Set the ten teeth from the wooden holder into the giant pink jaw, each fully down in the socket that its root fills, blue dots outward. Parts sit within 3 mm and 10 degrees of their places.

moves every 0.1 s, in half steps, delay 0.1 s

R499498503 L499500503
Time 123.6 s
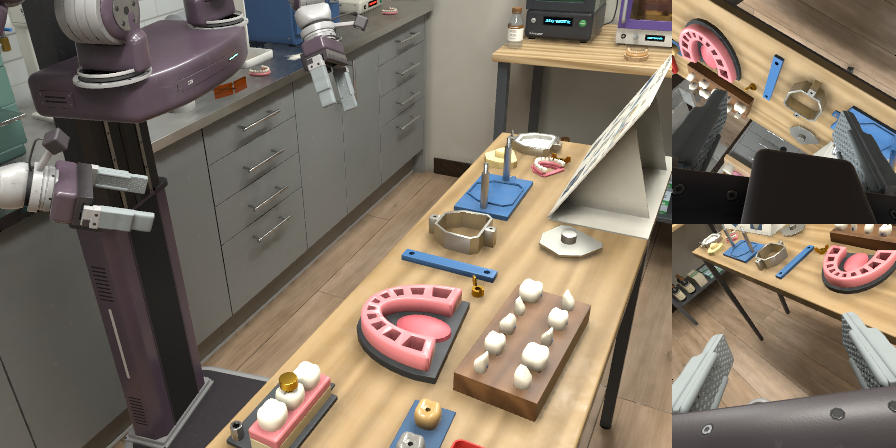C530 R421609468586539533531513406094e382525478 L495607559525583451538539584094e469491594

B502501497
L501498502 B507502488
B515505476
B523507463
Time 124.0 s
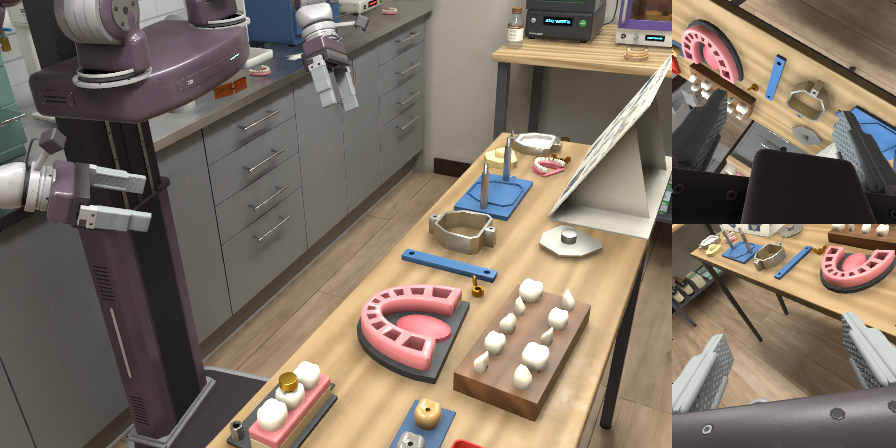C530 R420609468587539532529513405094e382525478 L495607557524583450540538583094e471491593

B530509452
B536511443
B542512435
B546513427
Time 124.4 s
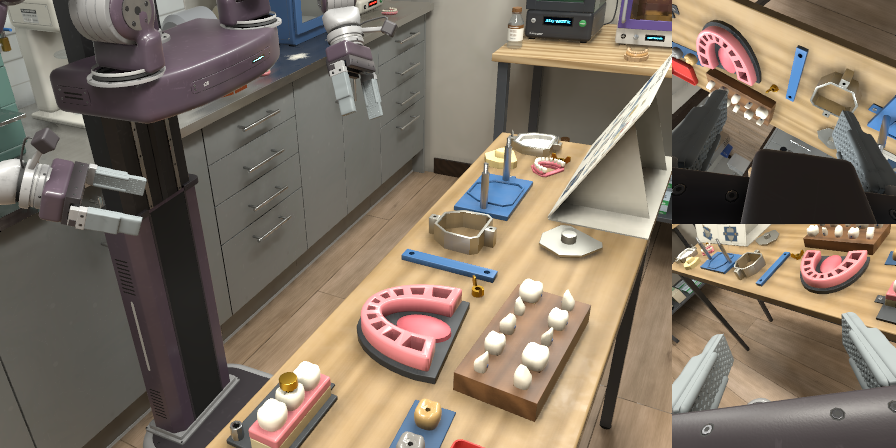C530 R419609465590539519514513402094e383525481 L507607543516583447552538576094e485491583

B548513423
B550513421
B551513420
B550514420
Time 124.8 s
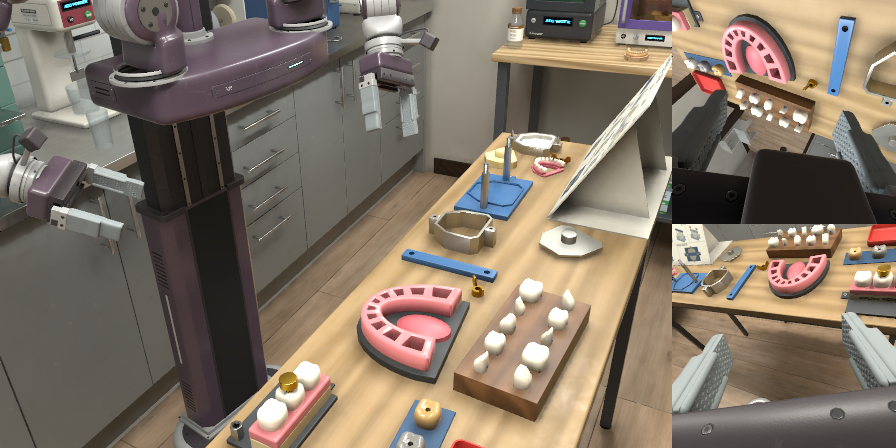C530 R416609462592539498492513401094e384525485 L519607518504583445568539563094e506491562

B547513425
B545512429
B539511438
B533510447
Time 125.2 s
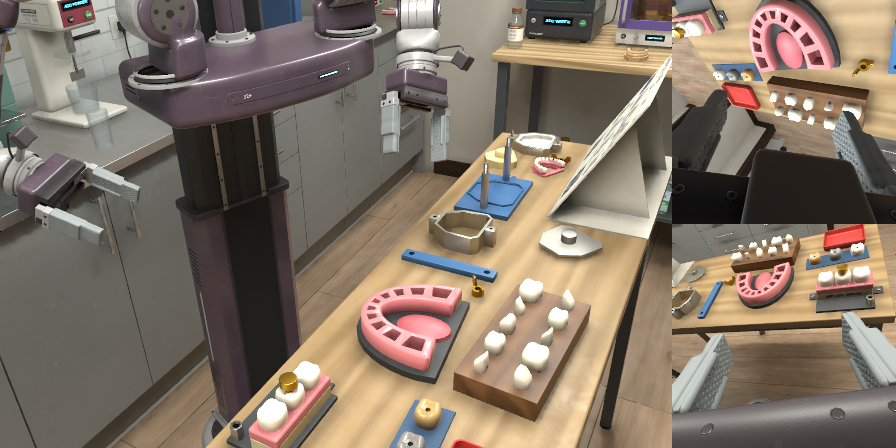C530 R412609459589539478471513405094e385525489 L525607491492583445579539547094e522491537

B527508457
B520506468
B511504481
hold
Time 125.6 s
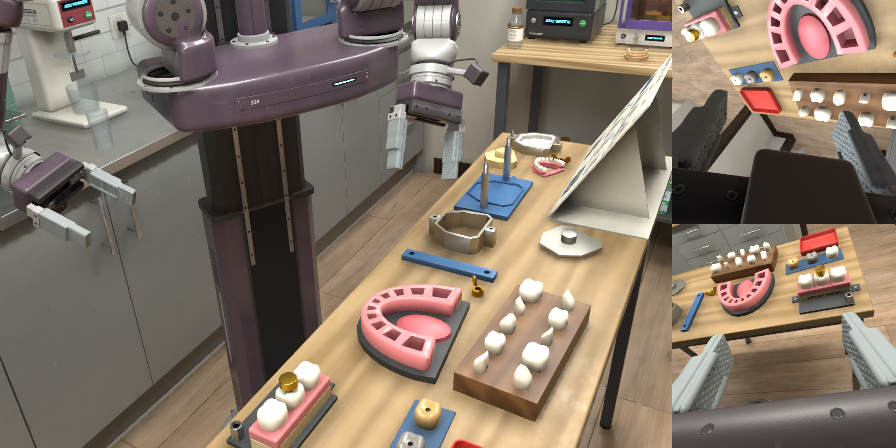C530 R410609457586539468461513409094e387525491 L525607477486583447584538538094e528491521

hold
L498498505
hold
hold
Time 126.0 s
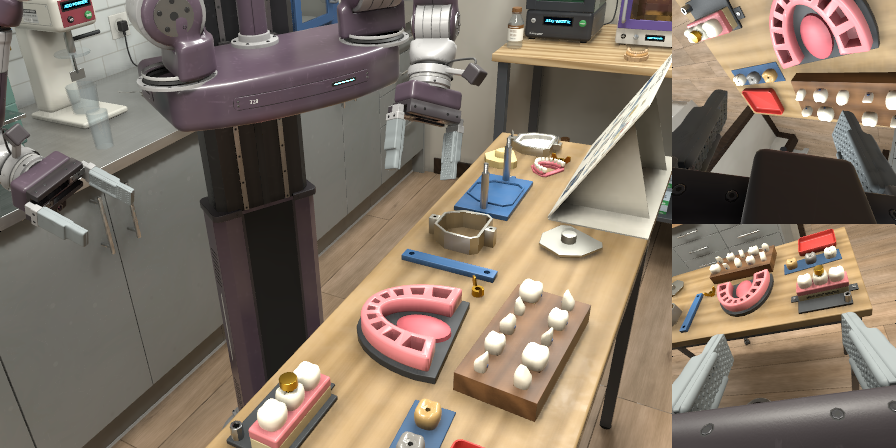C530 R409609458586539468460513409094e387525491 L525607477485583447585538537094e529491519

hold
R503504501 L503504501
R501516502e500518500 L501516502e500518500
R501530502e500532500 L499532503e500532500
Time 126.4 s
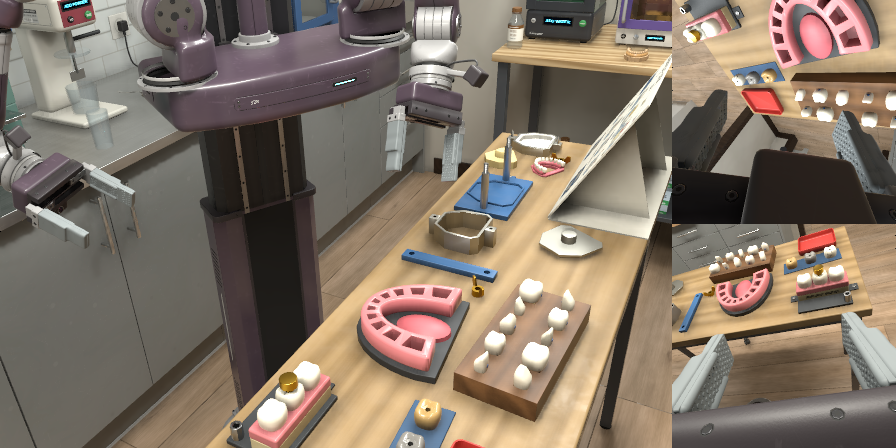C530 R410610458586539468460513409094e387526491 L525608477485583447585538537094e529491519

R501544502e500544500 L500546504e501546497
R501550502e497550499 L501550502e502550495
R501548502e497550499 L503550501e501550497
R501546502e500546500 L503546501e500548500
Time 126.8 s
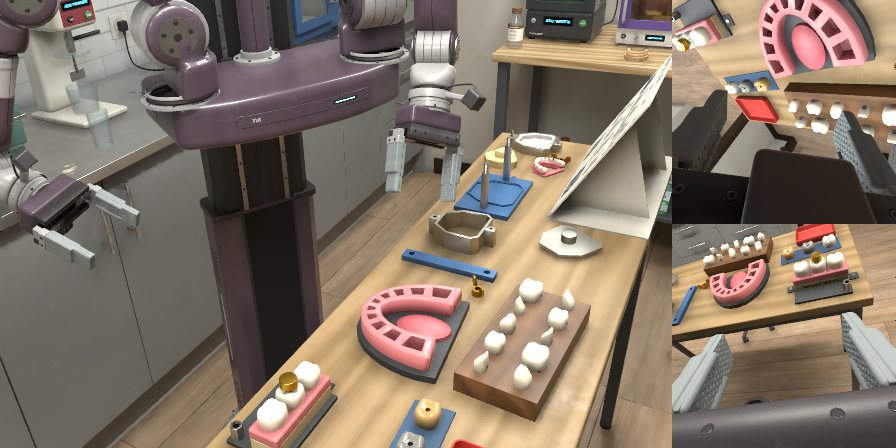C530 R409621458586539468460513409094e386537491 L525619477485583447585538537094e529503518

R501544502e500546500 L502544504e501546502
R504542503e500544500 L502544504e500544500
R503544501e500544500 L501544502e500546500
R501542502e500544500 L503542501e498544501
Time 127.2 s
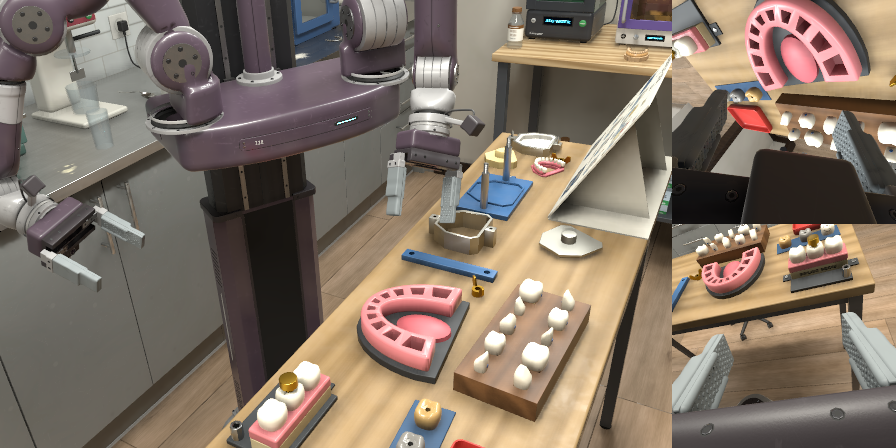C530 R410630458586539468460513409094e386544491 L525627477485583447585538537094e530510518

R501538502e503542501 L503540501e497540504
R501528502e506532503 L501530502e496532509
R501514502 L501514502
hold
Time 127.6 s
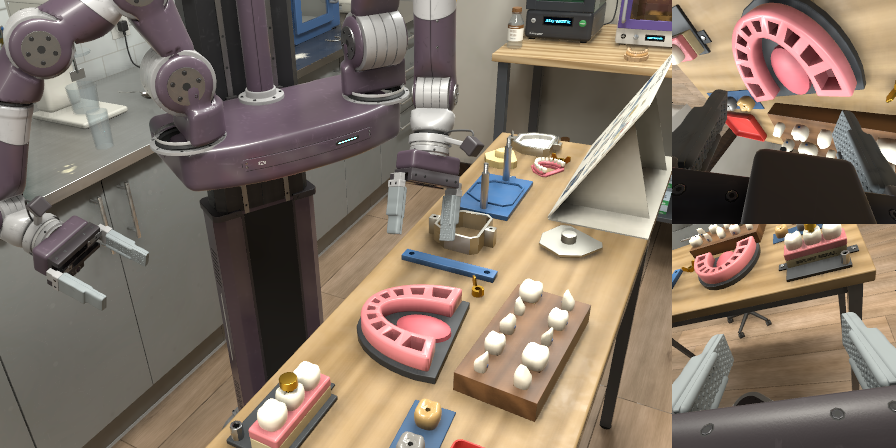C530 R409637458586539468460513409094e387553491 L525635477485583447585538537094e529518519

hold
hold
hold
L512496498502486504500
L524492494507470508500
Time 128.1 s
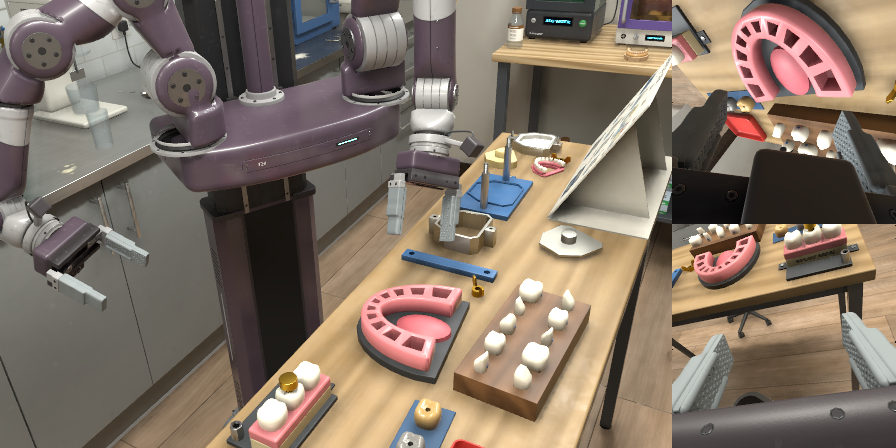C530 R409637458586539468460513409094e387553491 L525635477485583447585538537094e529519519

L533490494508456511500
L536488492508450514500
L536486492509446516500
L537486493507444517500
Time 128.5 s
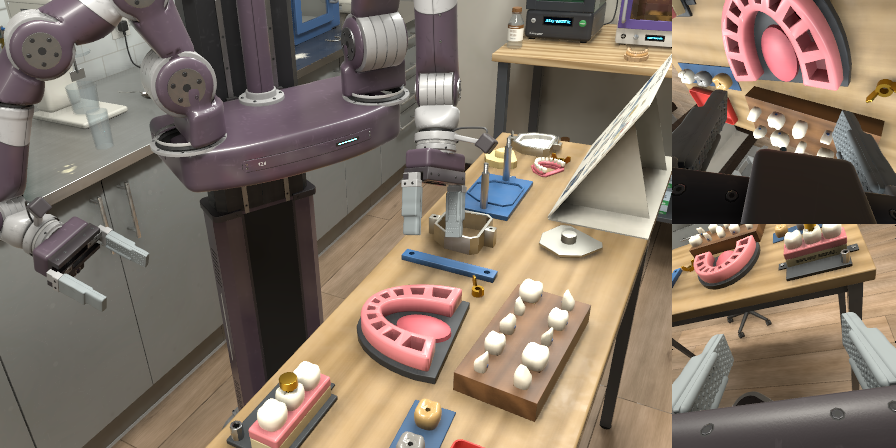C530 R409637458586539468460513409094e387553491 L531633475493585448567542561094e529516520

L537484493507442517500
L536484494504442516500
L532486496504444516500
L529486498502444517500
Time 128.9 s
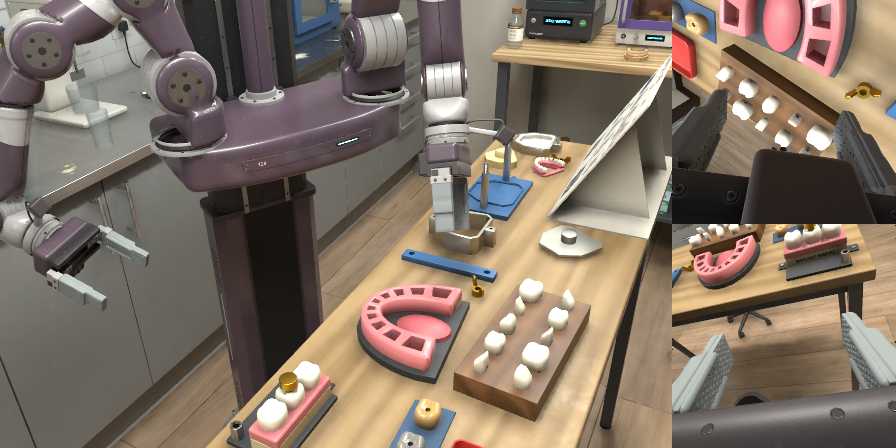C530 R409637458586539468460513409094e387553491 L538630473503587451531545584094e528514521

L526484497503444519500
L524484498502444520500
L522486499501444518500
L521486500501442518500
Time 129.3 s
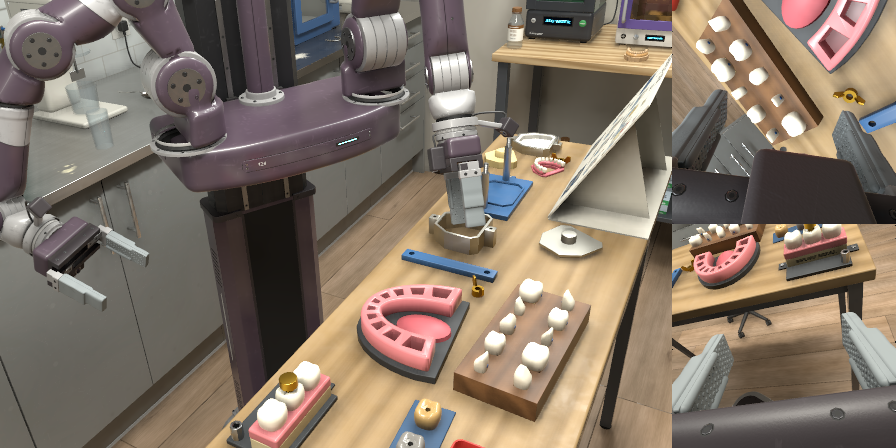C530 R409637458586539468460513409094e387553491 L543627473510589456489545589094e528511522

L518484499499444519500
L515484499497444520500
L512486501498444522500
L510486501498444522500
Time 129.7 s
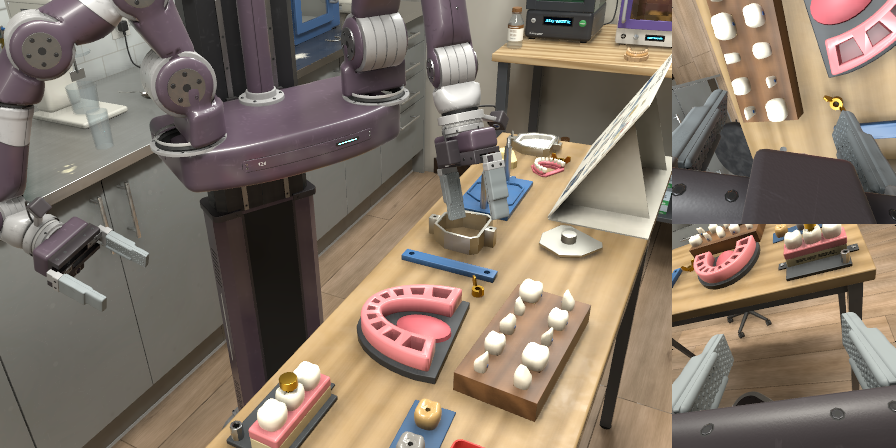C530 R409637458586539468460513409094e387553491 L547624472514591460448541575094e527510523

L508486502498444522500
L507486501498446522500e494498515
L504486500498446522500
L502486499496446522500
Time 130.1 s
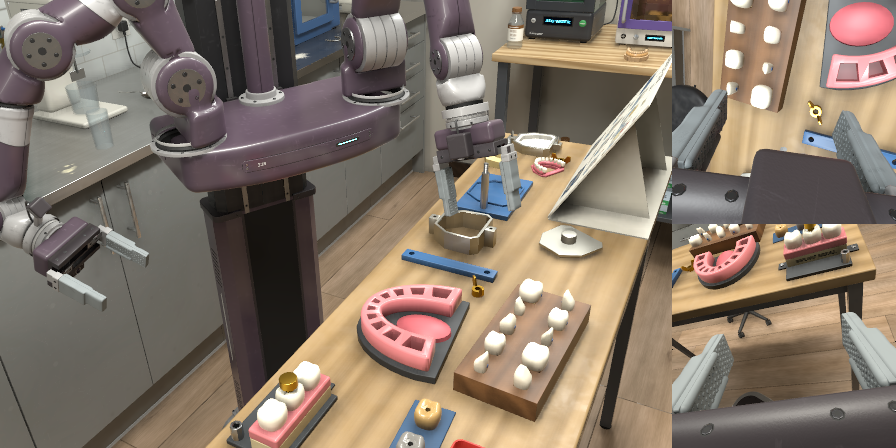C530 R409637458586539468460513409094e387553491 L548621472515592465417531546094e526508525

L499484498496444522500
L495486498496444522500
L494486497496448522500
L492488498498450522500
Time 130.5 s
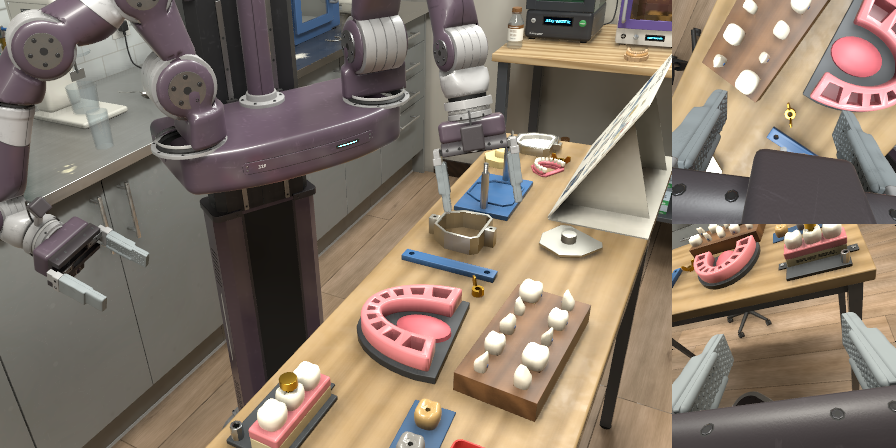C530 R409637458586539468460513409094e387554491 L548618472513594468402516508094e525507527

L492488498497456520500
L494490497498466517500
L497494499499480510500
hold
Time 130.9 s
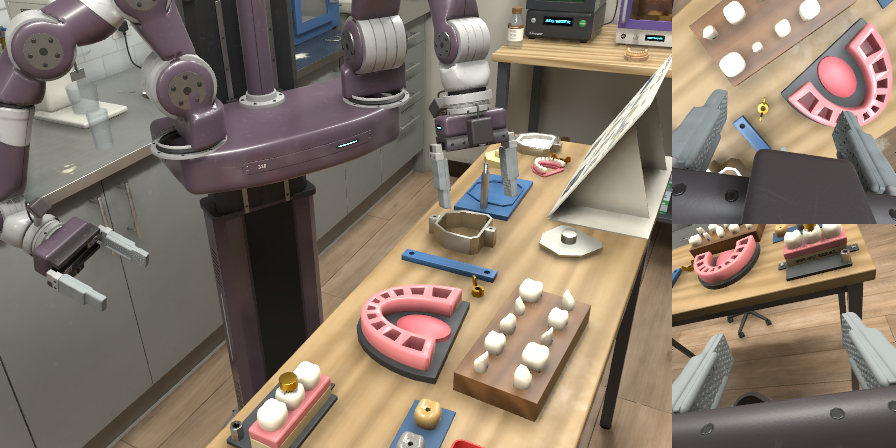C530 R409637458586539468460513409094e387554491 L546616471509595470403501474094e525506527

hold
hold
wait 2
L504498503
hold
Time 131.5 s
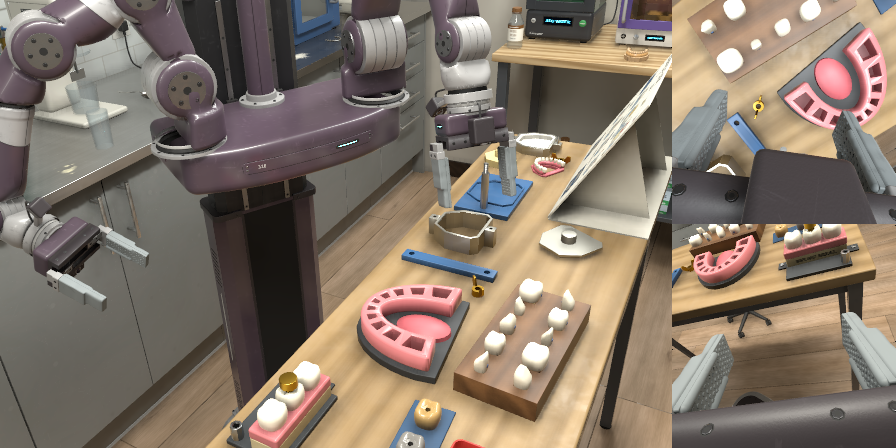C530 R409637458586539468460513409094e387554491 L546616471509595470404500473094e525506527

hold
hold
L511512487501504502460
L523524471501510502460
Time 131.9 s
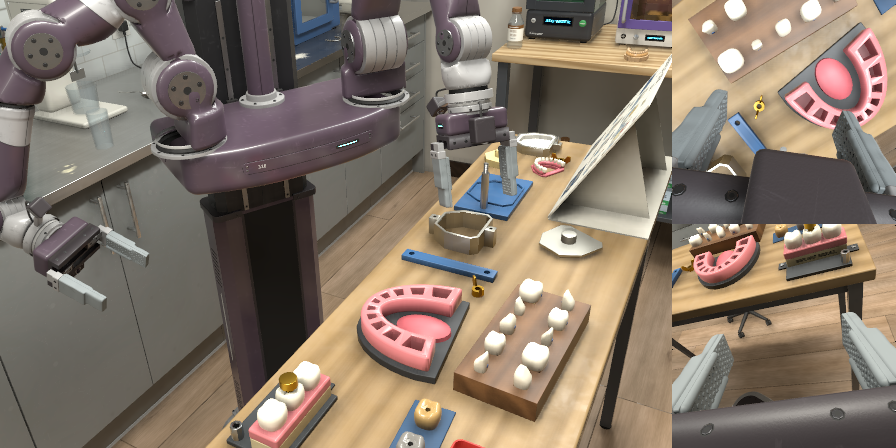C530 R409637458586539468460513409094e387554491 L546615471509595470404500473094e525506528

R503498501 L535538451504528500460
L543548440507544501474
L546552434507554501500
L547552436507556501500
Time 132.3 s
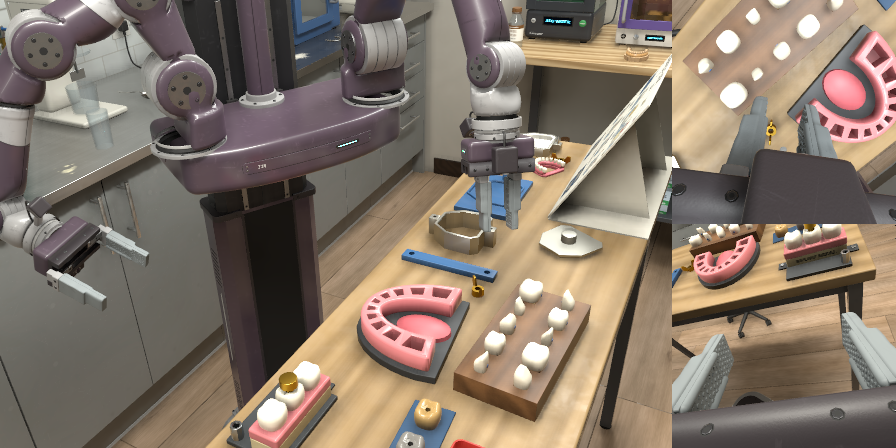C530 R409637458586539468460513409094e387553491 L553624460501596474400500496029e532514517

L547554436506558499500
L548556438505558497500
L544560442505556497500
L540562449504550495500
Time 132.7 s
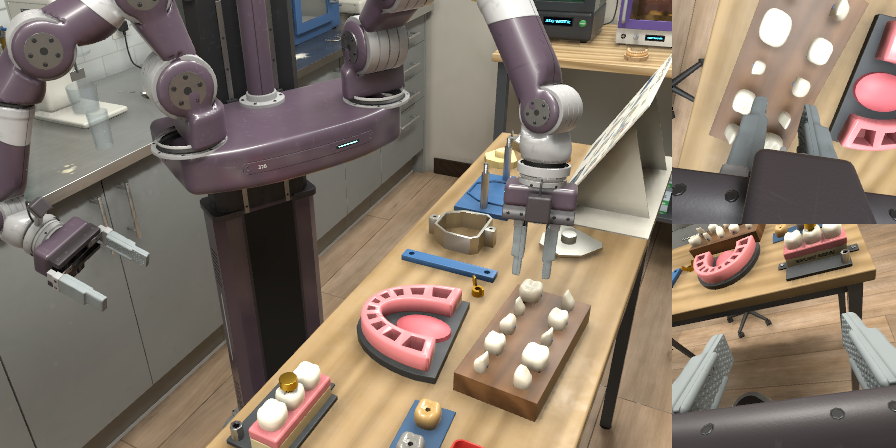C530 R410637458586539468460513409094e387553491 L563636446492598481407500537029e542530504

L530556463503532496500
L518544479499516498500
L508524493
hold
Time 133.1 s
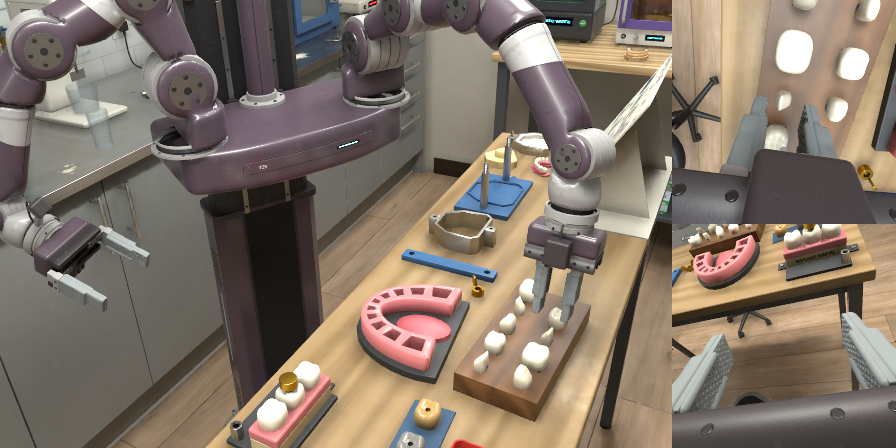C530 R410637458586539468460513409094e388553491 L568647439490598485416499555029e547547496

L499500503499500498500
hold
hold
L501514502
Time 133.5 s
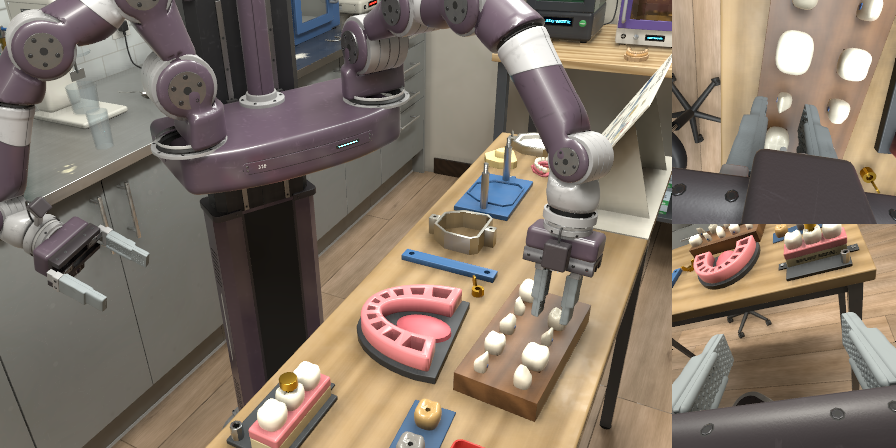C530 R410637458586539468460513409094e387553491 L568647439490598485417500555029e547548495

L499532503
L497542504
L497540504
L499534503
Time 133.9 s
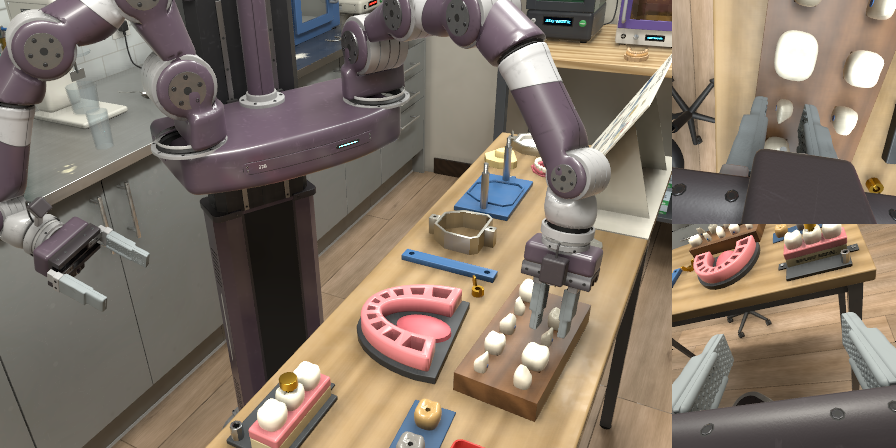C530 R410637458586539468460513409094e387553491 L568655439490598485417500555029e548553494

L499526503
L499514503
hold
hold
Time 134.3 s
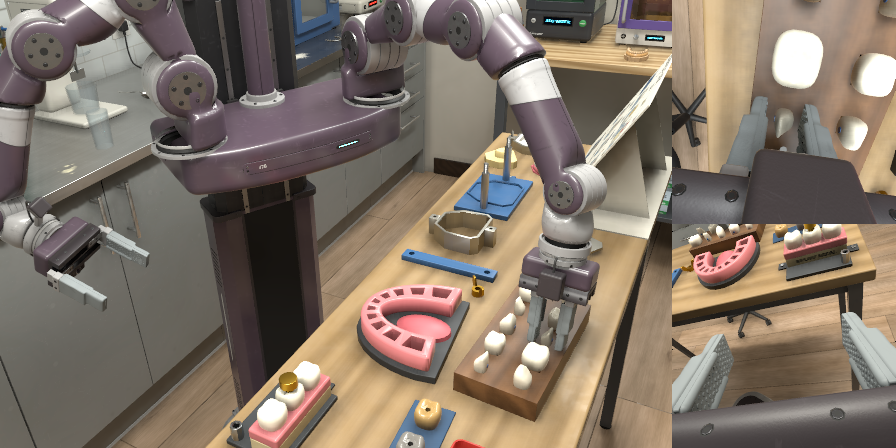C530 R410637458586539468460513409094e387553491 L567659439490598485416500555029e548556493

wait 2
L502498504498500501470
hold
L501498502500500500500
L501498502
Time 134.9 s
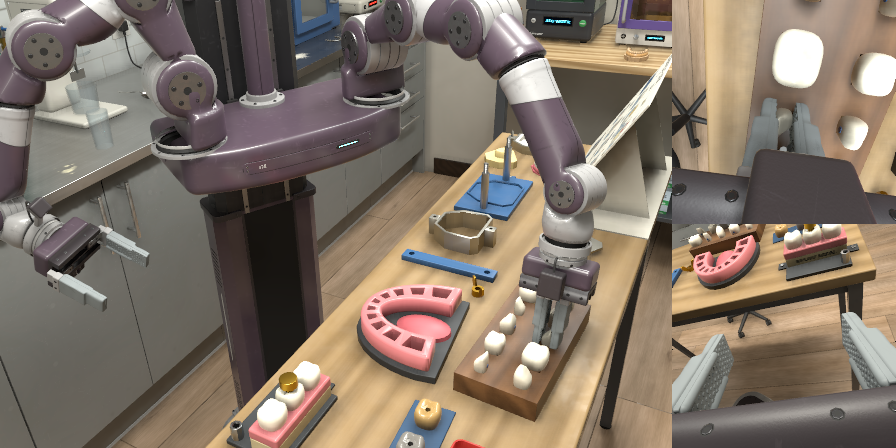C530 R410637458586539468460513409094e387553491 L567659439490598484417500555015e549556493

L501494502
L501478502
L501460502
L499438503500496500500
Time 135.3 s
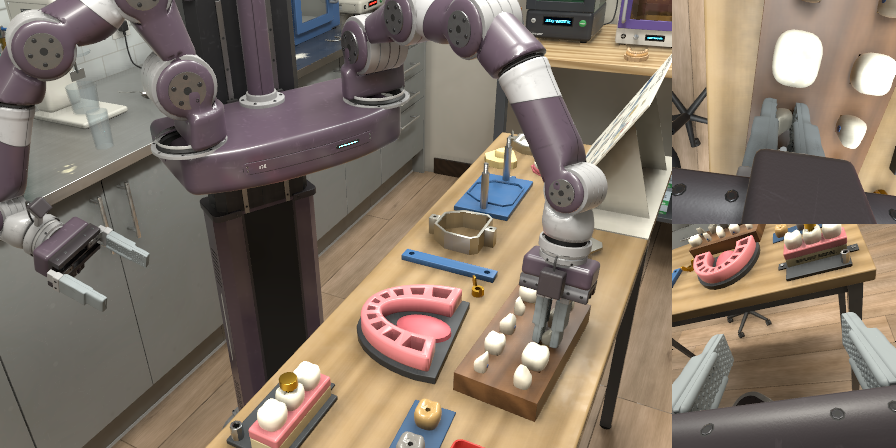C530 R410637458586539468460513409094e387553491 L567657439490598485416500555015e548555493

L496426505500488500500
L483426511500466500500
L472432515500444500500
L460452519503430501500
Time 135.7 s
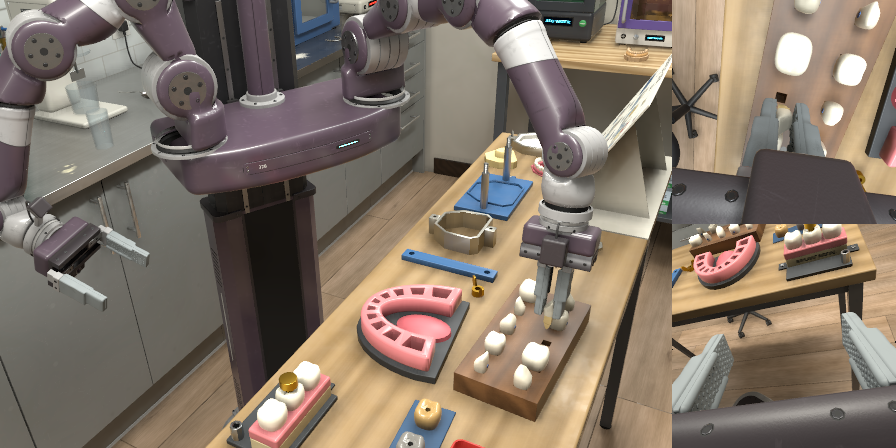C530 R410637458586539468460513409094e387553491 L566644440493598483411501545014e545543497

L457472521503426501500
L455488522501426502500
L455494522501426502500
L456498524501424502500
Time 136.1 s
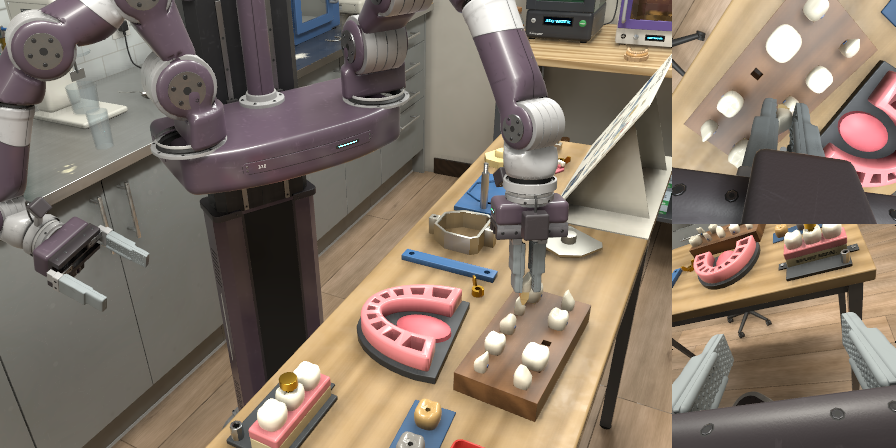C530 R409637458586539468460513409094e387553491 L557637443502598482400501495015e537532500

L454500525500424500500
L454500525500424500500
L454500525501424502500
L455500527501424502500
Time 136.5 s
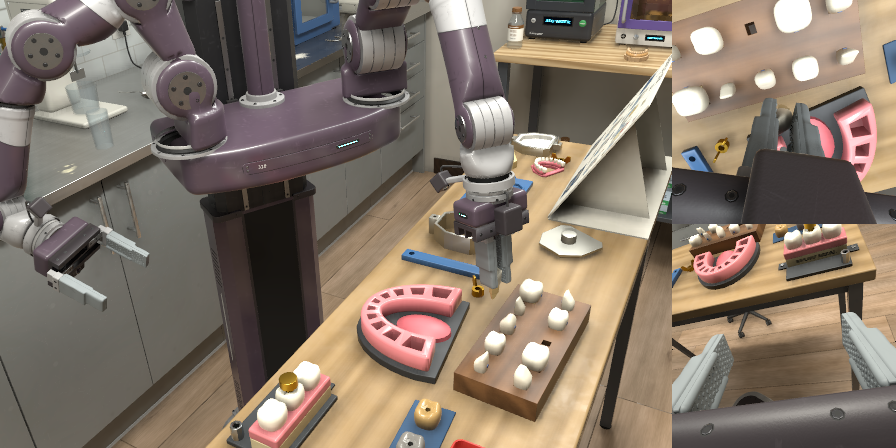C530 R410637458586539468460513409094e387553491 L548637448511598485417500444015e529529501

L454500525501424502500
L453500526500424500500
L453500526500424500500
L453500526500422500500
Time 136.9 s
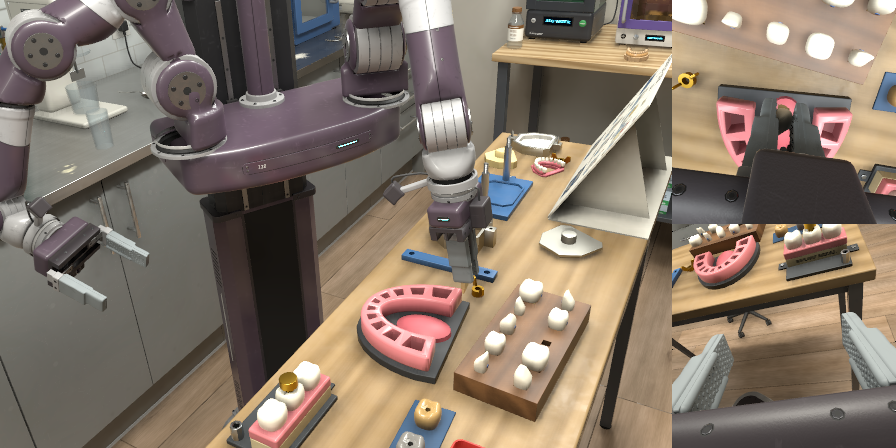C530 R410637458586539468460513409094e388553491 L538637453516598492459500409015e521527501

L454500525498424501500
L453502526499424503500
L451502527501424502500
L453500526500424500500
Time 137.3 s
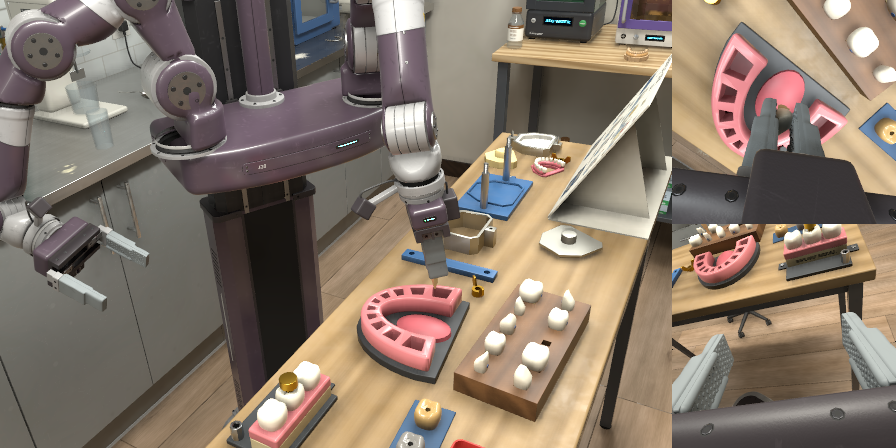C530 R409637458586539468460513409094e388553491 L528638458517598501513499401015e515527501

L450500525500424500500
L443502529498426501500
L437506530498430501500
L445514528500448500500
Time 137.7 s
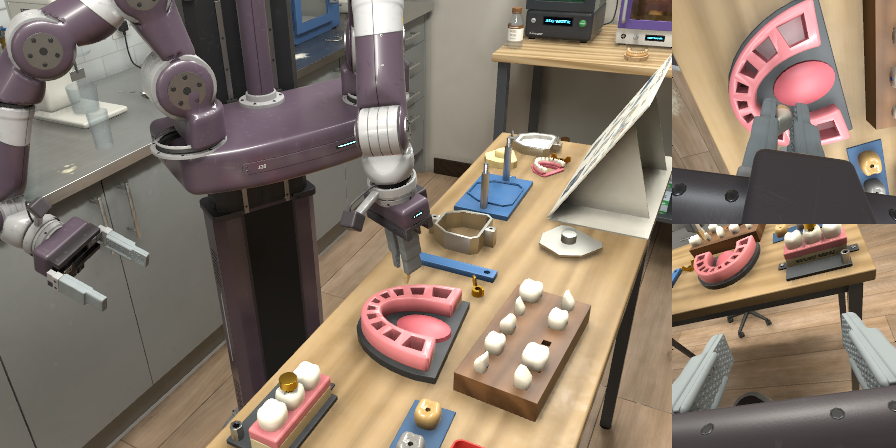C530 R409637458586539468460513409094e388553491 L517638463514598510562499422015e510528501

L457522521501470502500
L475516513
L491506505
L501500502
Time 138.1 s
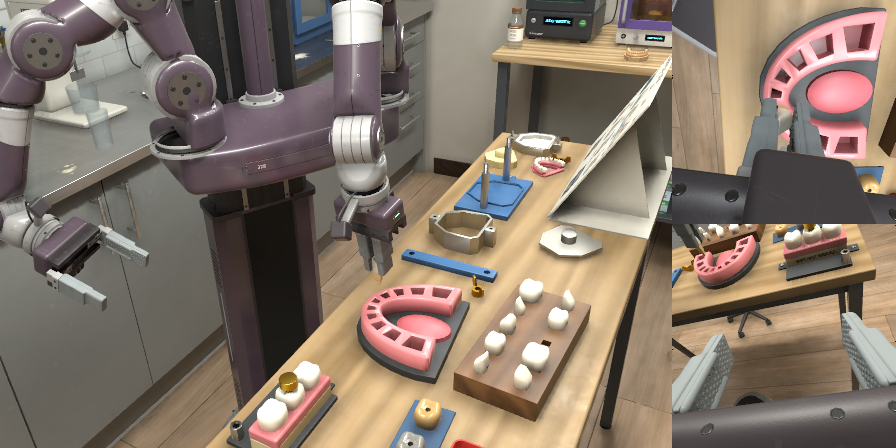C530 R409637458586539468460513409094e388553491 L507642467511599513580499440015e505529500

hold
L501502502
L499518507
L499536510498500501500
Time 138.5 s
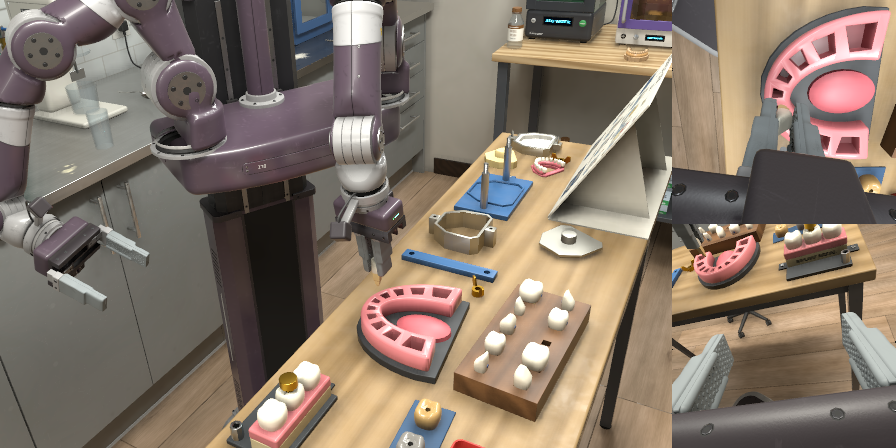C530 R410637458586539468460513409094e388553491 L507642467511599513580499440015e505530500

L500544509
L500540504
L500534504
L501528502
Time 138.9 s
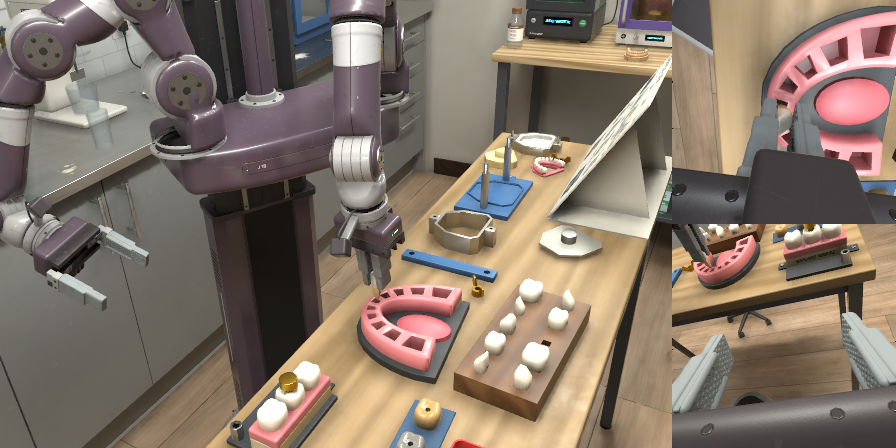C530 R409637458586539468460513409094e388553491 L507651468510599513580499440015e505536496

L501528502
L502526504
L504518503
hold
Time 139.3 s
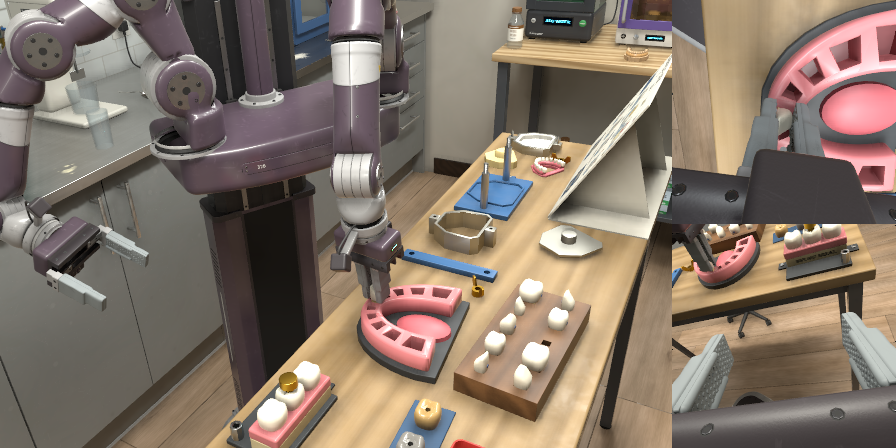C530 R409637458586539468460513409094e388553491 L506656468510599512580499440015e504539495

hold
L504502503500500500515
hold
hold
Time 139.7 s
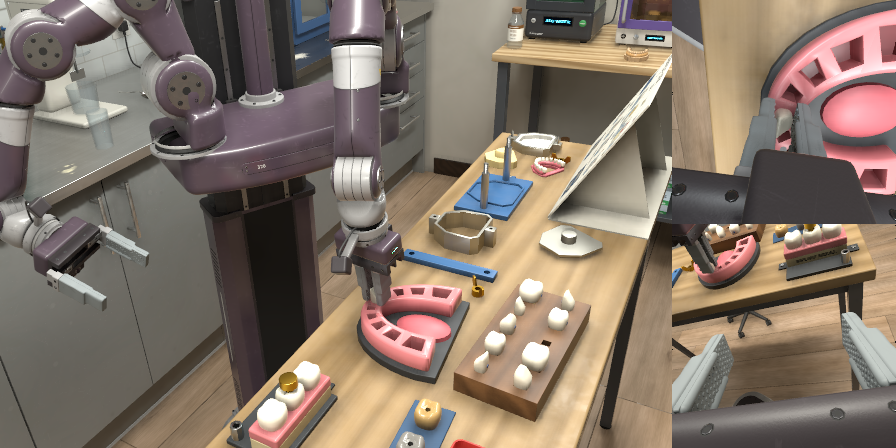C530 R409637458586539468460513409094e388553491 L506657468510599512580500440029e505540494

hold
L501488502
L501466502
L505442502500506500500
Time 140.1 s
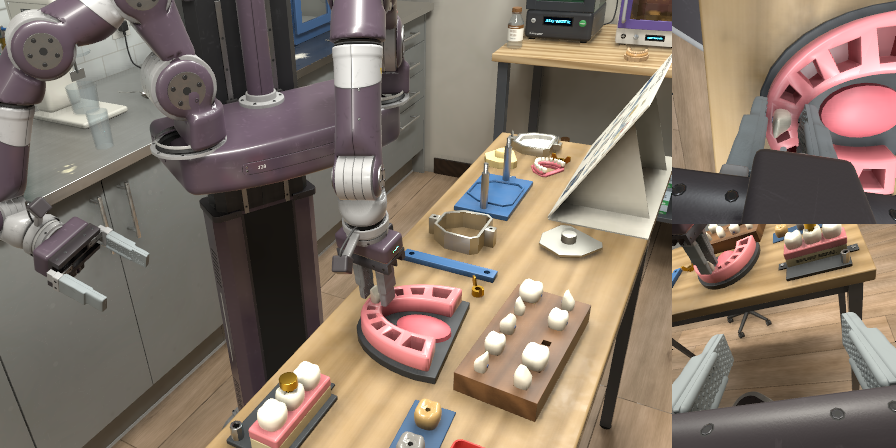C530 R409637458586539468460513409094e388553491 L507656468510599512580499440030e505539495

L513426500500516500500
L526430497500534500500
L539452492500554500500
L546476493500568500500
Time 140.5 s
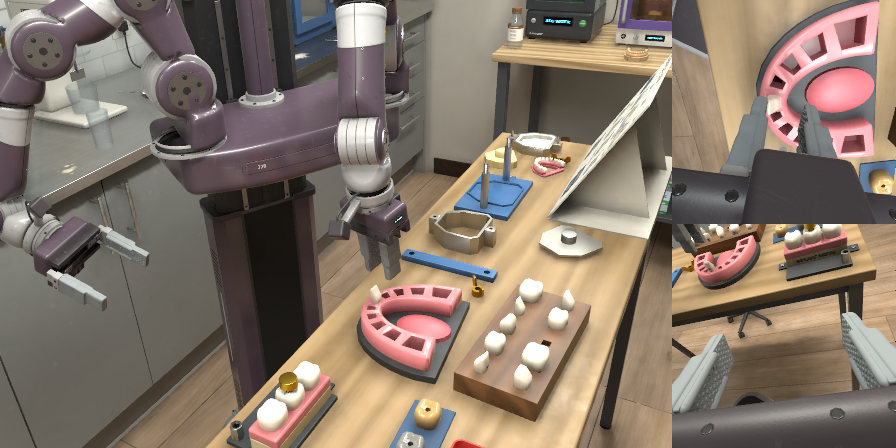C530 R409637458586539468460513409094e388553491 L510642468512599510568499427030e506530501

L547490490501572502500
L545498491501572502500
L543502491498574501500
L542502493498574501500
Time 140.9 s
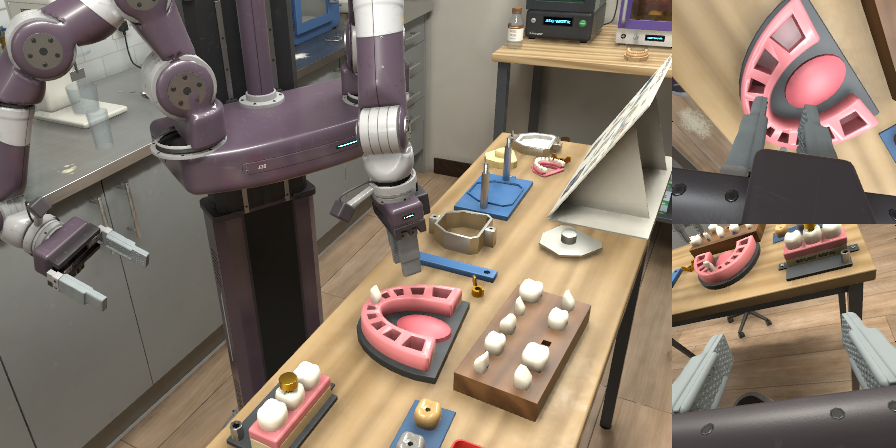C530 R409637458586539468460513409094e388553491 L521641465514599502517499401030e512526503

L542502493501572502500
L541502492501572502500
L541502492499574503500
L542502493498572501500
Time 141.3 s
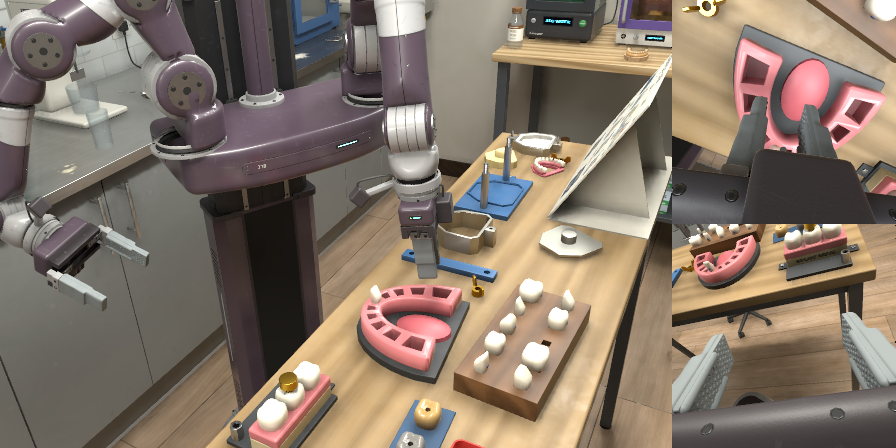C530 R409637458586539468460513409094e388553491 L529641463512599495464499407030e518526503

L542502493500572500500
L540504494503572501500
L539502492501572502500
L540502494500572500500
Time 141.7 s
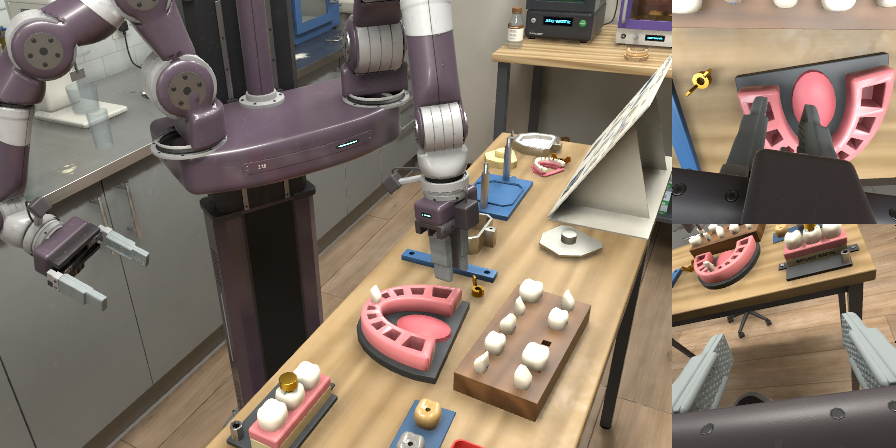C530 R409637458586539468460513409094e388553491 L536642462508599491427500432030e523526503

L540502494500572500500
L540502494502572499500
L540502494502574499500
L541504496500574500500
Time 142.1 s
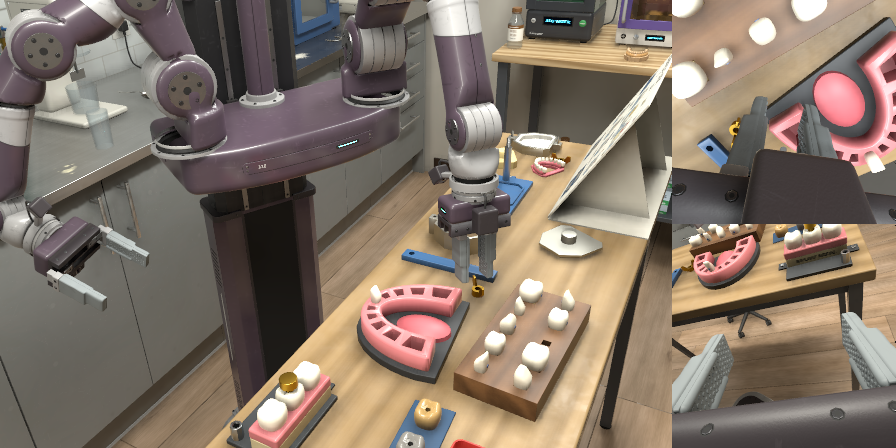C530 R409637458586539468460513409094e387553491 L545643460503599489403500478030e530528503

L541504496500574500500
L543504495502572499500
L547506495502572499500
L547514495500562500500
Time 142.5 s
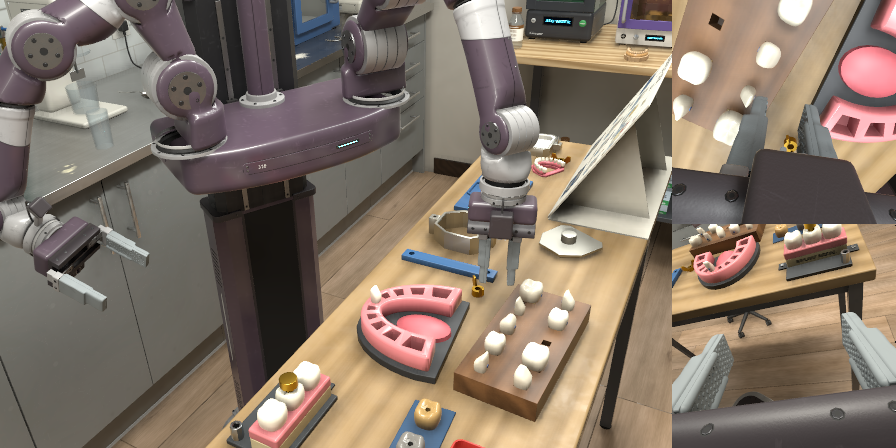C530 R410637458586539468460513409094e387553491 L553644458497599490405500530030e537531502

L546522496499542498500
L533522498499522498500
L516510500499510498500
hold
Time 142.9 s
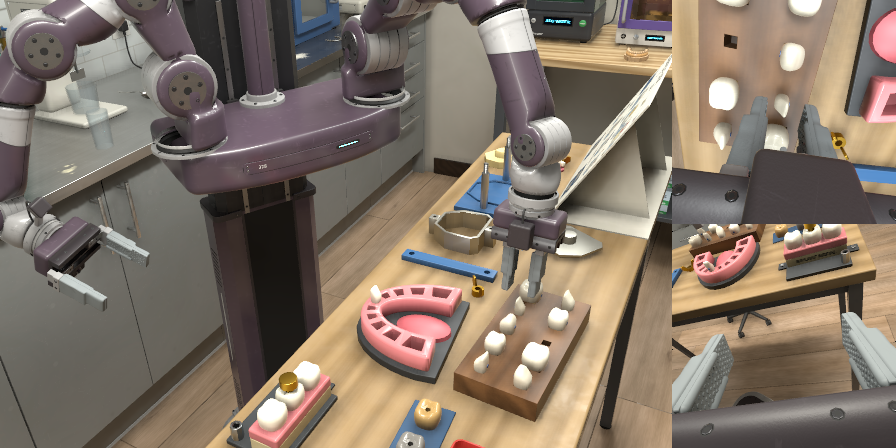C530 R410637458586539468460513409094e387553491 L561648457495600492416500555030e543537501

hold
hold
hold
L502516504
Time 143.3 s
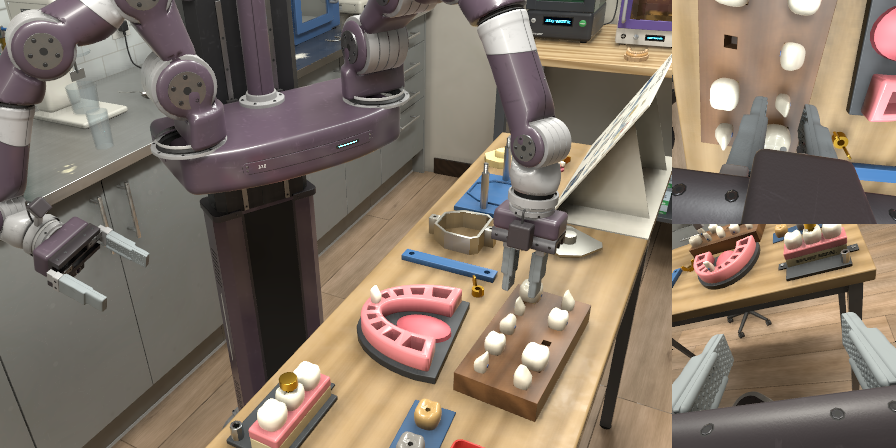C530 R409637458586539468460513409094e387553491 L561648457495600492417501555030e543537501

L502532504
L502542504
L502538504
L500534504
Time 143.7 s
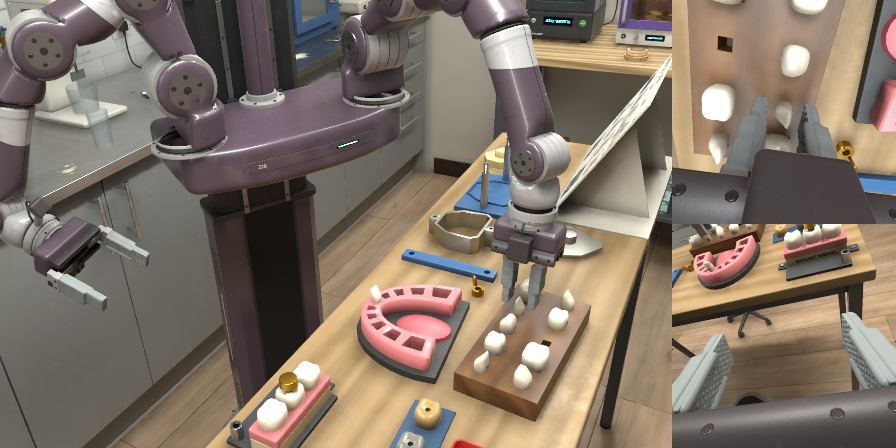C530 R410637458586539468460513409094e387553491 L562655457495600492417500555030e544541499

L501524502498500501500
L499514503
hold
hold
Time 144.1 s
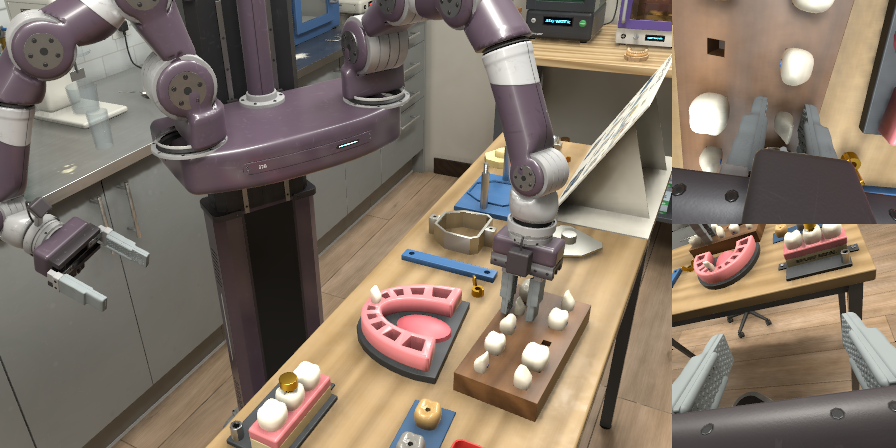C530 R410637458586539468460513409094e387553491 L562659457495599491417500555030e546546497

hold
hold
hold
L499496503
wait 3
L501500502500500500470
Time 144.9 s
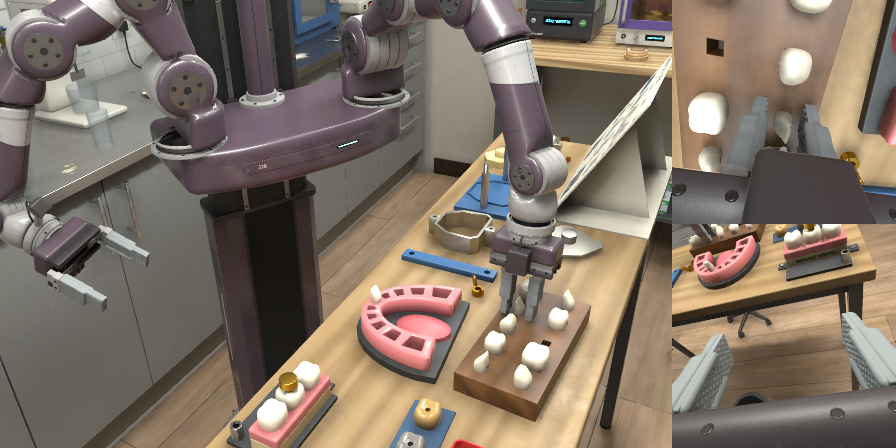C530 R410637458586539468460513409094e387553491 L561659457495599491417500555030e545545497

hold
L501498502
hold
L501488502
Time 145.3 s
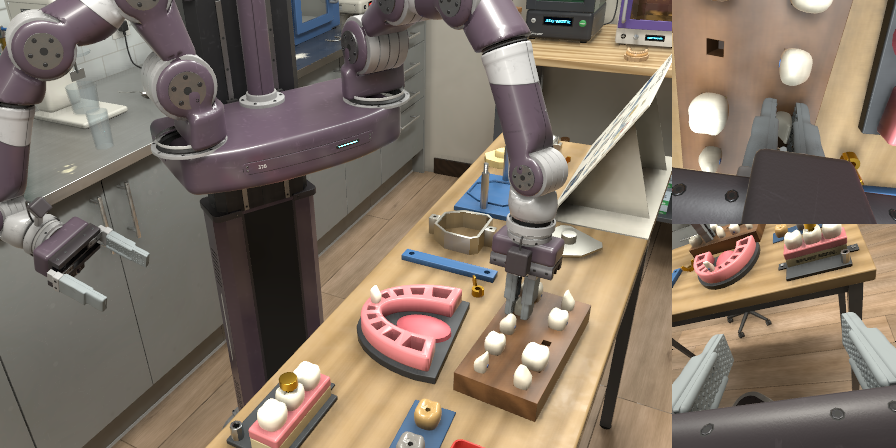C530 R410637458586539468460513409094e387553491 L561659457495599491417500555014e545545497

L501472502
L499456503
L499444503
L488432504500496500500
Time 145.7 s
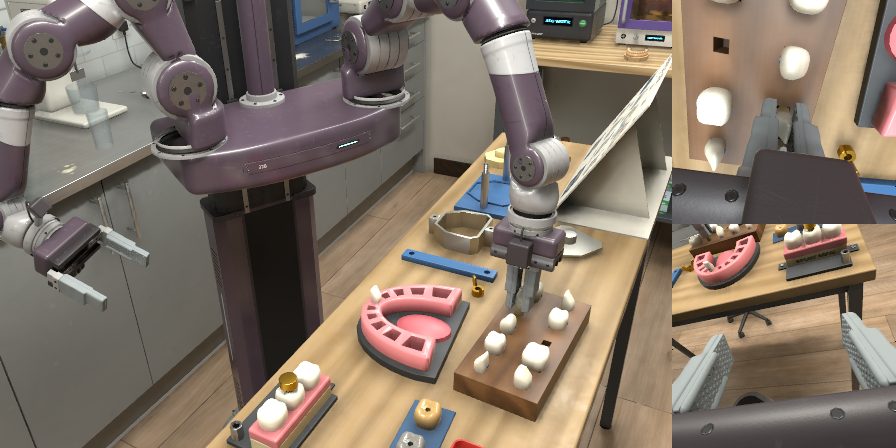C530 R410637458586539468460513409094e387553491 L561654457495599491417501555014e545542499

L469418505500490500500
L439426508501484502500
L407454509503480501500
L388484511503478501500
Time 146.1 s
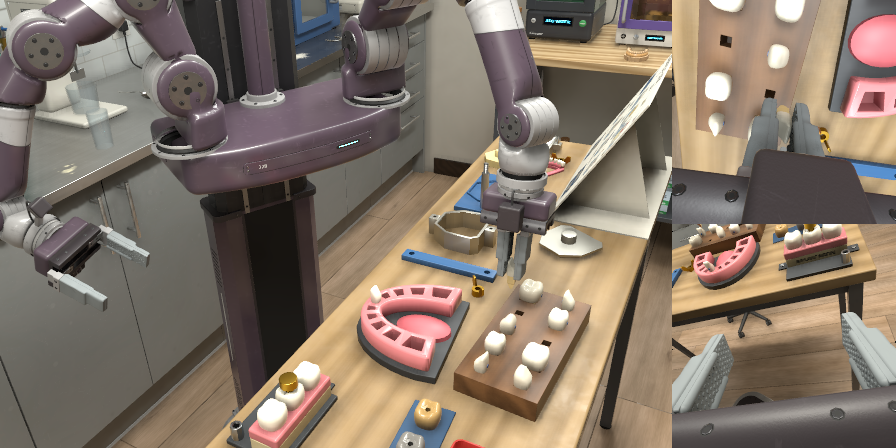C530 R410637458586539468460513409094e387553491 L555639458496599490413501549014e538529504

L381498512501476502500
L380502513499476503500
L382504514499476503500
L386504512501478502500
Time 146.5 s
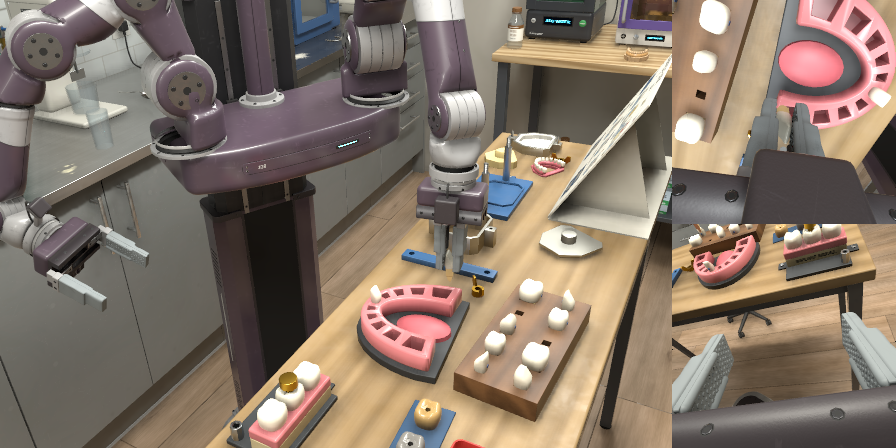C530 R409637458586539468460513409094e387553491 L531638460498600490406501534014e524524505

L390506512501480502500
L408512511501486502500
L437522509499492503500
L464522506
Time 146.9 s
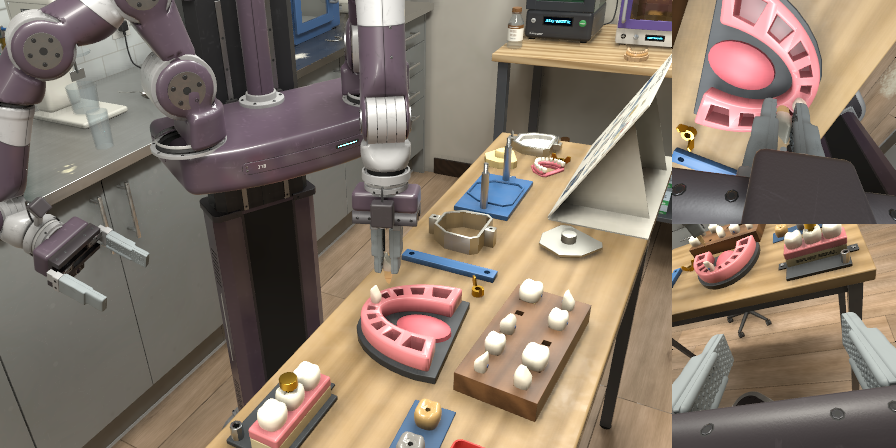C530 R409637458586539468460513409094e388553491 L508639462499600490402501521014e510523504

hold
hold
hold
hold
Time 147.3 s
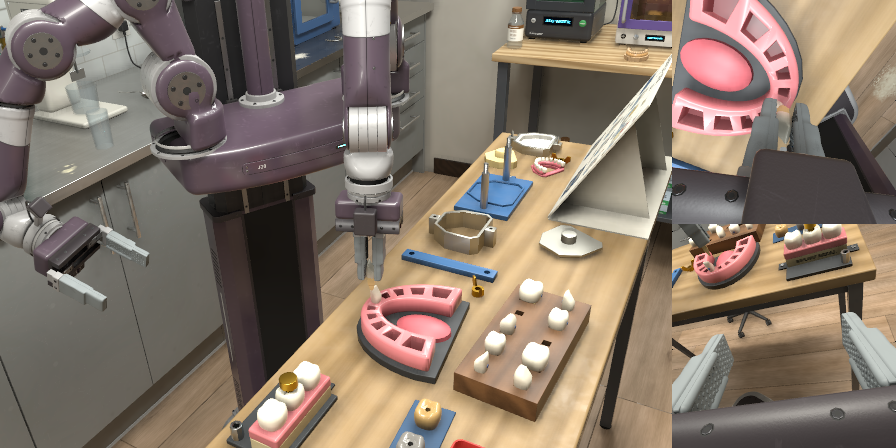C530 R410637458586539468460513409094e388553491 L504642462498599490402500519014e508525503

L499520498
L500540496502500499500
L500544496
L501538497
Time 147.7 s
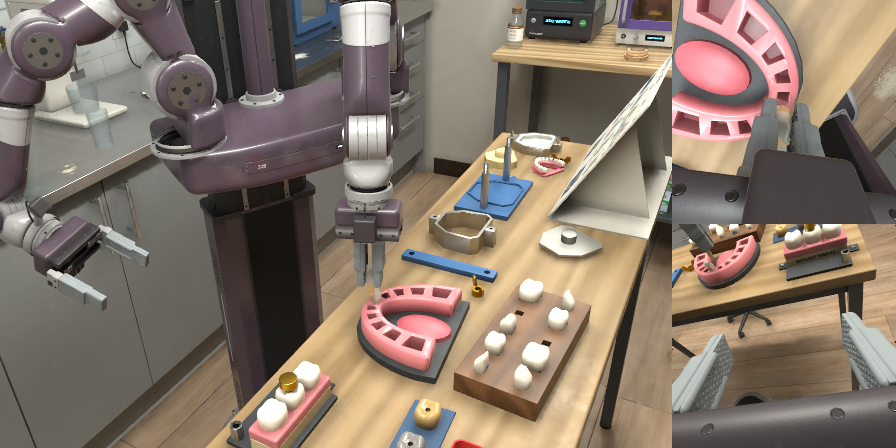C530 R409637458586539468460513409094e388553491 L504646462498600491402500519014e507528500

L501534502
L502530504
L501526502
L501524502
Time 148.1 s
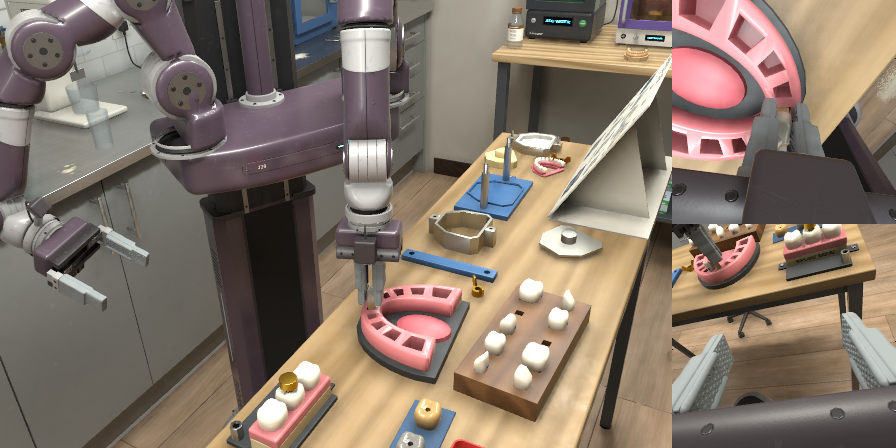C530 R409637458586539468460513409094e388553491 L504654461498600491402500519014e507534496

L501516502
hold
hold
L502502499500498500518
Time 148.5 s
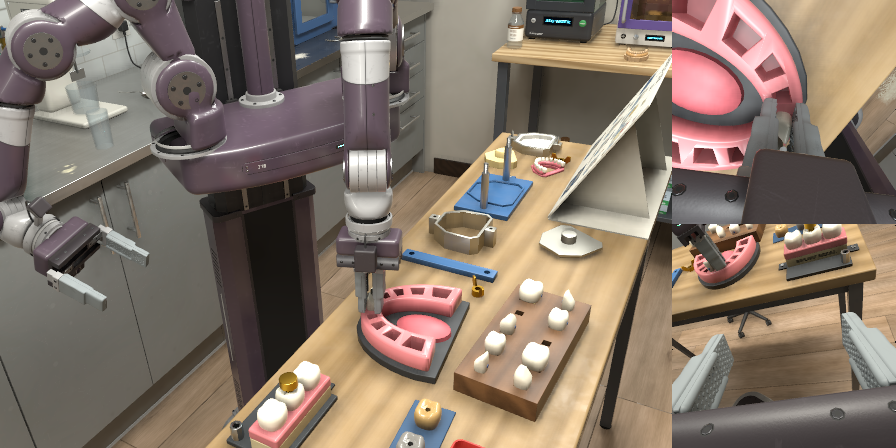C530 R409637458586539468460513409094e388553491 L503657461499600491402500519014e507537495

hold
hold
L501498502
L502488504
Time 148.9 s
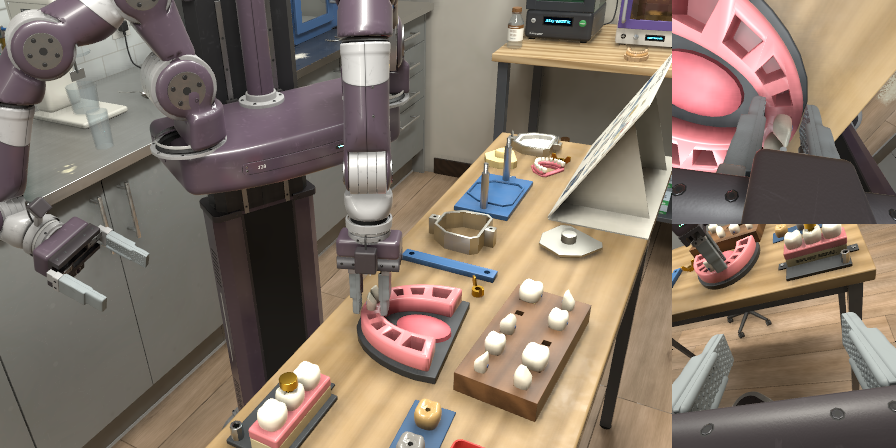C530 R409637458586539468460513409094e388553491 L504658461499600491402500519032e507537495

L502468504
L503446501498502501500
L507430496
L525432479500508500500
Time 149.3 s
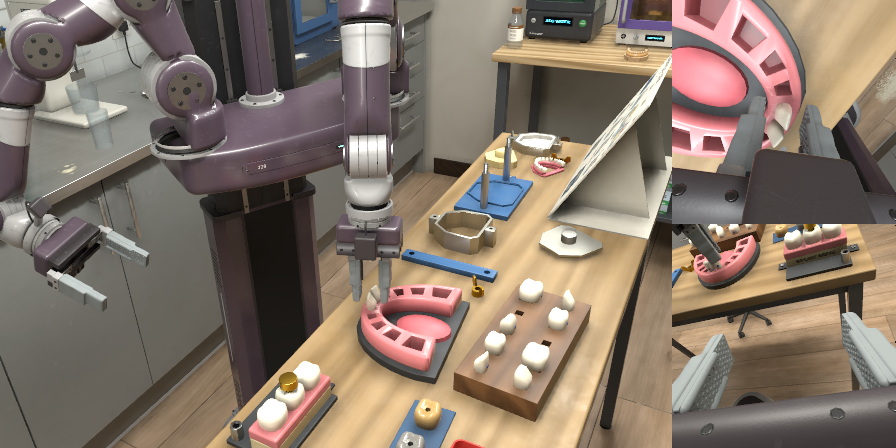C530 R409637458586539468460513409094e388553491 L504650461498599490402500519032e507532498

L554448453500516500500
L576474434502524499500
L586496424500526500500
L588508423500528500500
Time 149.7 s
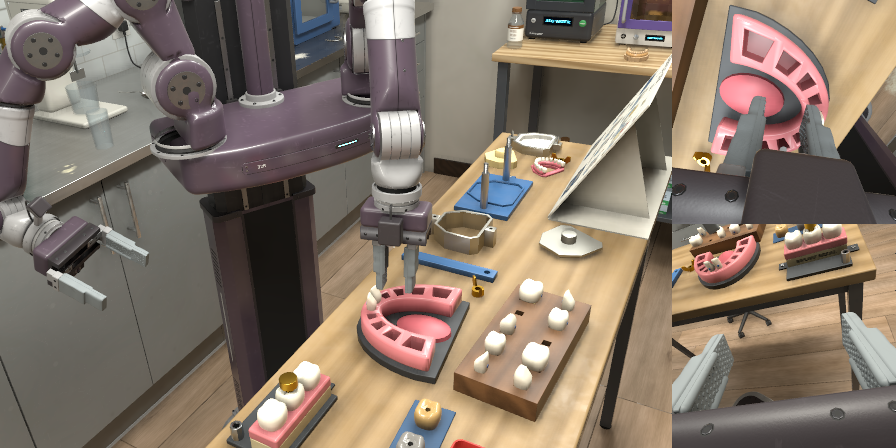C530 R409637458586539468460513409094e388553491 L515641450497600491405500532032e514528499

L589510425500528500500
L586510428497526499500
L581512431497524499500
L567518443497518499500
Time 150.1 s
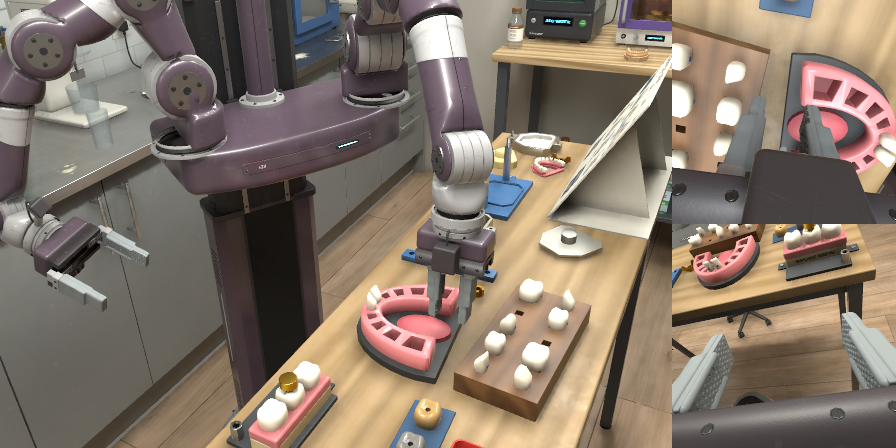C530 R410637458586539468460513409094e388553491 L533643435495600492413500549032e524539492

L545526462499510498500
L525522479
L511512494
L503502501497500499500
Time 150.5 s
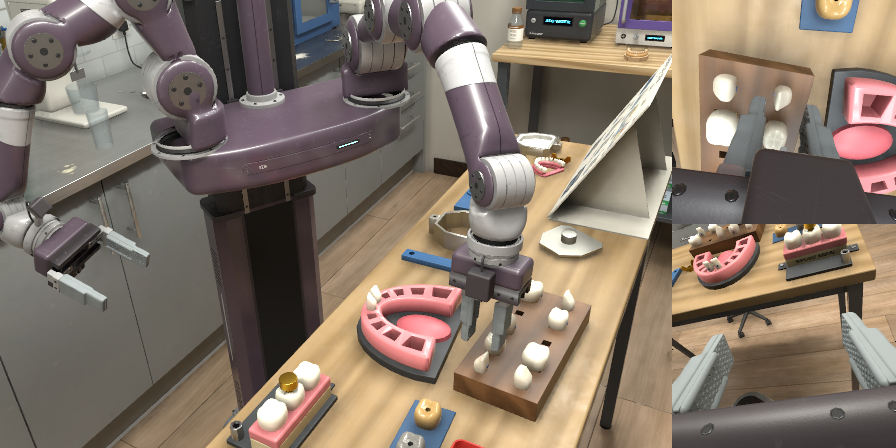C530 R410637458586539468460513409094e387553491 L541647427495600492416500555032e530551487

hold
L501498502
L501508502
L499524503
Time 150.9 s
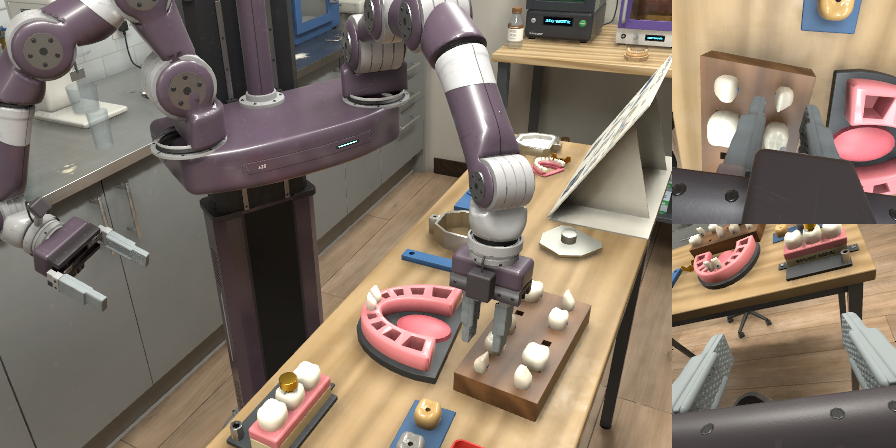C530 R410637458586539468460513409094e388553491 L541648427495600492416500555032e530551487

L500536504
L500542504
L499536503
L500532504
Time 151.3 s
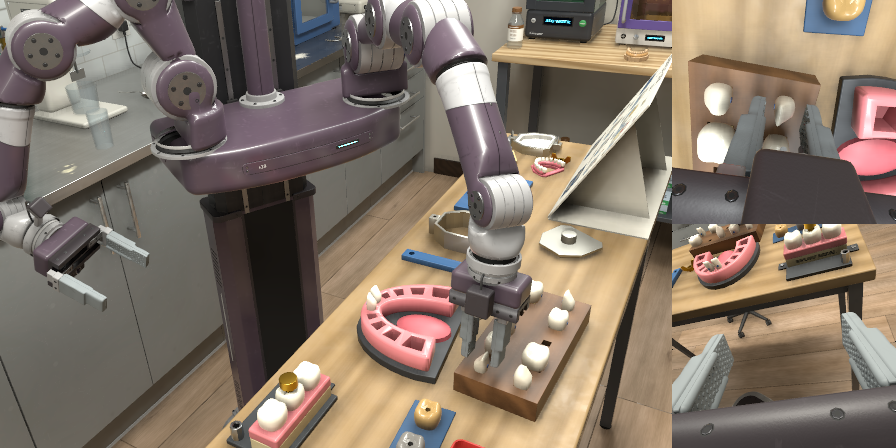C530 R410637458586539468460513409094e388553491 L541655427495600492416500555032e531555486

L501520502
hold
hold
hold
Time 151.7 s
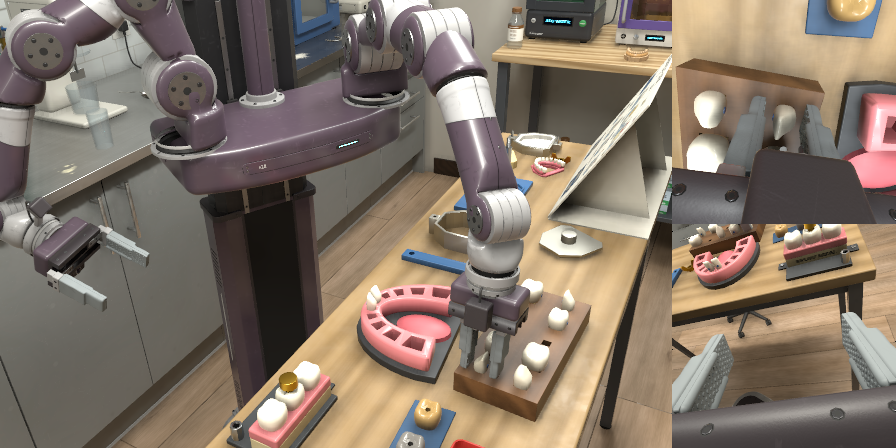C530 R410637458586539468460513409094e388553491 L541659427495600492416500555032e531559485

L500498504500500500468
hold
L501498502
hold
L501488502
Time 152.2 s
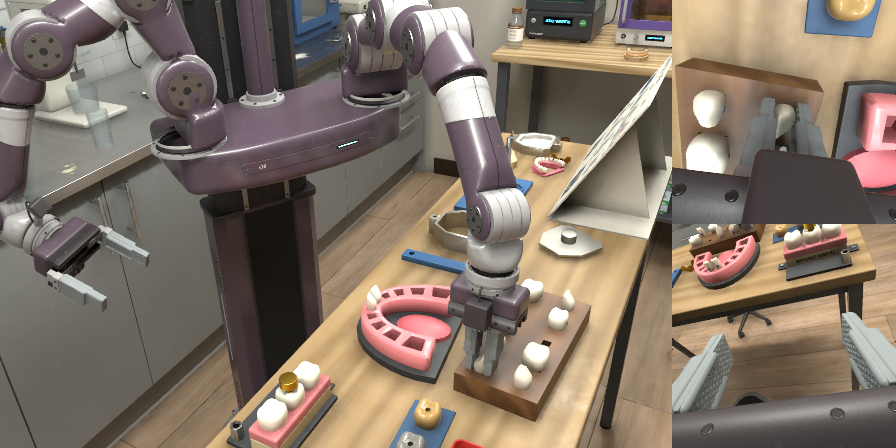C530 R410637458586539468460513409094e388553491 L541659427495600492416500555017e531559485

L502470504
L500448504498504501500
L498432505500508500500
L493426508500524500500
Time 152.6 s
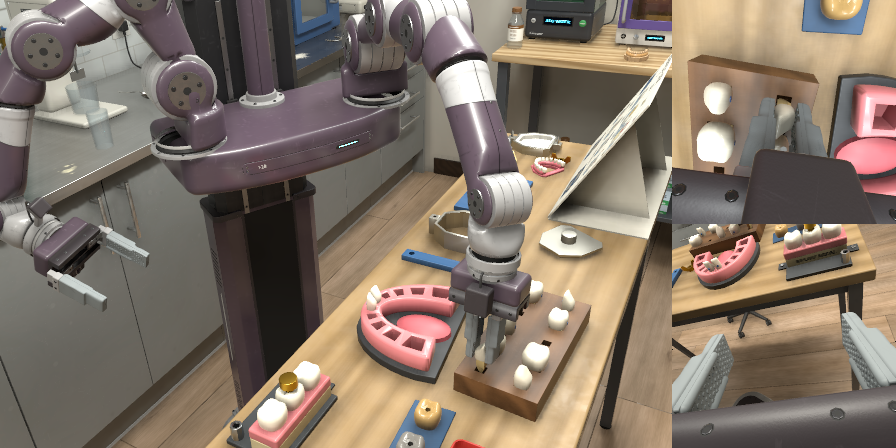C530 R410637458586539468460513409094e388553491 L541652428494599491417500556017e531555486

L484432516502550499500
L474446523502568499500
L466462530503576501500
L461478533501578502500
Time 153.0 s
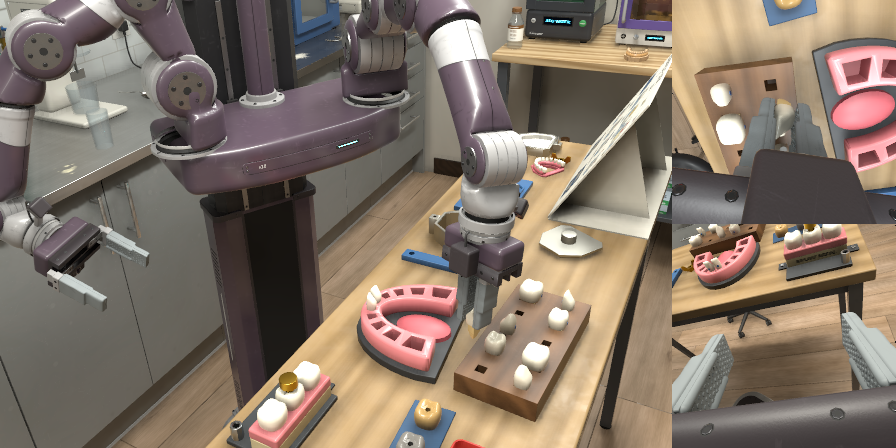C530 R410637458586539468460513409094e387553491 L537639431493600494443501582017e529544489

L459488534500578500500
L458494536500576500500
L456498537502576499500
L458500536500576500500
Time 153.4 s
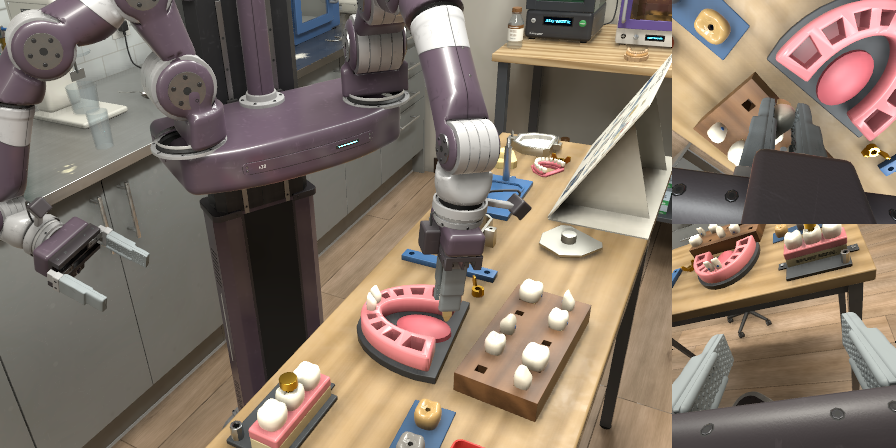C530 R410637458586539468460513409094e388553491 L529637437491600499495501600017e524539492

L460502535500576500500
L460502535500574500500
L461502537500576500500
L460500535500576500500
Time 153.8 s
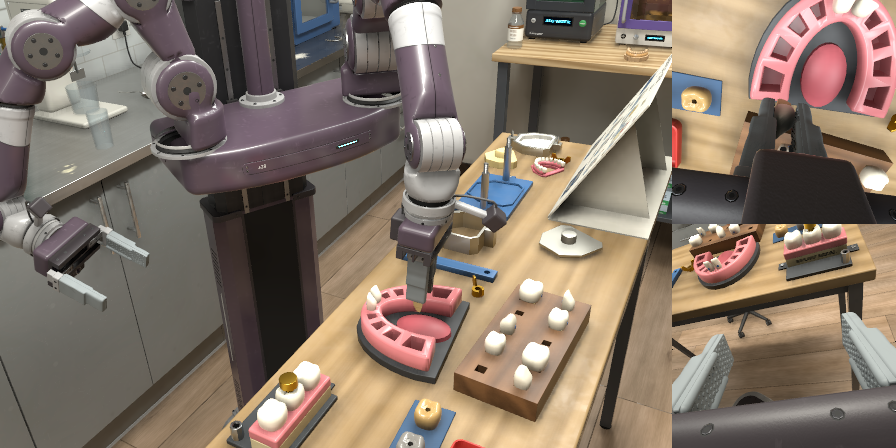C530 R410637458586539468460513409094e388553491 L520638444493600503548500588017e519535494

L460500535500576500500
L458502536500576500500
L456504537500576500500
L459512538500566500500
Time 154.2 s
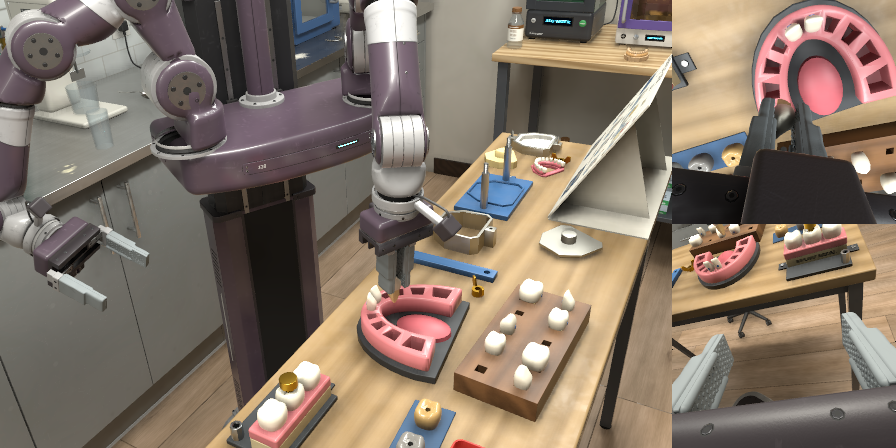C530 R410637458586539468460513409094e388553491 L511639451497600506587500549017e513532496

L464520533500544500500
L473520526501524502500
L488510511
hold
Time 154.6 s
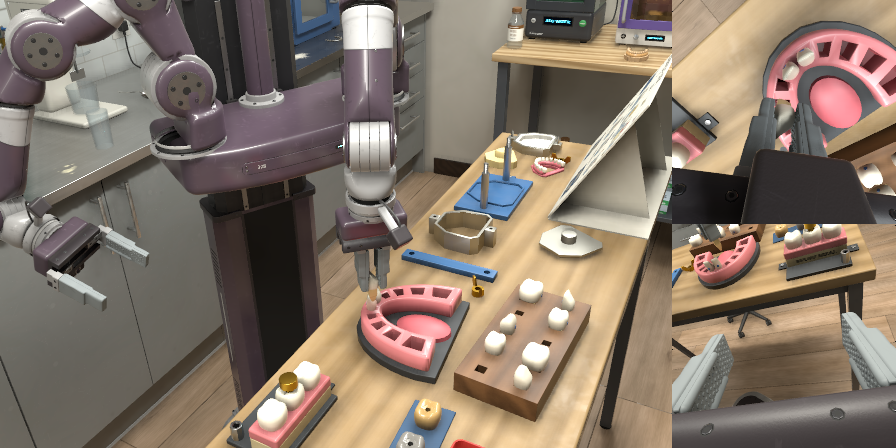C530 R409637458586539468460513409094e388553491 L504643457499600507598500522017e508532497

hold
L501498502
L500508504
L499528507
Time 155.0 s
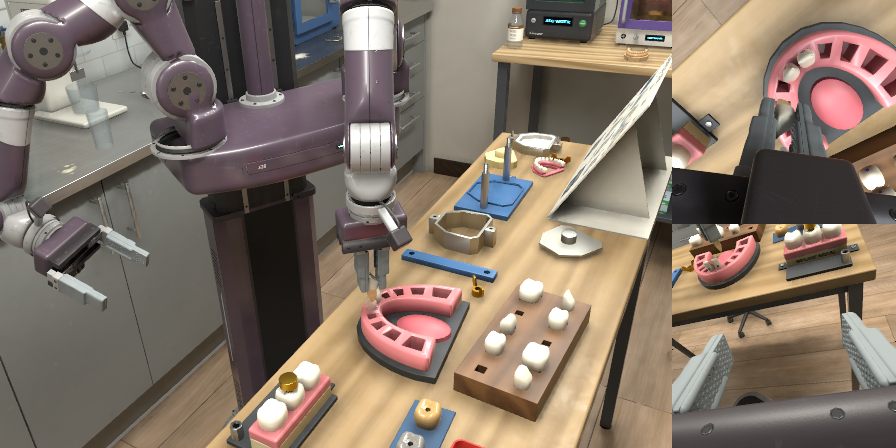C530 R410637458586539468460513409094e388553491 L504643457498600507598500522017e508532497

L500540509501500502500
L501540506
L501532502498500501500
L501528502
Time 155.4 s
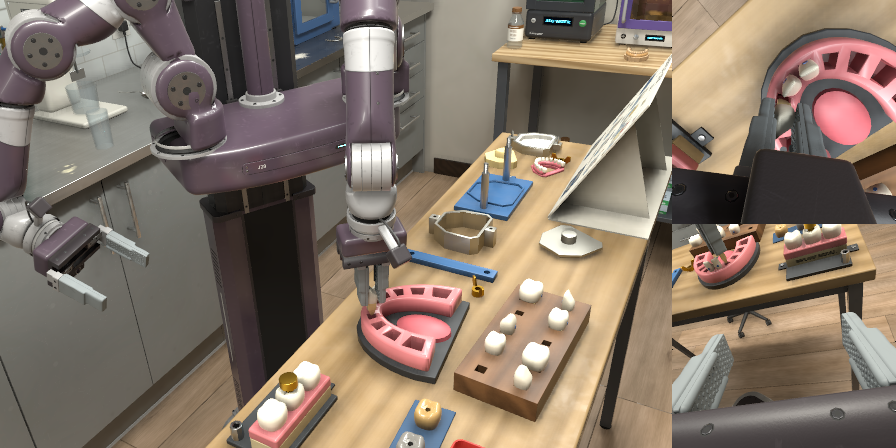C530 R409637458586539468460513409094e388553491 L504651458498600508598501522017e508537494

L502526504
L500526504
L500522504
hold
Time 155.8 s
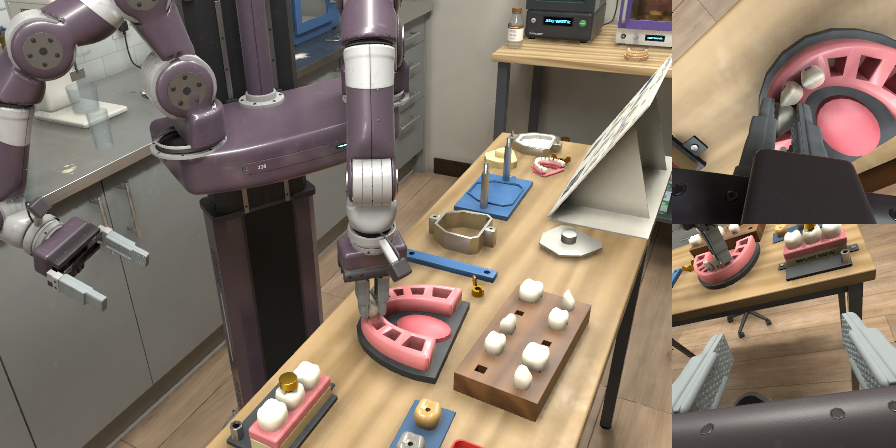C530 R409637458586539468460513409094e388553491 L504656458498600507598501522017e508541492

hold
L500502504500500500515
hold
hold
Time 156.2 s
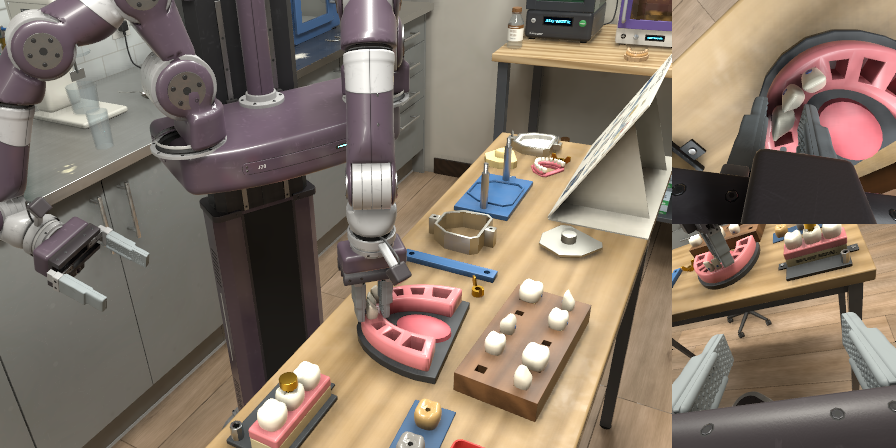C530 R409637458586539468460513409094e388553491 L504657458498600507598501522032e507542492

L501498502
L501494502
L501478502
L503456501
L511432503501494502500
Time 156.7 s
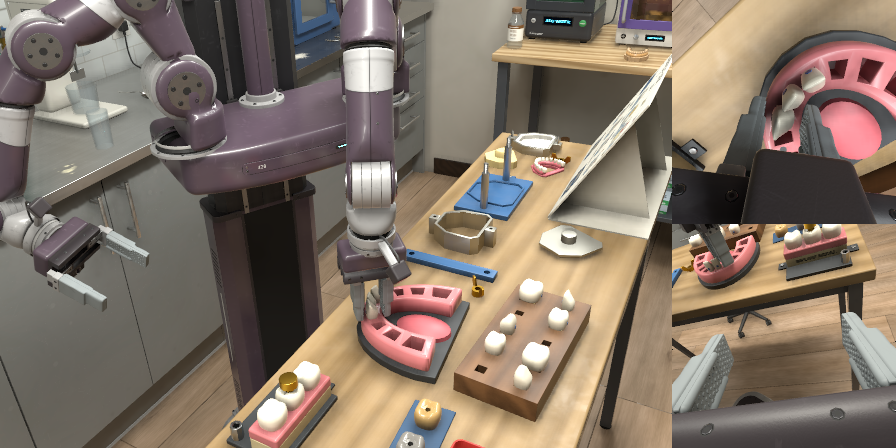C530 R409637458586539468460513409094e388553491 L504656458498600507598501522032e508541492

L525420505503484501500
L550436505505464502500
L572462507506444503500
L579486507506432503500
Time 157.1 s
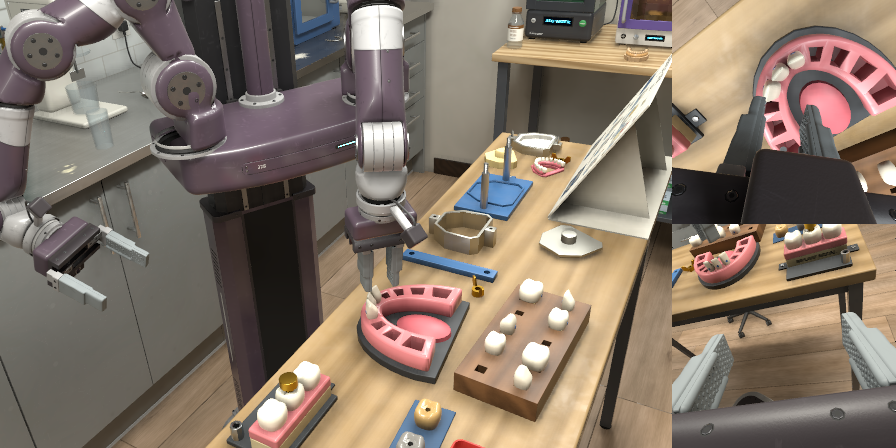C530 R409637458586539468460513409094e388553491 L509642458496600508594501534032e512531498

L577498508508430502500
L572504507507430505500
L569504506506430506500
L569504506506430506500
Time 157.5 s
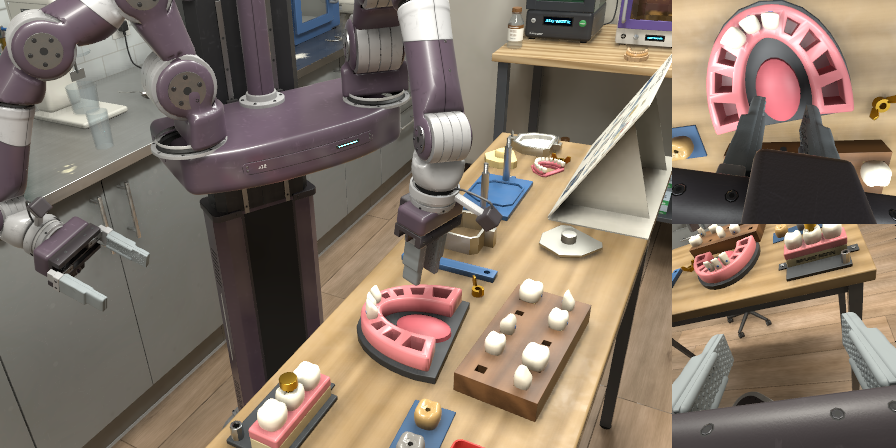C530 R410637458586539468460513409094e388553491 L525641459488599509567501575032e523531499

L569504506506430506500
L571504505503430505500
L571504505501430506500
L570502503501432506500
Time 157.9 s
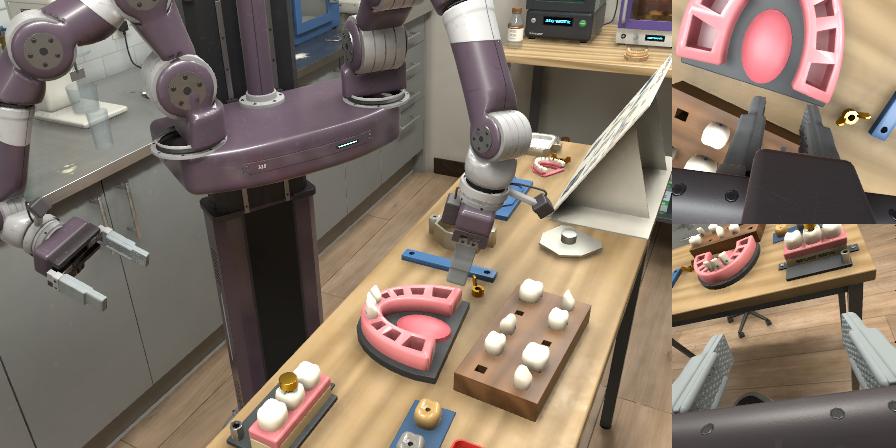C530 R410637458586539468460513409094e387553491 L539642460479598504521501598032e535533500

L572502502499430507500
L572504502499430507500
L573504504497430506500e546506518
L573502501497430506500e542504518
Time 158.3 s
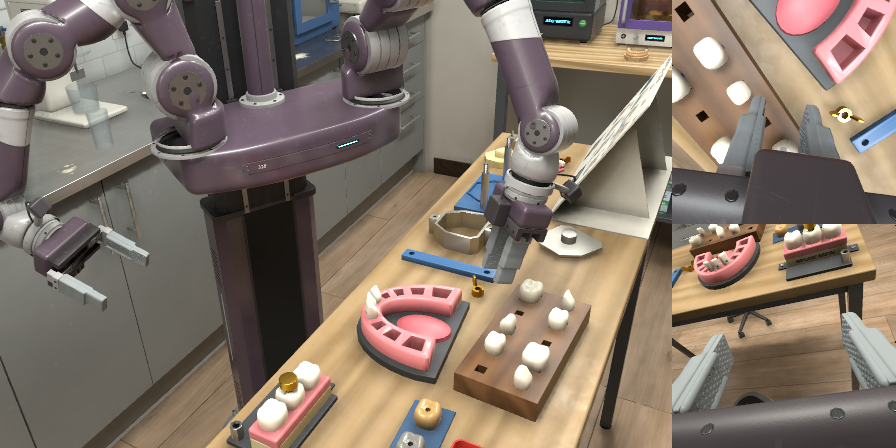C530 R410637458586539468460513409094e387553491 L556643460474596490464500593032e548535505

L575504500496432505500e540506519
L583508503496434505500e541514521
L586508503495442503500e541518521
L571518505496462502500e534524513
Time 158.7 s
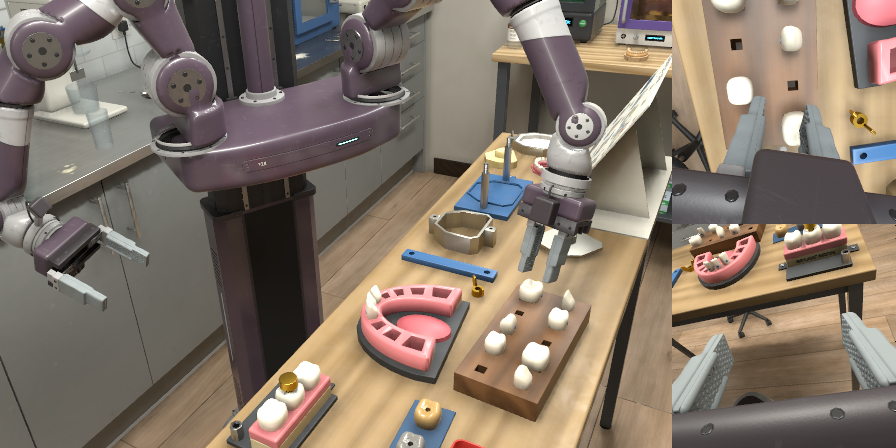C530 R410637458586539468460513409094e387553491 L570644460478595477429500570032e554537508

L549522503498482501500e527526504
L522516504e513518500
L506504503499498498500e505506502
Le498498501
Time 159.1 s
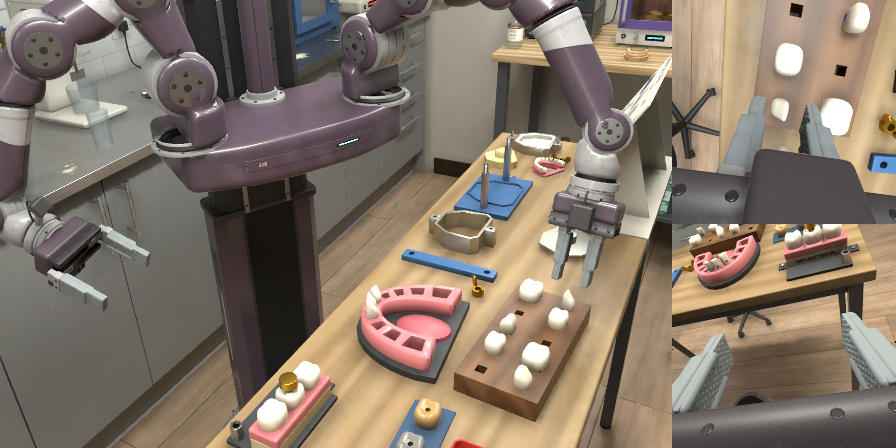C530 R410637458586539468460513409094e387553491 L581648460481594472417499555032e560542510

hold
hold
hold
L501516502
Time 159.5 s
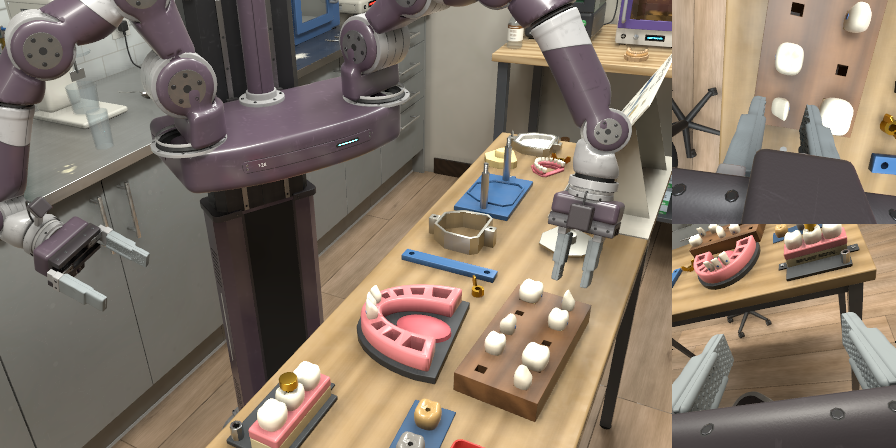C530 R410637458586539468460513409094e387553491 L581647461482594472417500555032e560542510

L504532503
L502540504
L502538504
L499532503
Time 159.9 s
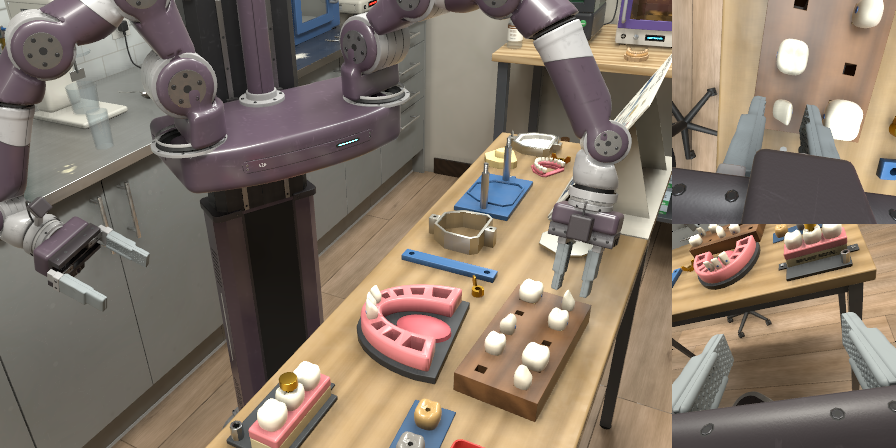C530 R410637458586539468460513409094e387553491 L582653461481594472417500555032e561546509

L501524502
L501512502
hold
hold
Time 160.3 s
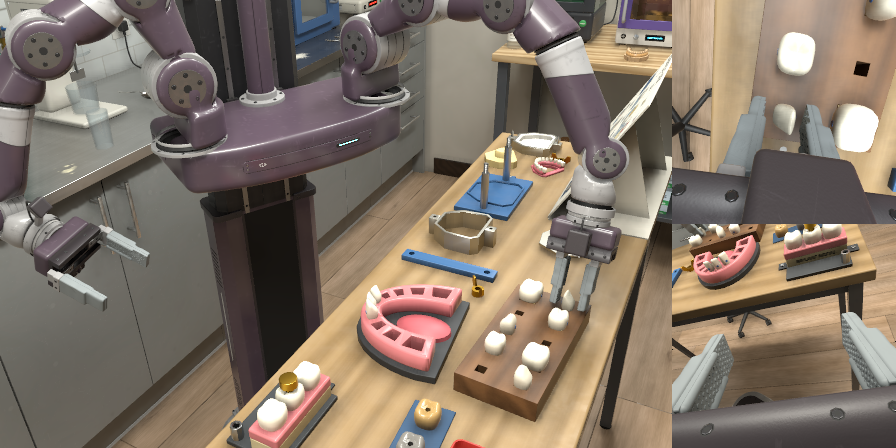C530 R410637458586539468460513409094e387553491 L582659461482594472417500555032e563550508

hold
L499500503499500498468
hold
hold
hold
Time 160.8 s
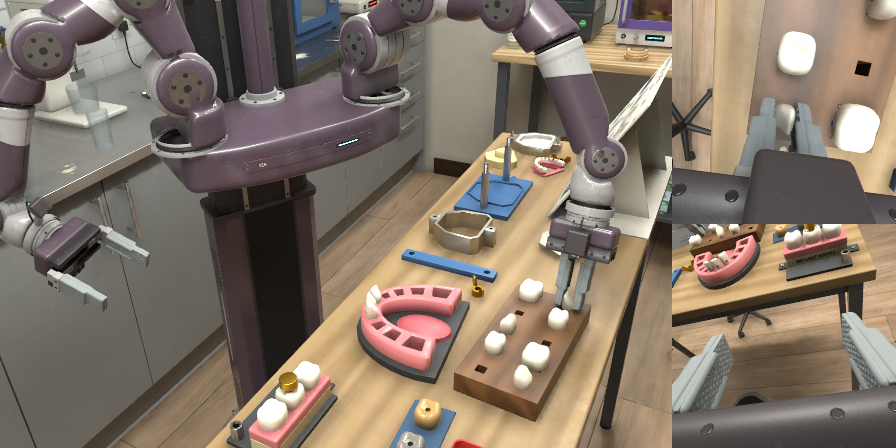C530 R410637458586539468460513409094e387553491 L582659461482594472417501555017e562550508

L498488501
L500472500
L501454502
L499442503
L487430505500502500500
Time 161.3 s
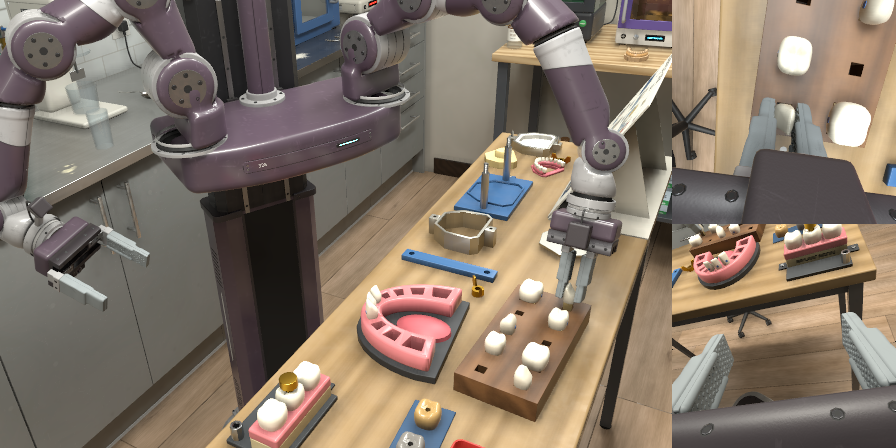C530 R410637458586539468460513409094e387553491 L582654461482594471417501555017e561546509

L464416508501508502500
L433428511501516502500
L404456516501522502500
L383484520501524502500
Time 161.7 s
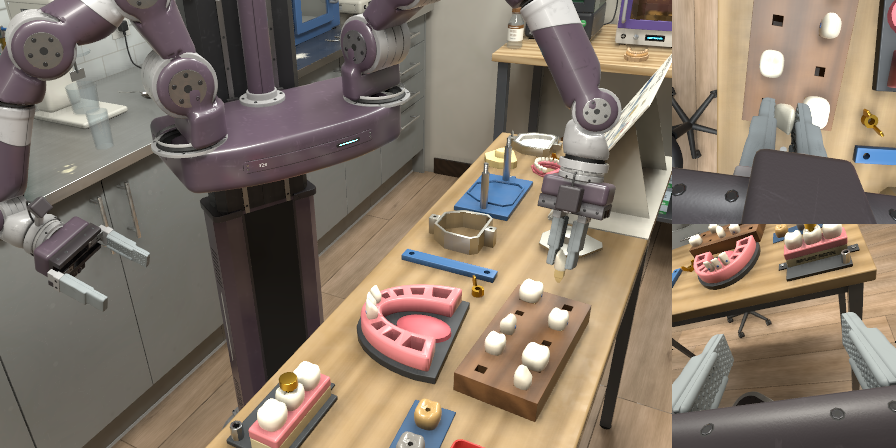C530 R410637458586539468460513409094e387553491 L575639462481594472420501559017e555533512

L379496520501524502500
L377502521501524502500
L378502523499526503500
Re501500502 L380502522499526503500e443480492
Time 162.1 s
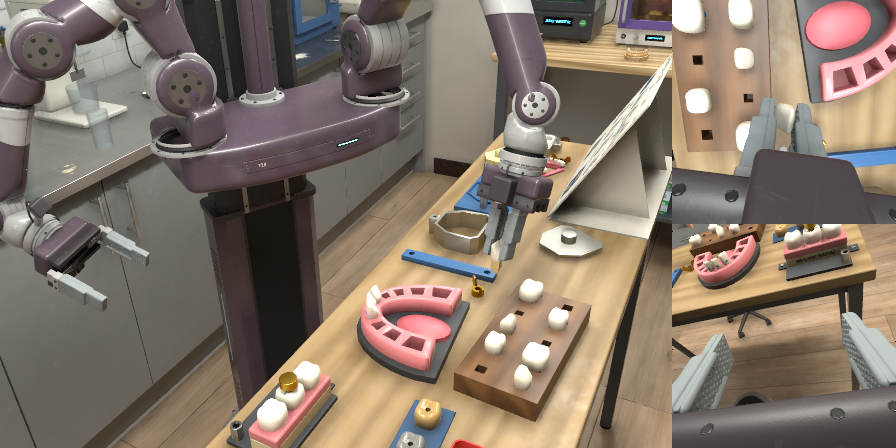C530 R410637458586539468460513409094e387553491 L550637465477594476431501572017e542526512

L378502523501526502500
L382504521500524500500
L386508521499520503500
L406512519499514503500
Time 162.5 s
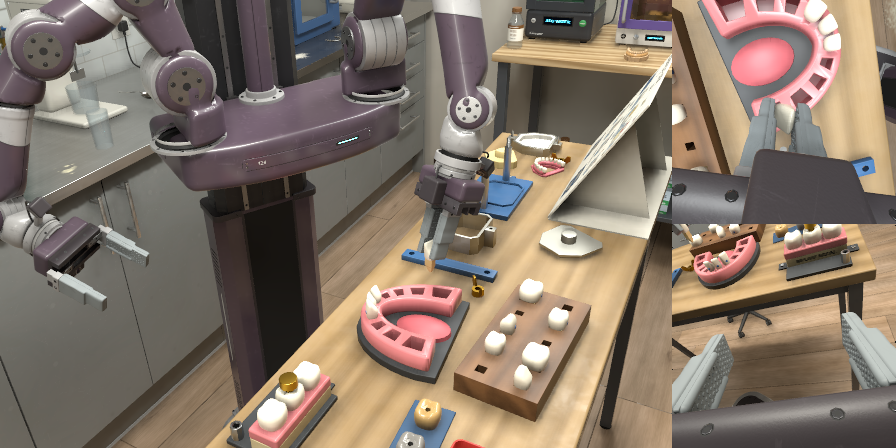C530 R409637458586539468460513409094e387553491 L522638470473594481446501584017e526522511

L437520514
L465520507
L488510502500502500500
L499502503500502500500
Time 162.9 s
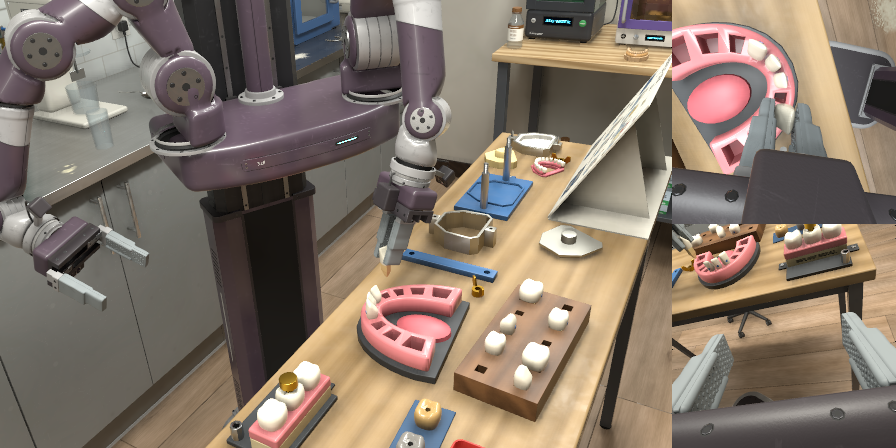C530 R409637458586539468460513409094e387553491 L510642472471594482449501586017e522524510

hold
hold
L501518497502500499500
L502538495
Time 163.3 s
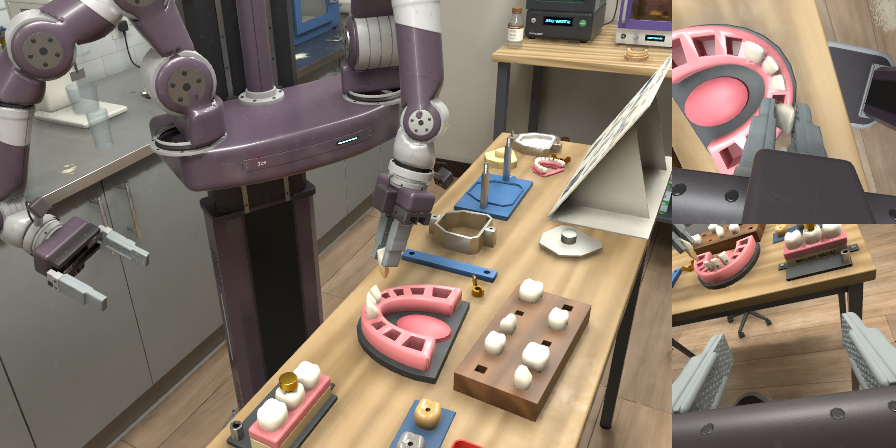C530 R409637458586539468460513409094e387553491 L510642472471594483450501587017e521525510

L502544495502500499500
L501536497
L501530502
L502528504
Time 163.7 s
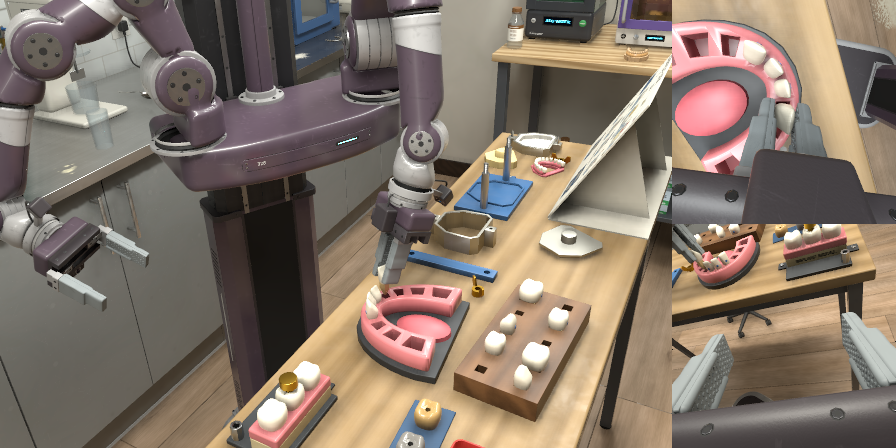C530 R409637458586539468460513409094e387553491 L510650471472595484450500587017e522532505

L501526502
L501524502
L501514502
hold
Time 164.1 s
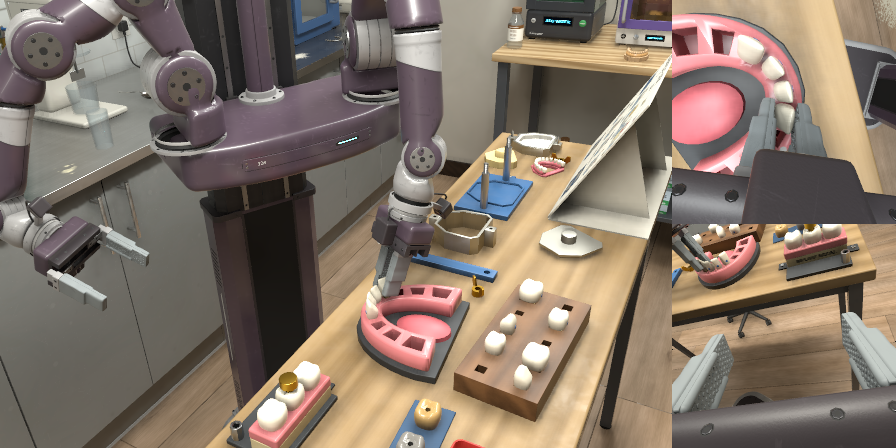C530 R410637458586539468460513409094e387553491 L510656471472595484450500587017e522537504

L501500502
hold
L501500502500500500519
hold
hold
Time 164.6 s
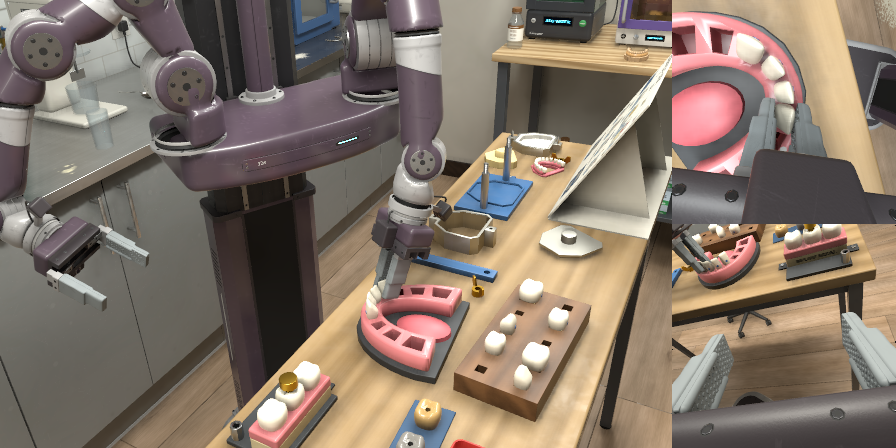C530 R409637458586539468460513409094e387553491 L510657471472595484450500587025e522537504

hold
L501496502
L501476502
L504452500
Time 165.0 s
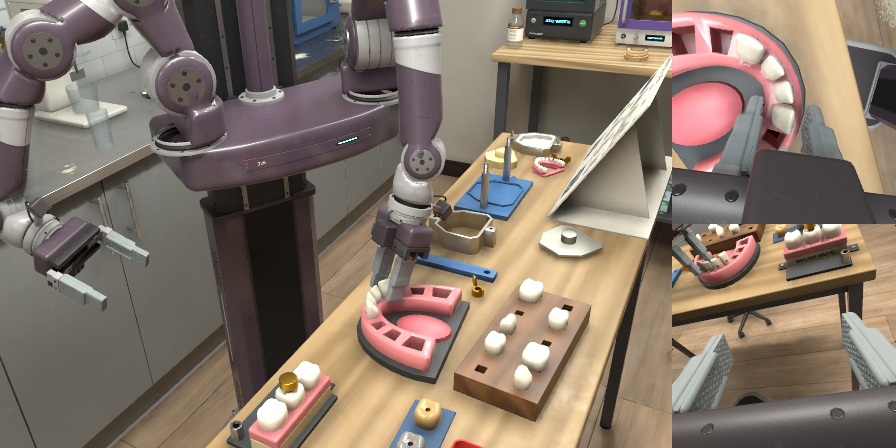C530 R409637458586539468460513409094e387553491 L510656471472595484450500587036e522537504

L517428493498496501500
L536420483499490503500
L571442464499478503500
L602478449499466503500
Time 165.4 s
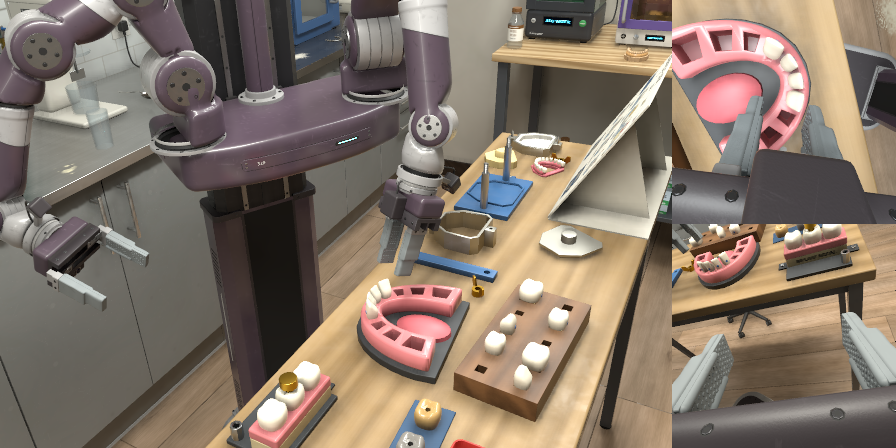C530 R409637458586539468460513409094e387553491 L517641467473594481444500583036e526525508

L621502439497460504500
L625510437497460504500
L621514441496462502500
L612516446496466500500
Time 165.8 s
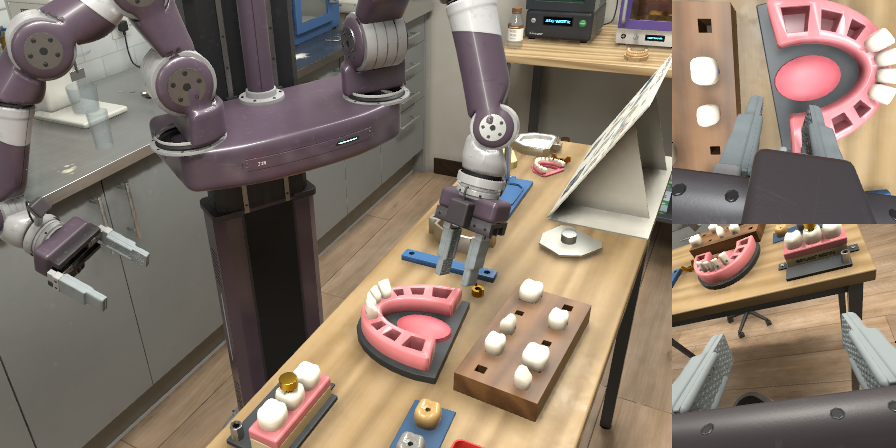C530 R410637458586539468460513409094e387553491 L542642454476593473423499564036e539531505

L586522461497476499500
L556526474497486499500
L530518488
hold
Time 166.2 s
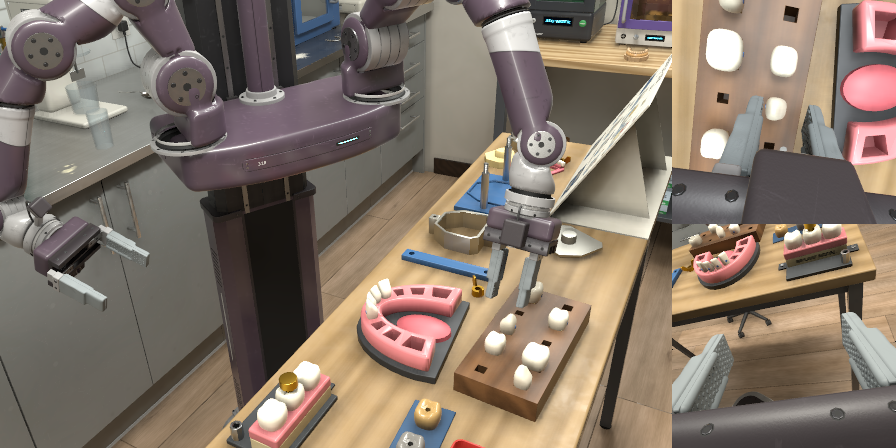C530 R410637458586539468460513409094e387553491 L554647448479593469417500555036e545538502

hold
hold
L499516503
L499532503
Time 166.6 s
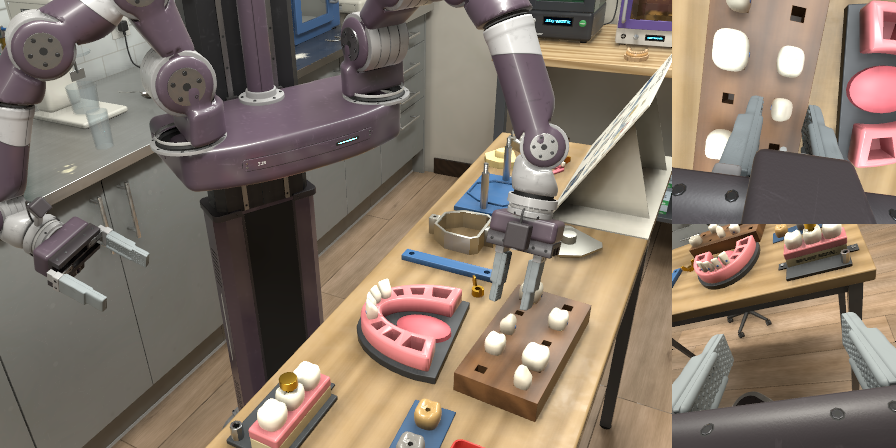C530 R409637458586539468460513409094e387553491 L555647448480593468416500555036e546539502

L501540502502500499500
L502540504
L502534504
L499524503
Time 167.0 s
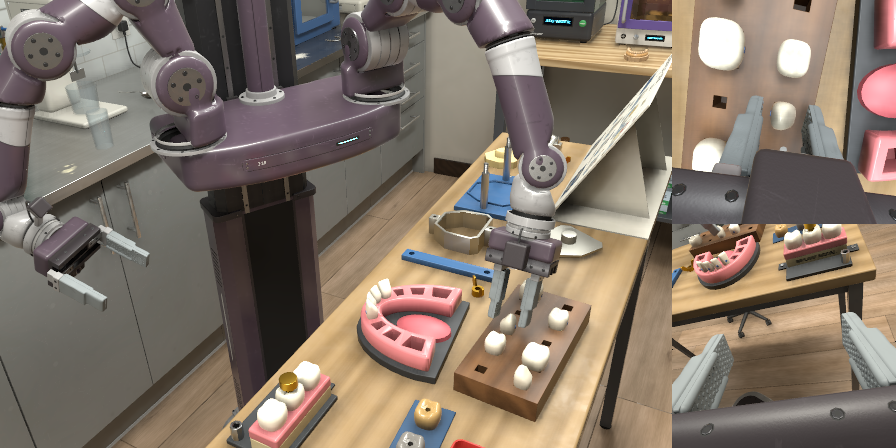C530 R410637458586539468460513409094e387553491 L555657448480593470416500555036e547546499

L499512503
hold
hold
hold
L501498502498500501464
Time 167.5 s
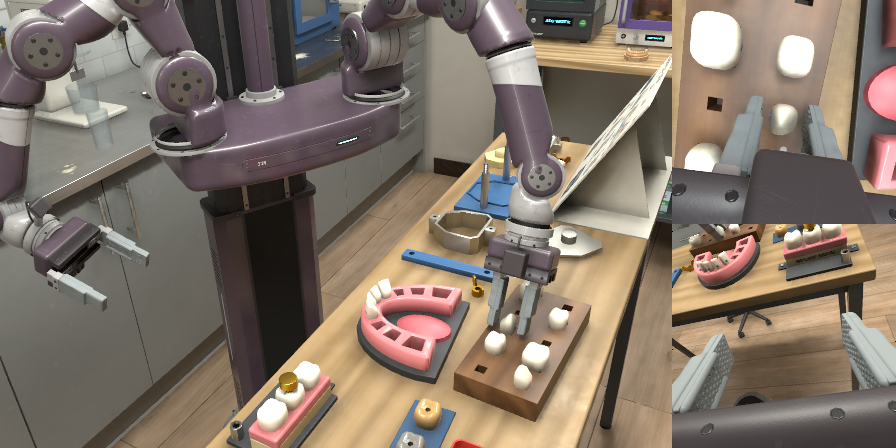C530 R410637458586539468460513409094e387553491 L555658448480593469416500555036e547547499

hold
L501498502500500500500
hold
L499488503
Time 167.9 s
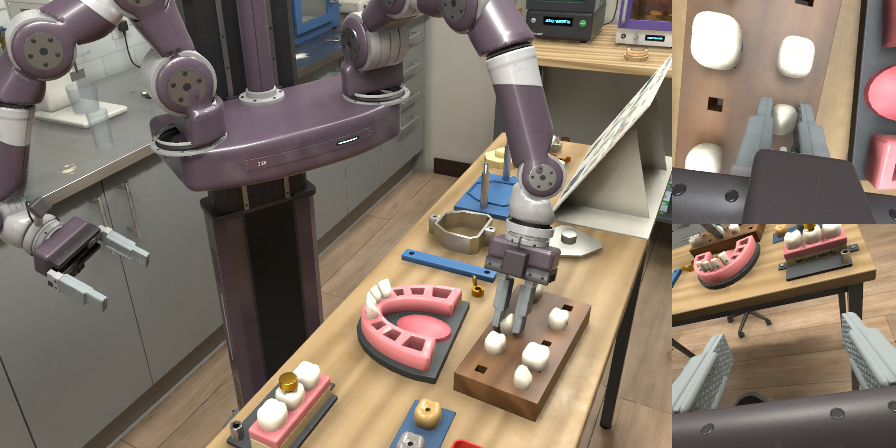C530 R410637458586539468460513409094e387553491 L555658448480593469416500555021e547547499

L500470504
L500448504504498498500
L501434506511494494500
L496428509516476491500
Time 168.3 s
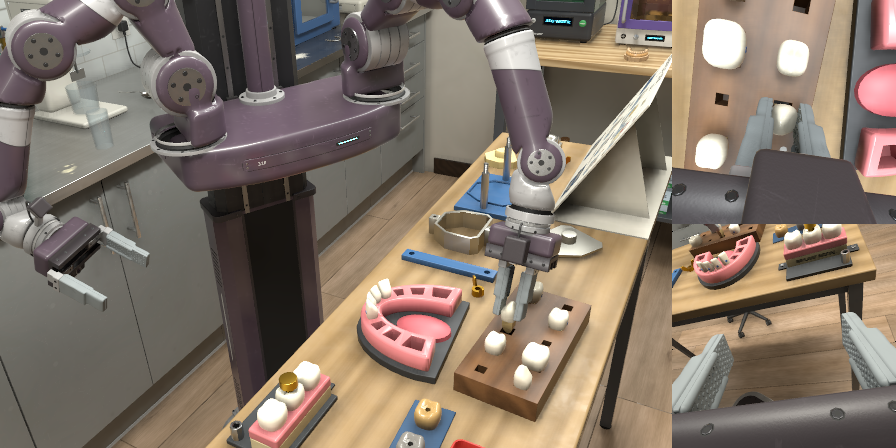C530 R410637458586539468460513409094e387553491 L555651448482594470416500554021e546543500

L485434515520450491500
L475446521519432494500
L466464525518424495500
L462480527512424498500
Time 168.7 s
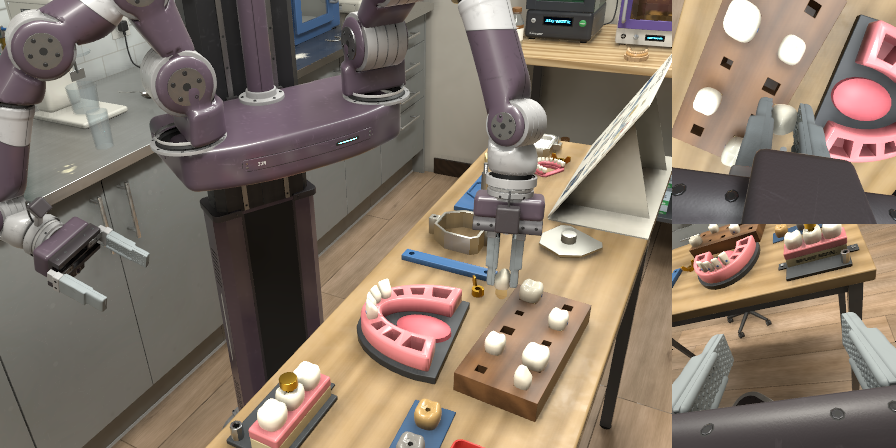C530 R409637458586539468460513409094e387553491 L550638452498598479401500512021e535527503

L458490527509424500500
L456496528503424501500
L456500528500422500500
L456500528496422497500
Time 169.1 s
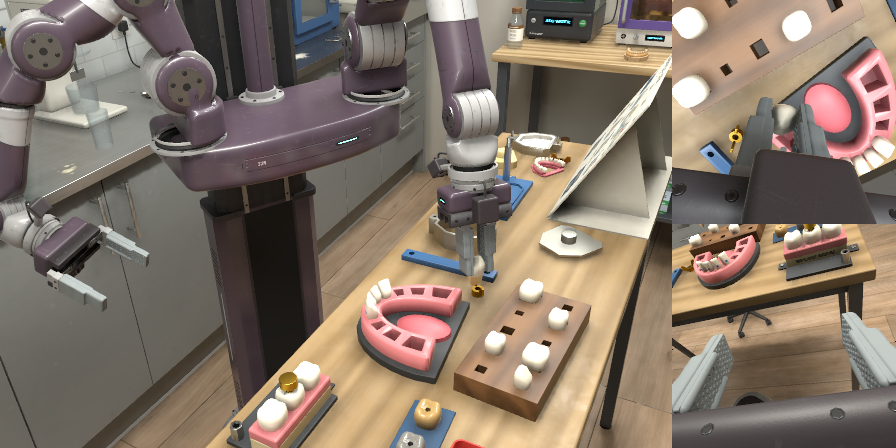C530 R410637458586539468460513409094e387553491 L542637456507598483406500465021e529524503

L456500528493422495500
L456502528492422493500
L459500529491422491500e451504511
L460500531492422489500e448506505
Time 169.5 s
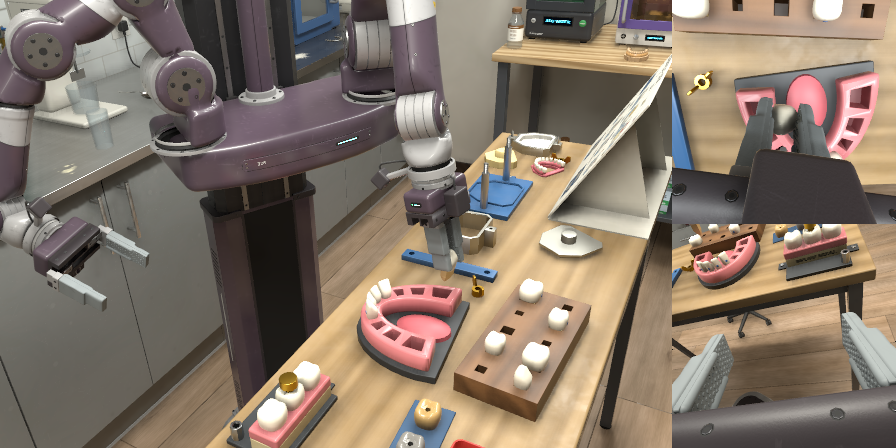C530 R409637458586539468460513409094e387553491 L533638462519597486439501421021e519522505

L460500531494422485500
L457502530496422484500
L453504535498422488500
L453512535499434494500
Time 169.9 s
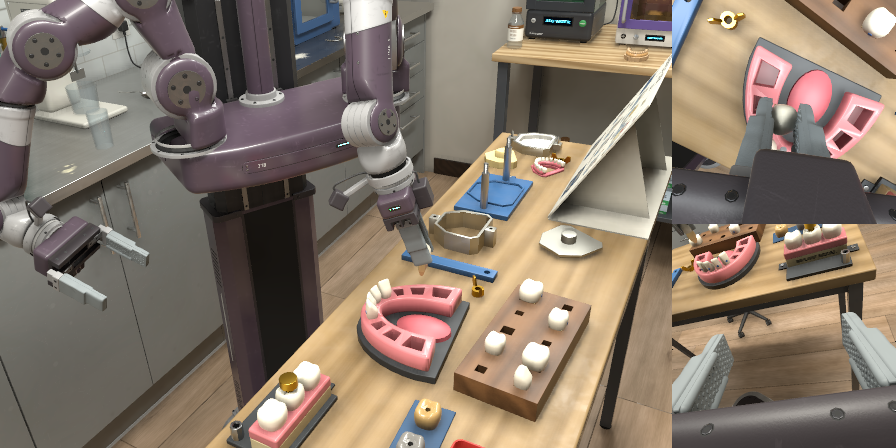C530 R409637458586539468460513409094e388553491 L523638469535594499497500400021e506525505

L454520529501456497500
L468522522500476500500
L486512512
hold
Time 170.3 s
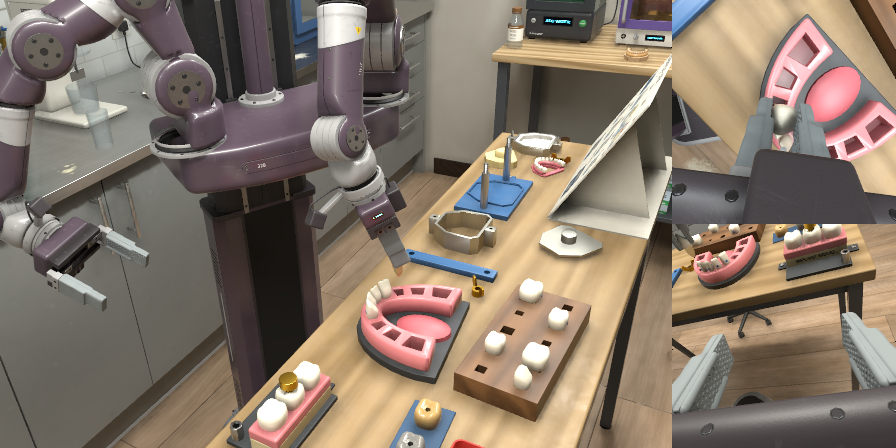C530 R409637458586539468460513409094e388553491 L516642473536593507518500402021e501528504

hold
hold
hold
L504520503500498500500
L506540503
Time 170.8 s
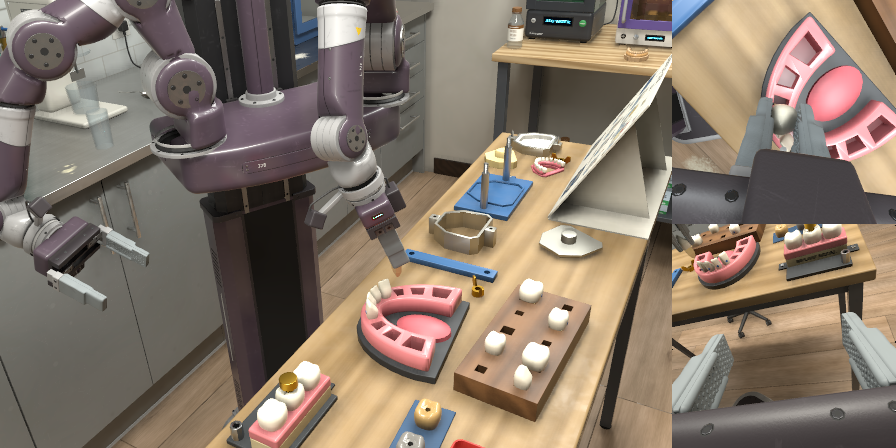C530 R409637458586539468460513409094e388554491 L516642473536593507518500402021e501528504

L506544503
L504538503497500499500
L501532502
L499528503
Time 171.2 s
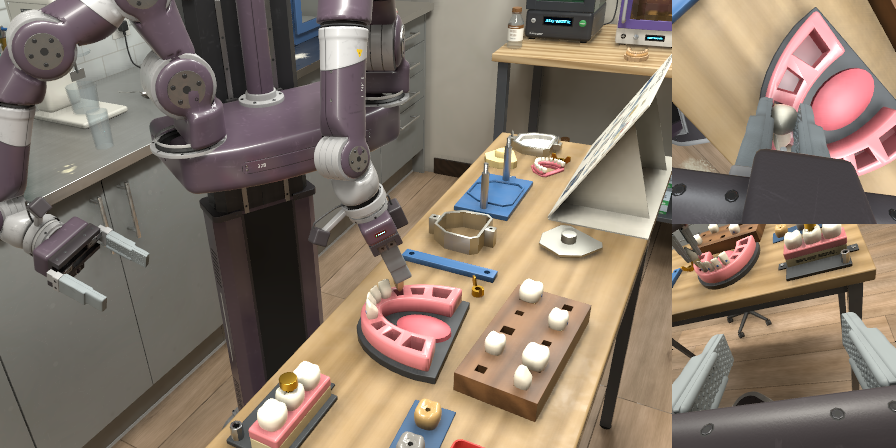C530 R409637458586539468460513409094e388553491 L516650473536593507519500402021e501535500

L501526502
L501526502
L501516502
hold
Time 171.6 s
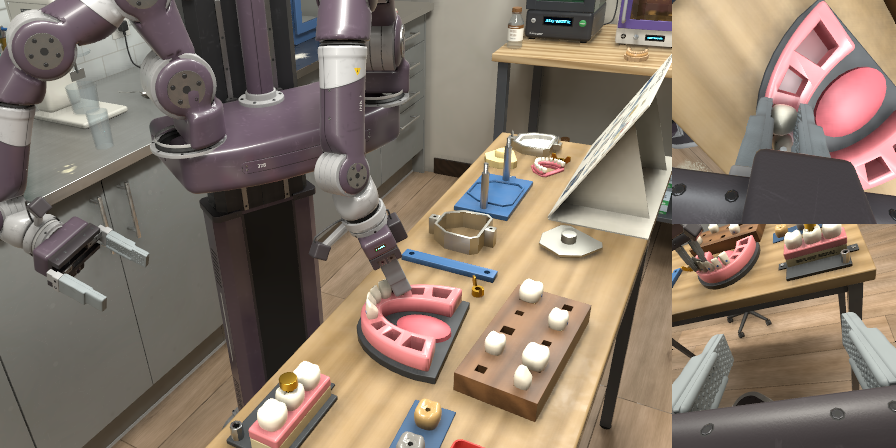C530 R409637458586539468460513409094e388553491 L516656473536593506519499402021e500540498

hold
L502502504501500502515
hold
hold
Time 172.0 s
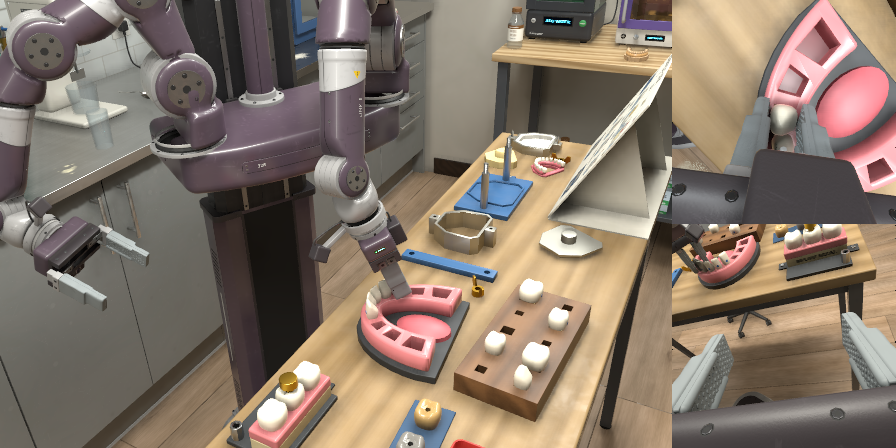C530 R409637458586539468460513409094e388554491 L516657473536593507519499402036e500540498

hold
L501488502
L501466502
L506440494500506500500
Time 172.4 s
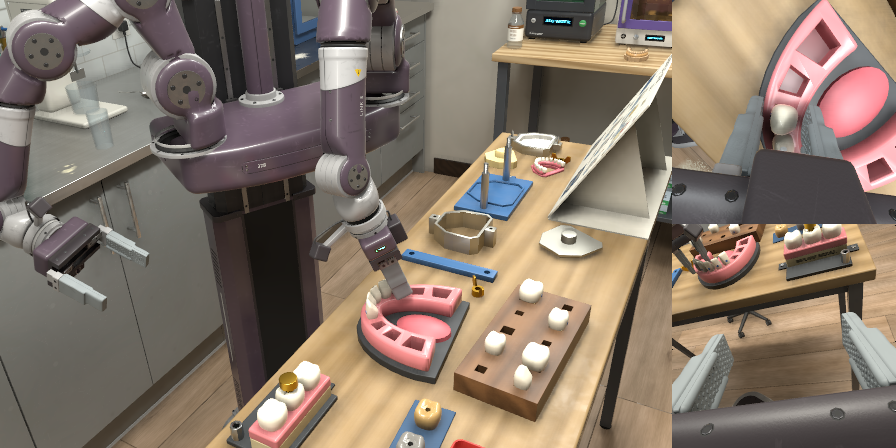C530 R409637458586539468460513409094e388554491 L516655473536593507519500402036e501539498

L516420482500516500500
L528426467499534503500
L537454450500556504500
L544482442501570506500
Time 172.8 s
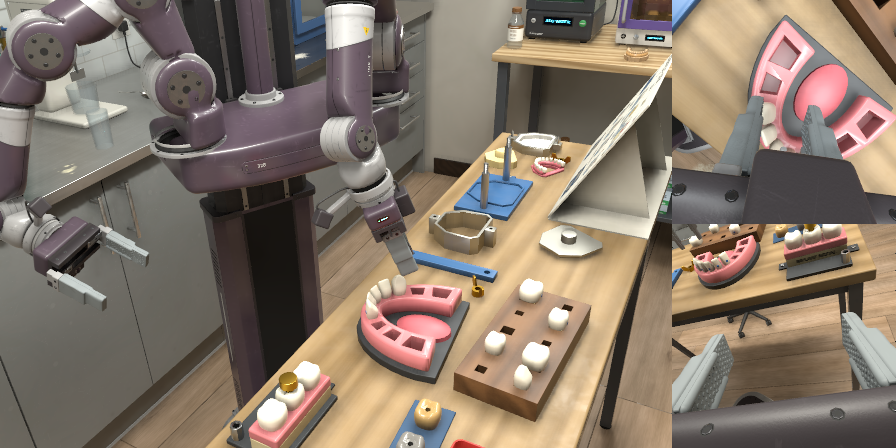C530 R409637458586539468460513409094e388554491 L520641468535594500501499400036e503529504

L543498440502576508500
L539504442502576508500
L538504443503576505500
L538502445502576504500
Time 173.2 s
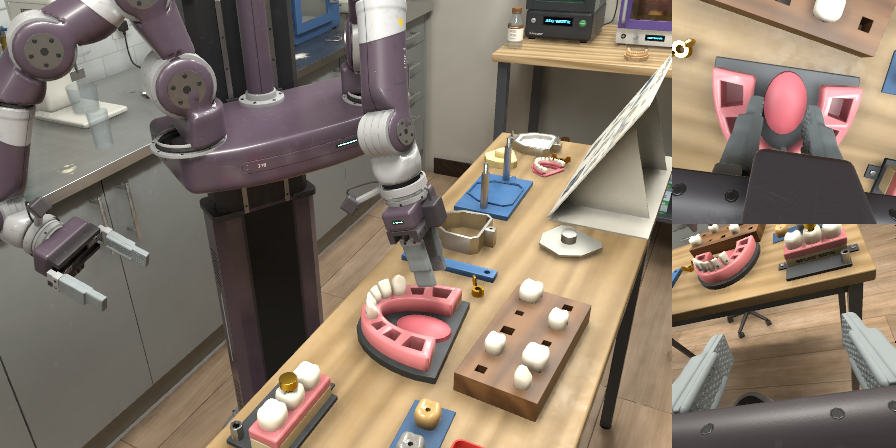C530 R409637458586539468460513409094e388554491 L529641454525596484444500417036e514527502

L538504445502578504500
L538504448499576503500
L537504450498570501500
L535502451498568501500
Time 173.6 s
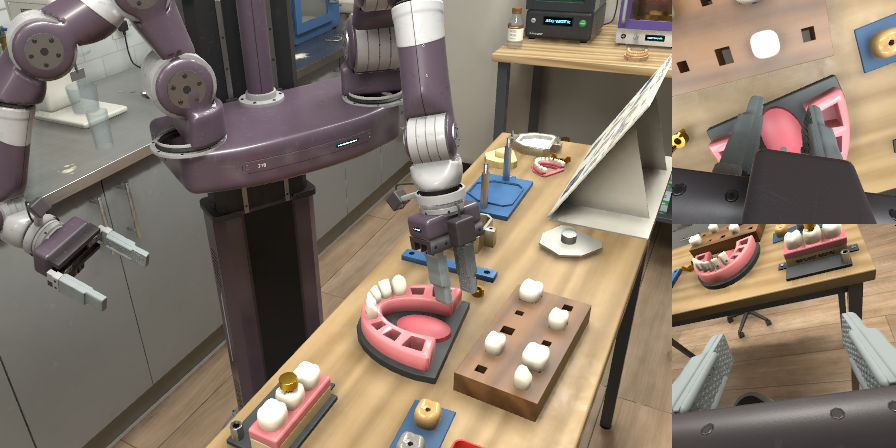C530 R409637458586539468460513409094e388554491 L536641445513596476412500452036e521529498

L535502451497570499500
L537502450495574498500
L537502450493574499500
L536504449490576503500
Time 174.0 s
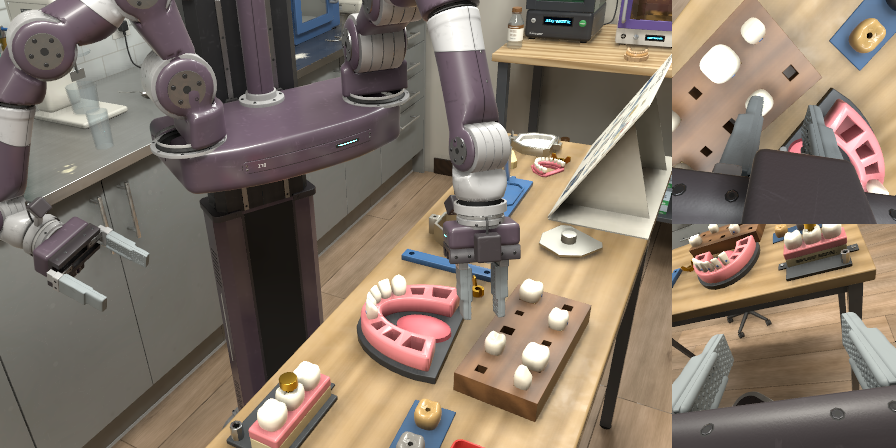C530 R409637458586539468460513409094e388554491 L543642434500596471400500500036e530534494

L540506444488576504500
L542508443488570504500
L537516450490548503500
L528524464490526503500
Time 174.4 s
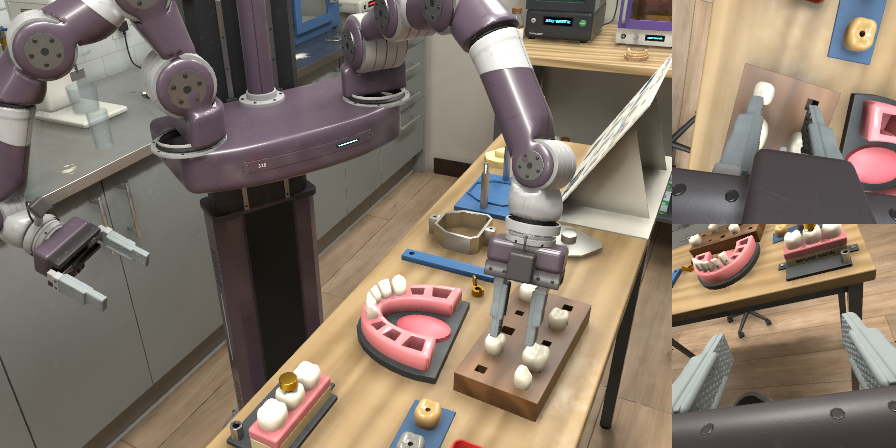C530 R410637458586539468460513409094e388554491 L551644422482594470413499549036e539546491

L514516483
hold
hold
L500500504500500500500
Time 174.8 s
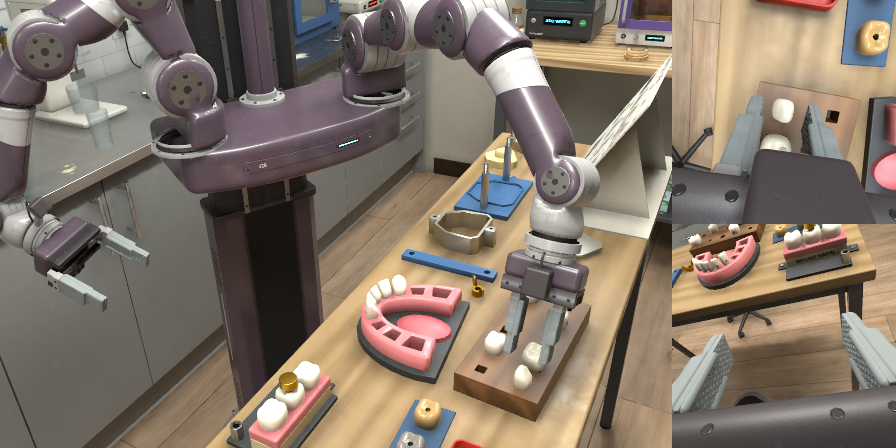C530 R409637458586539468460513409094e388554491 L554647418479592468416500555036e543554489

hold
hold
L501516502
L499532503
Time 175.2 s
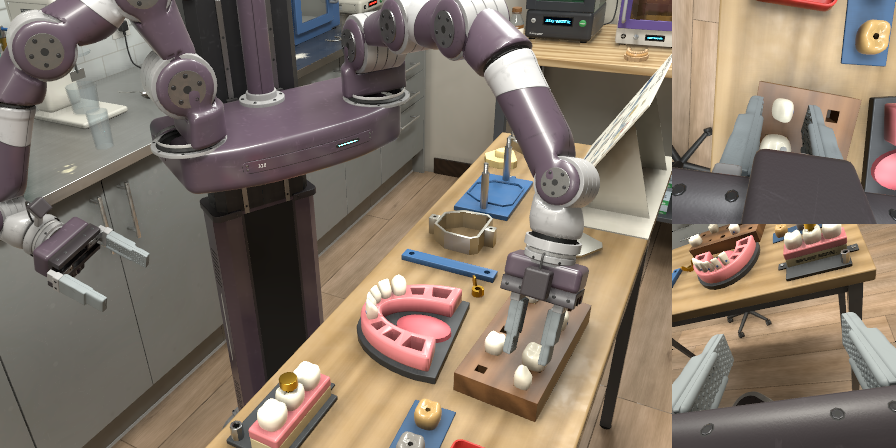C530 R410637458586539468460513409094e388554491 L554647418479592468416500555036e543554489

L498542505
L500538504
L500534504
L501526502
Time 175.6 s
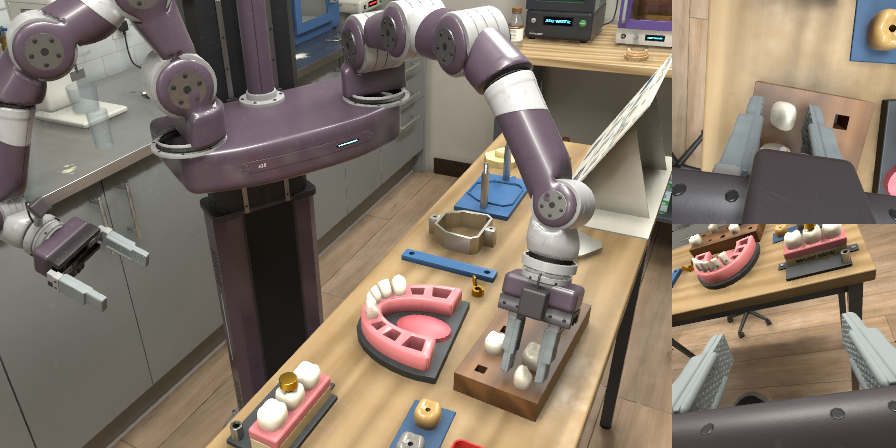C530 R410637458586539468460513409094e388554491 L554656419479592468416500555036e544561488

hold
L501504502
hold
hold
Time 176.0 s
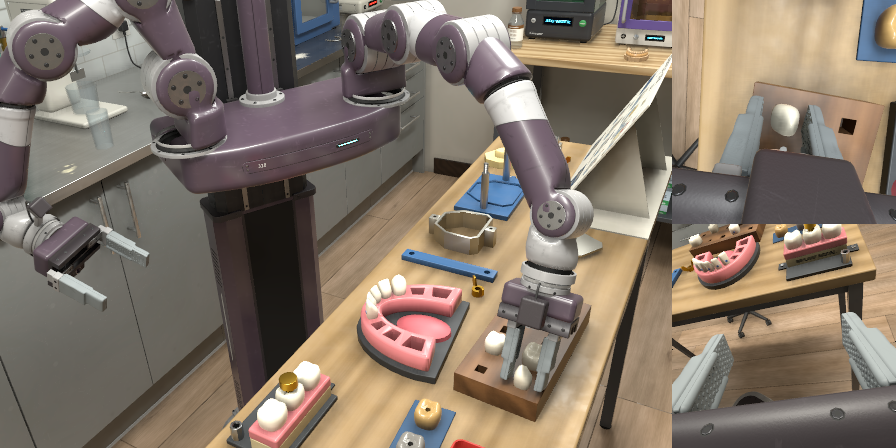C530 R410637458586539468460513409094e388554491 L554658418479592468416500555036e544563487

L500498504500502500464
hold
hold
L501498502
L501496502
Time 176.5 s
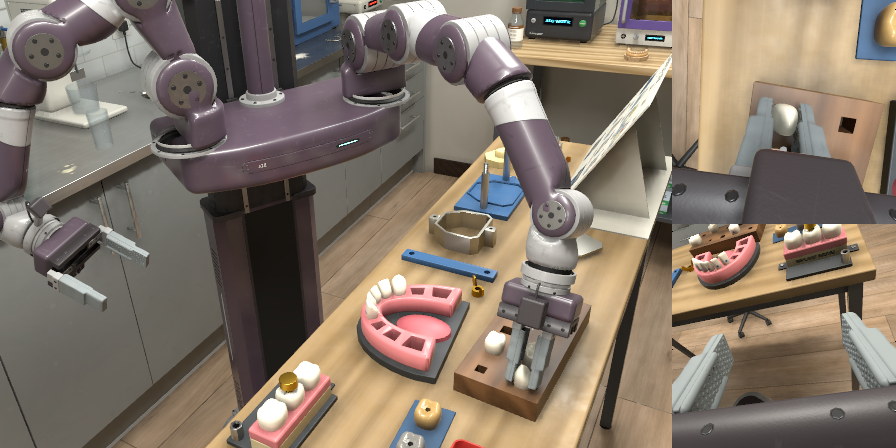C530 R410637458586539468460513409094e388554491 L554658419479592468417500555021e544563487

L501480502
L501462502
L502446504504498495500
L498436508510496493500
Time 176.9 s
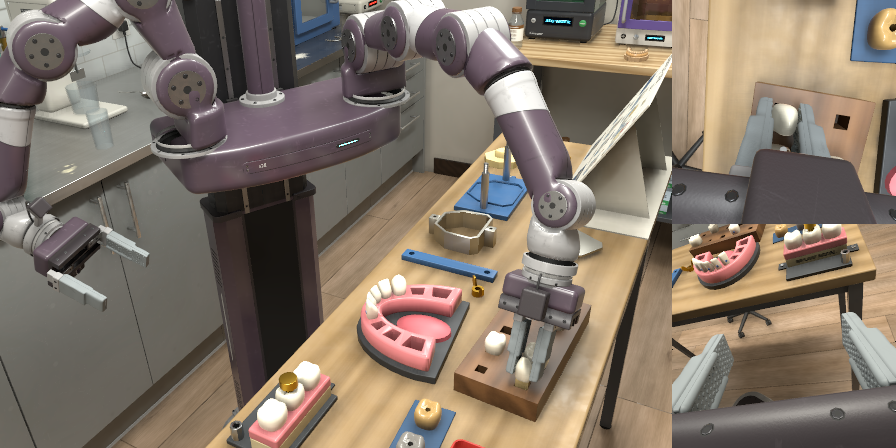C530 R410637458586539468460513409094e388554491 L554654419479593468417500555021e544560488

L483424518514482492500
L461420533515464494500
L435440551513446495500
L414470565512436496500
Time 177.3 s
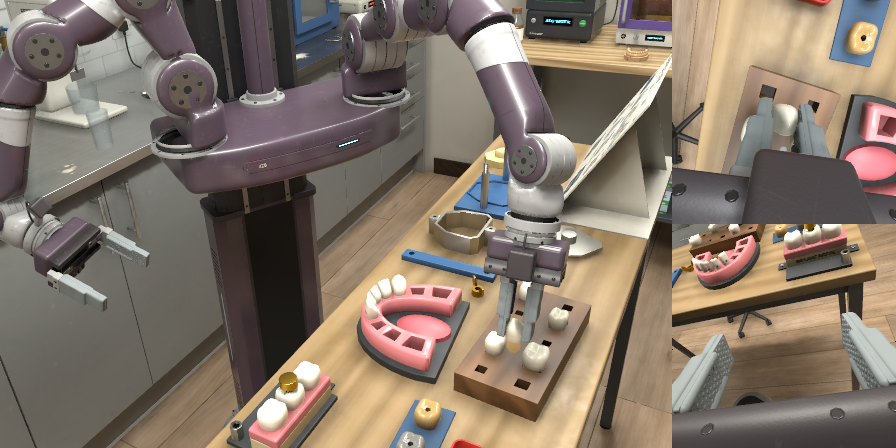C530 R410637458586539468460513409094e388554491 L548639423489596473408500539021e538545490

L406492569510432497500
L404500570506430499500
L412504564500436500500
L420504559496444500500
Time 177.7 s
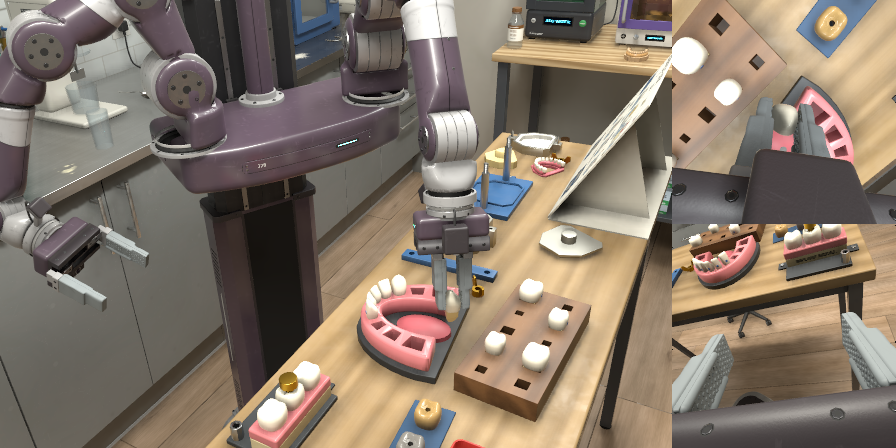C530 R409637458586539468460513409094e388554491 L529637437503597476400501491021e523531495

L428504555493450499500
L428504552490454499500
L433506548488458495500
L448514538487470493500
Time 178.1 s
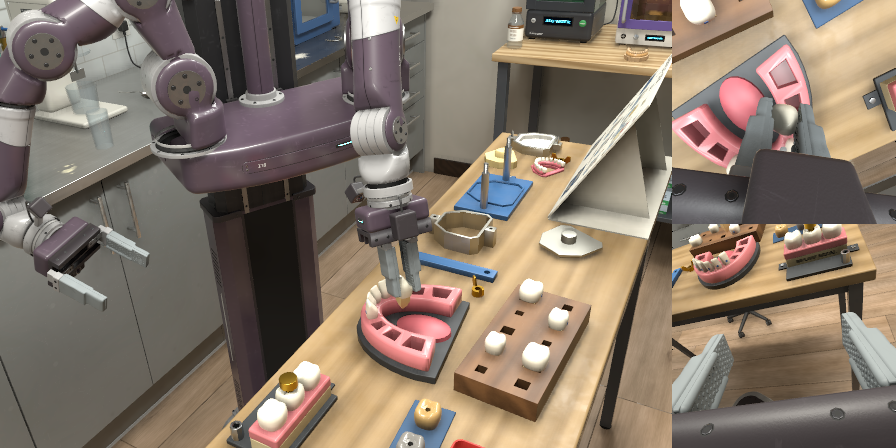C530 R410637458586539468460513409094e388554491 L514639447514595473410501457021e510526500

L465520528487484493500
L482516517491494496500
hold
hold
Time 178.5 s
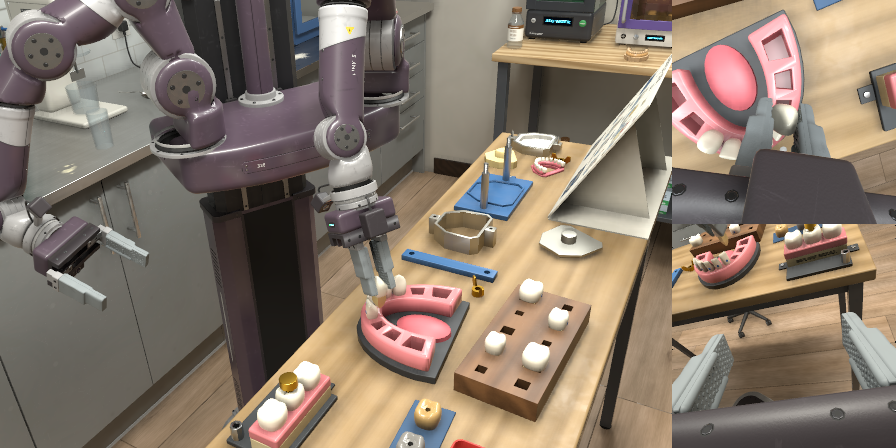C530 R409637458586539468460513409094e388553491 L507642452521592467415501448021e502530507

hold
hold
L501500502
L500508500
L501526497498498501500
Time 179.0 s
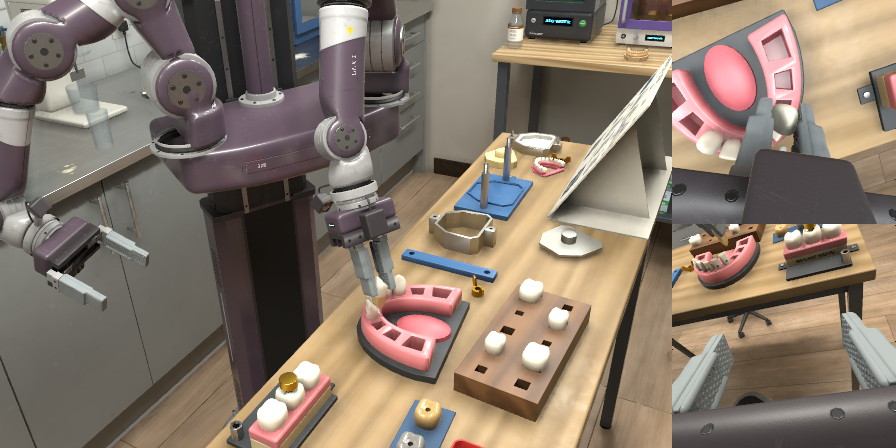C530 R409637458586539468460513409094e388554491 L507642452521592468415501448021e502530507

L501540497
L502542499
L500536500
L501530502
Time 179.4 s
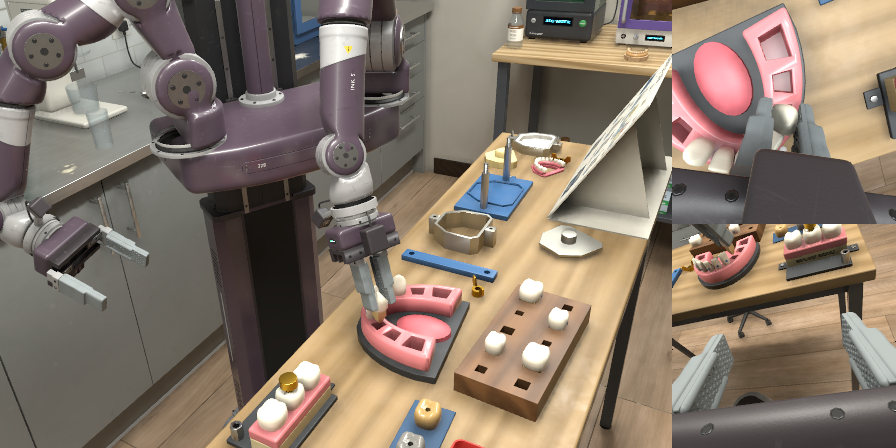C530 R409637458586539468460513409094e388553491 L507649451521592467415500447021e501536505

L502528504
L504528503
L503522501
L503512501
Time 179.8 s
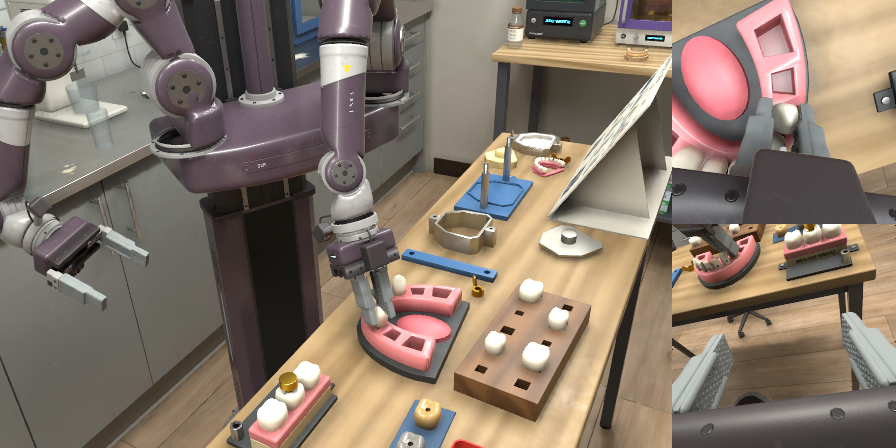C530 R409637458586539468460513409094e388553491 L506656451520592467415500448021e501543504

hold
hold
L504506500501500502520
hold
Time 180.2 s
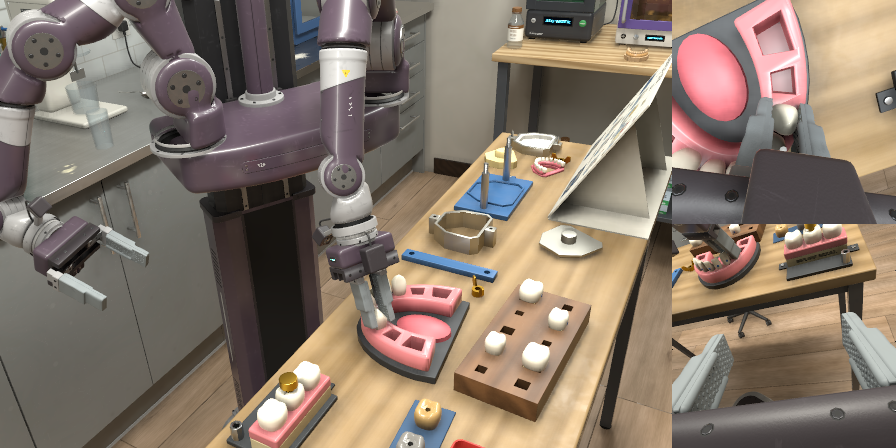C530 R409637458586539468460513409094e388554491 L506656451521592467415500447021e501543504

L502506499500500500500
hold
L501488502
L501466502
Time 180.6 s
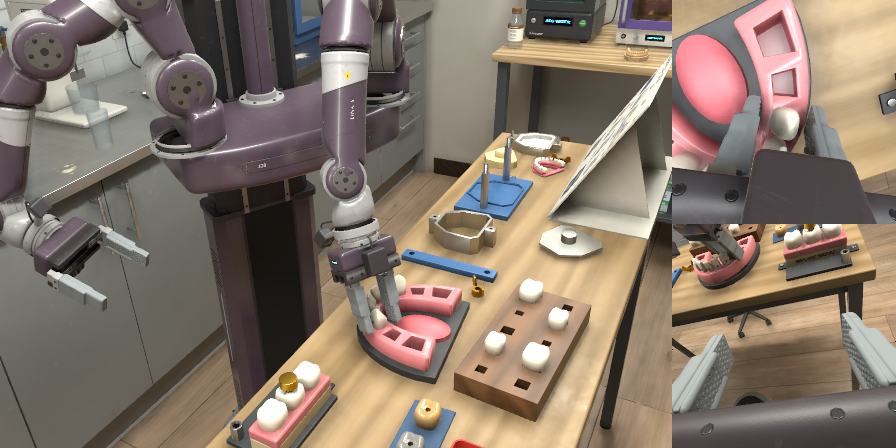C530 R409637458586539468460513409094e388554491 L507657451520592467415500448041e501544504

L505446502504502503500
L512432501513510507500
L523432497519518510500
Re501500502 L538454491521532509500e544448472
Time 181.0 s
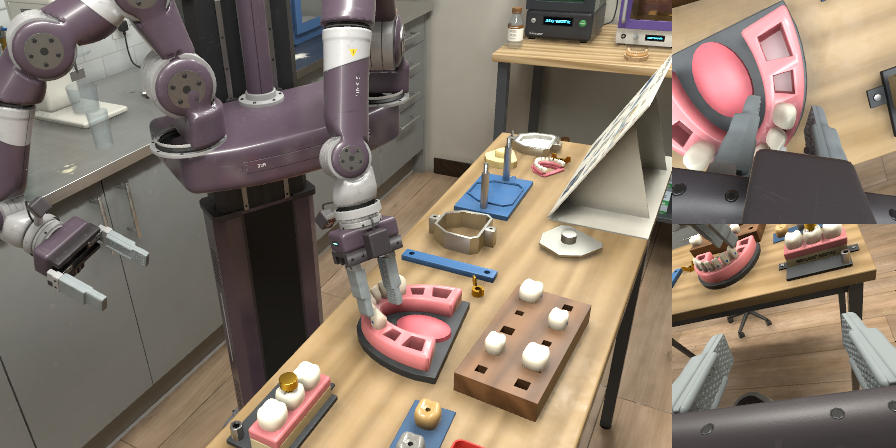C530 R409637458586539468460513409094e388553491 L508647451517594470413500450041e503534503

Re494498497 L552478488520544507500e532482487
L564492484515552506500
L574500481509562504500
L582504476504570503500
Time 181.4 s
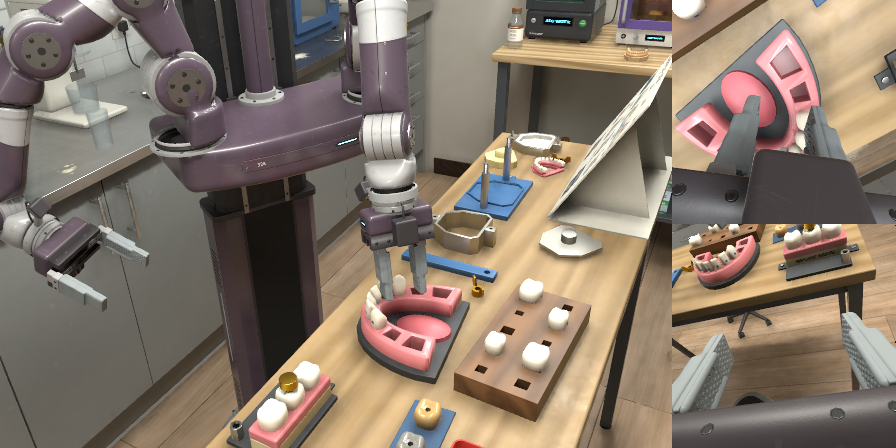C530 R410637458586539468460513409094e387553491 L517641448506598480403501476041e513528499

L586508474496574502500
L585510472489572501500
L585510472482570505500
L577514474479560507500
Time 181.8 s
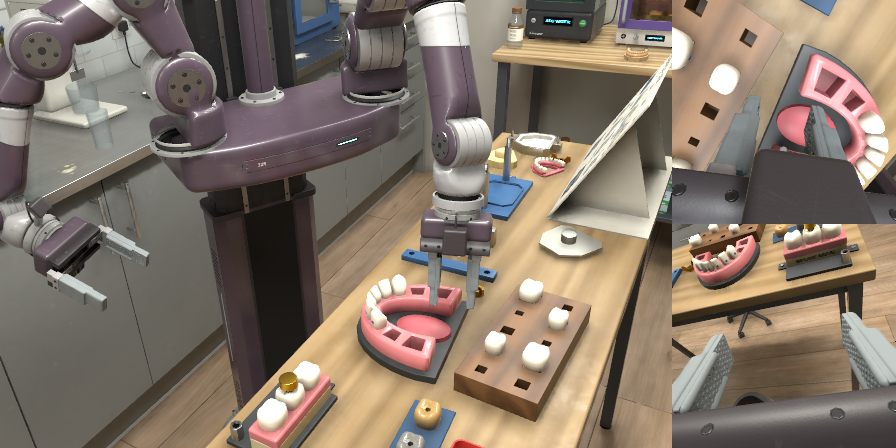C530 R410637458586539468460513409094e387553491 L535643442494598479404499526041e528533497

L558520480478540510500
L536522487481520508500
L515512494488508504500
hold
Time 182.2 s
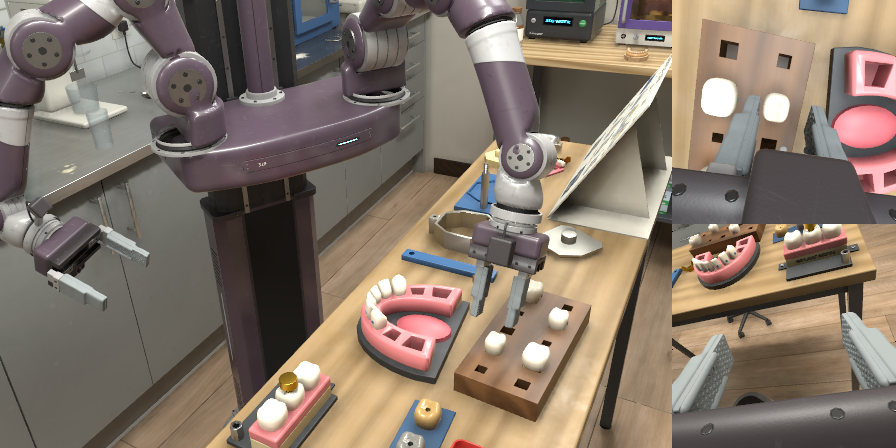C530 R410637458586539468460513409094e387553491 L547647437480593470416499554041e540541497

L499498503
hold
L502504504
L500520504
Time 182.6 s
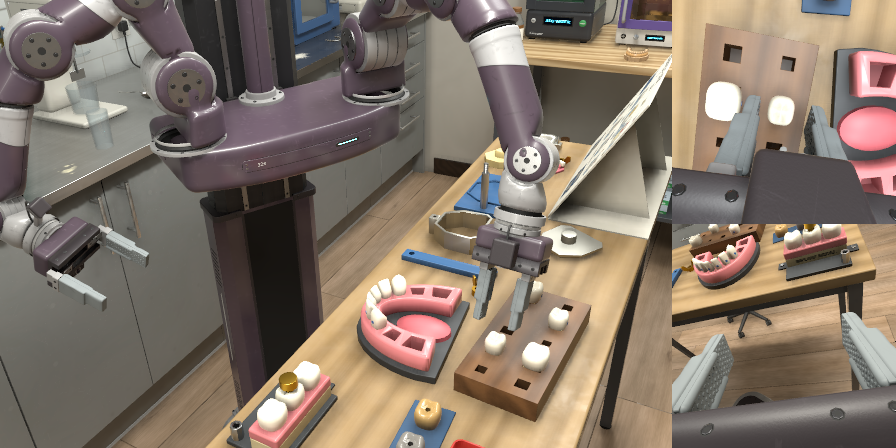C530 R409637458586539468460513409094e387553491 L548647437479593468417500555041e541542497

L500534504
L500538504
L502536504498498501500
L502530504
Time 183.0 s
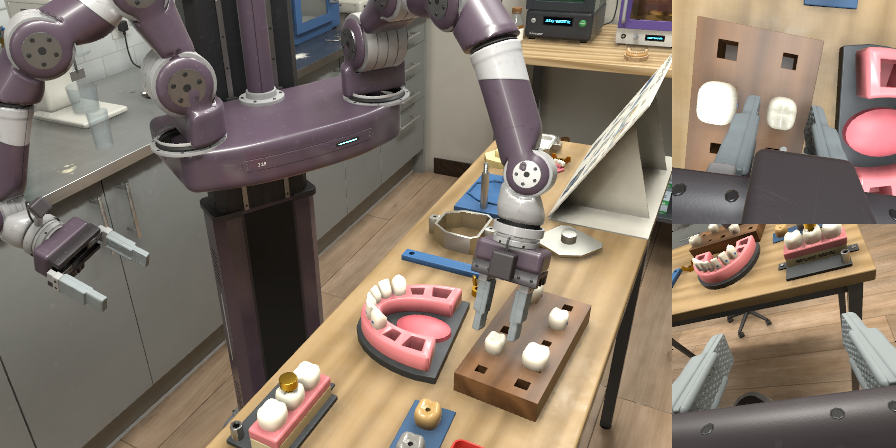C530 R410637458586539468460513409094e387553491 L548653437479593468417500555041e542547496

L501520502
L499508503500500500500
hold
hold
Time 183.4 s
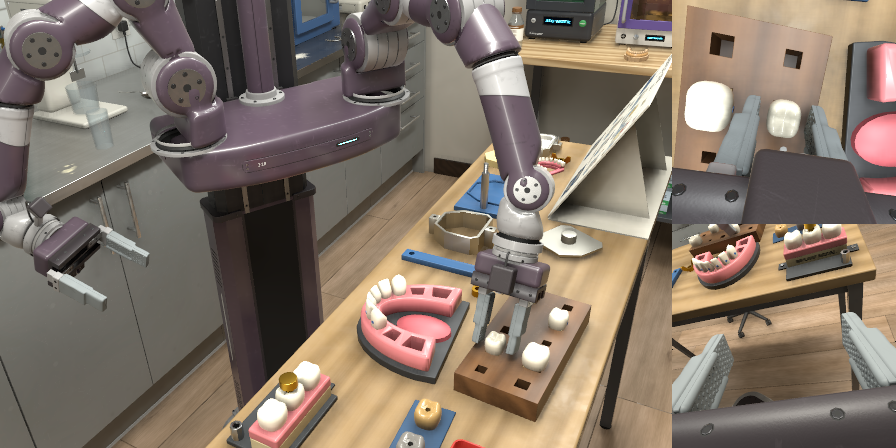C530 R410637458586539468460513409094e387553491 L548658437479592468416500555041e542551495

hold
L502498504500500500460
hold
hold
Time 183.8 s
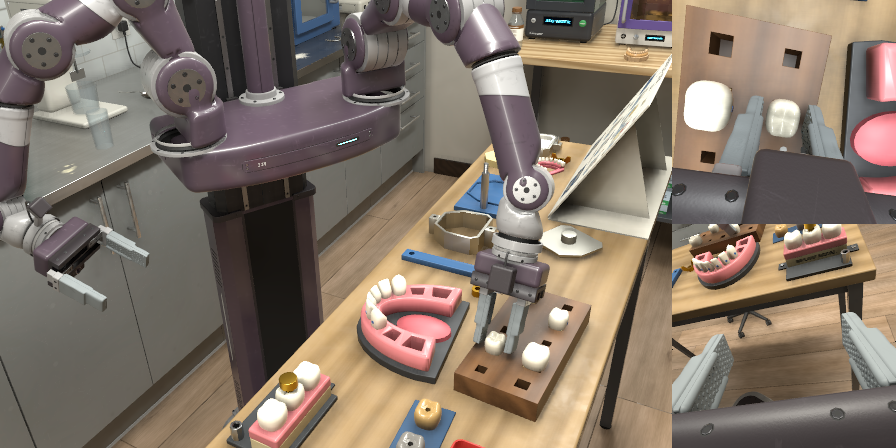C530 R410637458586539468460513409094e387553491 L548658437479592468416500555027e542550495

hold
L501492502
L501474502
L501454502
L500438504504496498500
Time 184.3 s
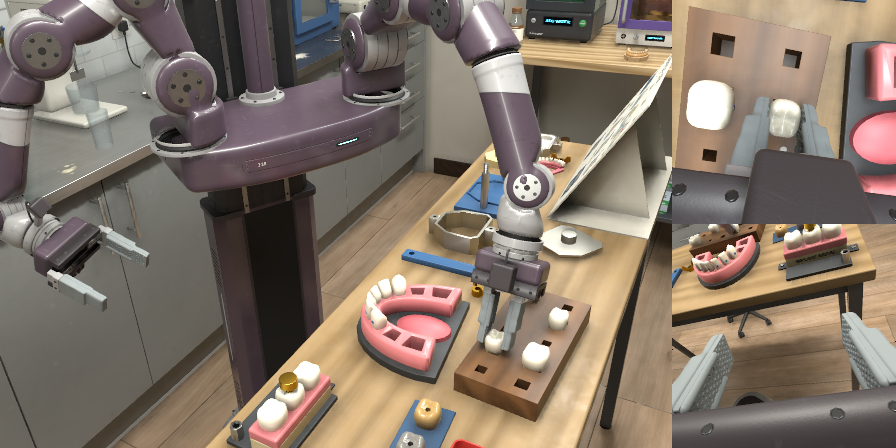C530 R410637458586539468460513409094e387553491 L548655437479592468416500555026e542547496

L494430506509484495500
L481428508511462494500
L465436510509440495500
L448456512508430498500
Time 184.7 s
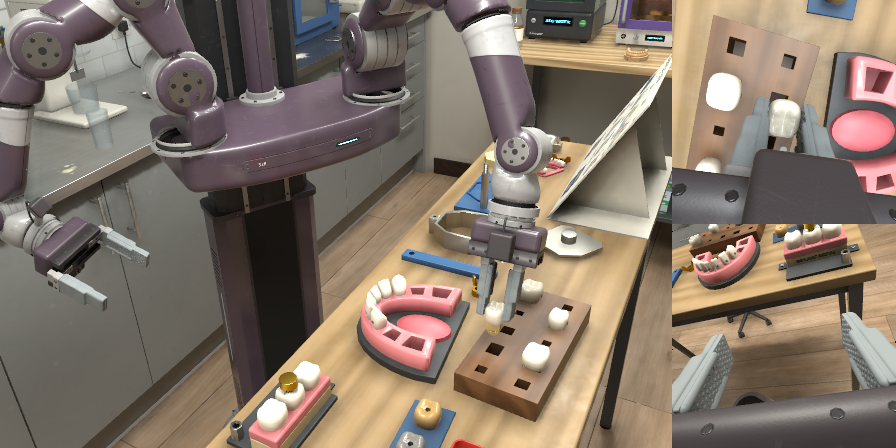C530 R410637458586539468460513409094e387553491 L546643438486594470410500543026e537537498

L440476515507430501500
L441492514504434500500
L446500513503438501500
L448502512500440500500
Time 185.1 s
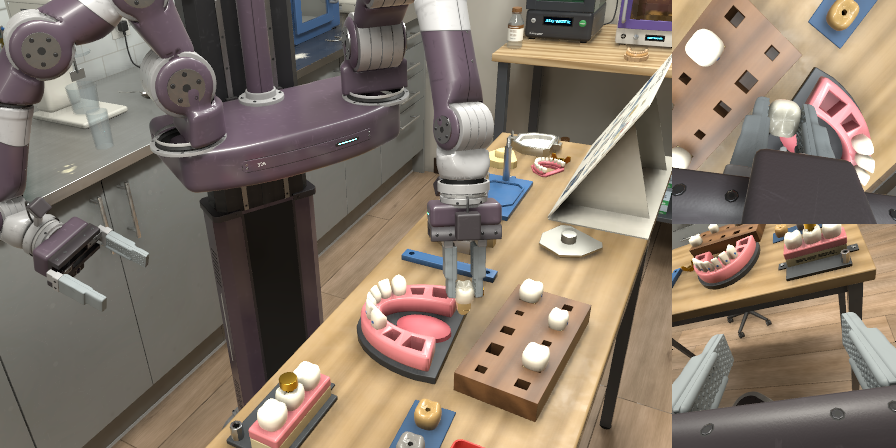C530 R409637458586539468460513409094e387553491 L535637440502596471400500495026e525527499

L446502513497440499500
L444504514495438498500
L438504515493434495500
L439508517490436494500
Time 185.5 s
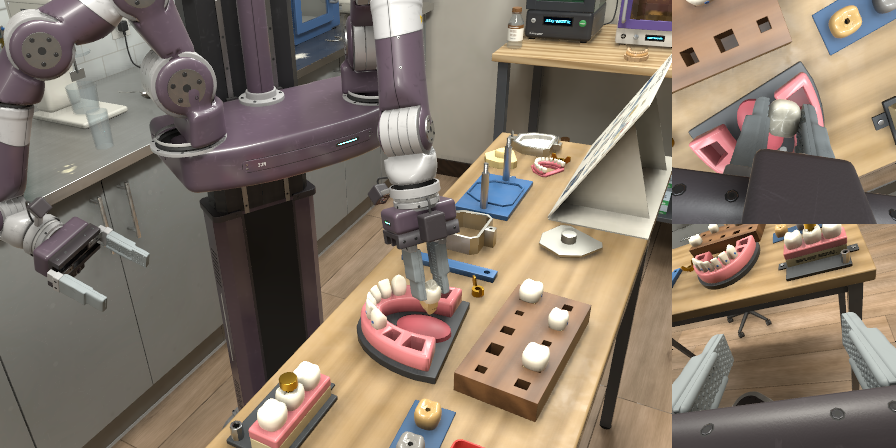C530 R410637458586539468460513409094e387553491 L523638443514595473411500454026e514527500

L449518514489454492500
L466522509493476495500
L484514504496490497500
hold
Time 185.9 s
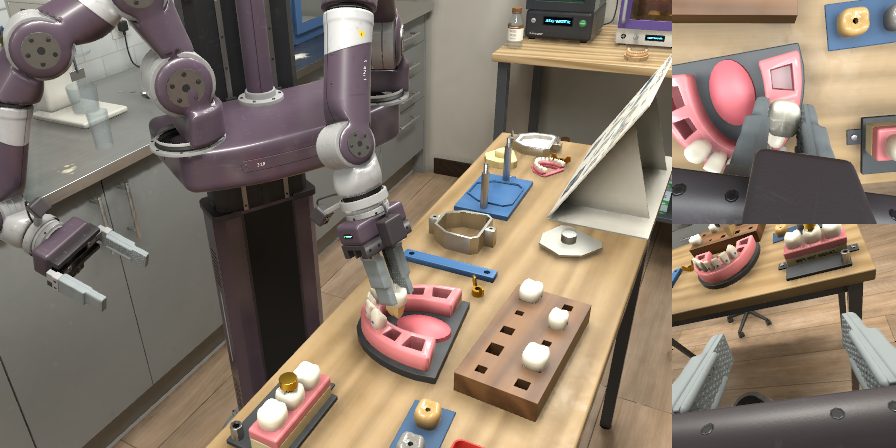C530 R409637458586539468460513409094e387553491 L512641445528592474431500427026e503532501

hold
hold
L502518504
L502538504501500502500
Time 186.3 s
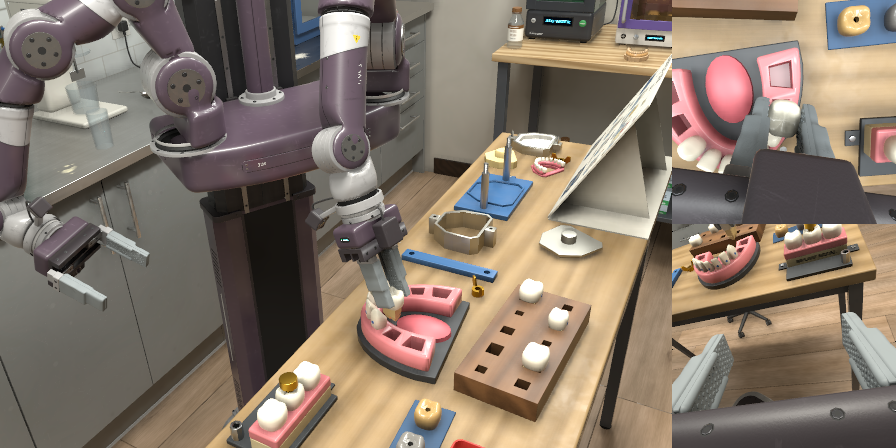C530 R410637458586539468460513409094e387553491 L512642445528592474432500426026e502533501

L502544504
L501536502
L502532504
L502528504
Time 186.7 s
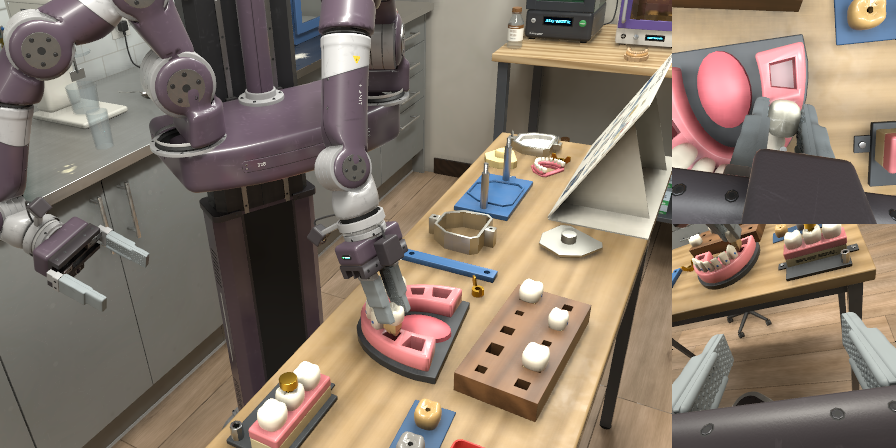C530 R409637458586539468460513409094e387553491 L512650445528593474432500426026e502539498

L503526501
L504524503
L504516503
hold
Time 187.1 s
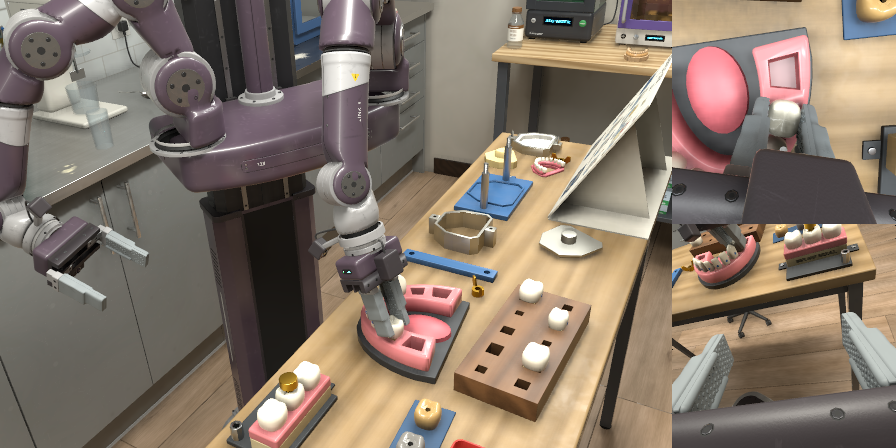C530 R409637458586539468460513409094e387553491 L512656445527593474432499427026e502544497

hold
hold
L503504501500500500515
hold
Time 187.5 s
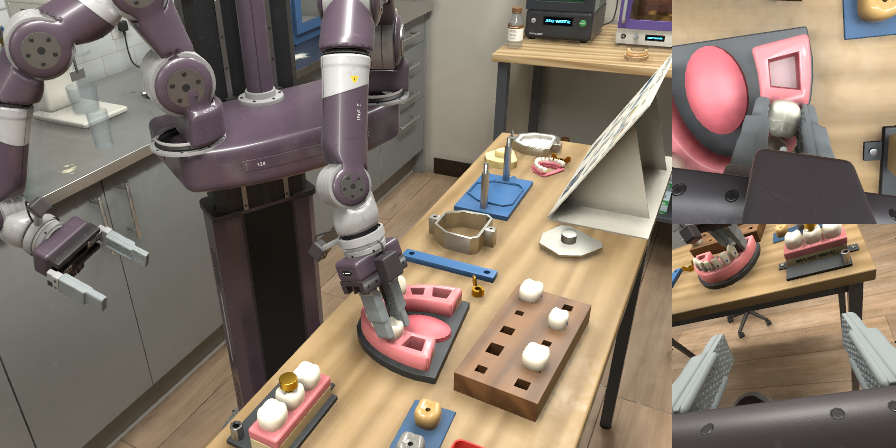C530 R409637458586539468460513409094e387553491 L512656445528592474432499427026e502544497

hold
L503498501
L501486502
L501464502
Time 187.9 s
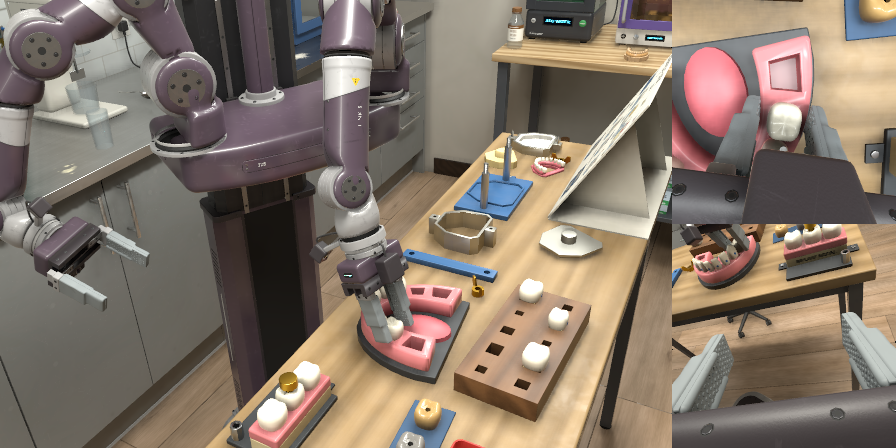C530 R410637458586539468460513409094e387553491 L512656445528592474432499427041e502545497

L508440502504504503500
L522420506509510509500
L543428508514524513500
L568458508514544513500
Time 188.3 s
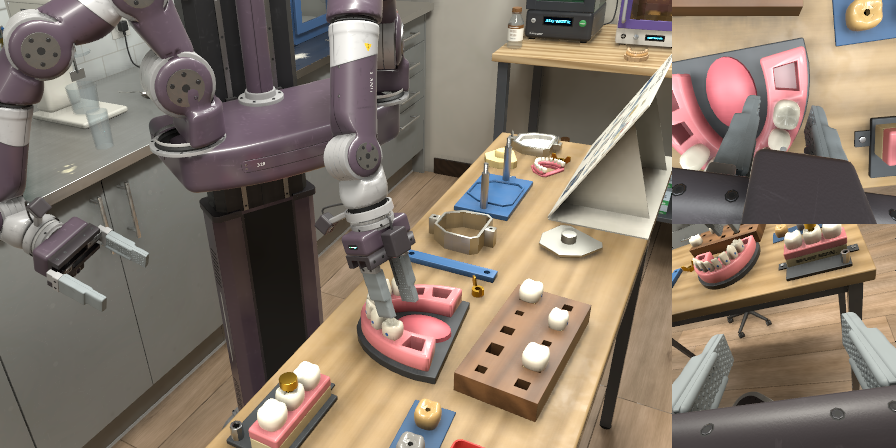C530 R409637458586539468460513409094e387553491 L514643446523594476428499430041e504535499

L584486509512556509500
L591500508509562504500
L590504506505564502500
L588504507500564500500
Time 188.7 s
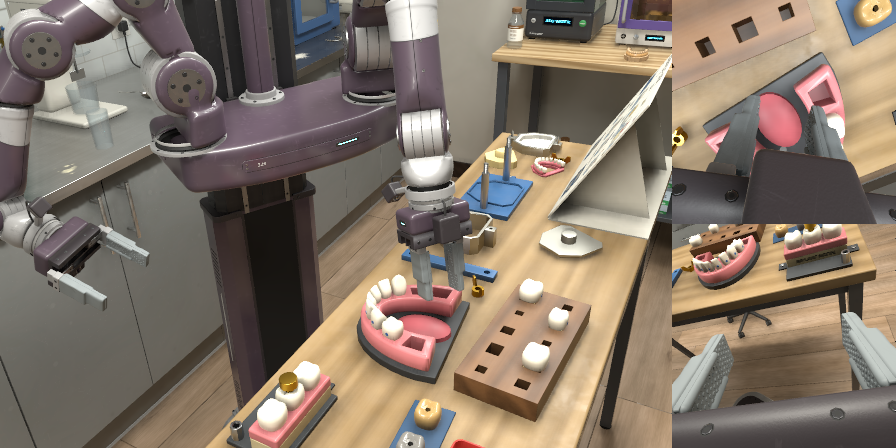C530 R410637458586539468460513409094e387553491 L532641447508597477407499464041e519527499

L591504508497566499500
L593506509495566498500
L599508510491572500500
L603508510488574502500
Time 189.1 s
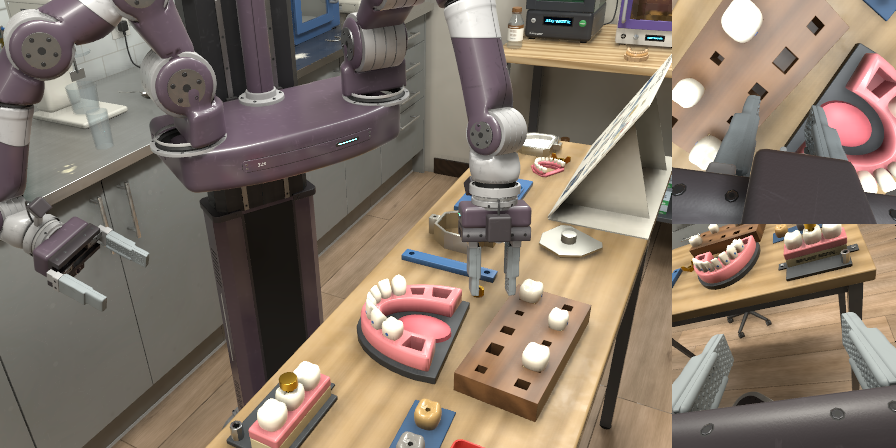C530 R409637458586539468460513409094e387553491 L551642448497597474401499510041e535530500

L603508510486570503500
L593512509486556503500
L569520506487532505500
L540522503490514503500
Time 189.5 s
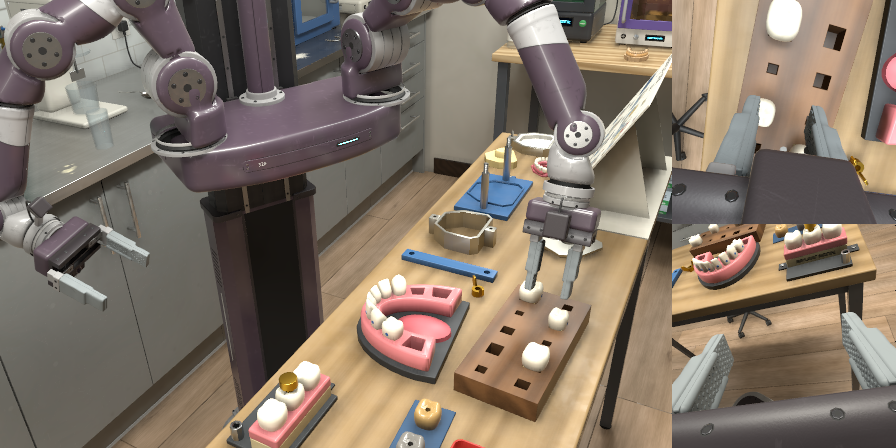C530 R410637458586539468460513409094e387553491 L571645450481594470415500552041e552539504

L515512503494504501500
hold
hold
hold
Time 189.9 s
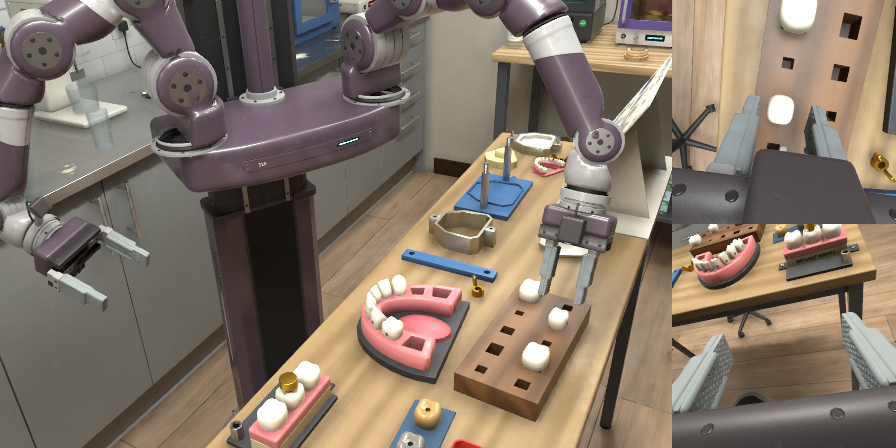C530 R410637458586539468460513409094e387553491 L574647450479592468416500555041e556544505

hold
L501516502
L501532502
L502540504
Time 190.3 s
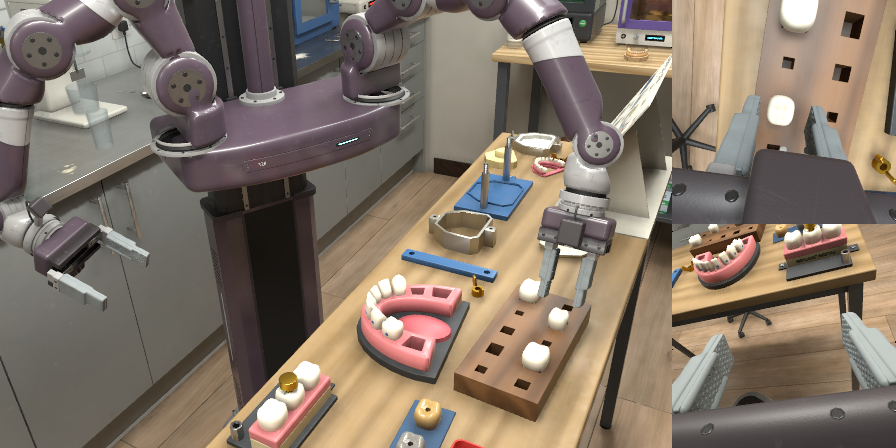C530 R410637458586539468460513409094e387553491 L574650450479592468416500555041e557546504

L502538504
L501532502
L501524502
L499514503
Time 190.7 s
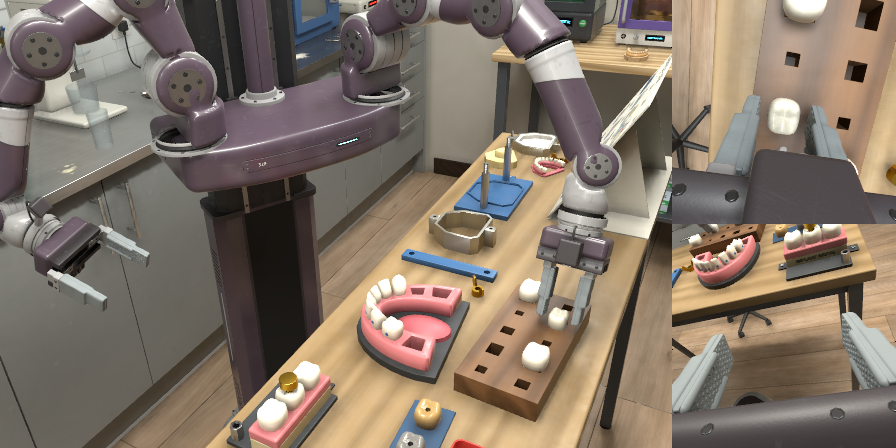C530 R410637458586539468460513409094e387553491 L574657450479592468416500555041e558551503

hold
hold
hold
L501498502500500500460
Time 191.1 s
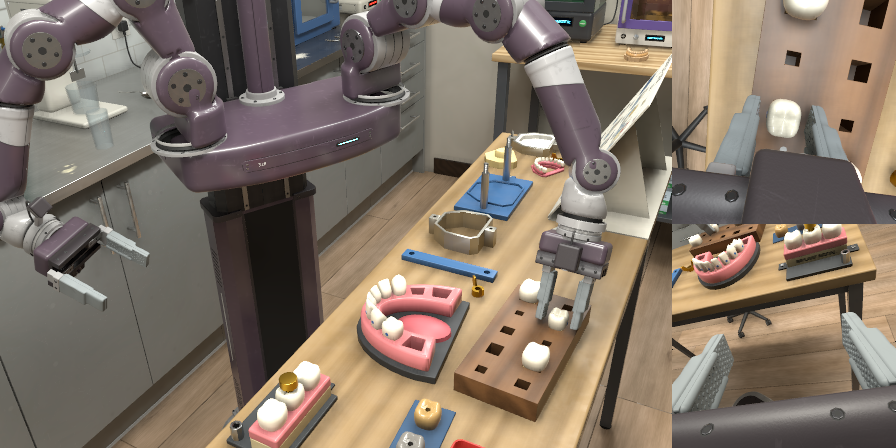C530 R410637458586539468460513409094e387553491 L574658450479592468416500555041e558552503

hold
hold
hold
L499488503
L501470502
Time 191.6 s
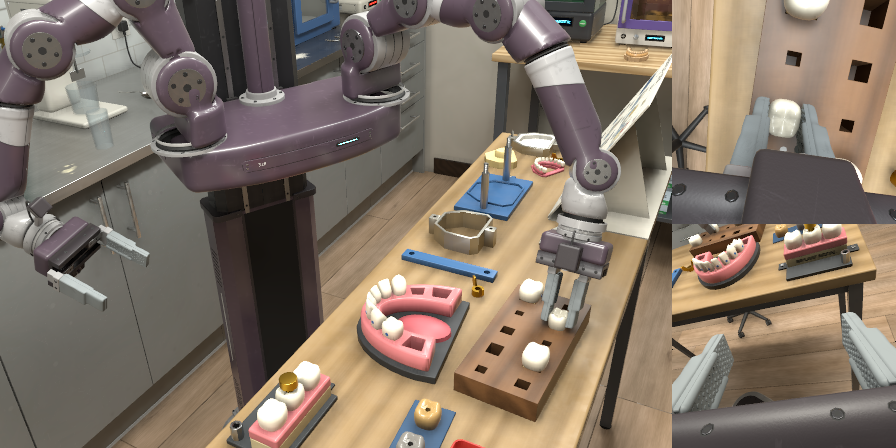C530 R410637458586539468460513409094e387553491 L575658450479592468416500555026e558552503

L501452502502500499500
L500440504506498494500
L493430508512484493500
L478426514517462493500
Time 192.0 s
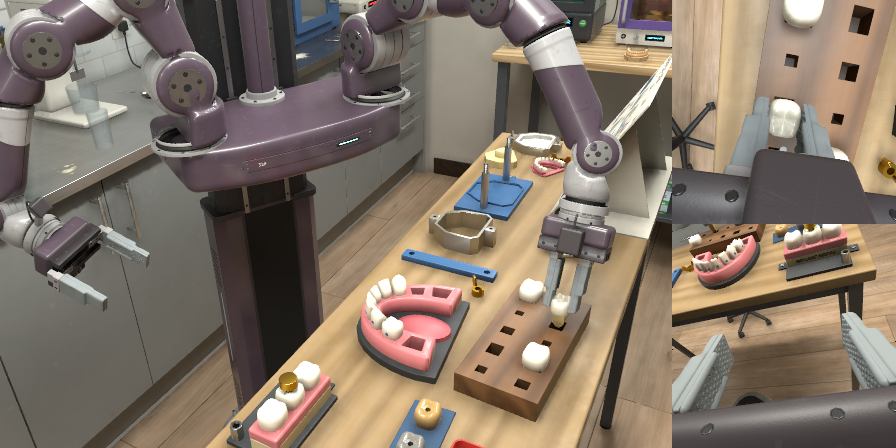C530 R410637458586539468460513409094e387553491 L575648450482594470415501553026e555542505

L464436522517444493500
L453458526518434495500
L446480527515430499500
L442494527513430500500
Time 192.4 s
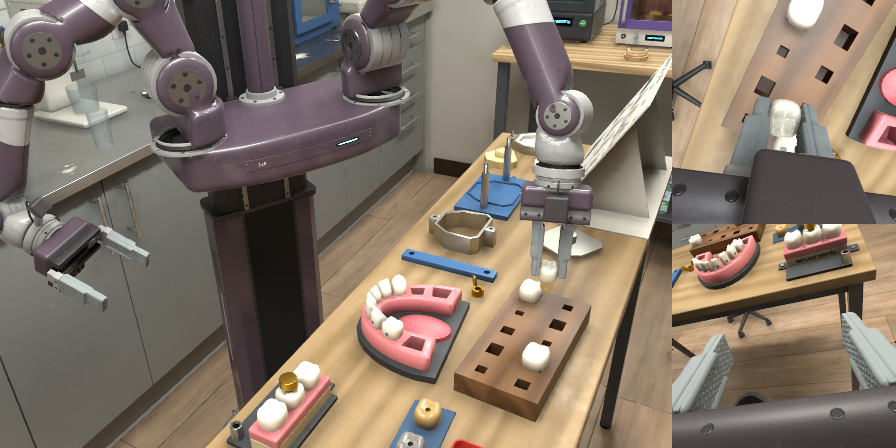C530 R410637458586539468460513409094e387553491 L568638454495597475402501521026e546530507

L440500528510428501500
L442502527505428502500
L442502527501428502500
L442502527498430501500
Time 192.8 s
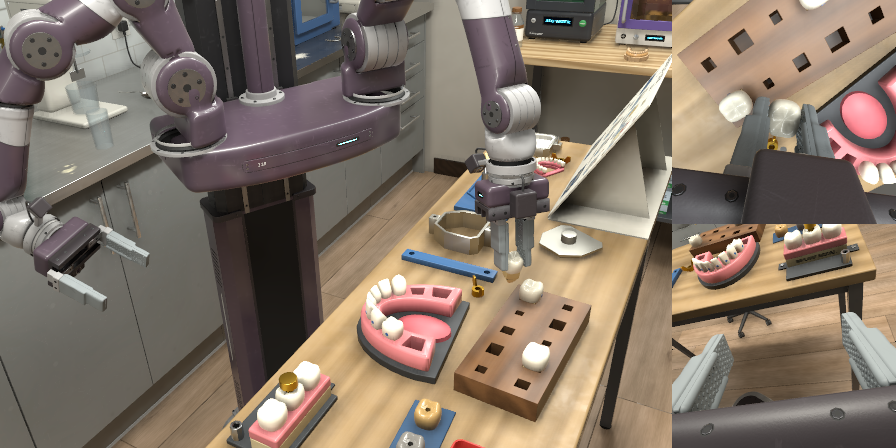C530 R410637458586539468460513409094e387553491 L555637459507598483407500464026e534524506

L440502528496428497500
L442500527493426495500
L443500529492426493500
L444502530493426490500
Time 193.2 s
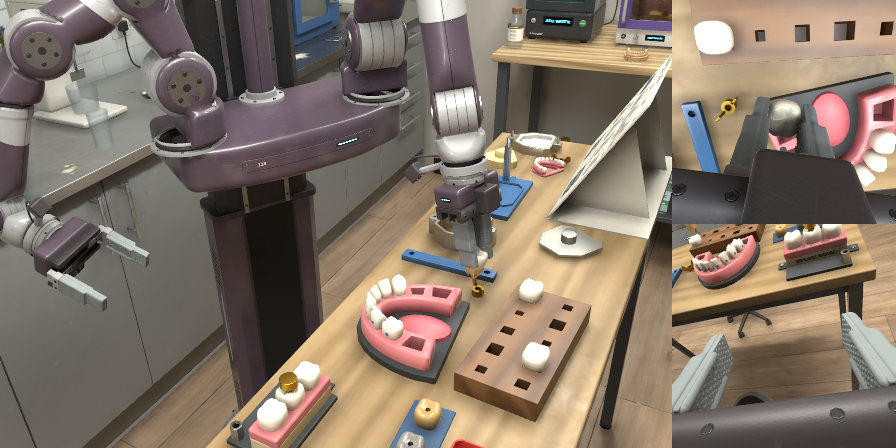C530 R410637458586539468460513409094e387553491 L544638464516598485431500427026e525522507

L444504530493428488500
L437504532494430485500
L441510530497444486500
L453520523499466489500
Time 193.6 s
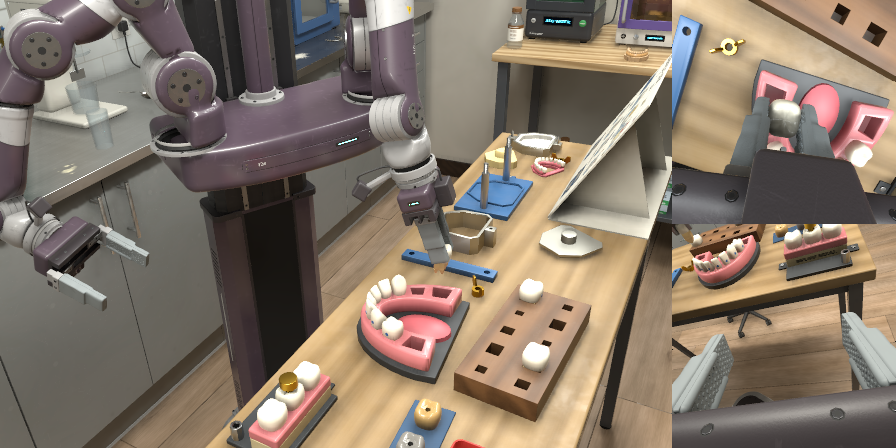C530 R409637458586539468460513409094e387553491 L531638470531595492476500403026e512525511

L472522515499484494500
hold
L500502504
hold
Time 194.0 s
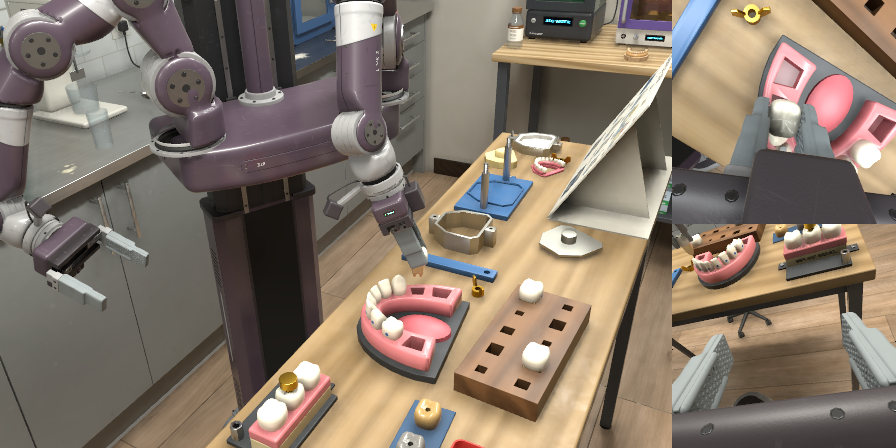C530 R409637458586539468460513409094e387553491 L524642473537593497492500400026e506529510

hold
L501518502499500498500
L501538502
L502544504
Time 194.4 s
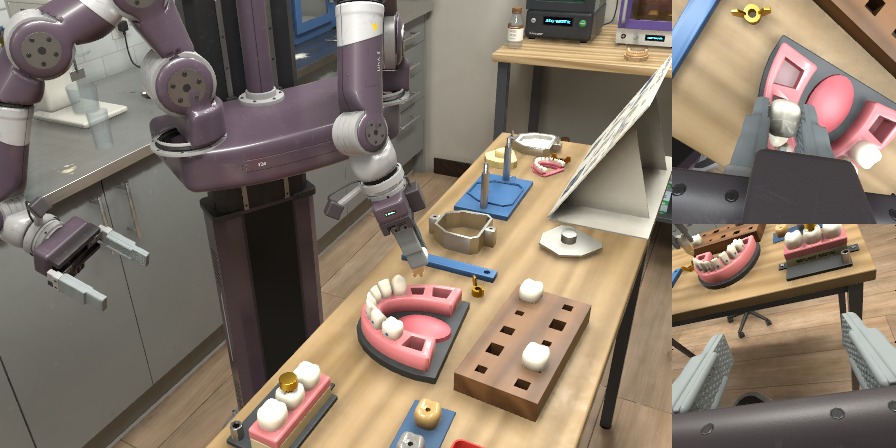C530 R409637458586539468460513409094e387553491 L524643473538593496492499400026e506530510

L501536502
L502532504
L502528504
L501526502
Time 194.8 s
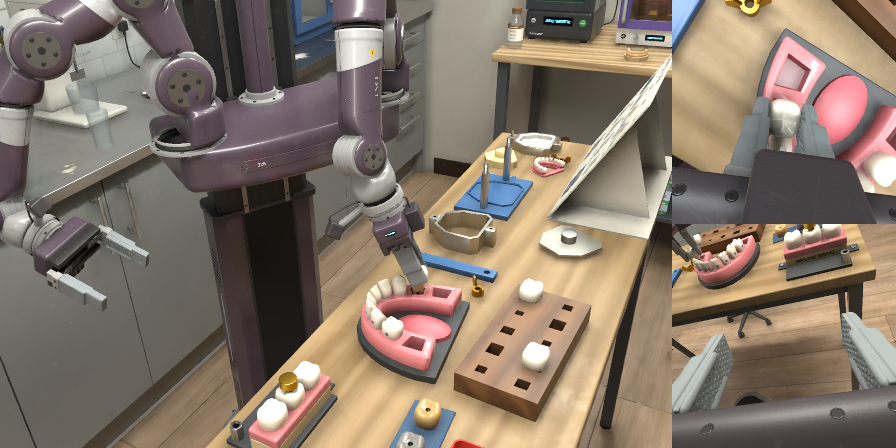C530 R409637458586539468460513409094e387553491 L524652473538592497492500400026e505537506

L501526502
L501516502
hold
hold
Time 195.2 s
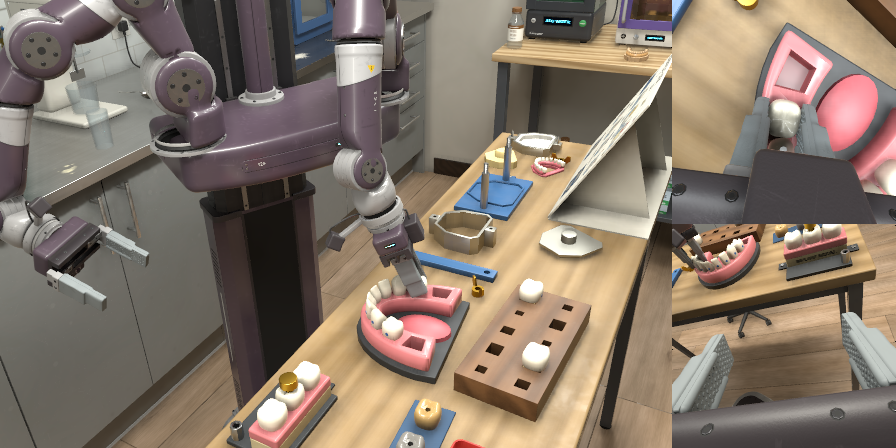C530 R409637458586539468460513409094e387553491 L524656473538592496492499400026e505541505

L502504504500500500522
hold
hold
hold
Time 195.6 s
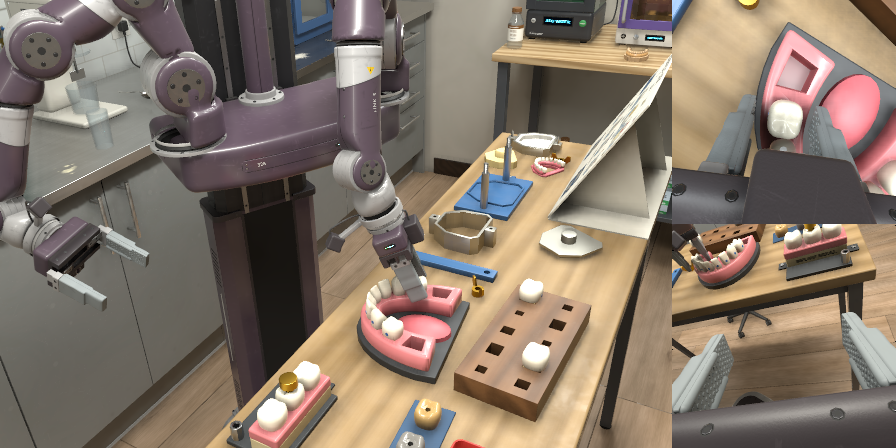C530 R409637458586539468460513409094e387553491 L524657473538592496492499400048e505541505

L503486501
L502464499
L504442500501506506500
L512426501503516514500
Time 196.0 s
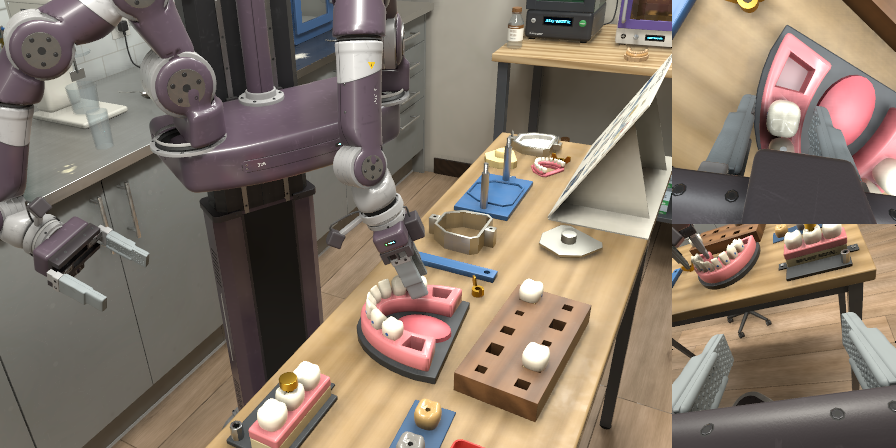C530 R409637458586539468460513409094e387553491 L524654473538592496492499400048e505539506

L526432497505536522500
L539458497507556526500
L546482496509566525500
L546494496510566519500
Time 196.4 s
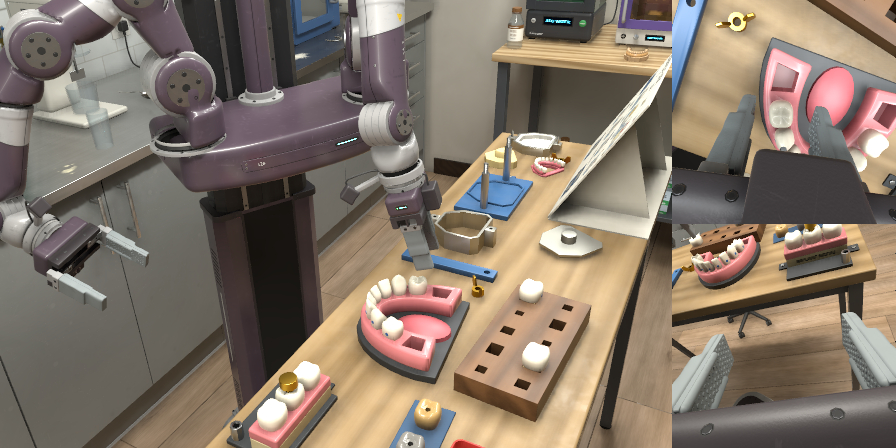C530 R409637458586539468460513409094e387553491 L529641473524597491468499405048e514525511

L544500497510564515500
L547504499511568512500
L553504501512574509500
L555504500507576505500
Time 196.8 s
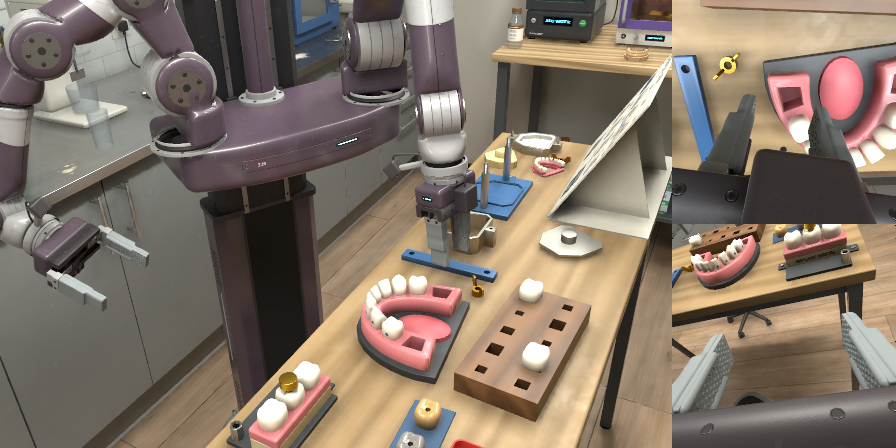C530 R409637458586539468460513409094e387553491 L538641472507599492428500430048e526522507

L555504497504576503500
L555506497497576499500
L555506497492576498500
L554504496485576497500
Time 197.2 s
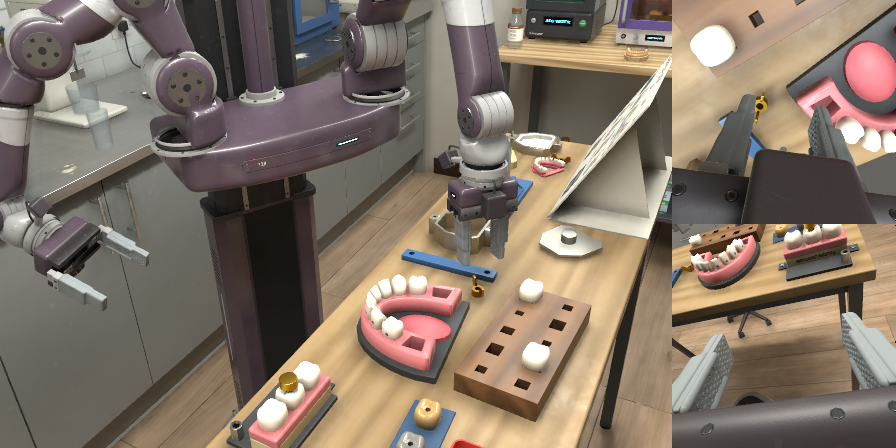C530 R410637458586539468460513409094e387553491 L551642471500600492401499484048e537525507

L554504496479576500500
L556504495475574504500
L555510493474570507500e558530523
L549518494475552509500e559536513
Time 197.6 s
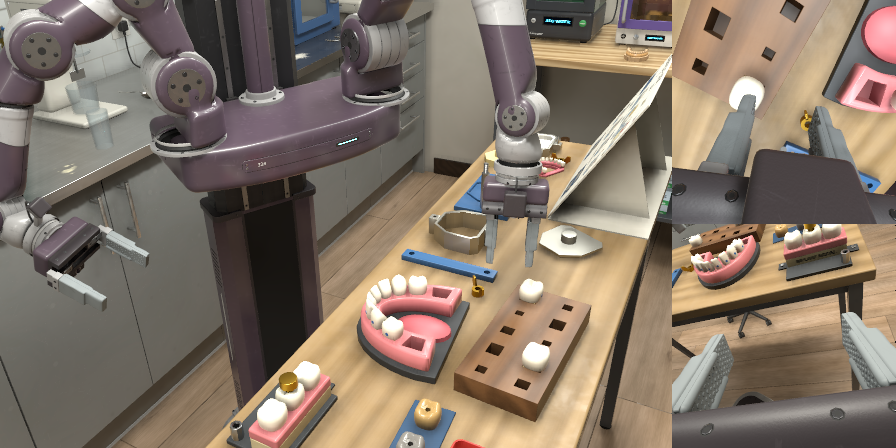C530 R409637458586539468460513409094e387553491 L561643470493598481405499530048e545528510

L538522495478532510500
L521516498487514505500
L506504499494504501500
hold
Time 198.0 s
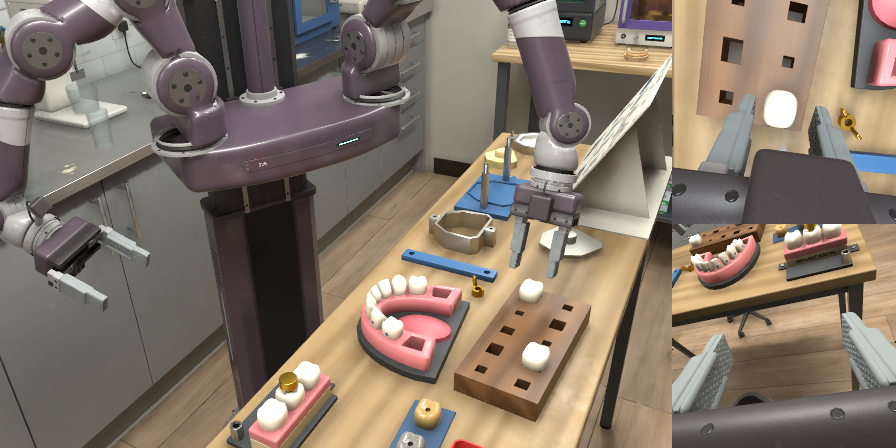C530 R410637458586539468460513409094e387553491 L569647468481594471416500555048e555535513

hold
hold
L501502502
L502516504
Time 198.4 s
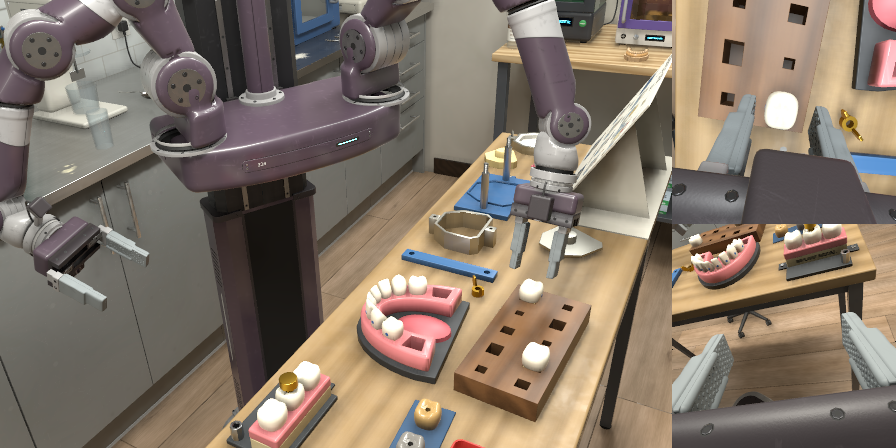C530 R410637458586539468460513409094e387553491 L569647468481594470416501555048e555535513

L501530506
L501538506
L502538504500500500500
L499532503
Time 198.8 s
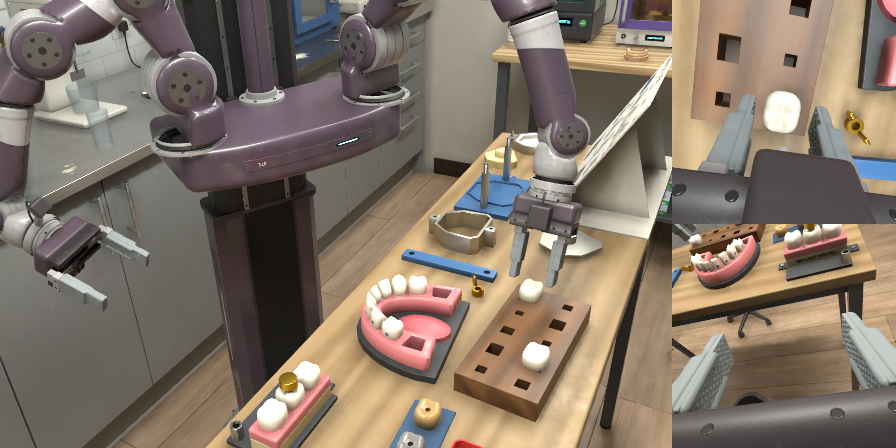C530 R410637458586539468460513409094e387553491 L569653468481594470416501555048e556539512

L501524502500500500500
L501514502
hold
L499498503
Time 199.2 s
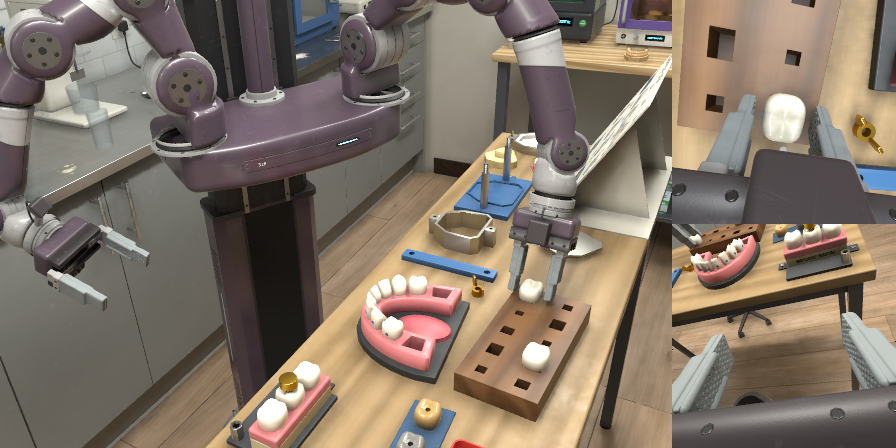C530 R410637458586539468460513409094e387553491 L569658469481594471416500555048e558544510

hold
L499498503500500500460
L501498502500500500460
L501498502500500500460
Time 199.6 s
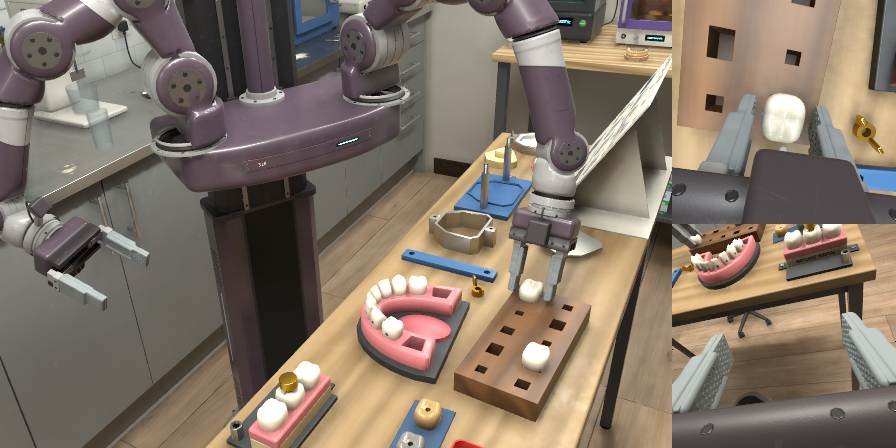C530 R410637458586539468460513409094e387553491 L569658469481594471416500555048e558544510

L501498502500500500490
L499496503500500500490
L499480503500500500490
L501458502502500499500
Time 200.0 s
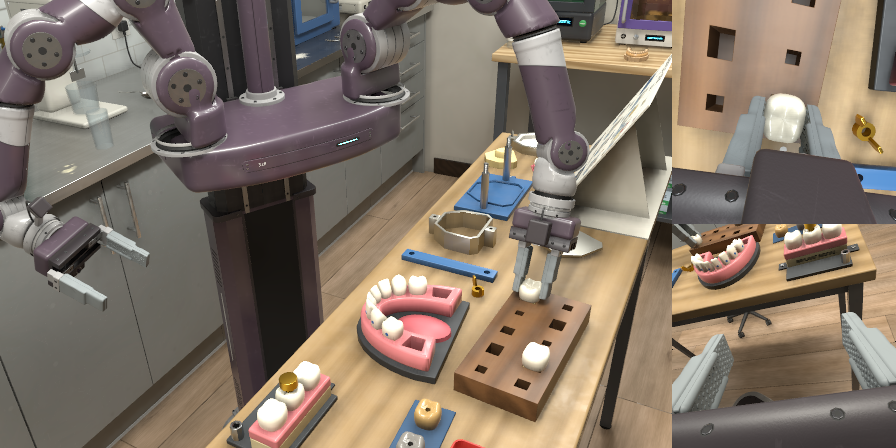C530 R410637458586539468460513409094e387553491 L569658469481594471416500555033e558544510

L502438504510496493500
L498430505519486490500
L488432507527462487500
L477440508530440488500
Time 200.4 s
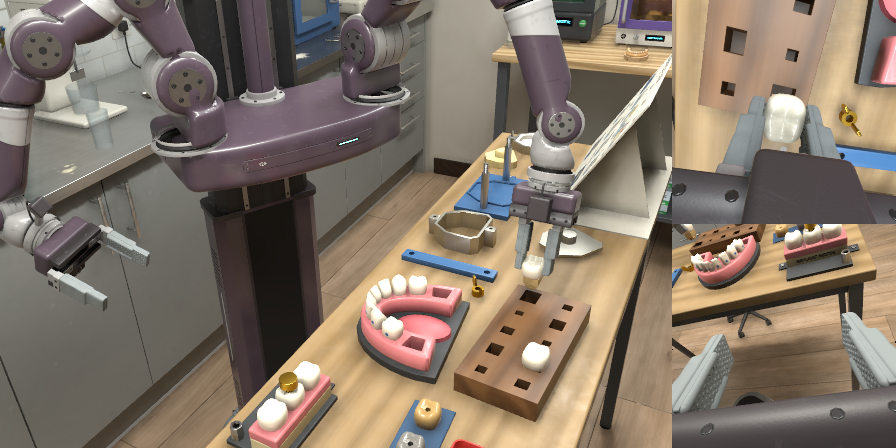C530 R410637458586539468460513409094e387553491 L568644470490597480410500544033e550530511

L464456508527426492500
L453472510523422497500
L447486506516424500500
L444494505507424501500
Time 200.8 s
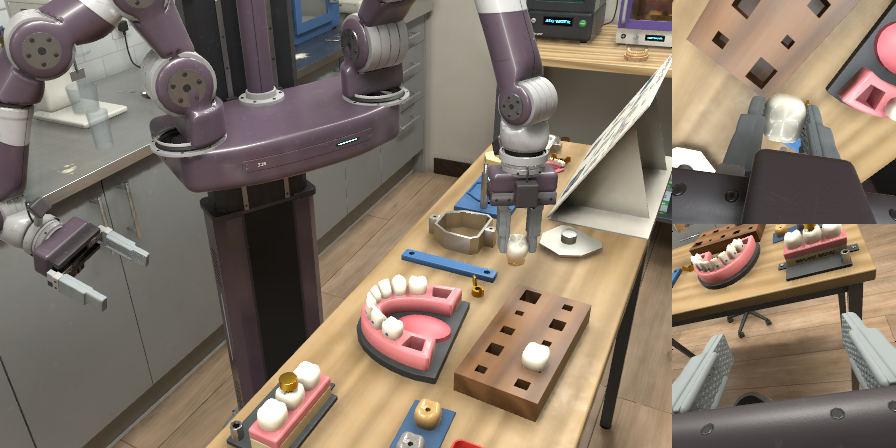C530 R410637458586539468460513409094e387553491 L560637471500600493400500497033e542524509

L446500504500424500500
L445502503492422498500
L445502503487424493500
L448500501484426488500
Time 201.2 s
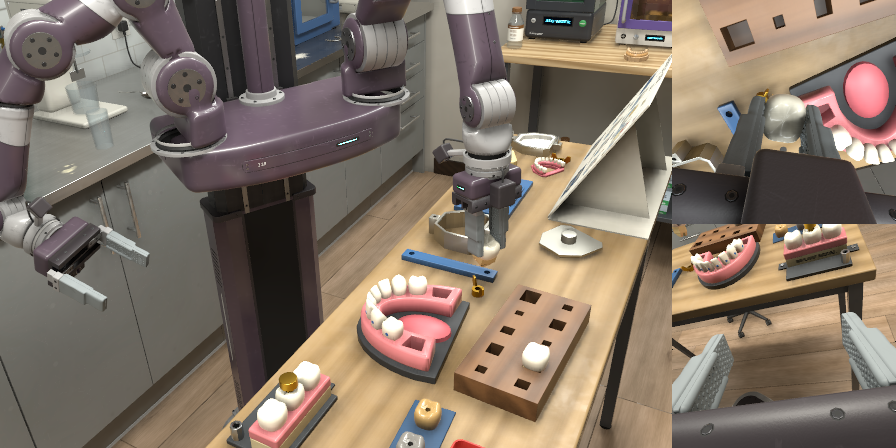C530 R410637458586539468460513409094e387553491 L549638471505600492416500446033e534521508

L452502503485430485500
L454504504484434484500
L459508504486442483500
L462518505489456479500
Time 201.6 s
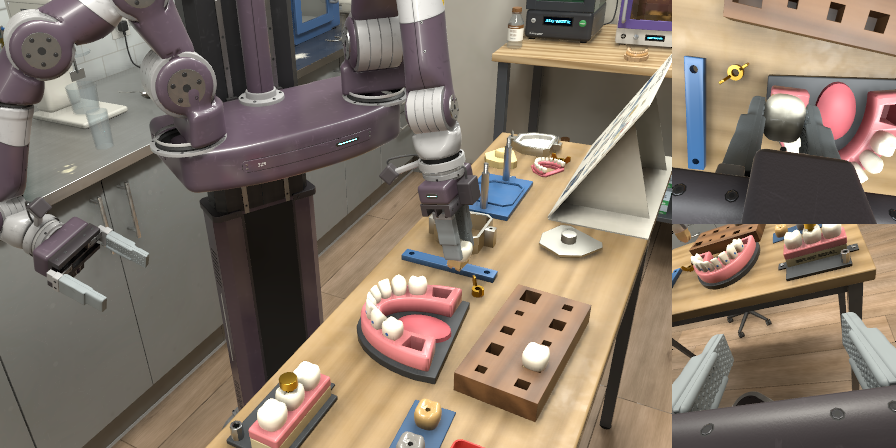C530 R409637458586539468460513409094e387553491 L539639471521597488451500413033e522521510

L471520505490472482500
L487512500
L498502501
L504500503500500500500
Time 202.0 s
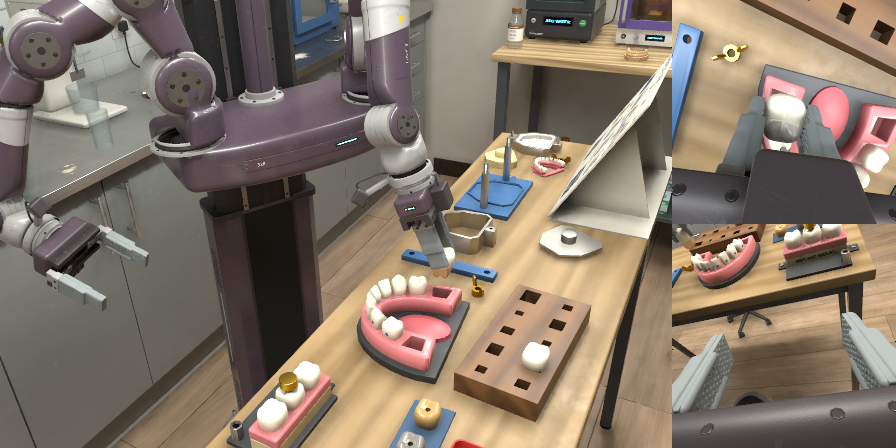C530 R409637458586539468460513409094e387553491 L533642471533594487466499406033e513527512

hold
hold
L500518500
L500538500
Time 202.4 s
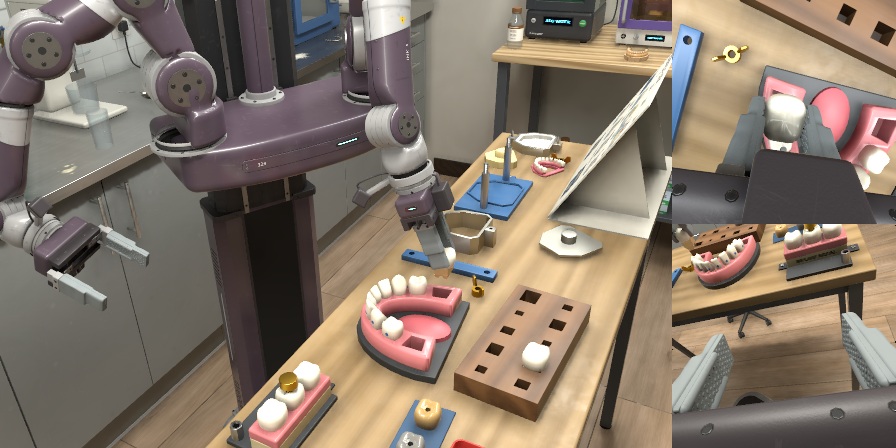C530 R409637458586539468460513409094e387553491 L534642471533594487466499406033e513528512

L502544499
L503538501
L501530502
L500528504
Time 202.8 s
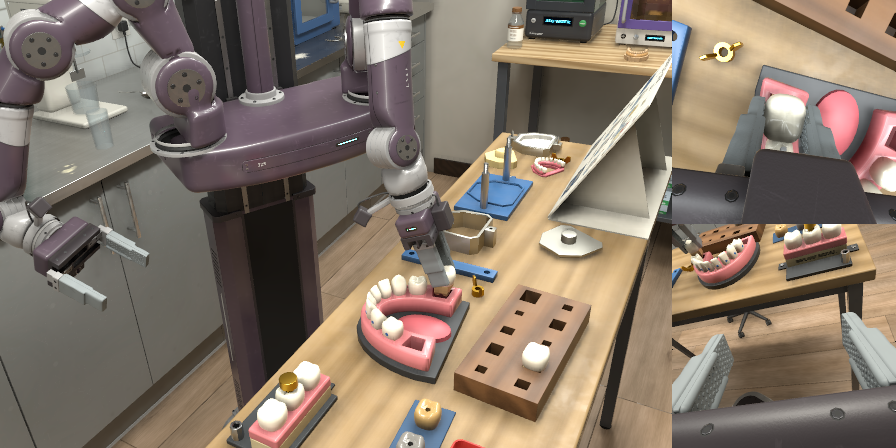C530 R409637458586539468460513409094e387553491 L534651471533594488466500406033e513534509

L501526502
L503526501
L503516501
hold
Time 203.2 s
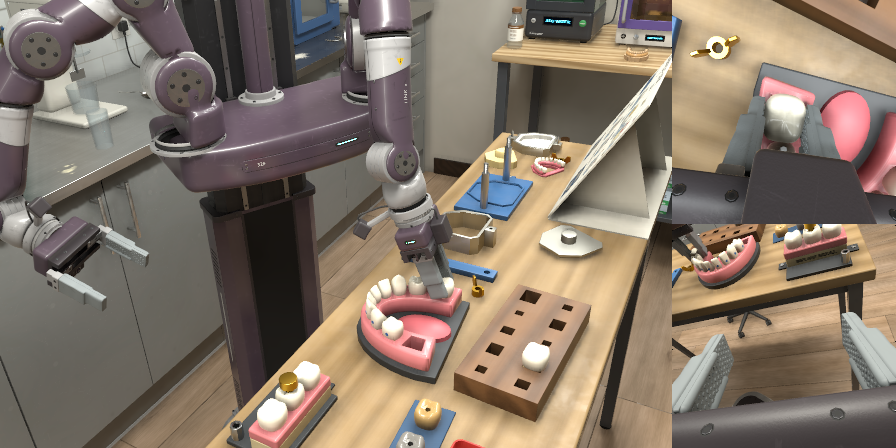C530 R409637458586539468460513409094e387553491 L533656471533594488466499406033e513540508

hold
hold
L503504501500500500515
hold
hold
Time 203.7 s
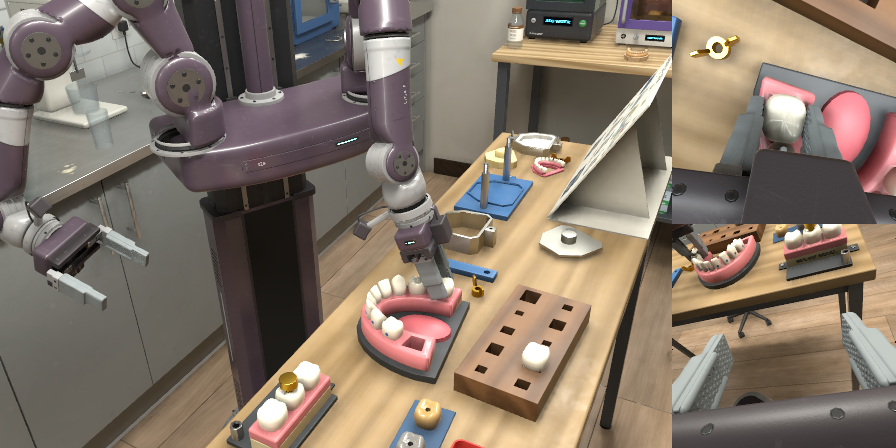C530 R409637458586539468460513409094e387553491 L533656471533594487466499406048e513540508

hold
L503490501
L503468501
L504442495502506504500
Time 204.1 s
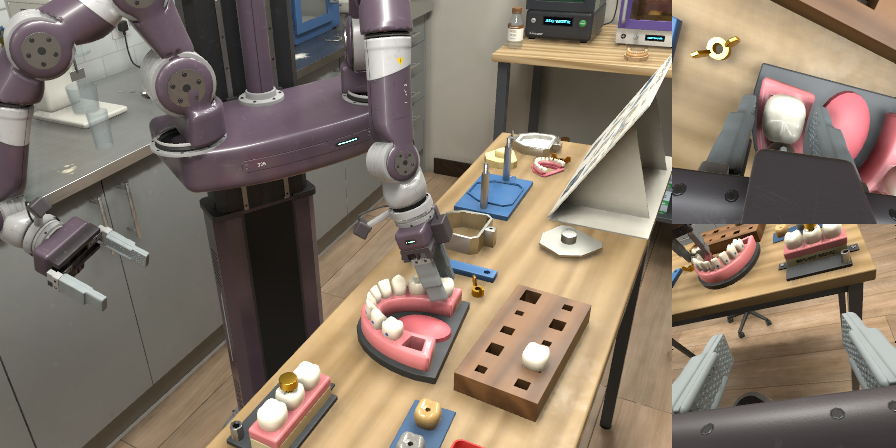C530 R409637458586539468460513409094e387553491 L534655471533594487466499406048e513540508

L508422486506516511500
L516430475509534516500
L526456461510552518500
L533484452510566515500
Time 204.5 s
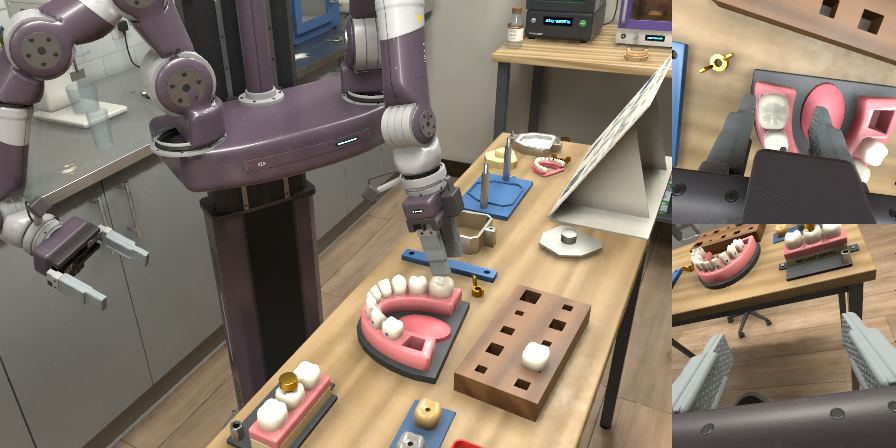C530 R409637458586539468460513409094e387553491 L536641467523596486450500413048e517527509

L538496445511572512500
L538502445508574507500
L539504447505576504500
L539504447500578500500
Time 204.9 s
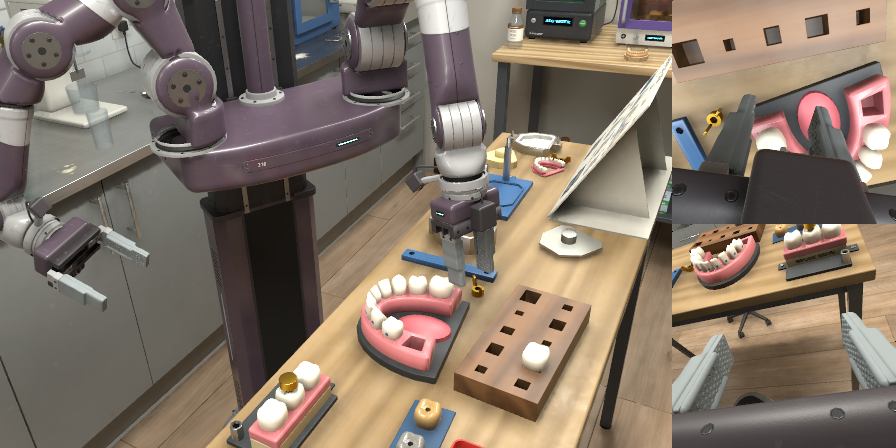C530 R410637458586539468460513409094e387553491 L543641456509599486414500449048e527525501

L538502448495578498500
L538504445490578499500
L538504445487576500500
L540504444483576502500
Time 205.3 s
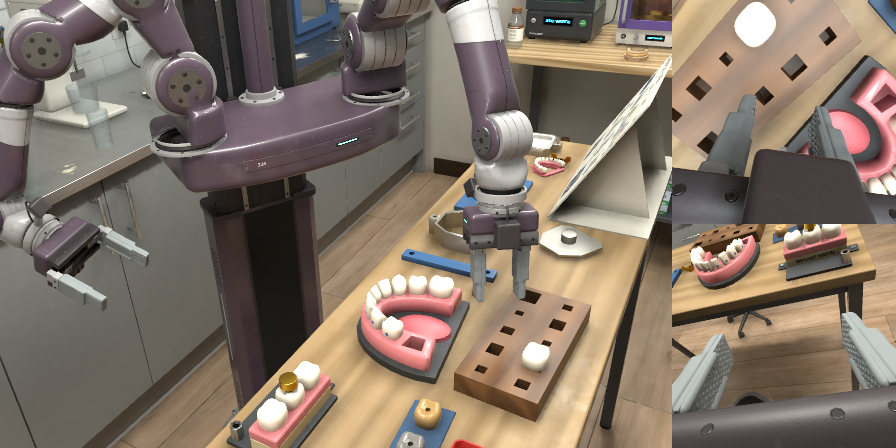C530 R409637458586539468460513409094e387553491 L551642444500598480400500501048e534532498

L539504442480576504500
L537510446479566507500
L530520454480546509500
L521522468483524507500
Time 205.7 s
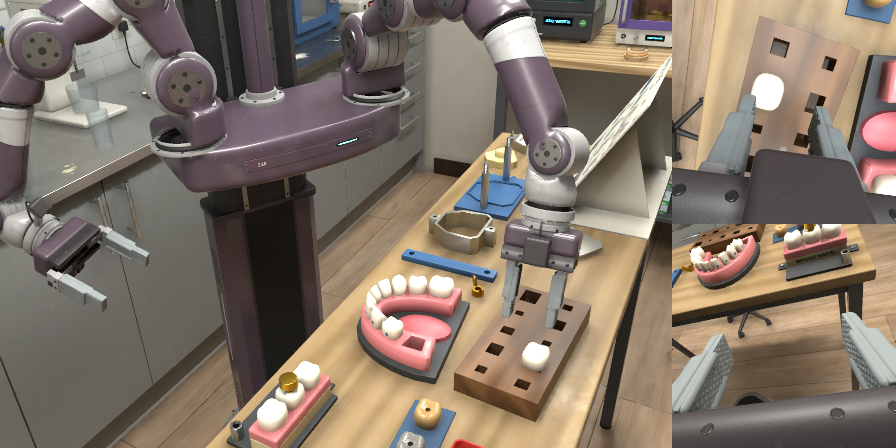C530 R410637458586539468460513409094e387553491 L559644432484595472413499549048e544542495

L512512484490510503500
hold
hold
hold
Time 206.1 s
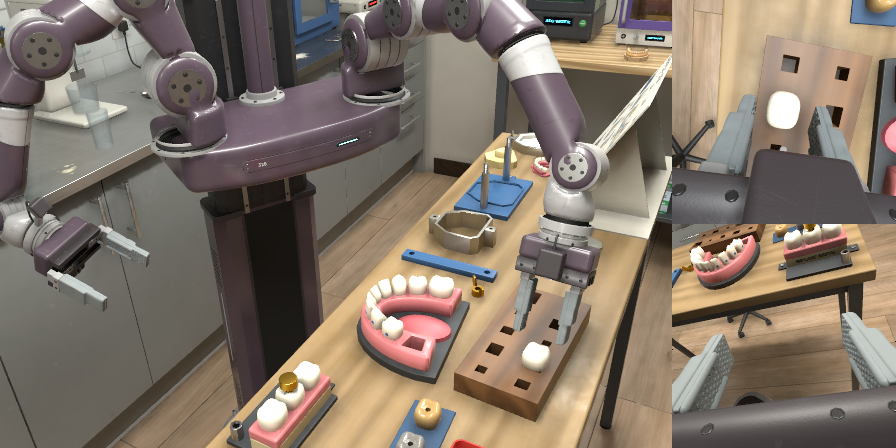C530 R410637458586539468460513409094e387553491 L561647429479592468417500555048e548549494

L500516504
L500532504
L498540505
L497538504
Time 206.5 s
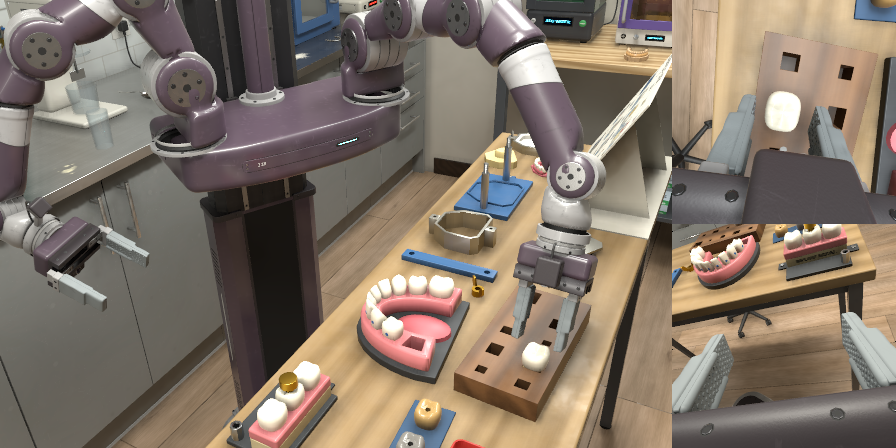C530 R410637458586539468460513409094e387553491 L561652429479592468416500555048e548553493

L498534505
L501526502
L501514502
hold
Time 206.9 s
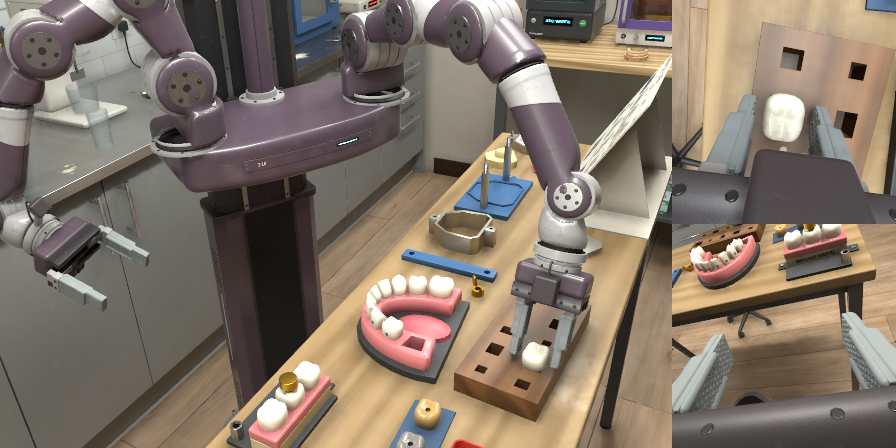C530 R410637458586539468460513409094e387553491 L560658429479592468417500555048e549557492

hold
L500498504500500500460
L502498504500500500460
L501498502500500500460
L501498502500500500490
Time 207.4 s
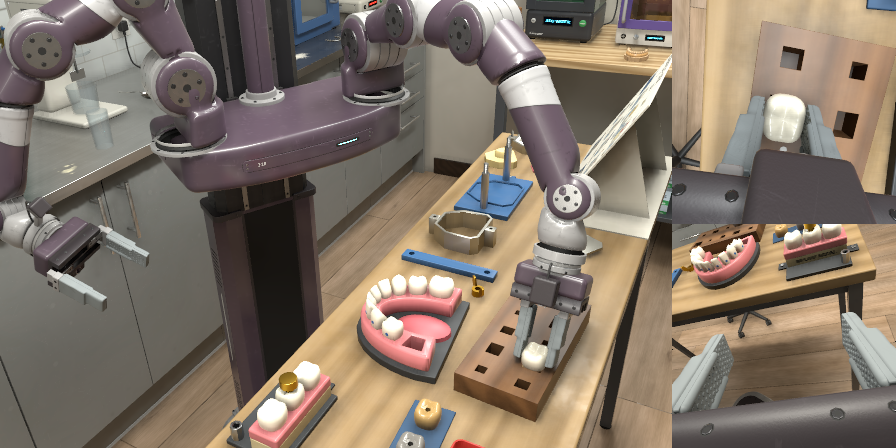C530 R410637458586539468460513409094e387553491 L560658429479592468416500555034e549557492

L499494503499500498490
L501478502499500498490
L501460502
L500442504503498501500
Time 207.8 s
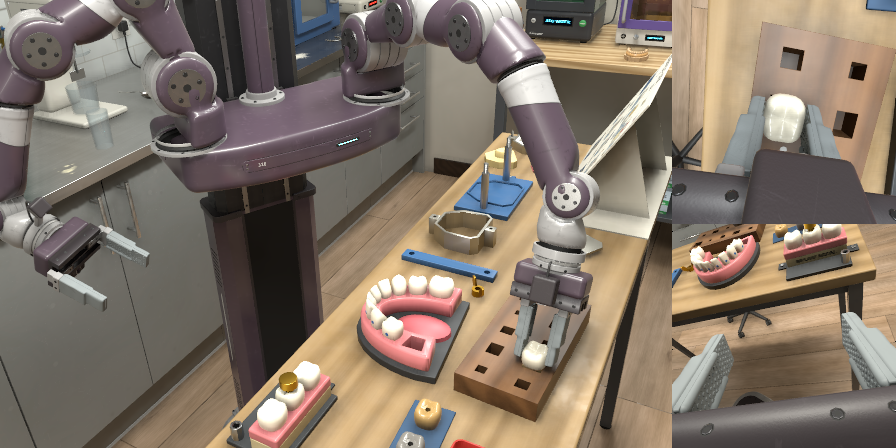C530 R410637458586539468460513409094e387553491 L561655429480593468416501555033e548554492

L497432504504490500500
L485428506504468498500
L471432509505446497500
L458446514506432499500
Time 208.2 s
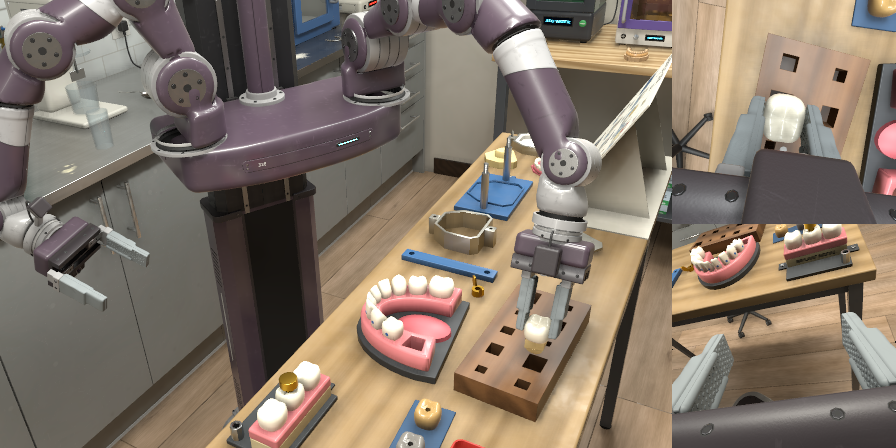C530 R410637458586539468460513409094e387553491 L559644429484593467411501546033e545545495

L447468515504430500500
L442488518503430501500
L442498518503430501500
L445500516500432500500
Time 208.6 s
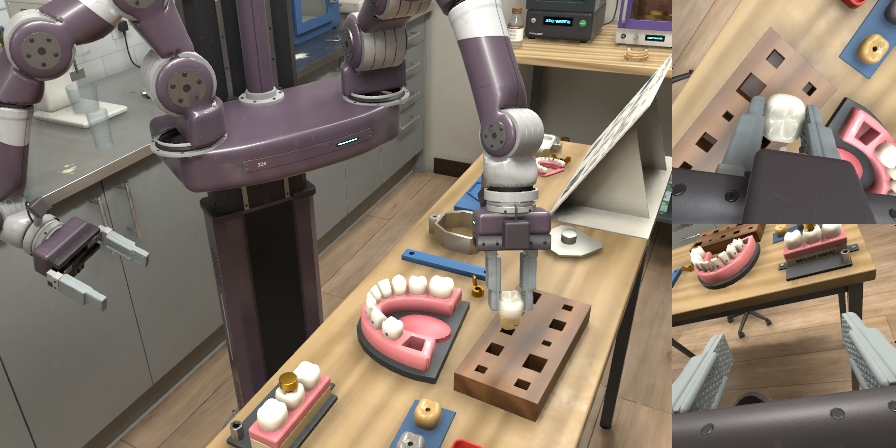C530 R409637458586539468460513409094e387553491 L549636432501594466400501498033e533532497

L449500514500436500500
L448502517498436501500
L444500519497432499500
L441502521496428497500
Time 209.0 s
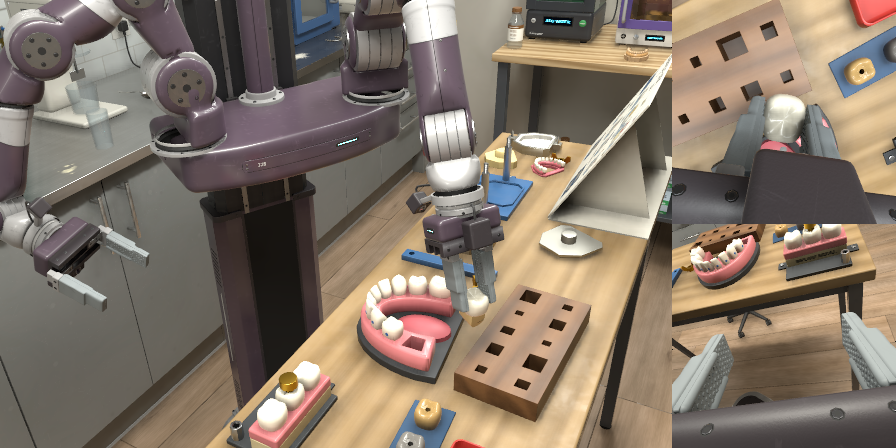C530 R410637458586539468460513409094e387553491 L538637435516594470412500453033e522530496

L437504523495426496500
L439510522495436496500
L450518516496458497500
L465522512497478499500
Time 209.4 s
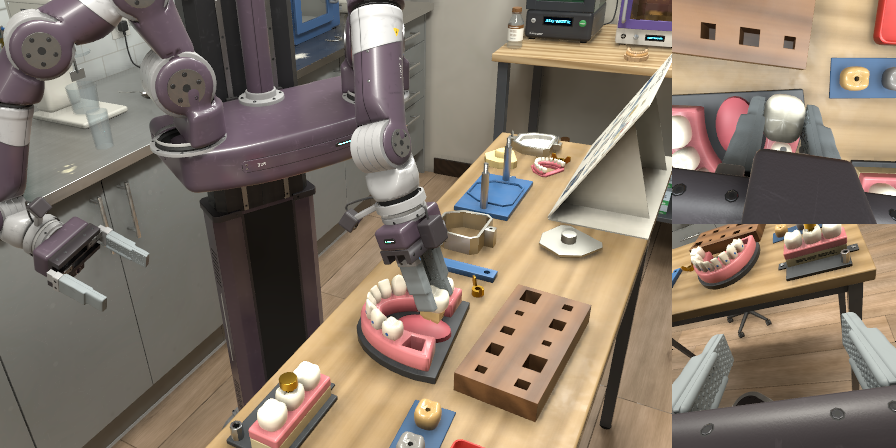C530 R409637458586539468460513409094e387553491 L523639439532593480447500415033e507534495

hold
L497502504500498500500
hold
hold
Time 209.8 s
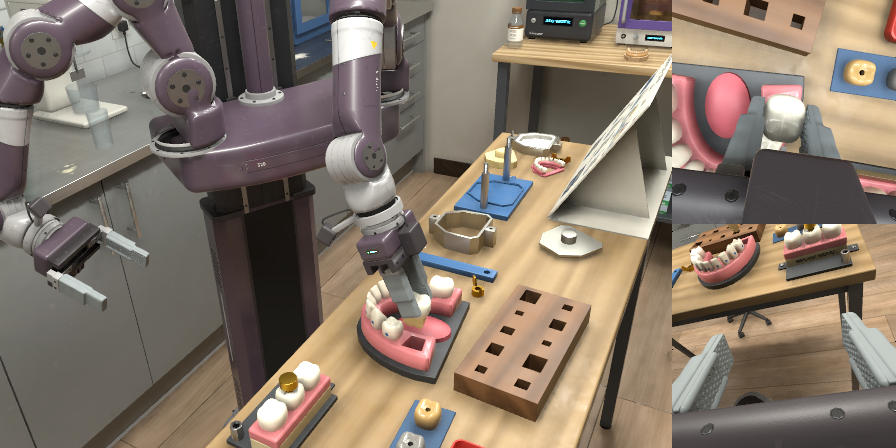C530 R410637458586539468460513409094e387553491 L520641440534592481453499412033e505535495

L499518503
L499538503
L501544502
L501538502
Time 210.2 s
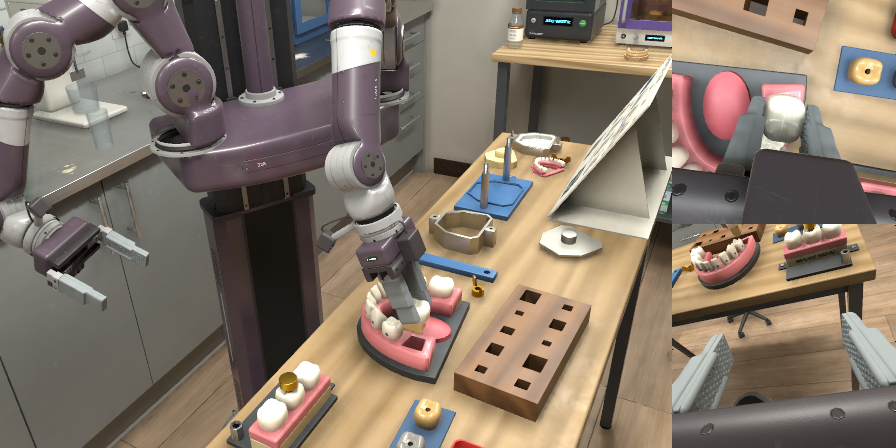C530 R409637458586539468460513409094e387553491 L520645440534592482453500412033e505538493

L502530504498500501500
L500526504
L500526504
L503526501
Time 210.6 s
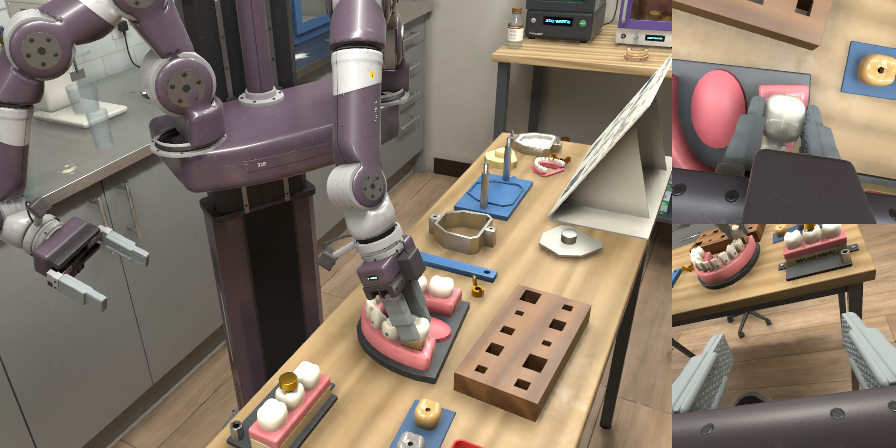C530 R409637458586539468460513409094e387553491 L520652440533592482453499412033e504543491

L504516503
hold
hold
hold
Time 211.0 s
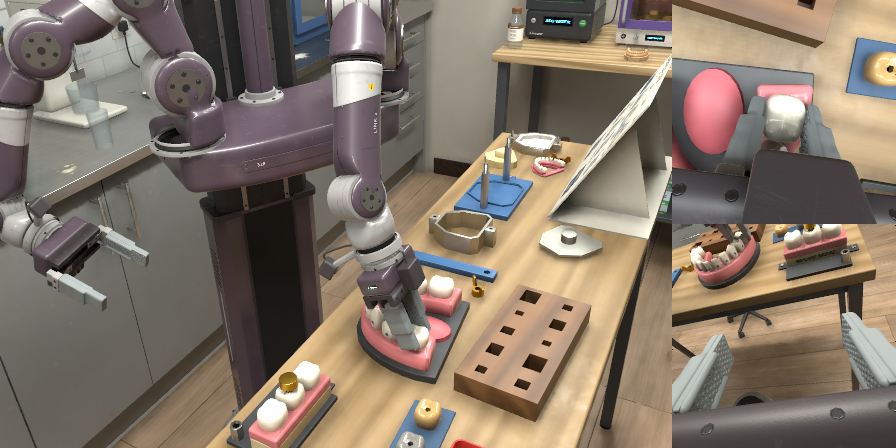C530 R409637458586539468460513409094e387553491 L519656440533592481453499412033e504546490

L504502503500500500540
L504502503500500500540
L501500502500500500540
L499498503500500500521
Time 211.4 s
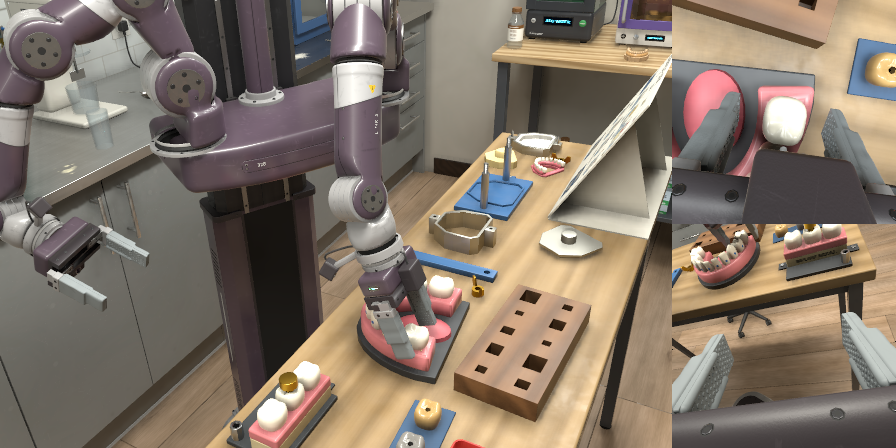C530 R410637458586539468460513409094e387553491 L520656440533592481453499412073e505546490

hold
L501498502
L501486502
L501464502
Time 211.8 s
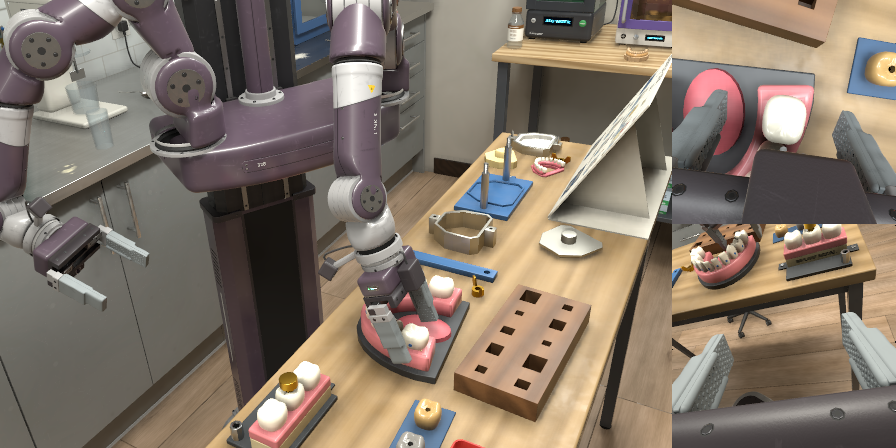C530 R409637458586539468460513409094e387553491 L520656440533592482453499412094e504546490

L499436507500502500500
L494414515501504502500
L482414539501514502500
L468434572504524503500
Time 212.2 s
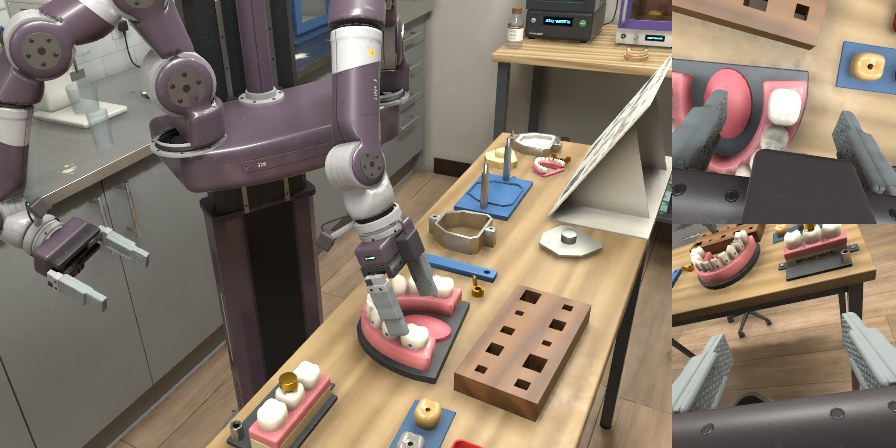C530 R410637458586539468460513409094e387553491 L519642442532593480451499413094e505537495

L456458599505530504500
L451474611506532506500
L450482614507532505500e483452566
L452486613506530503500e482460564
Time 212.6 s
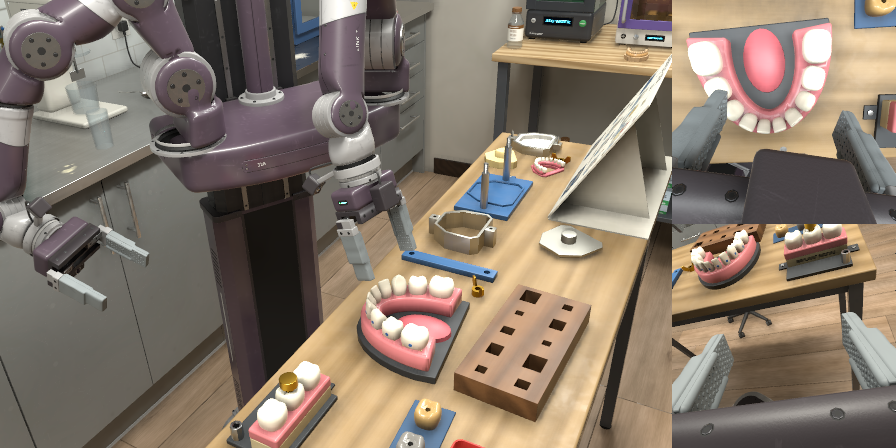C530 R409637458586539468460513409094e387553491 L509634461525594476433499426094e502522509

L457488601506526503500
L468492579506516503500
L481496549
L495500523
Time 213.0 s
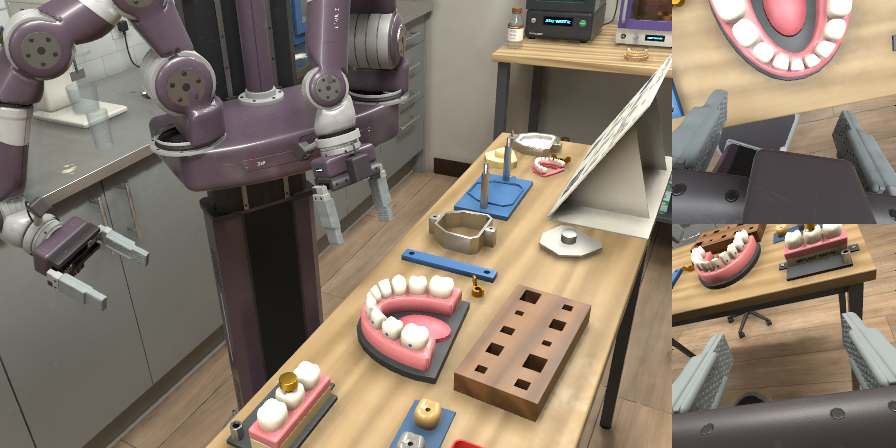C530 R409637458586539468460513409094e387553491 L501631480520595475422500437094e499515522

hold
hold
L501500502500500500500
hold
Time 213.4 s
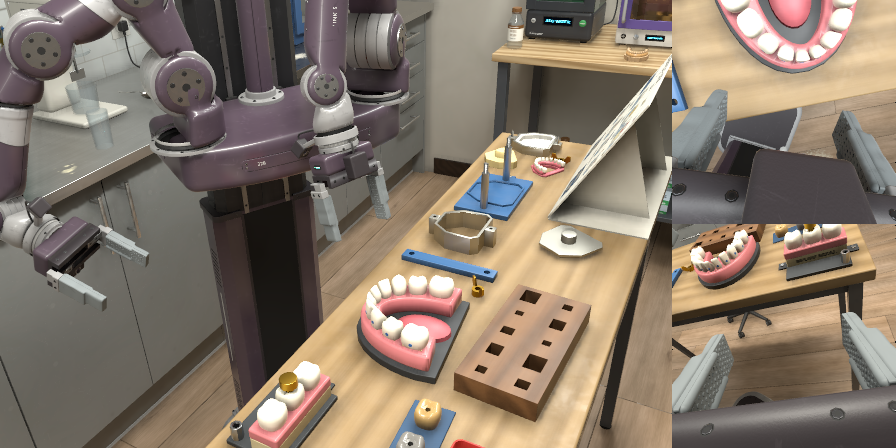C530 R409637458586539468460513409094e387553491 L500632481520595476422500437094e499514524

hold
hold
hold
hold
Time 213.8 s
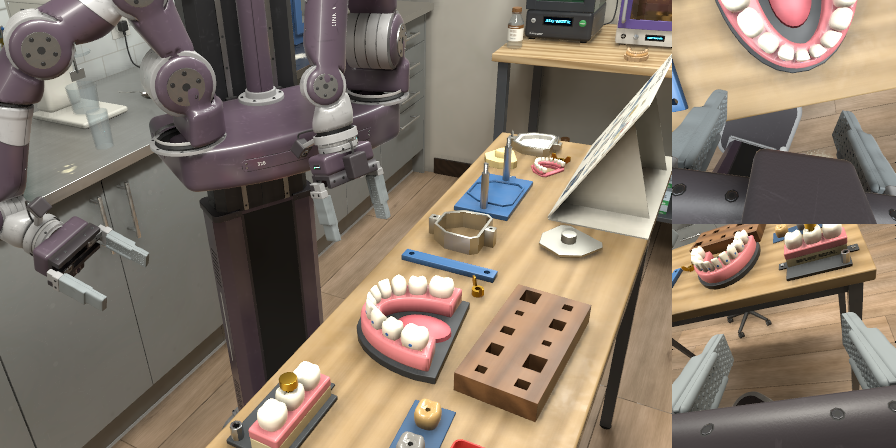C530 R409637458586539468460513409094e387553491 L500632481520595476422500437094e499514524

hold
hold
hold
hold
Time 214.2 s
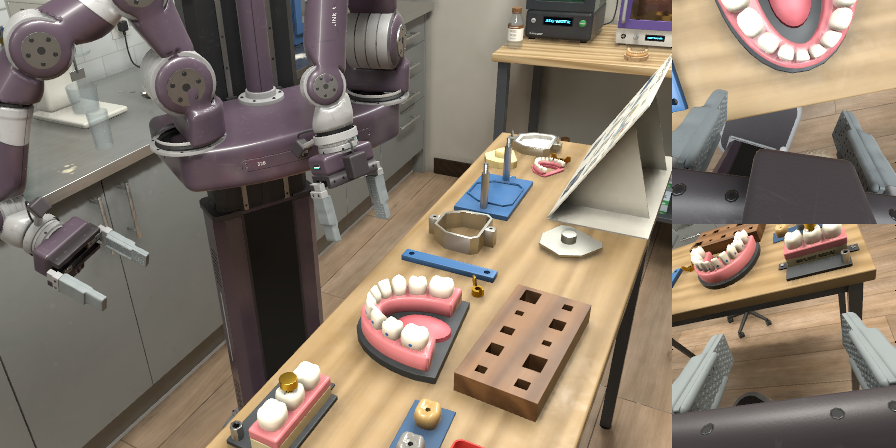C530 R409637458586539468460513409094e387553491 L500632481520595476422500437094e499514524

done
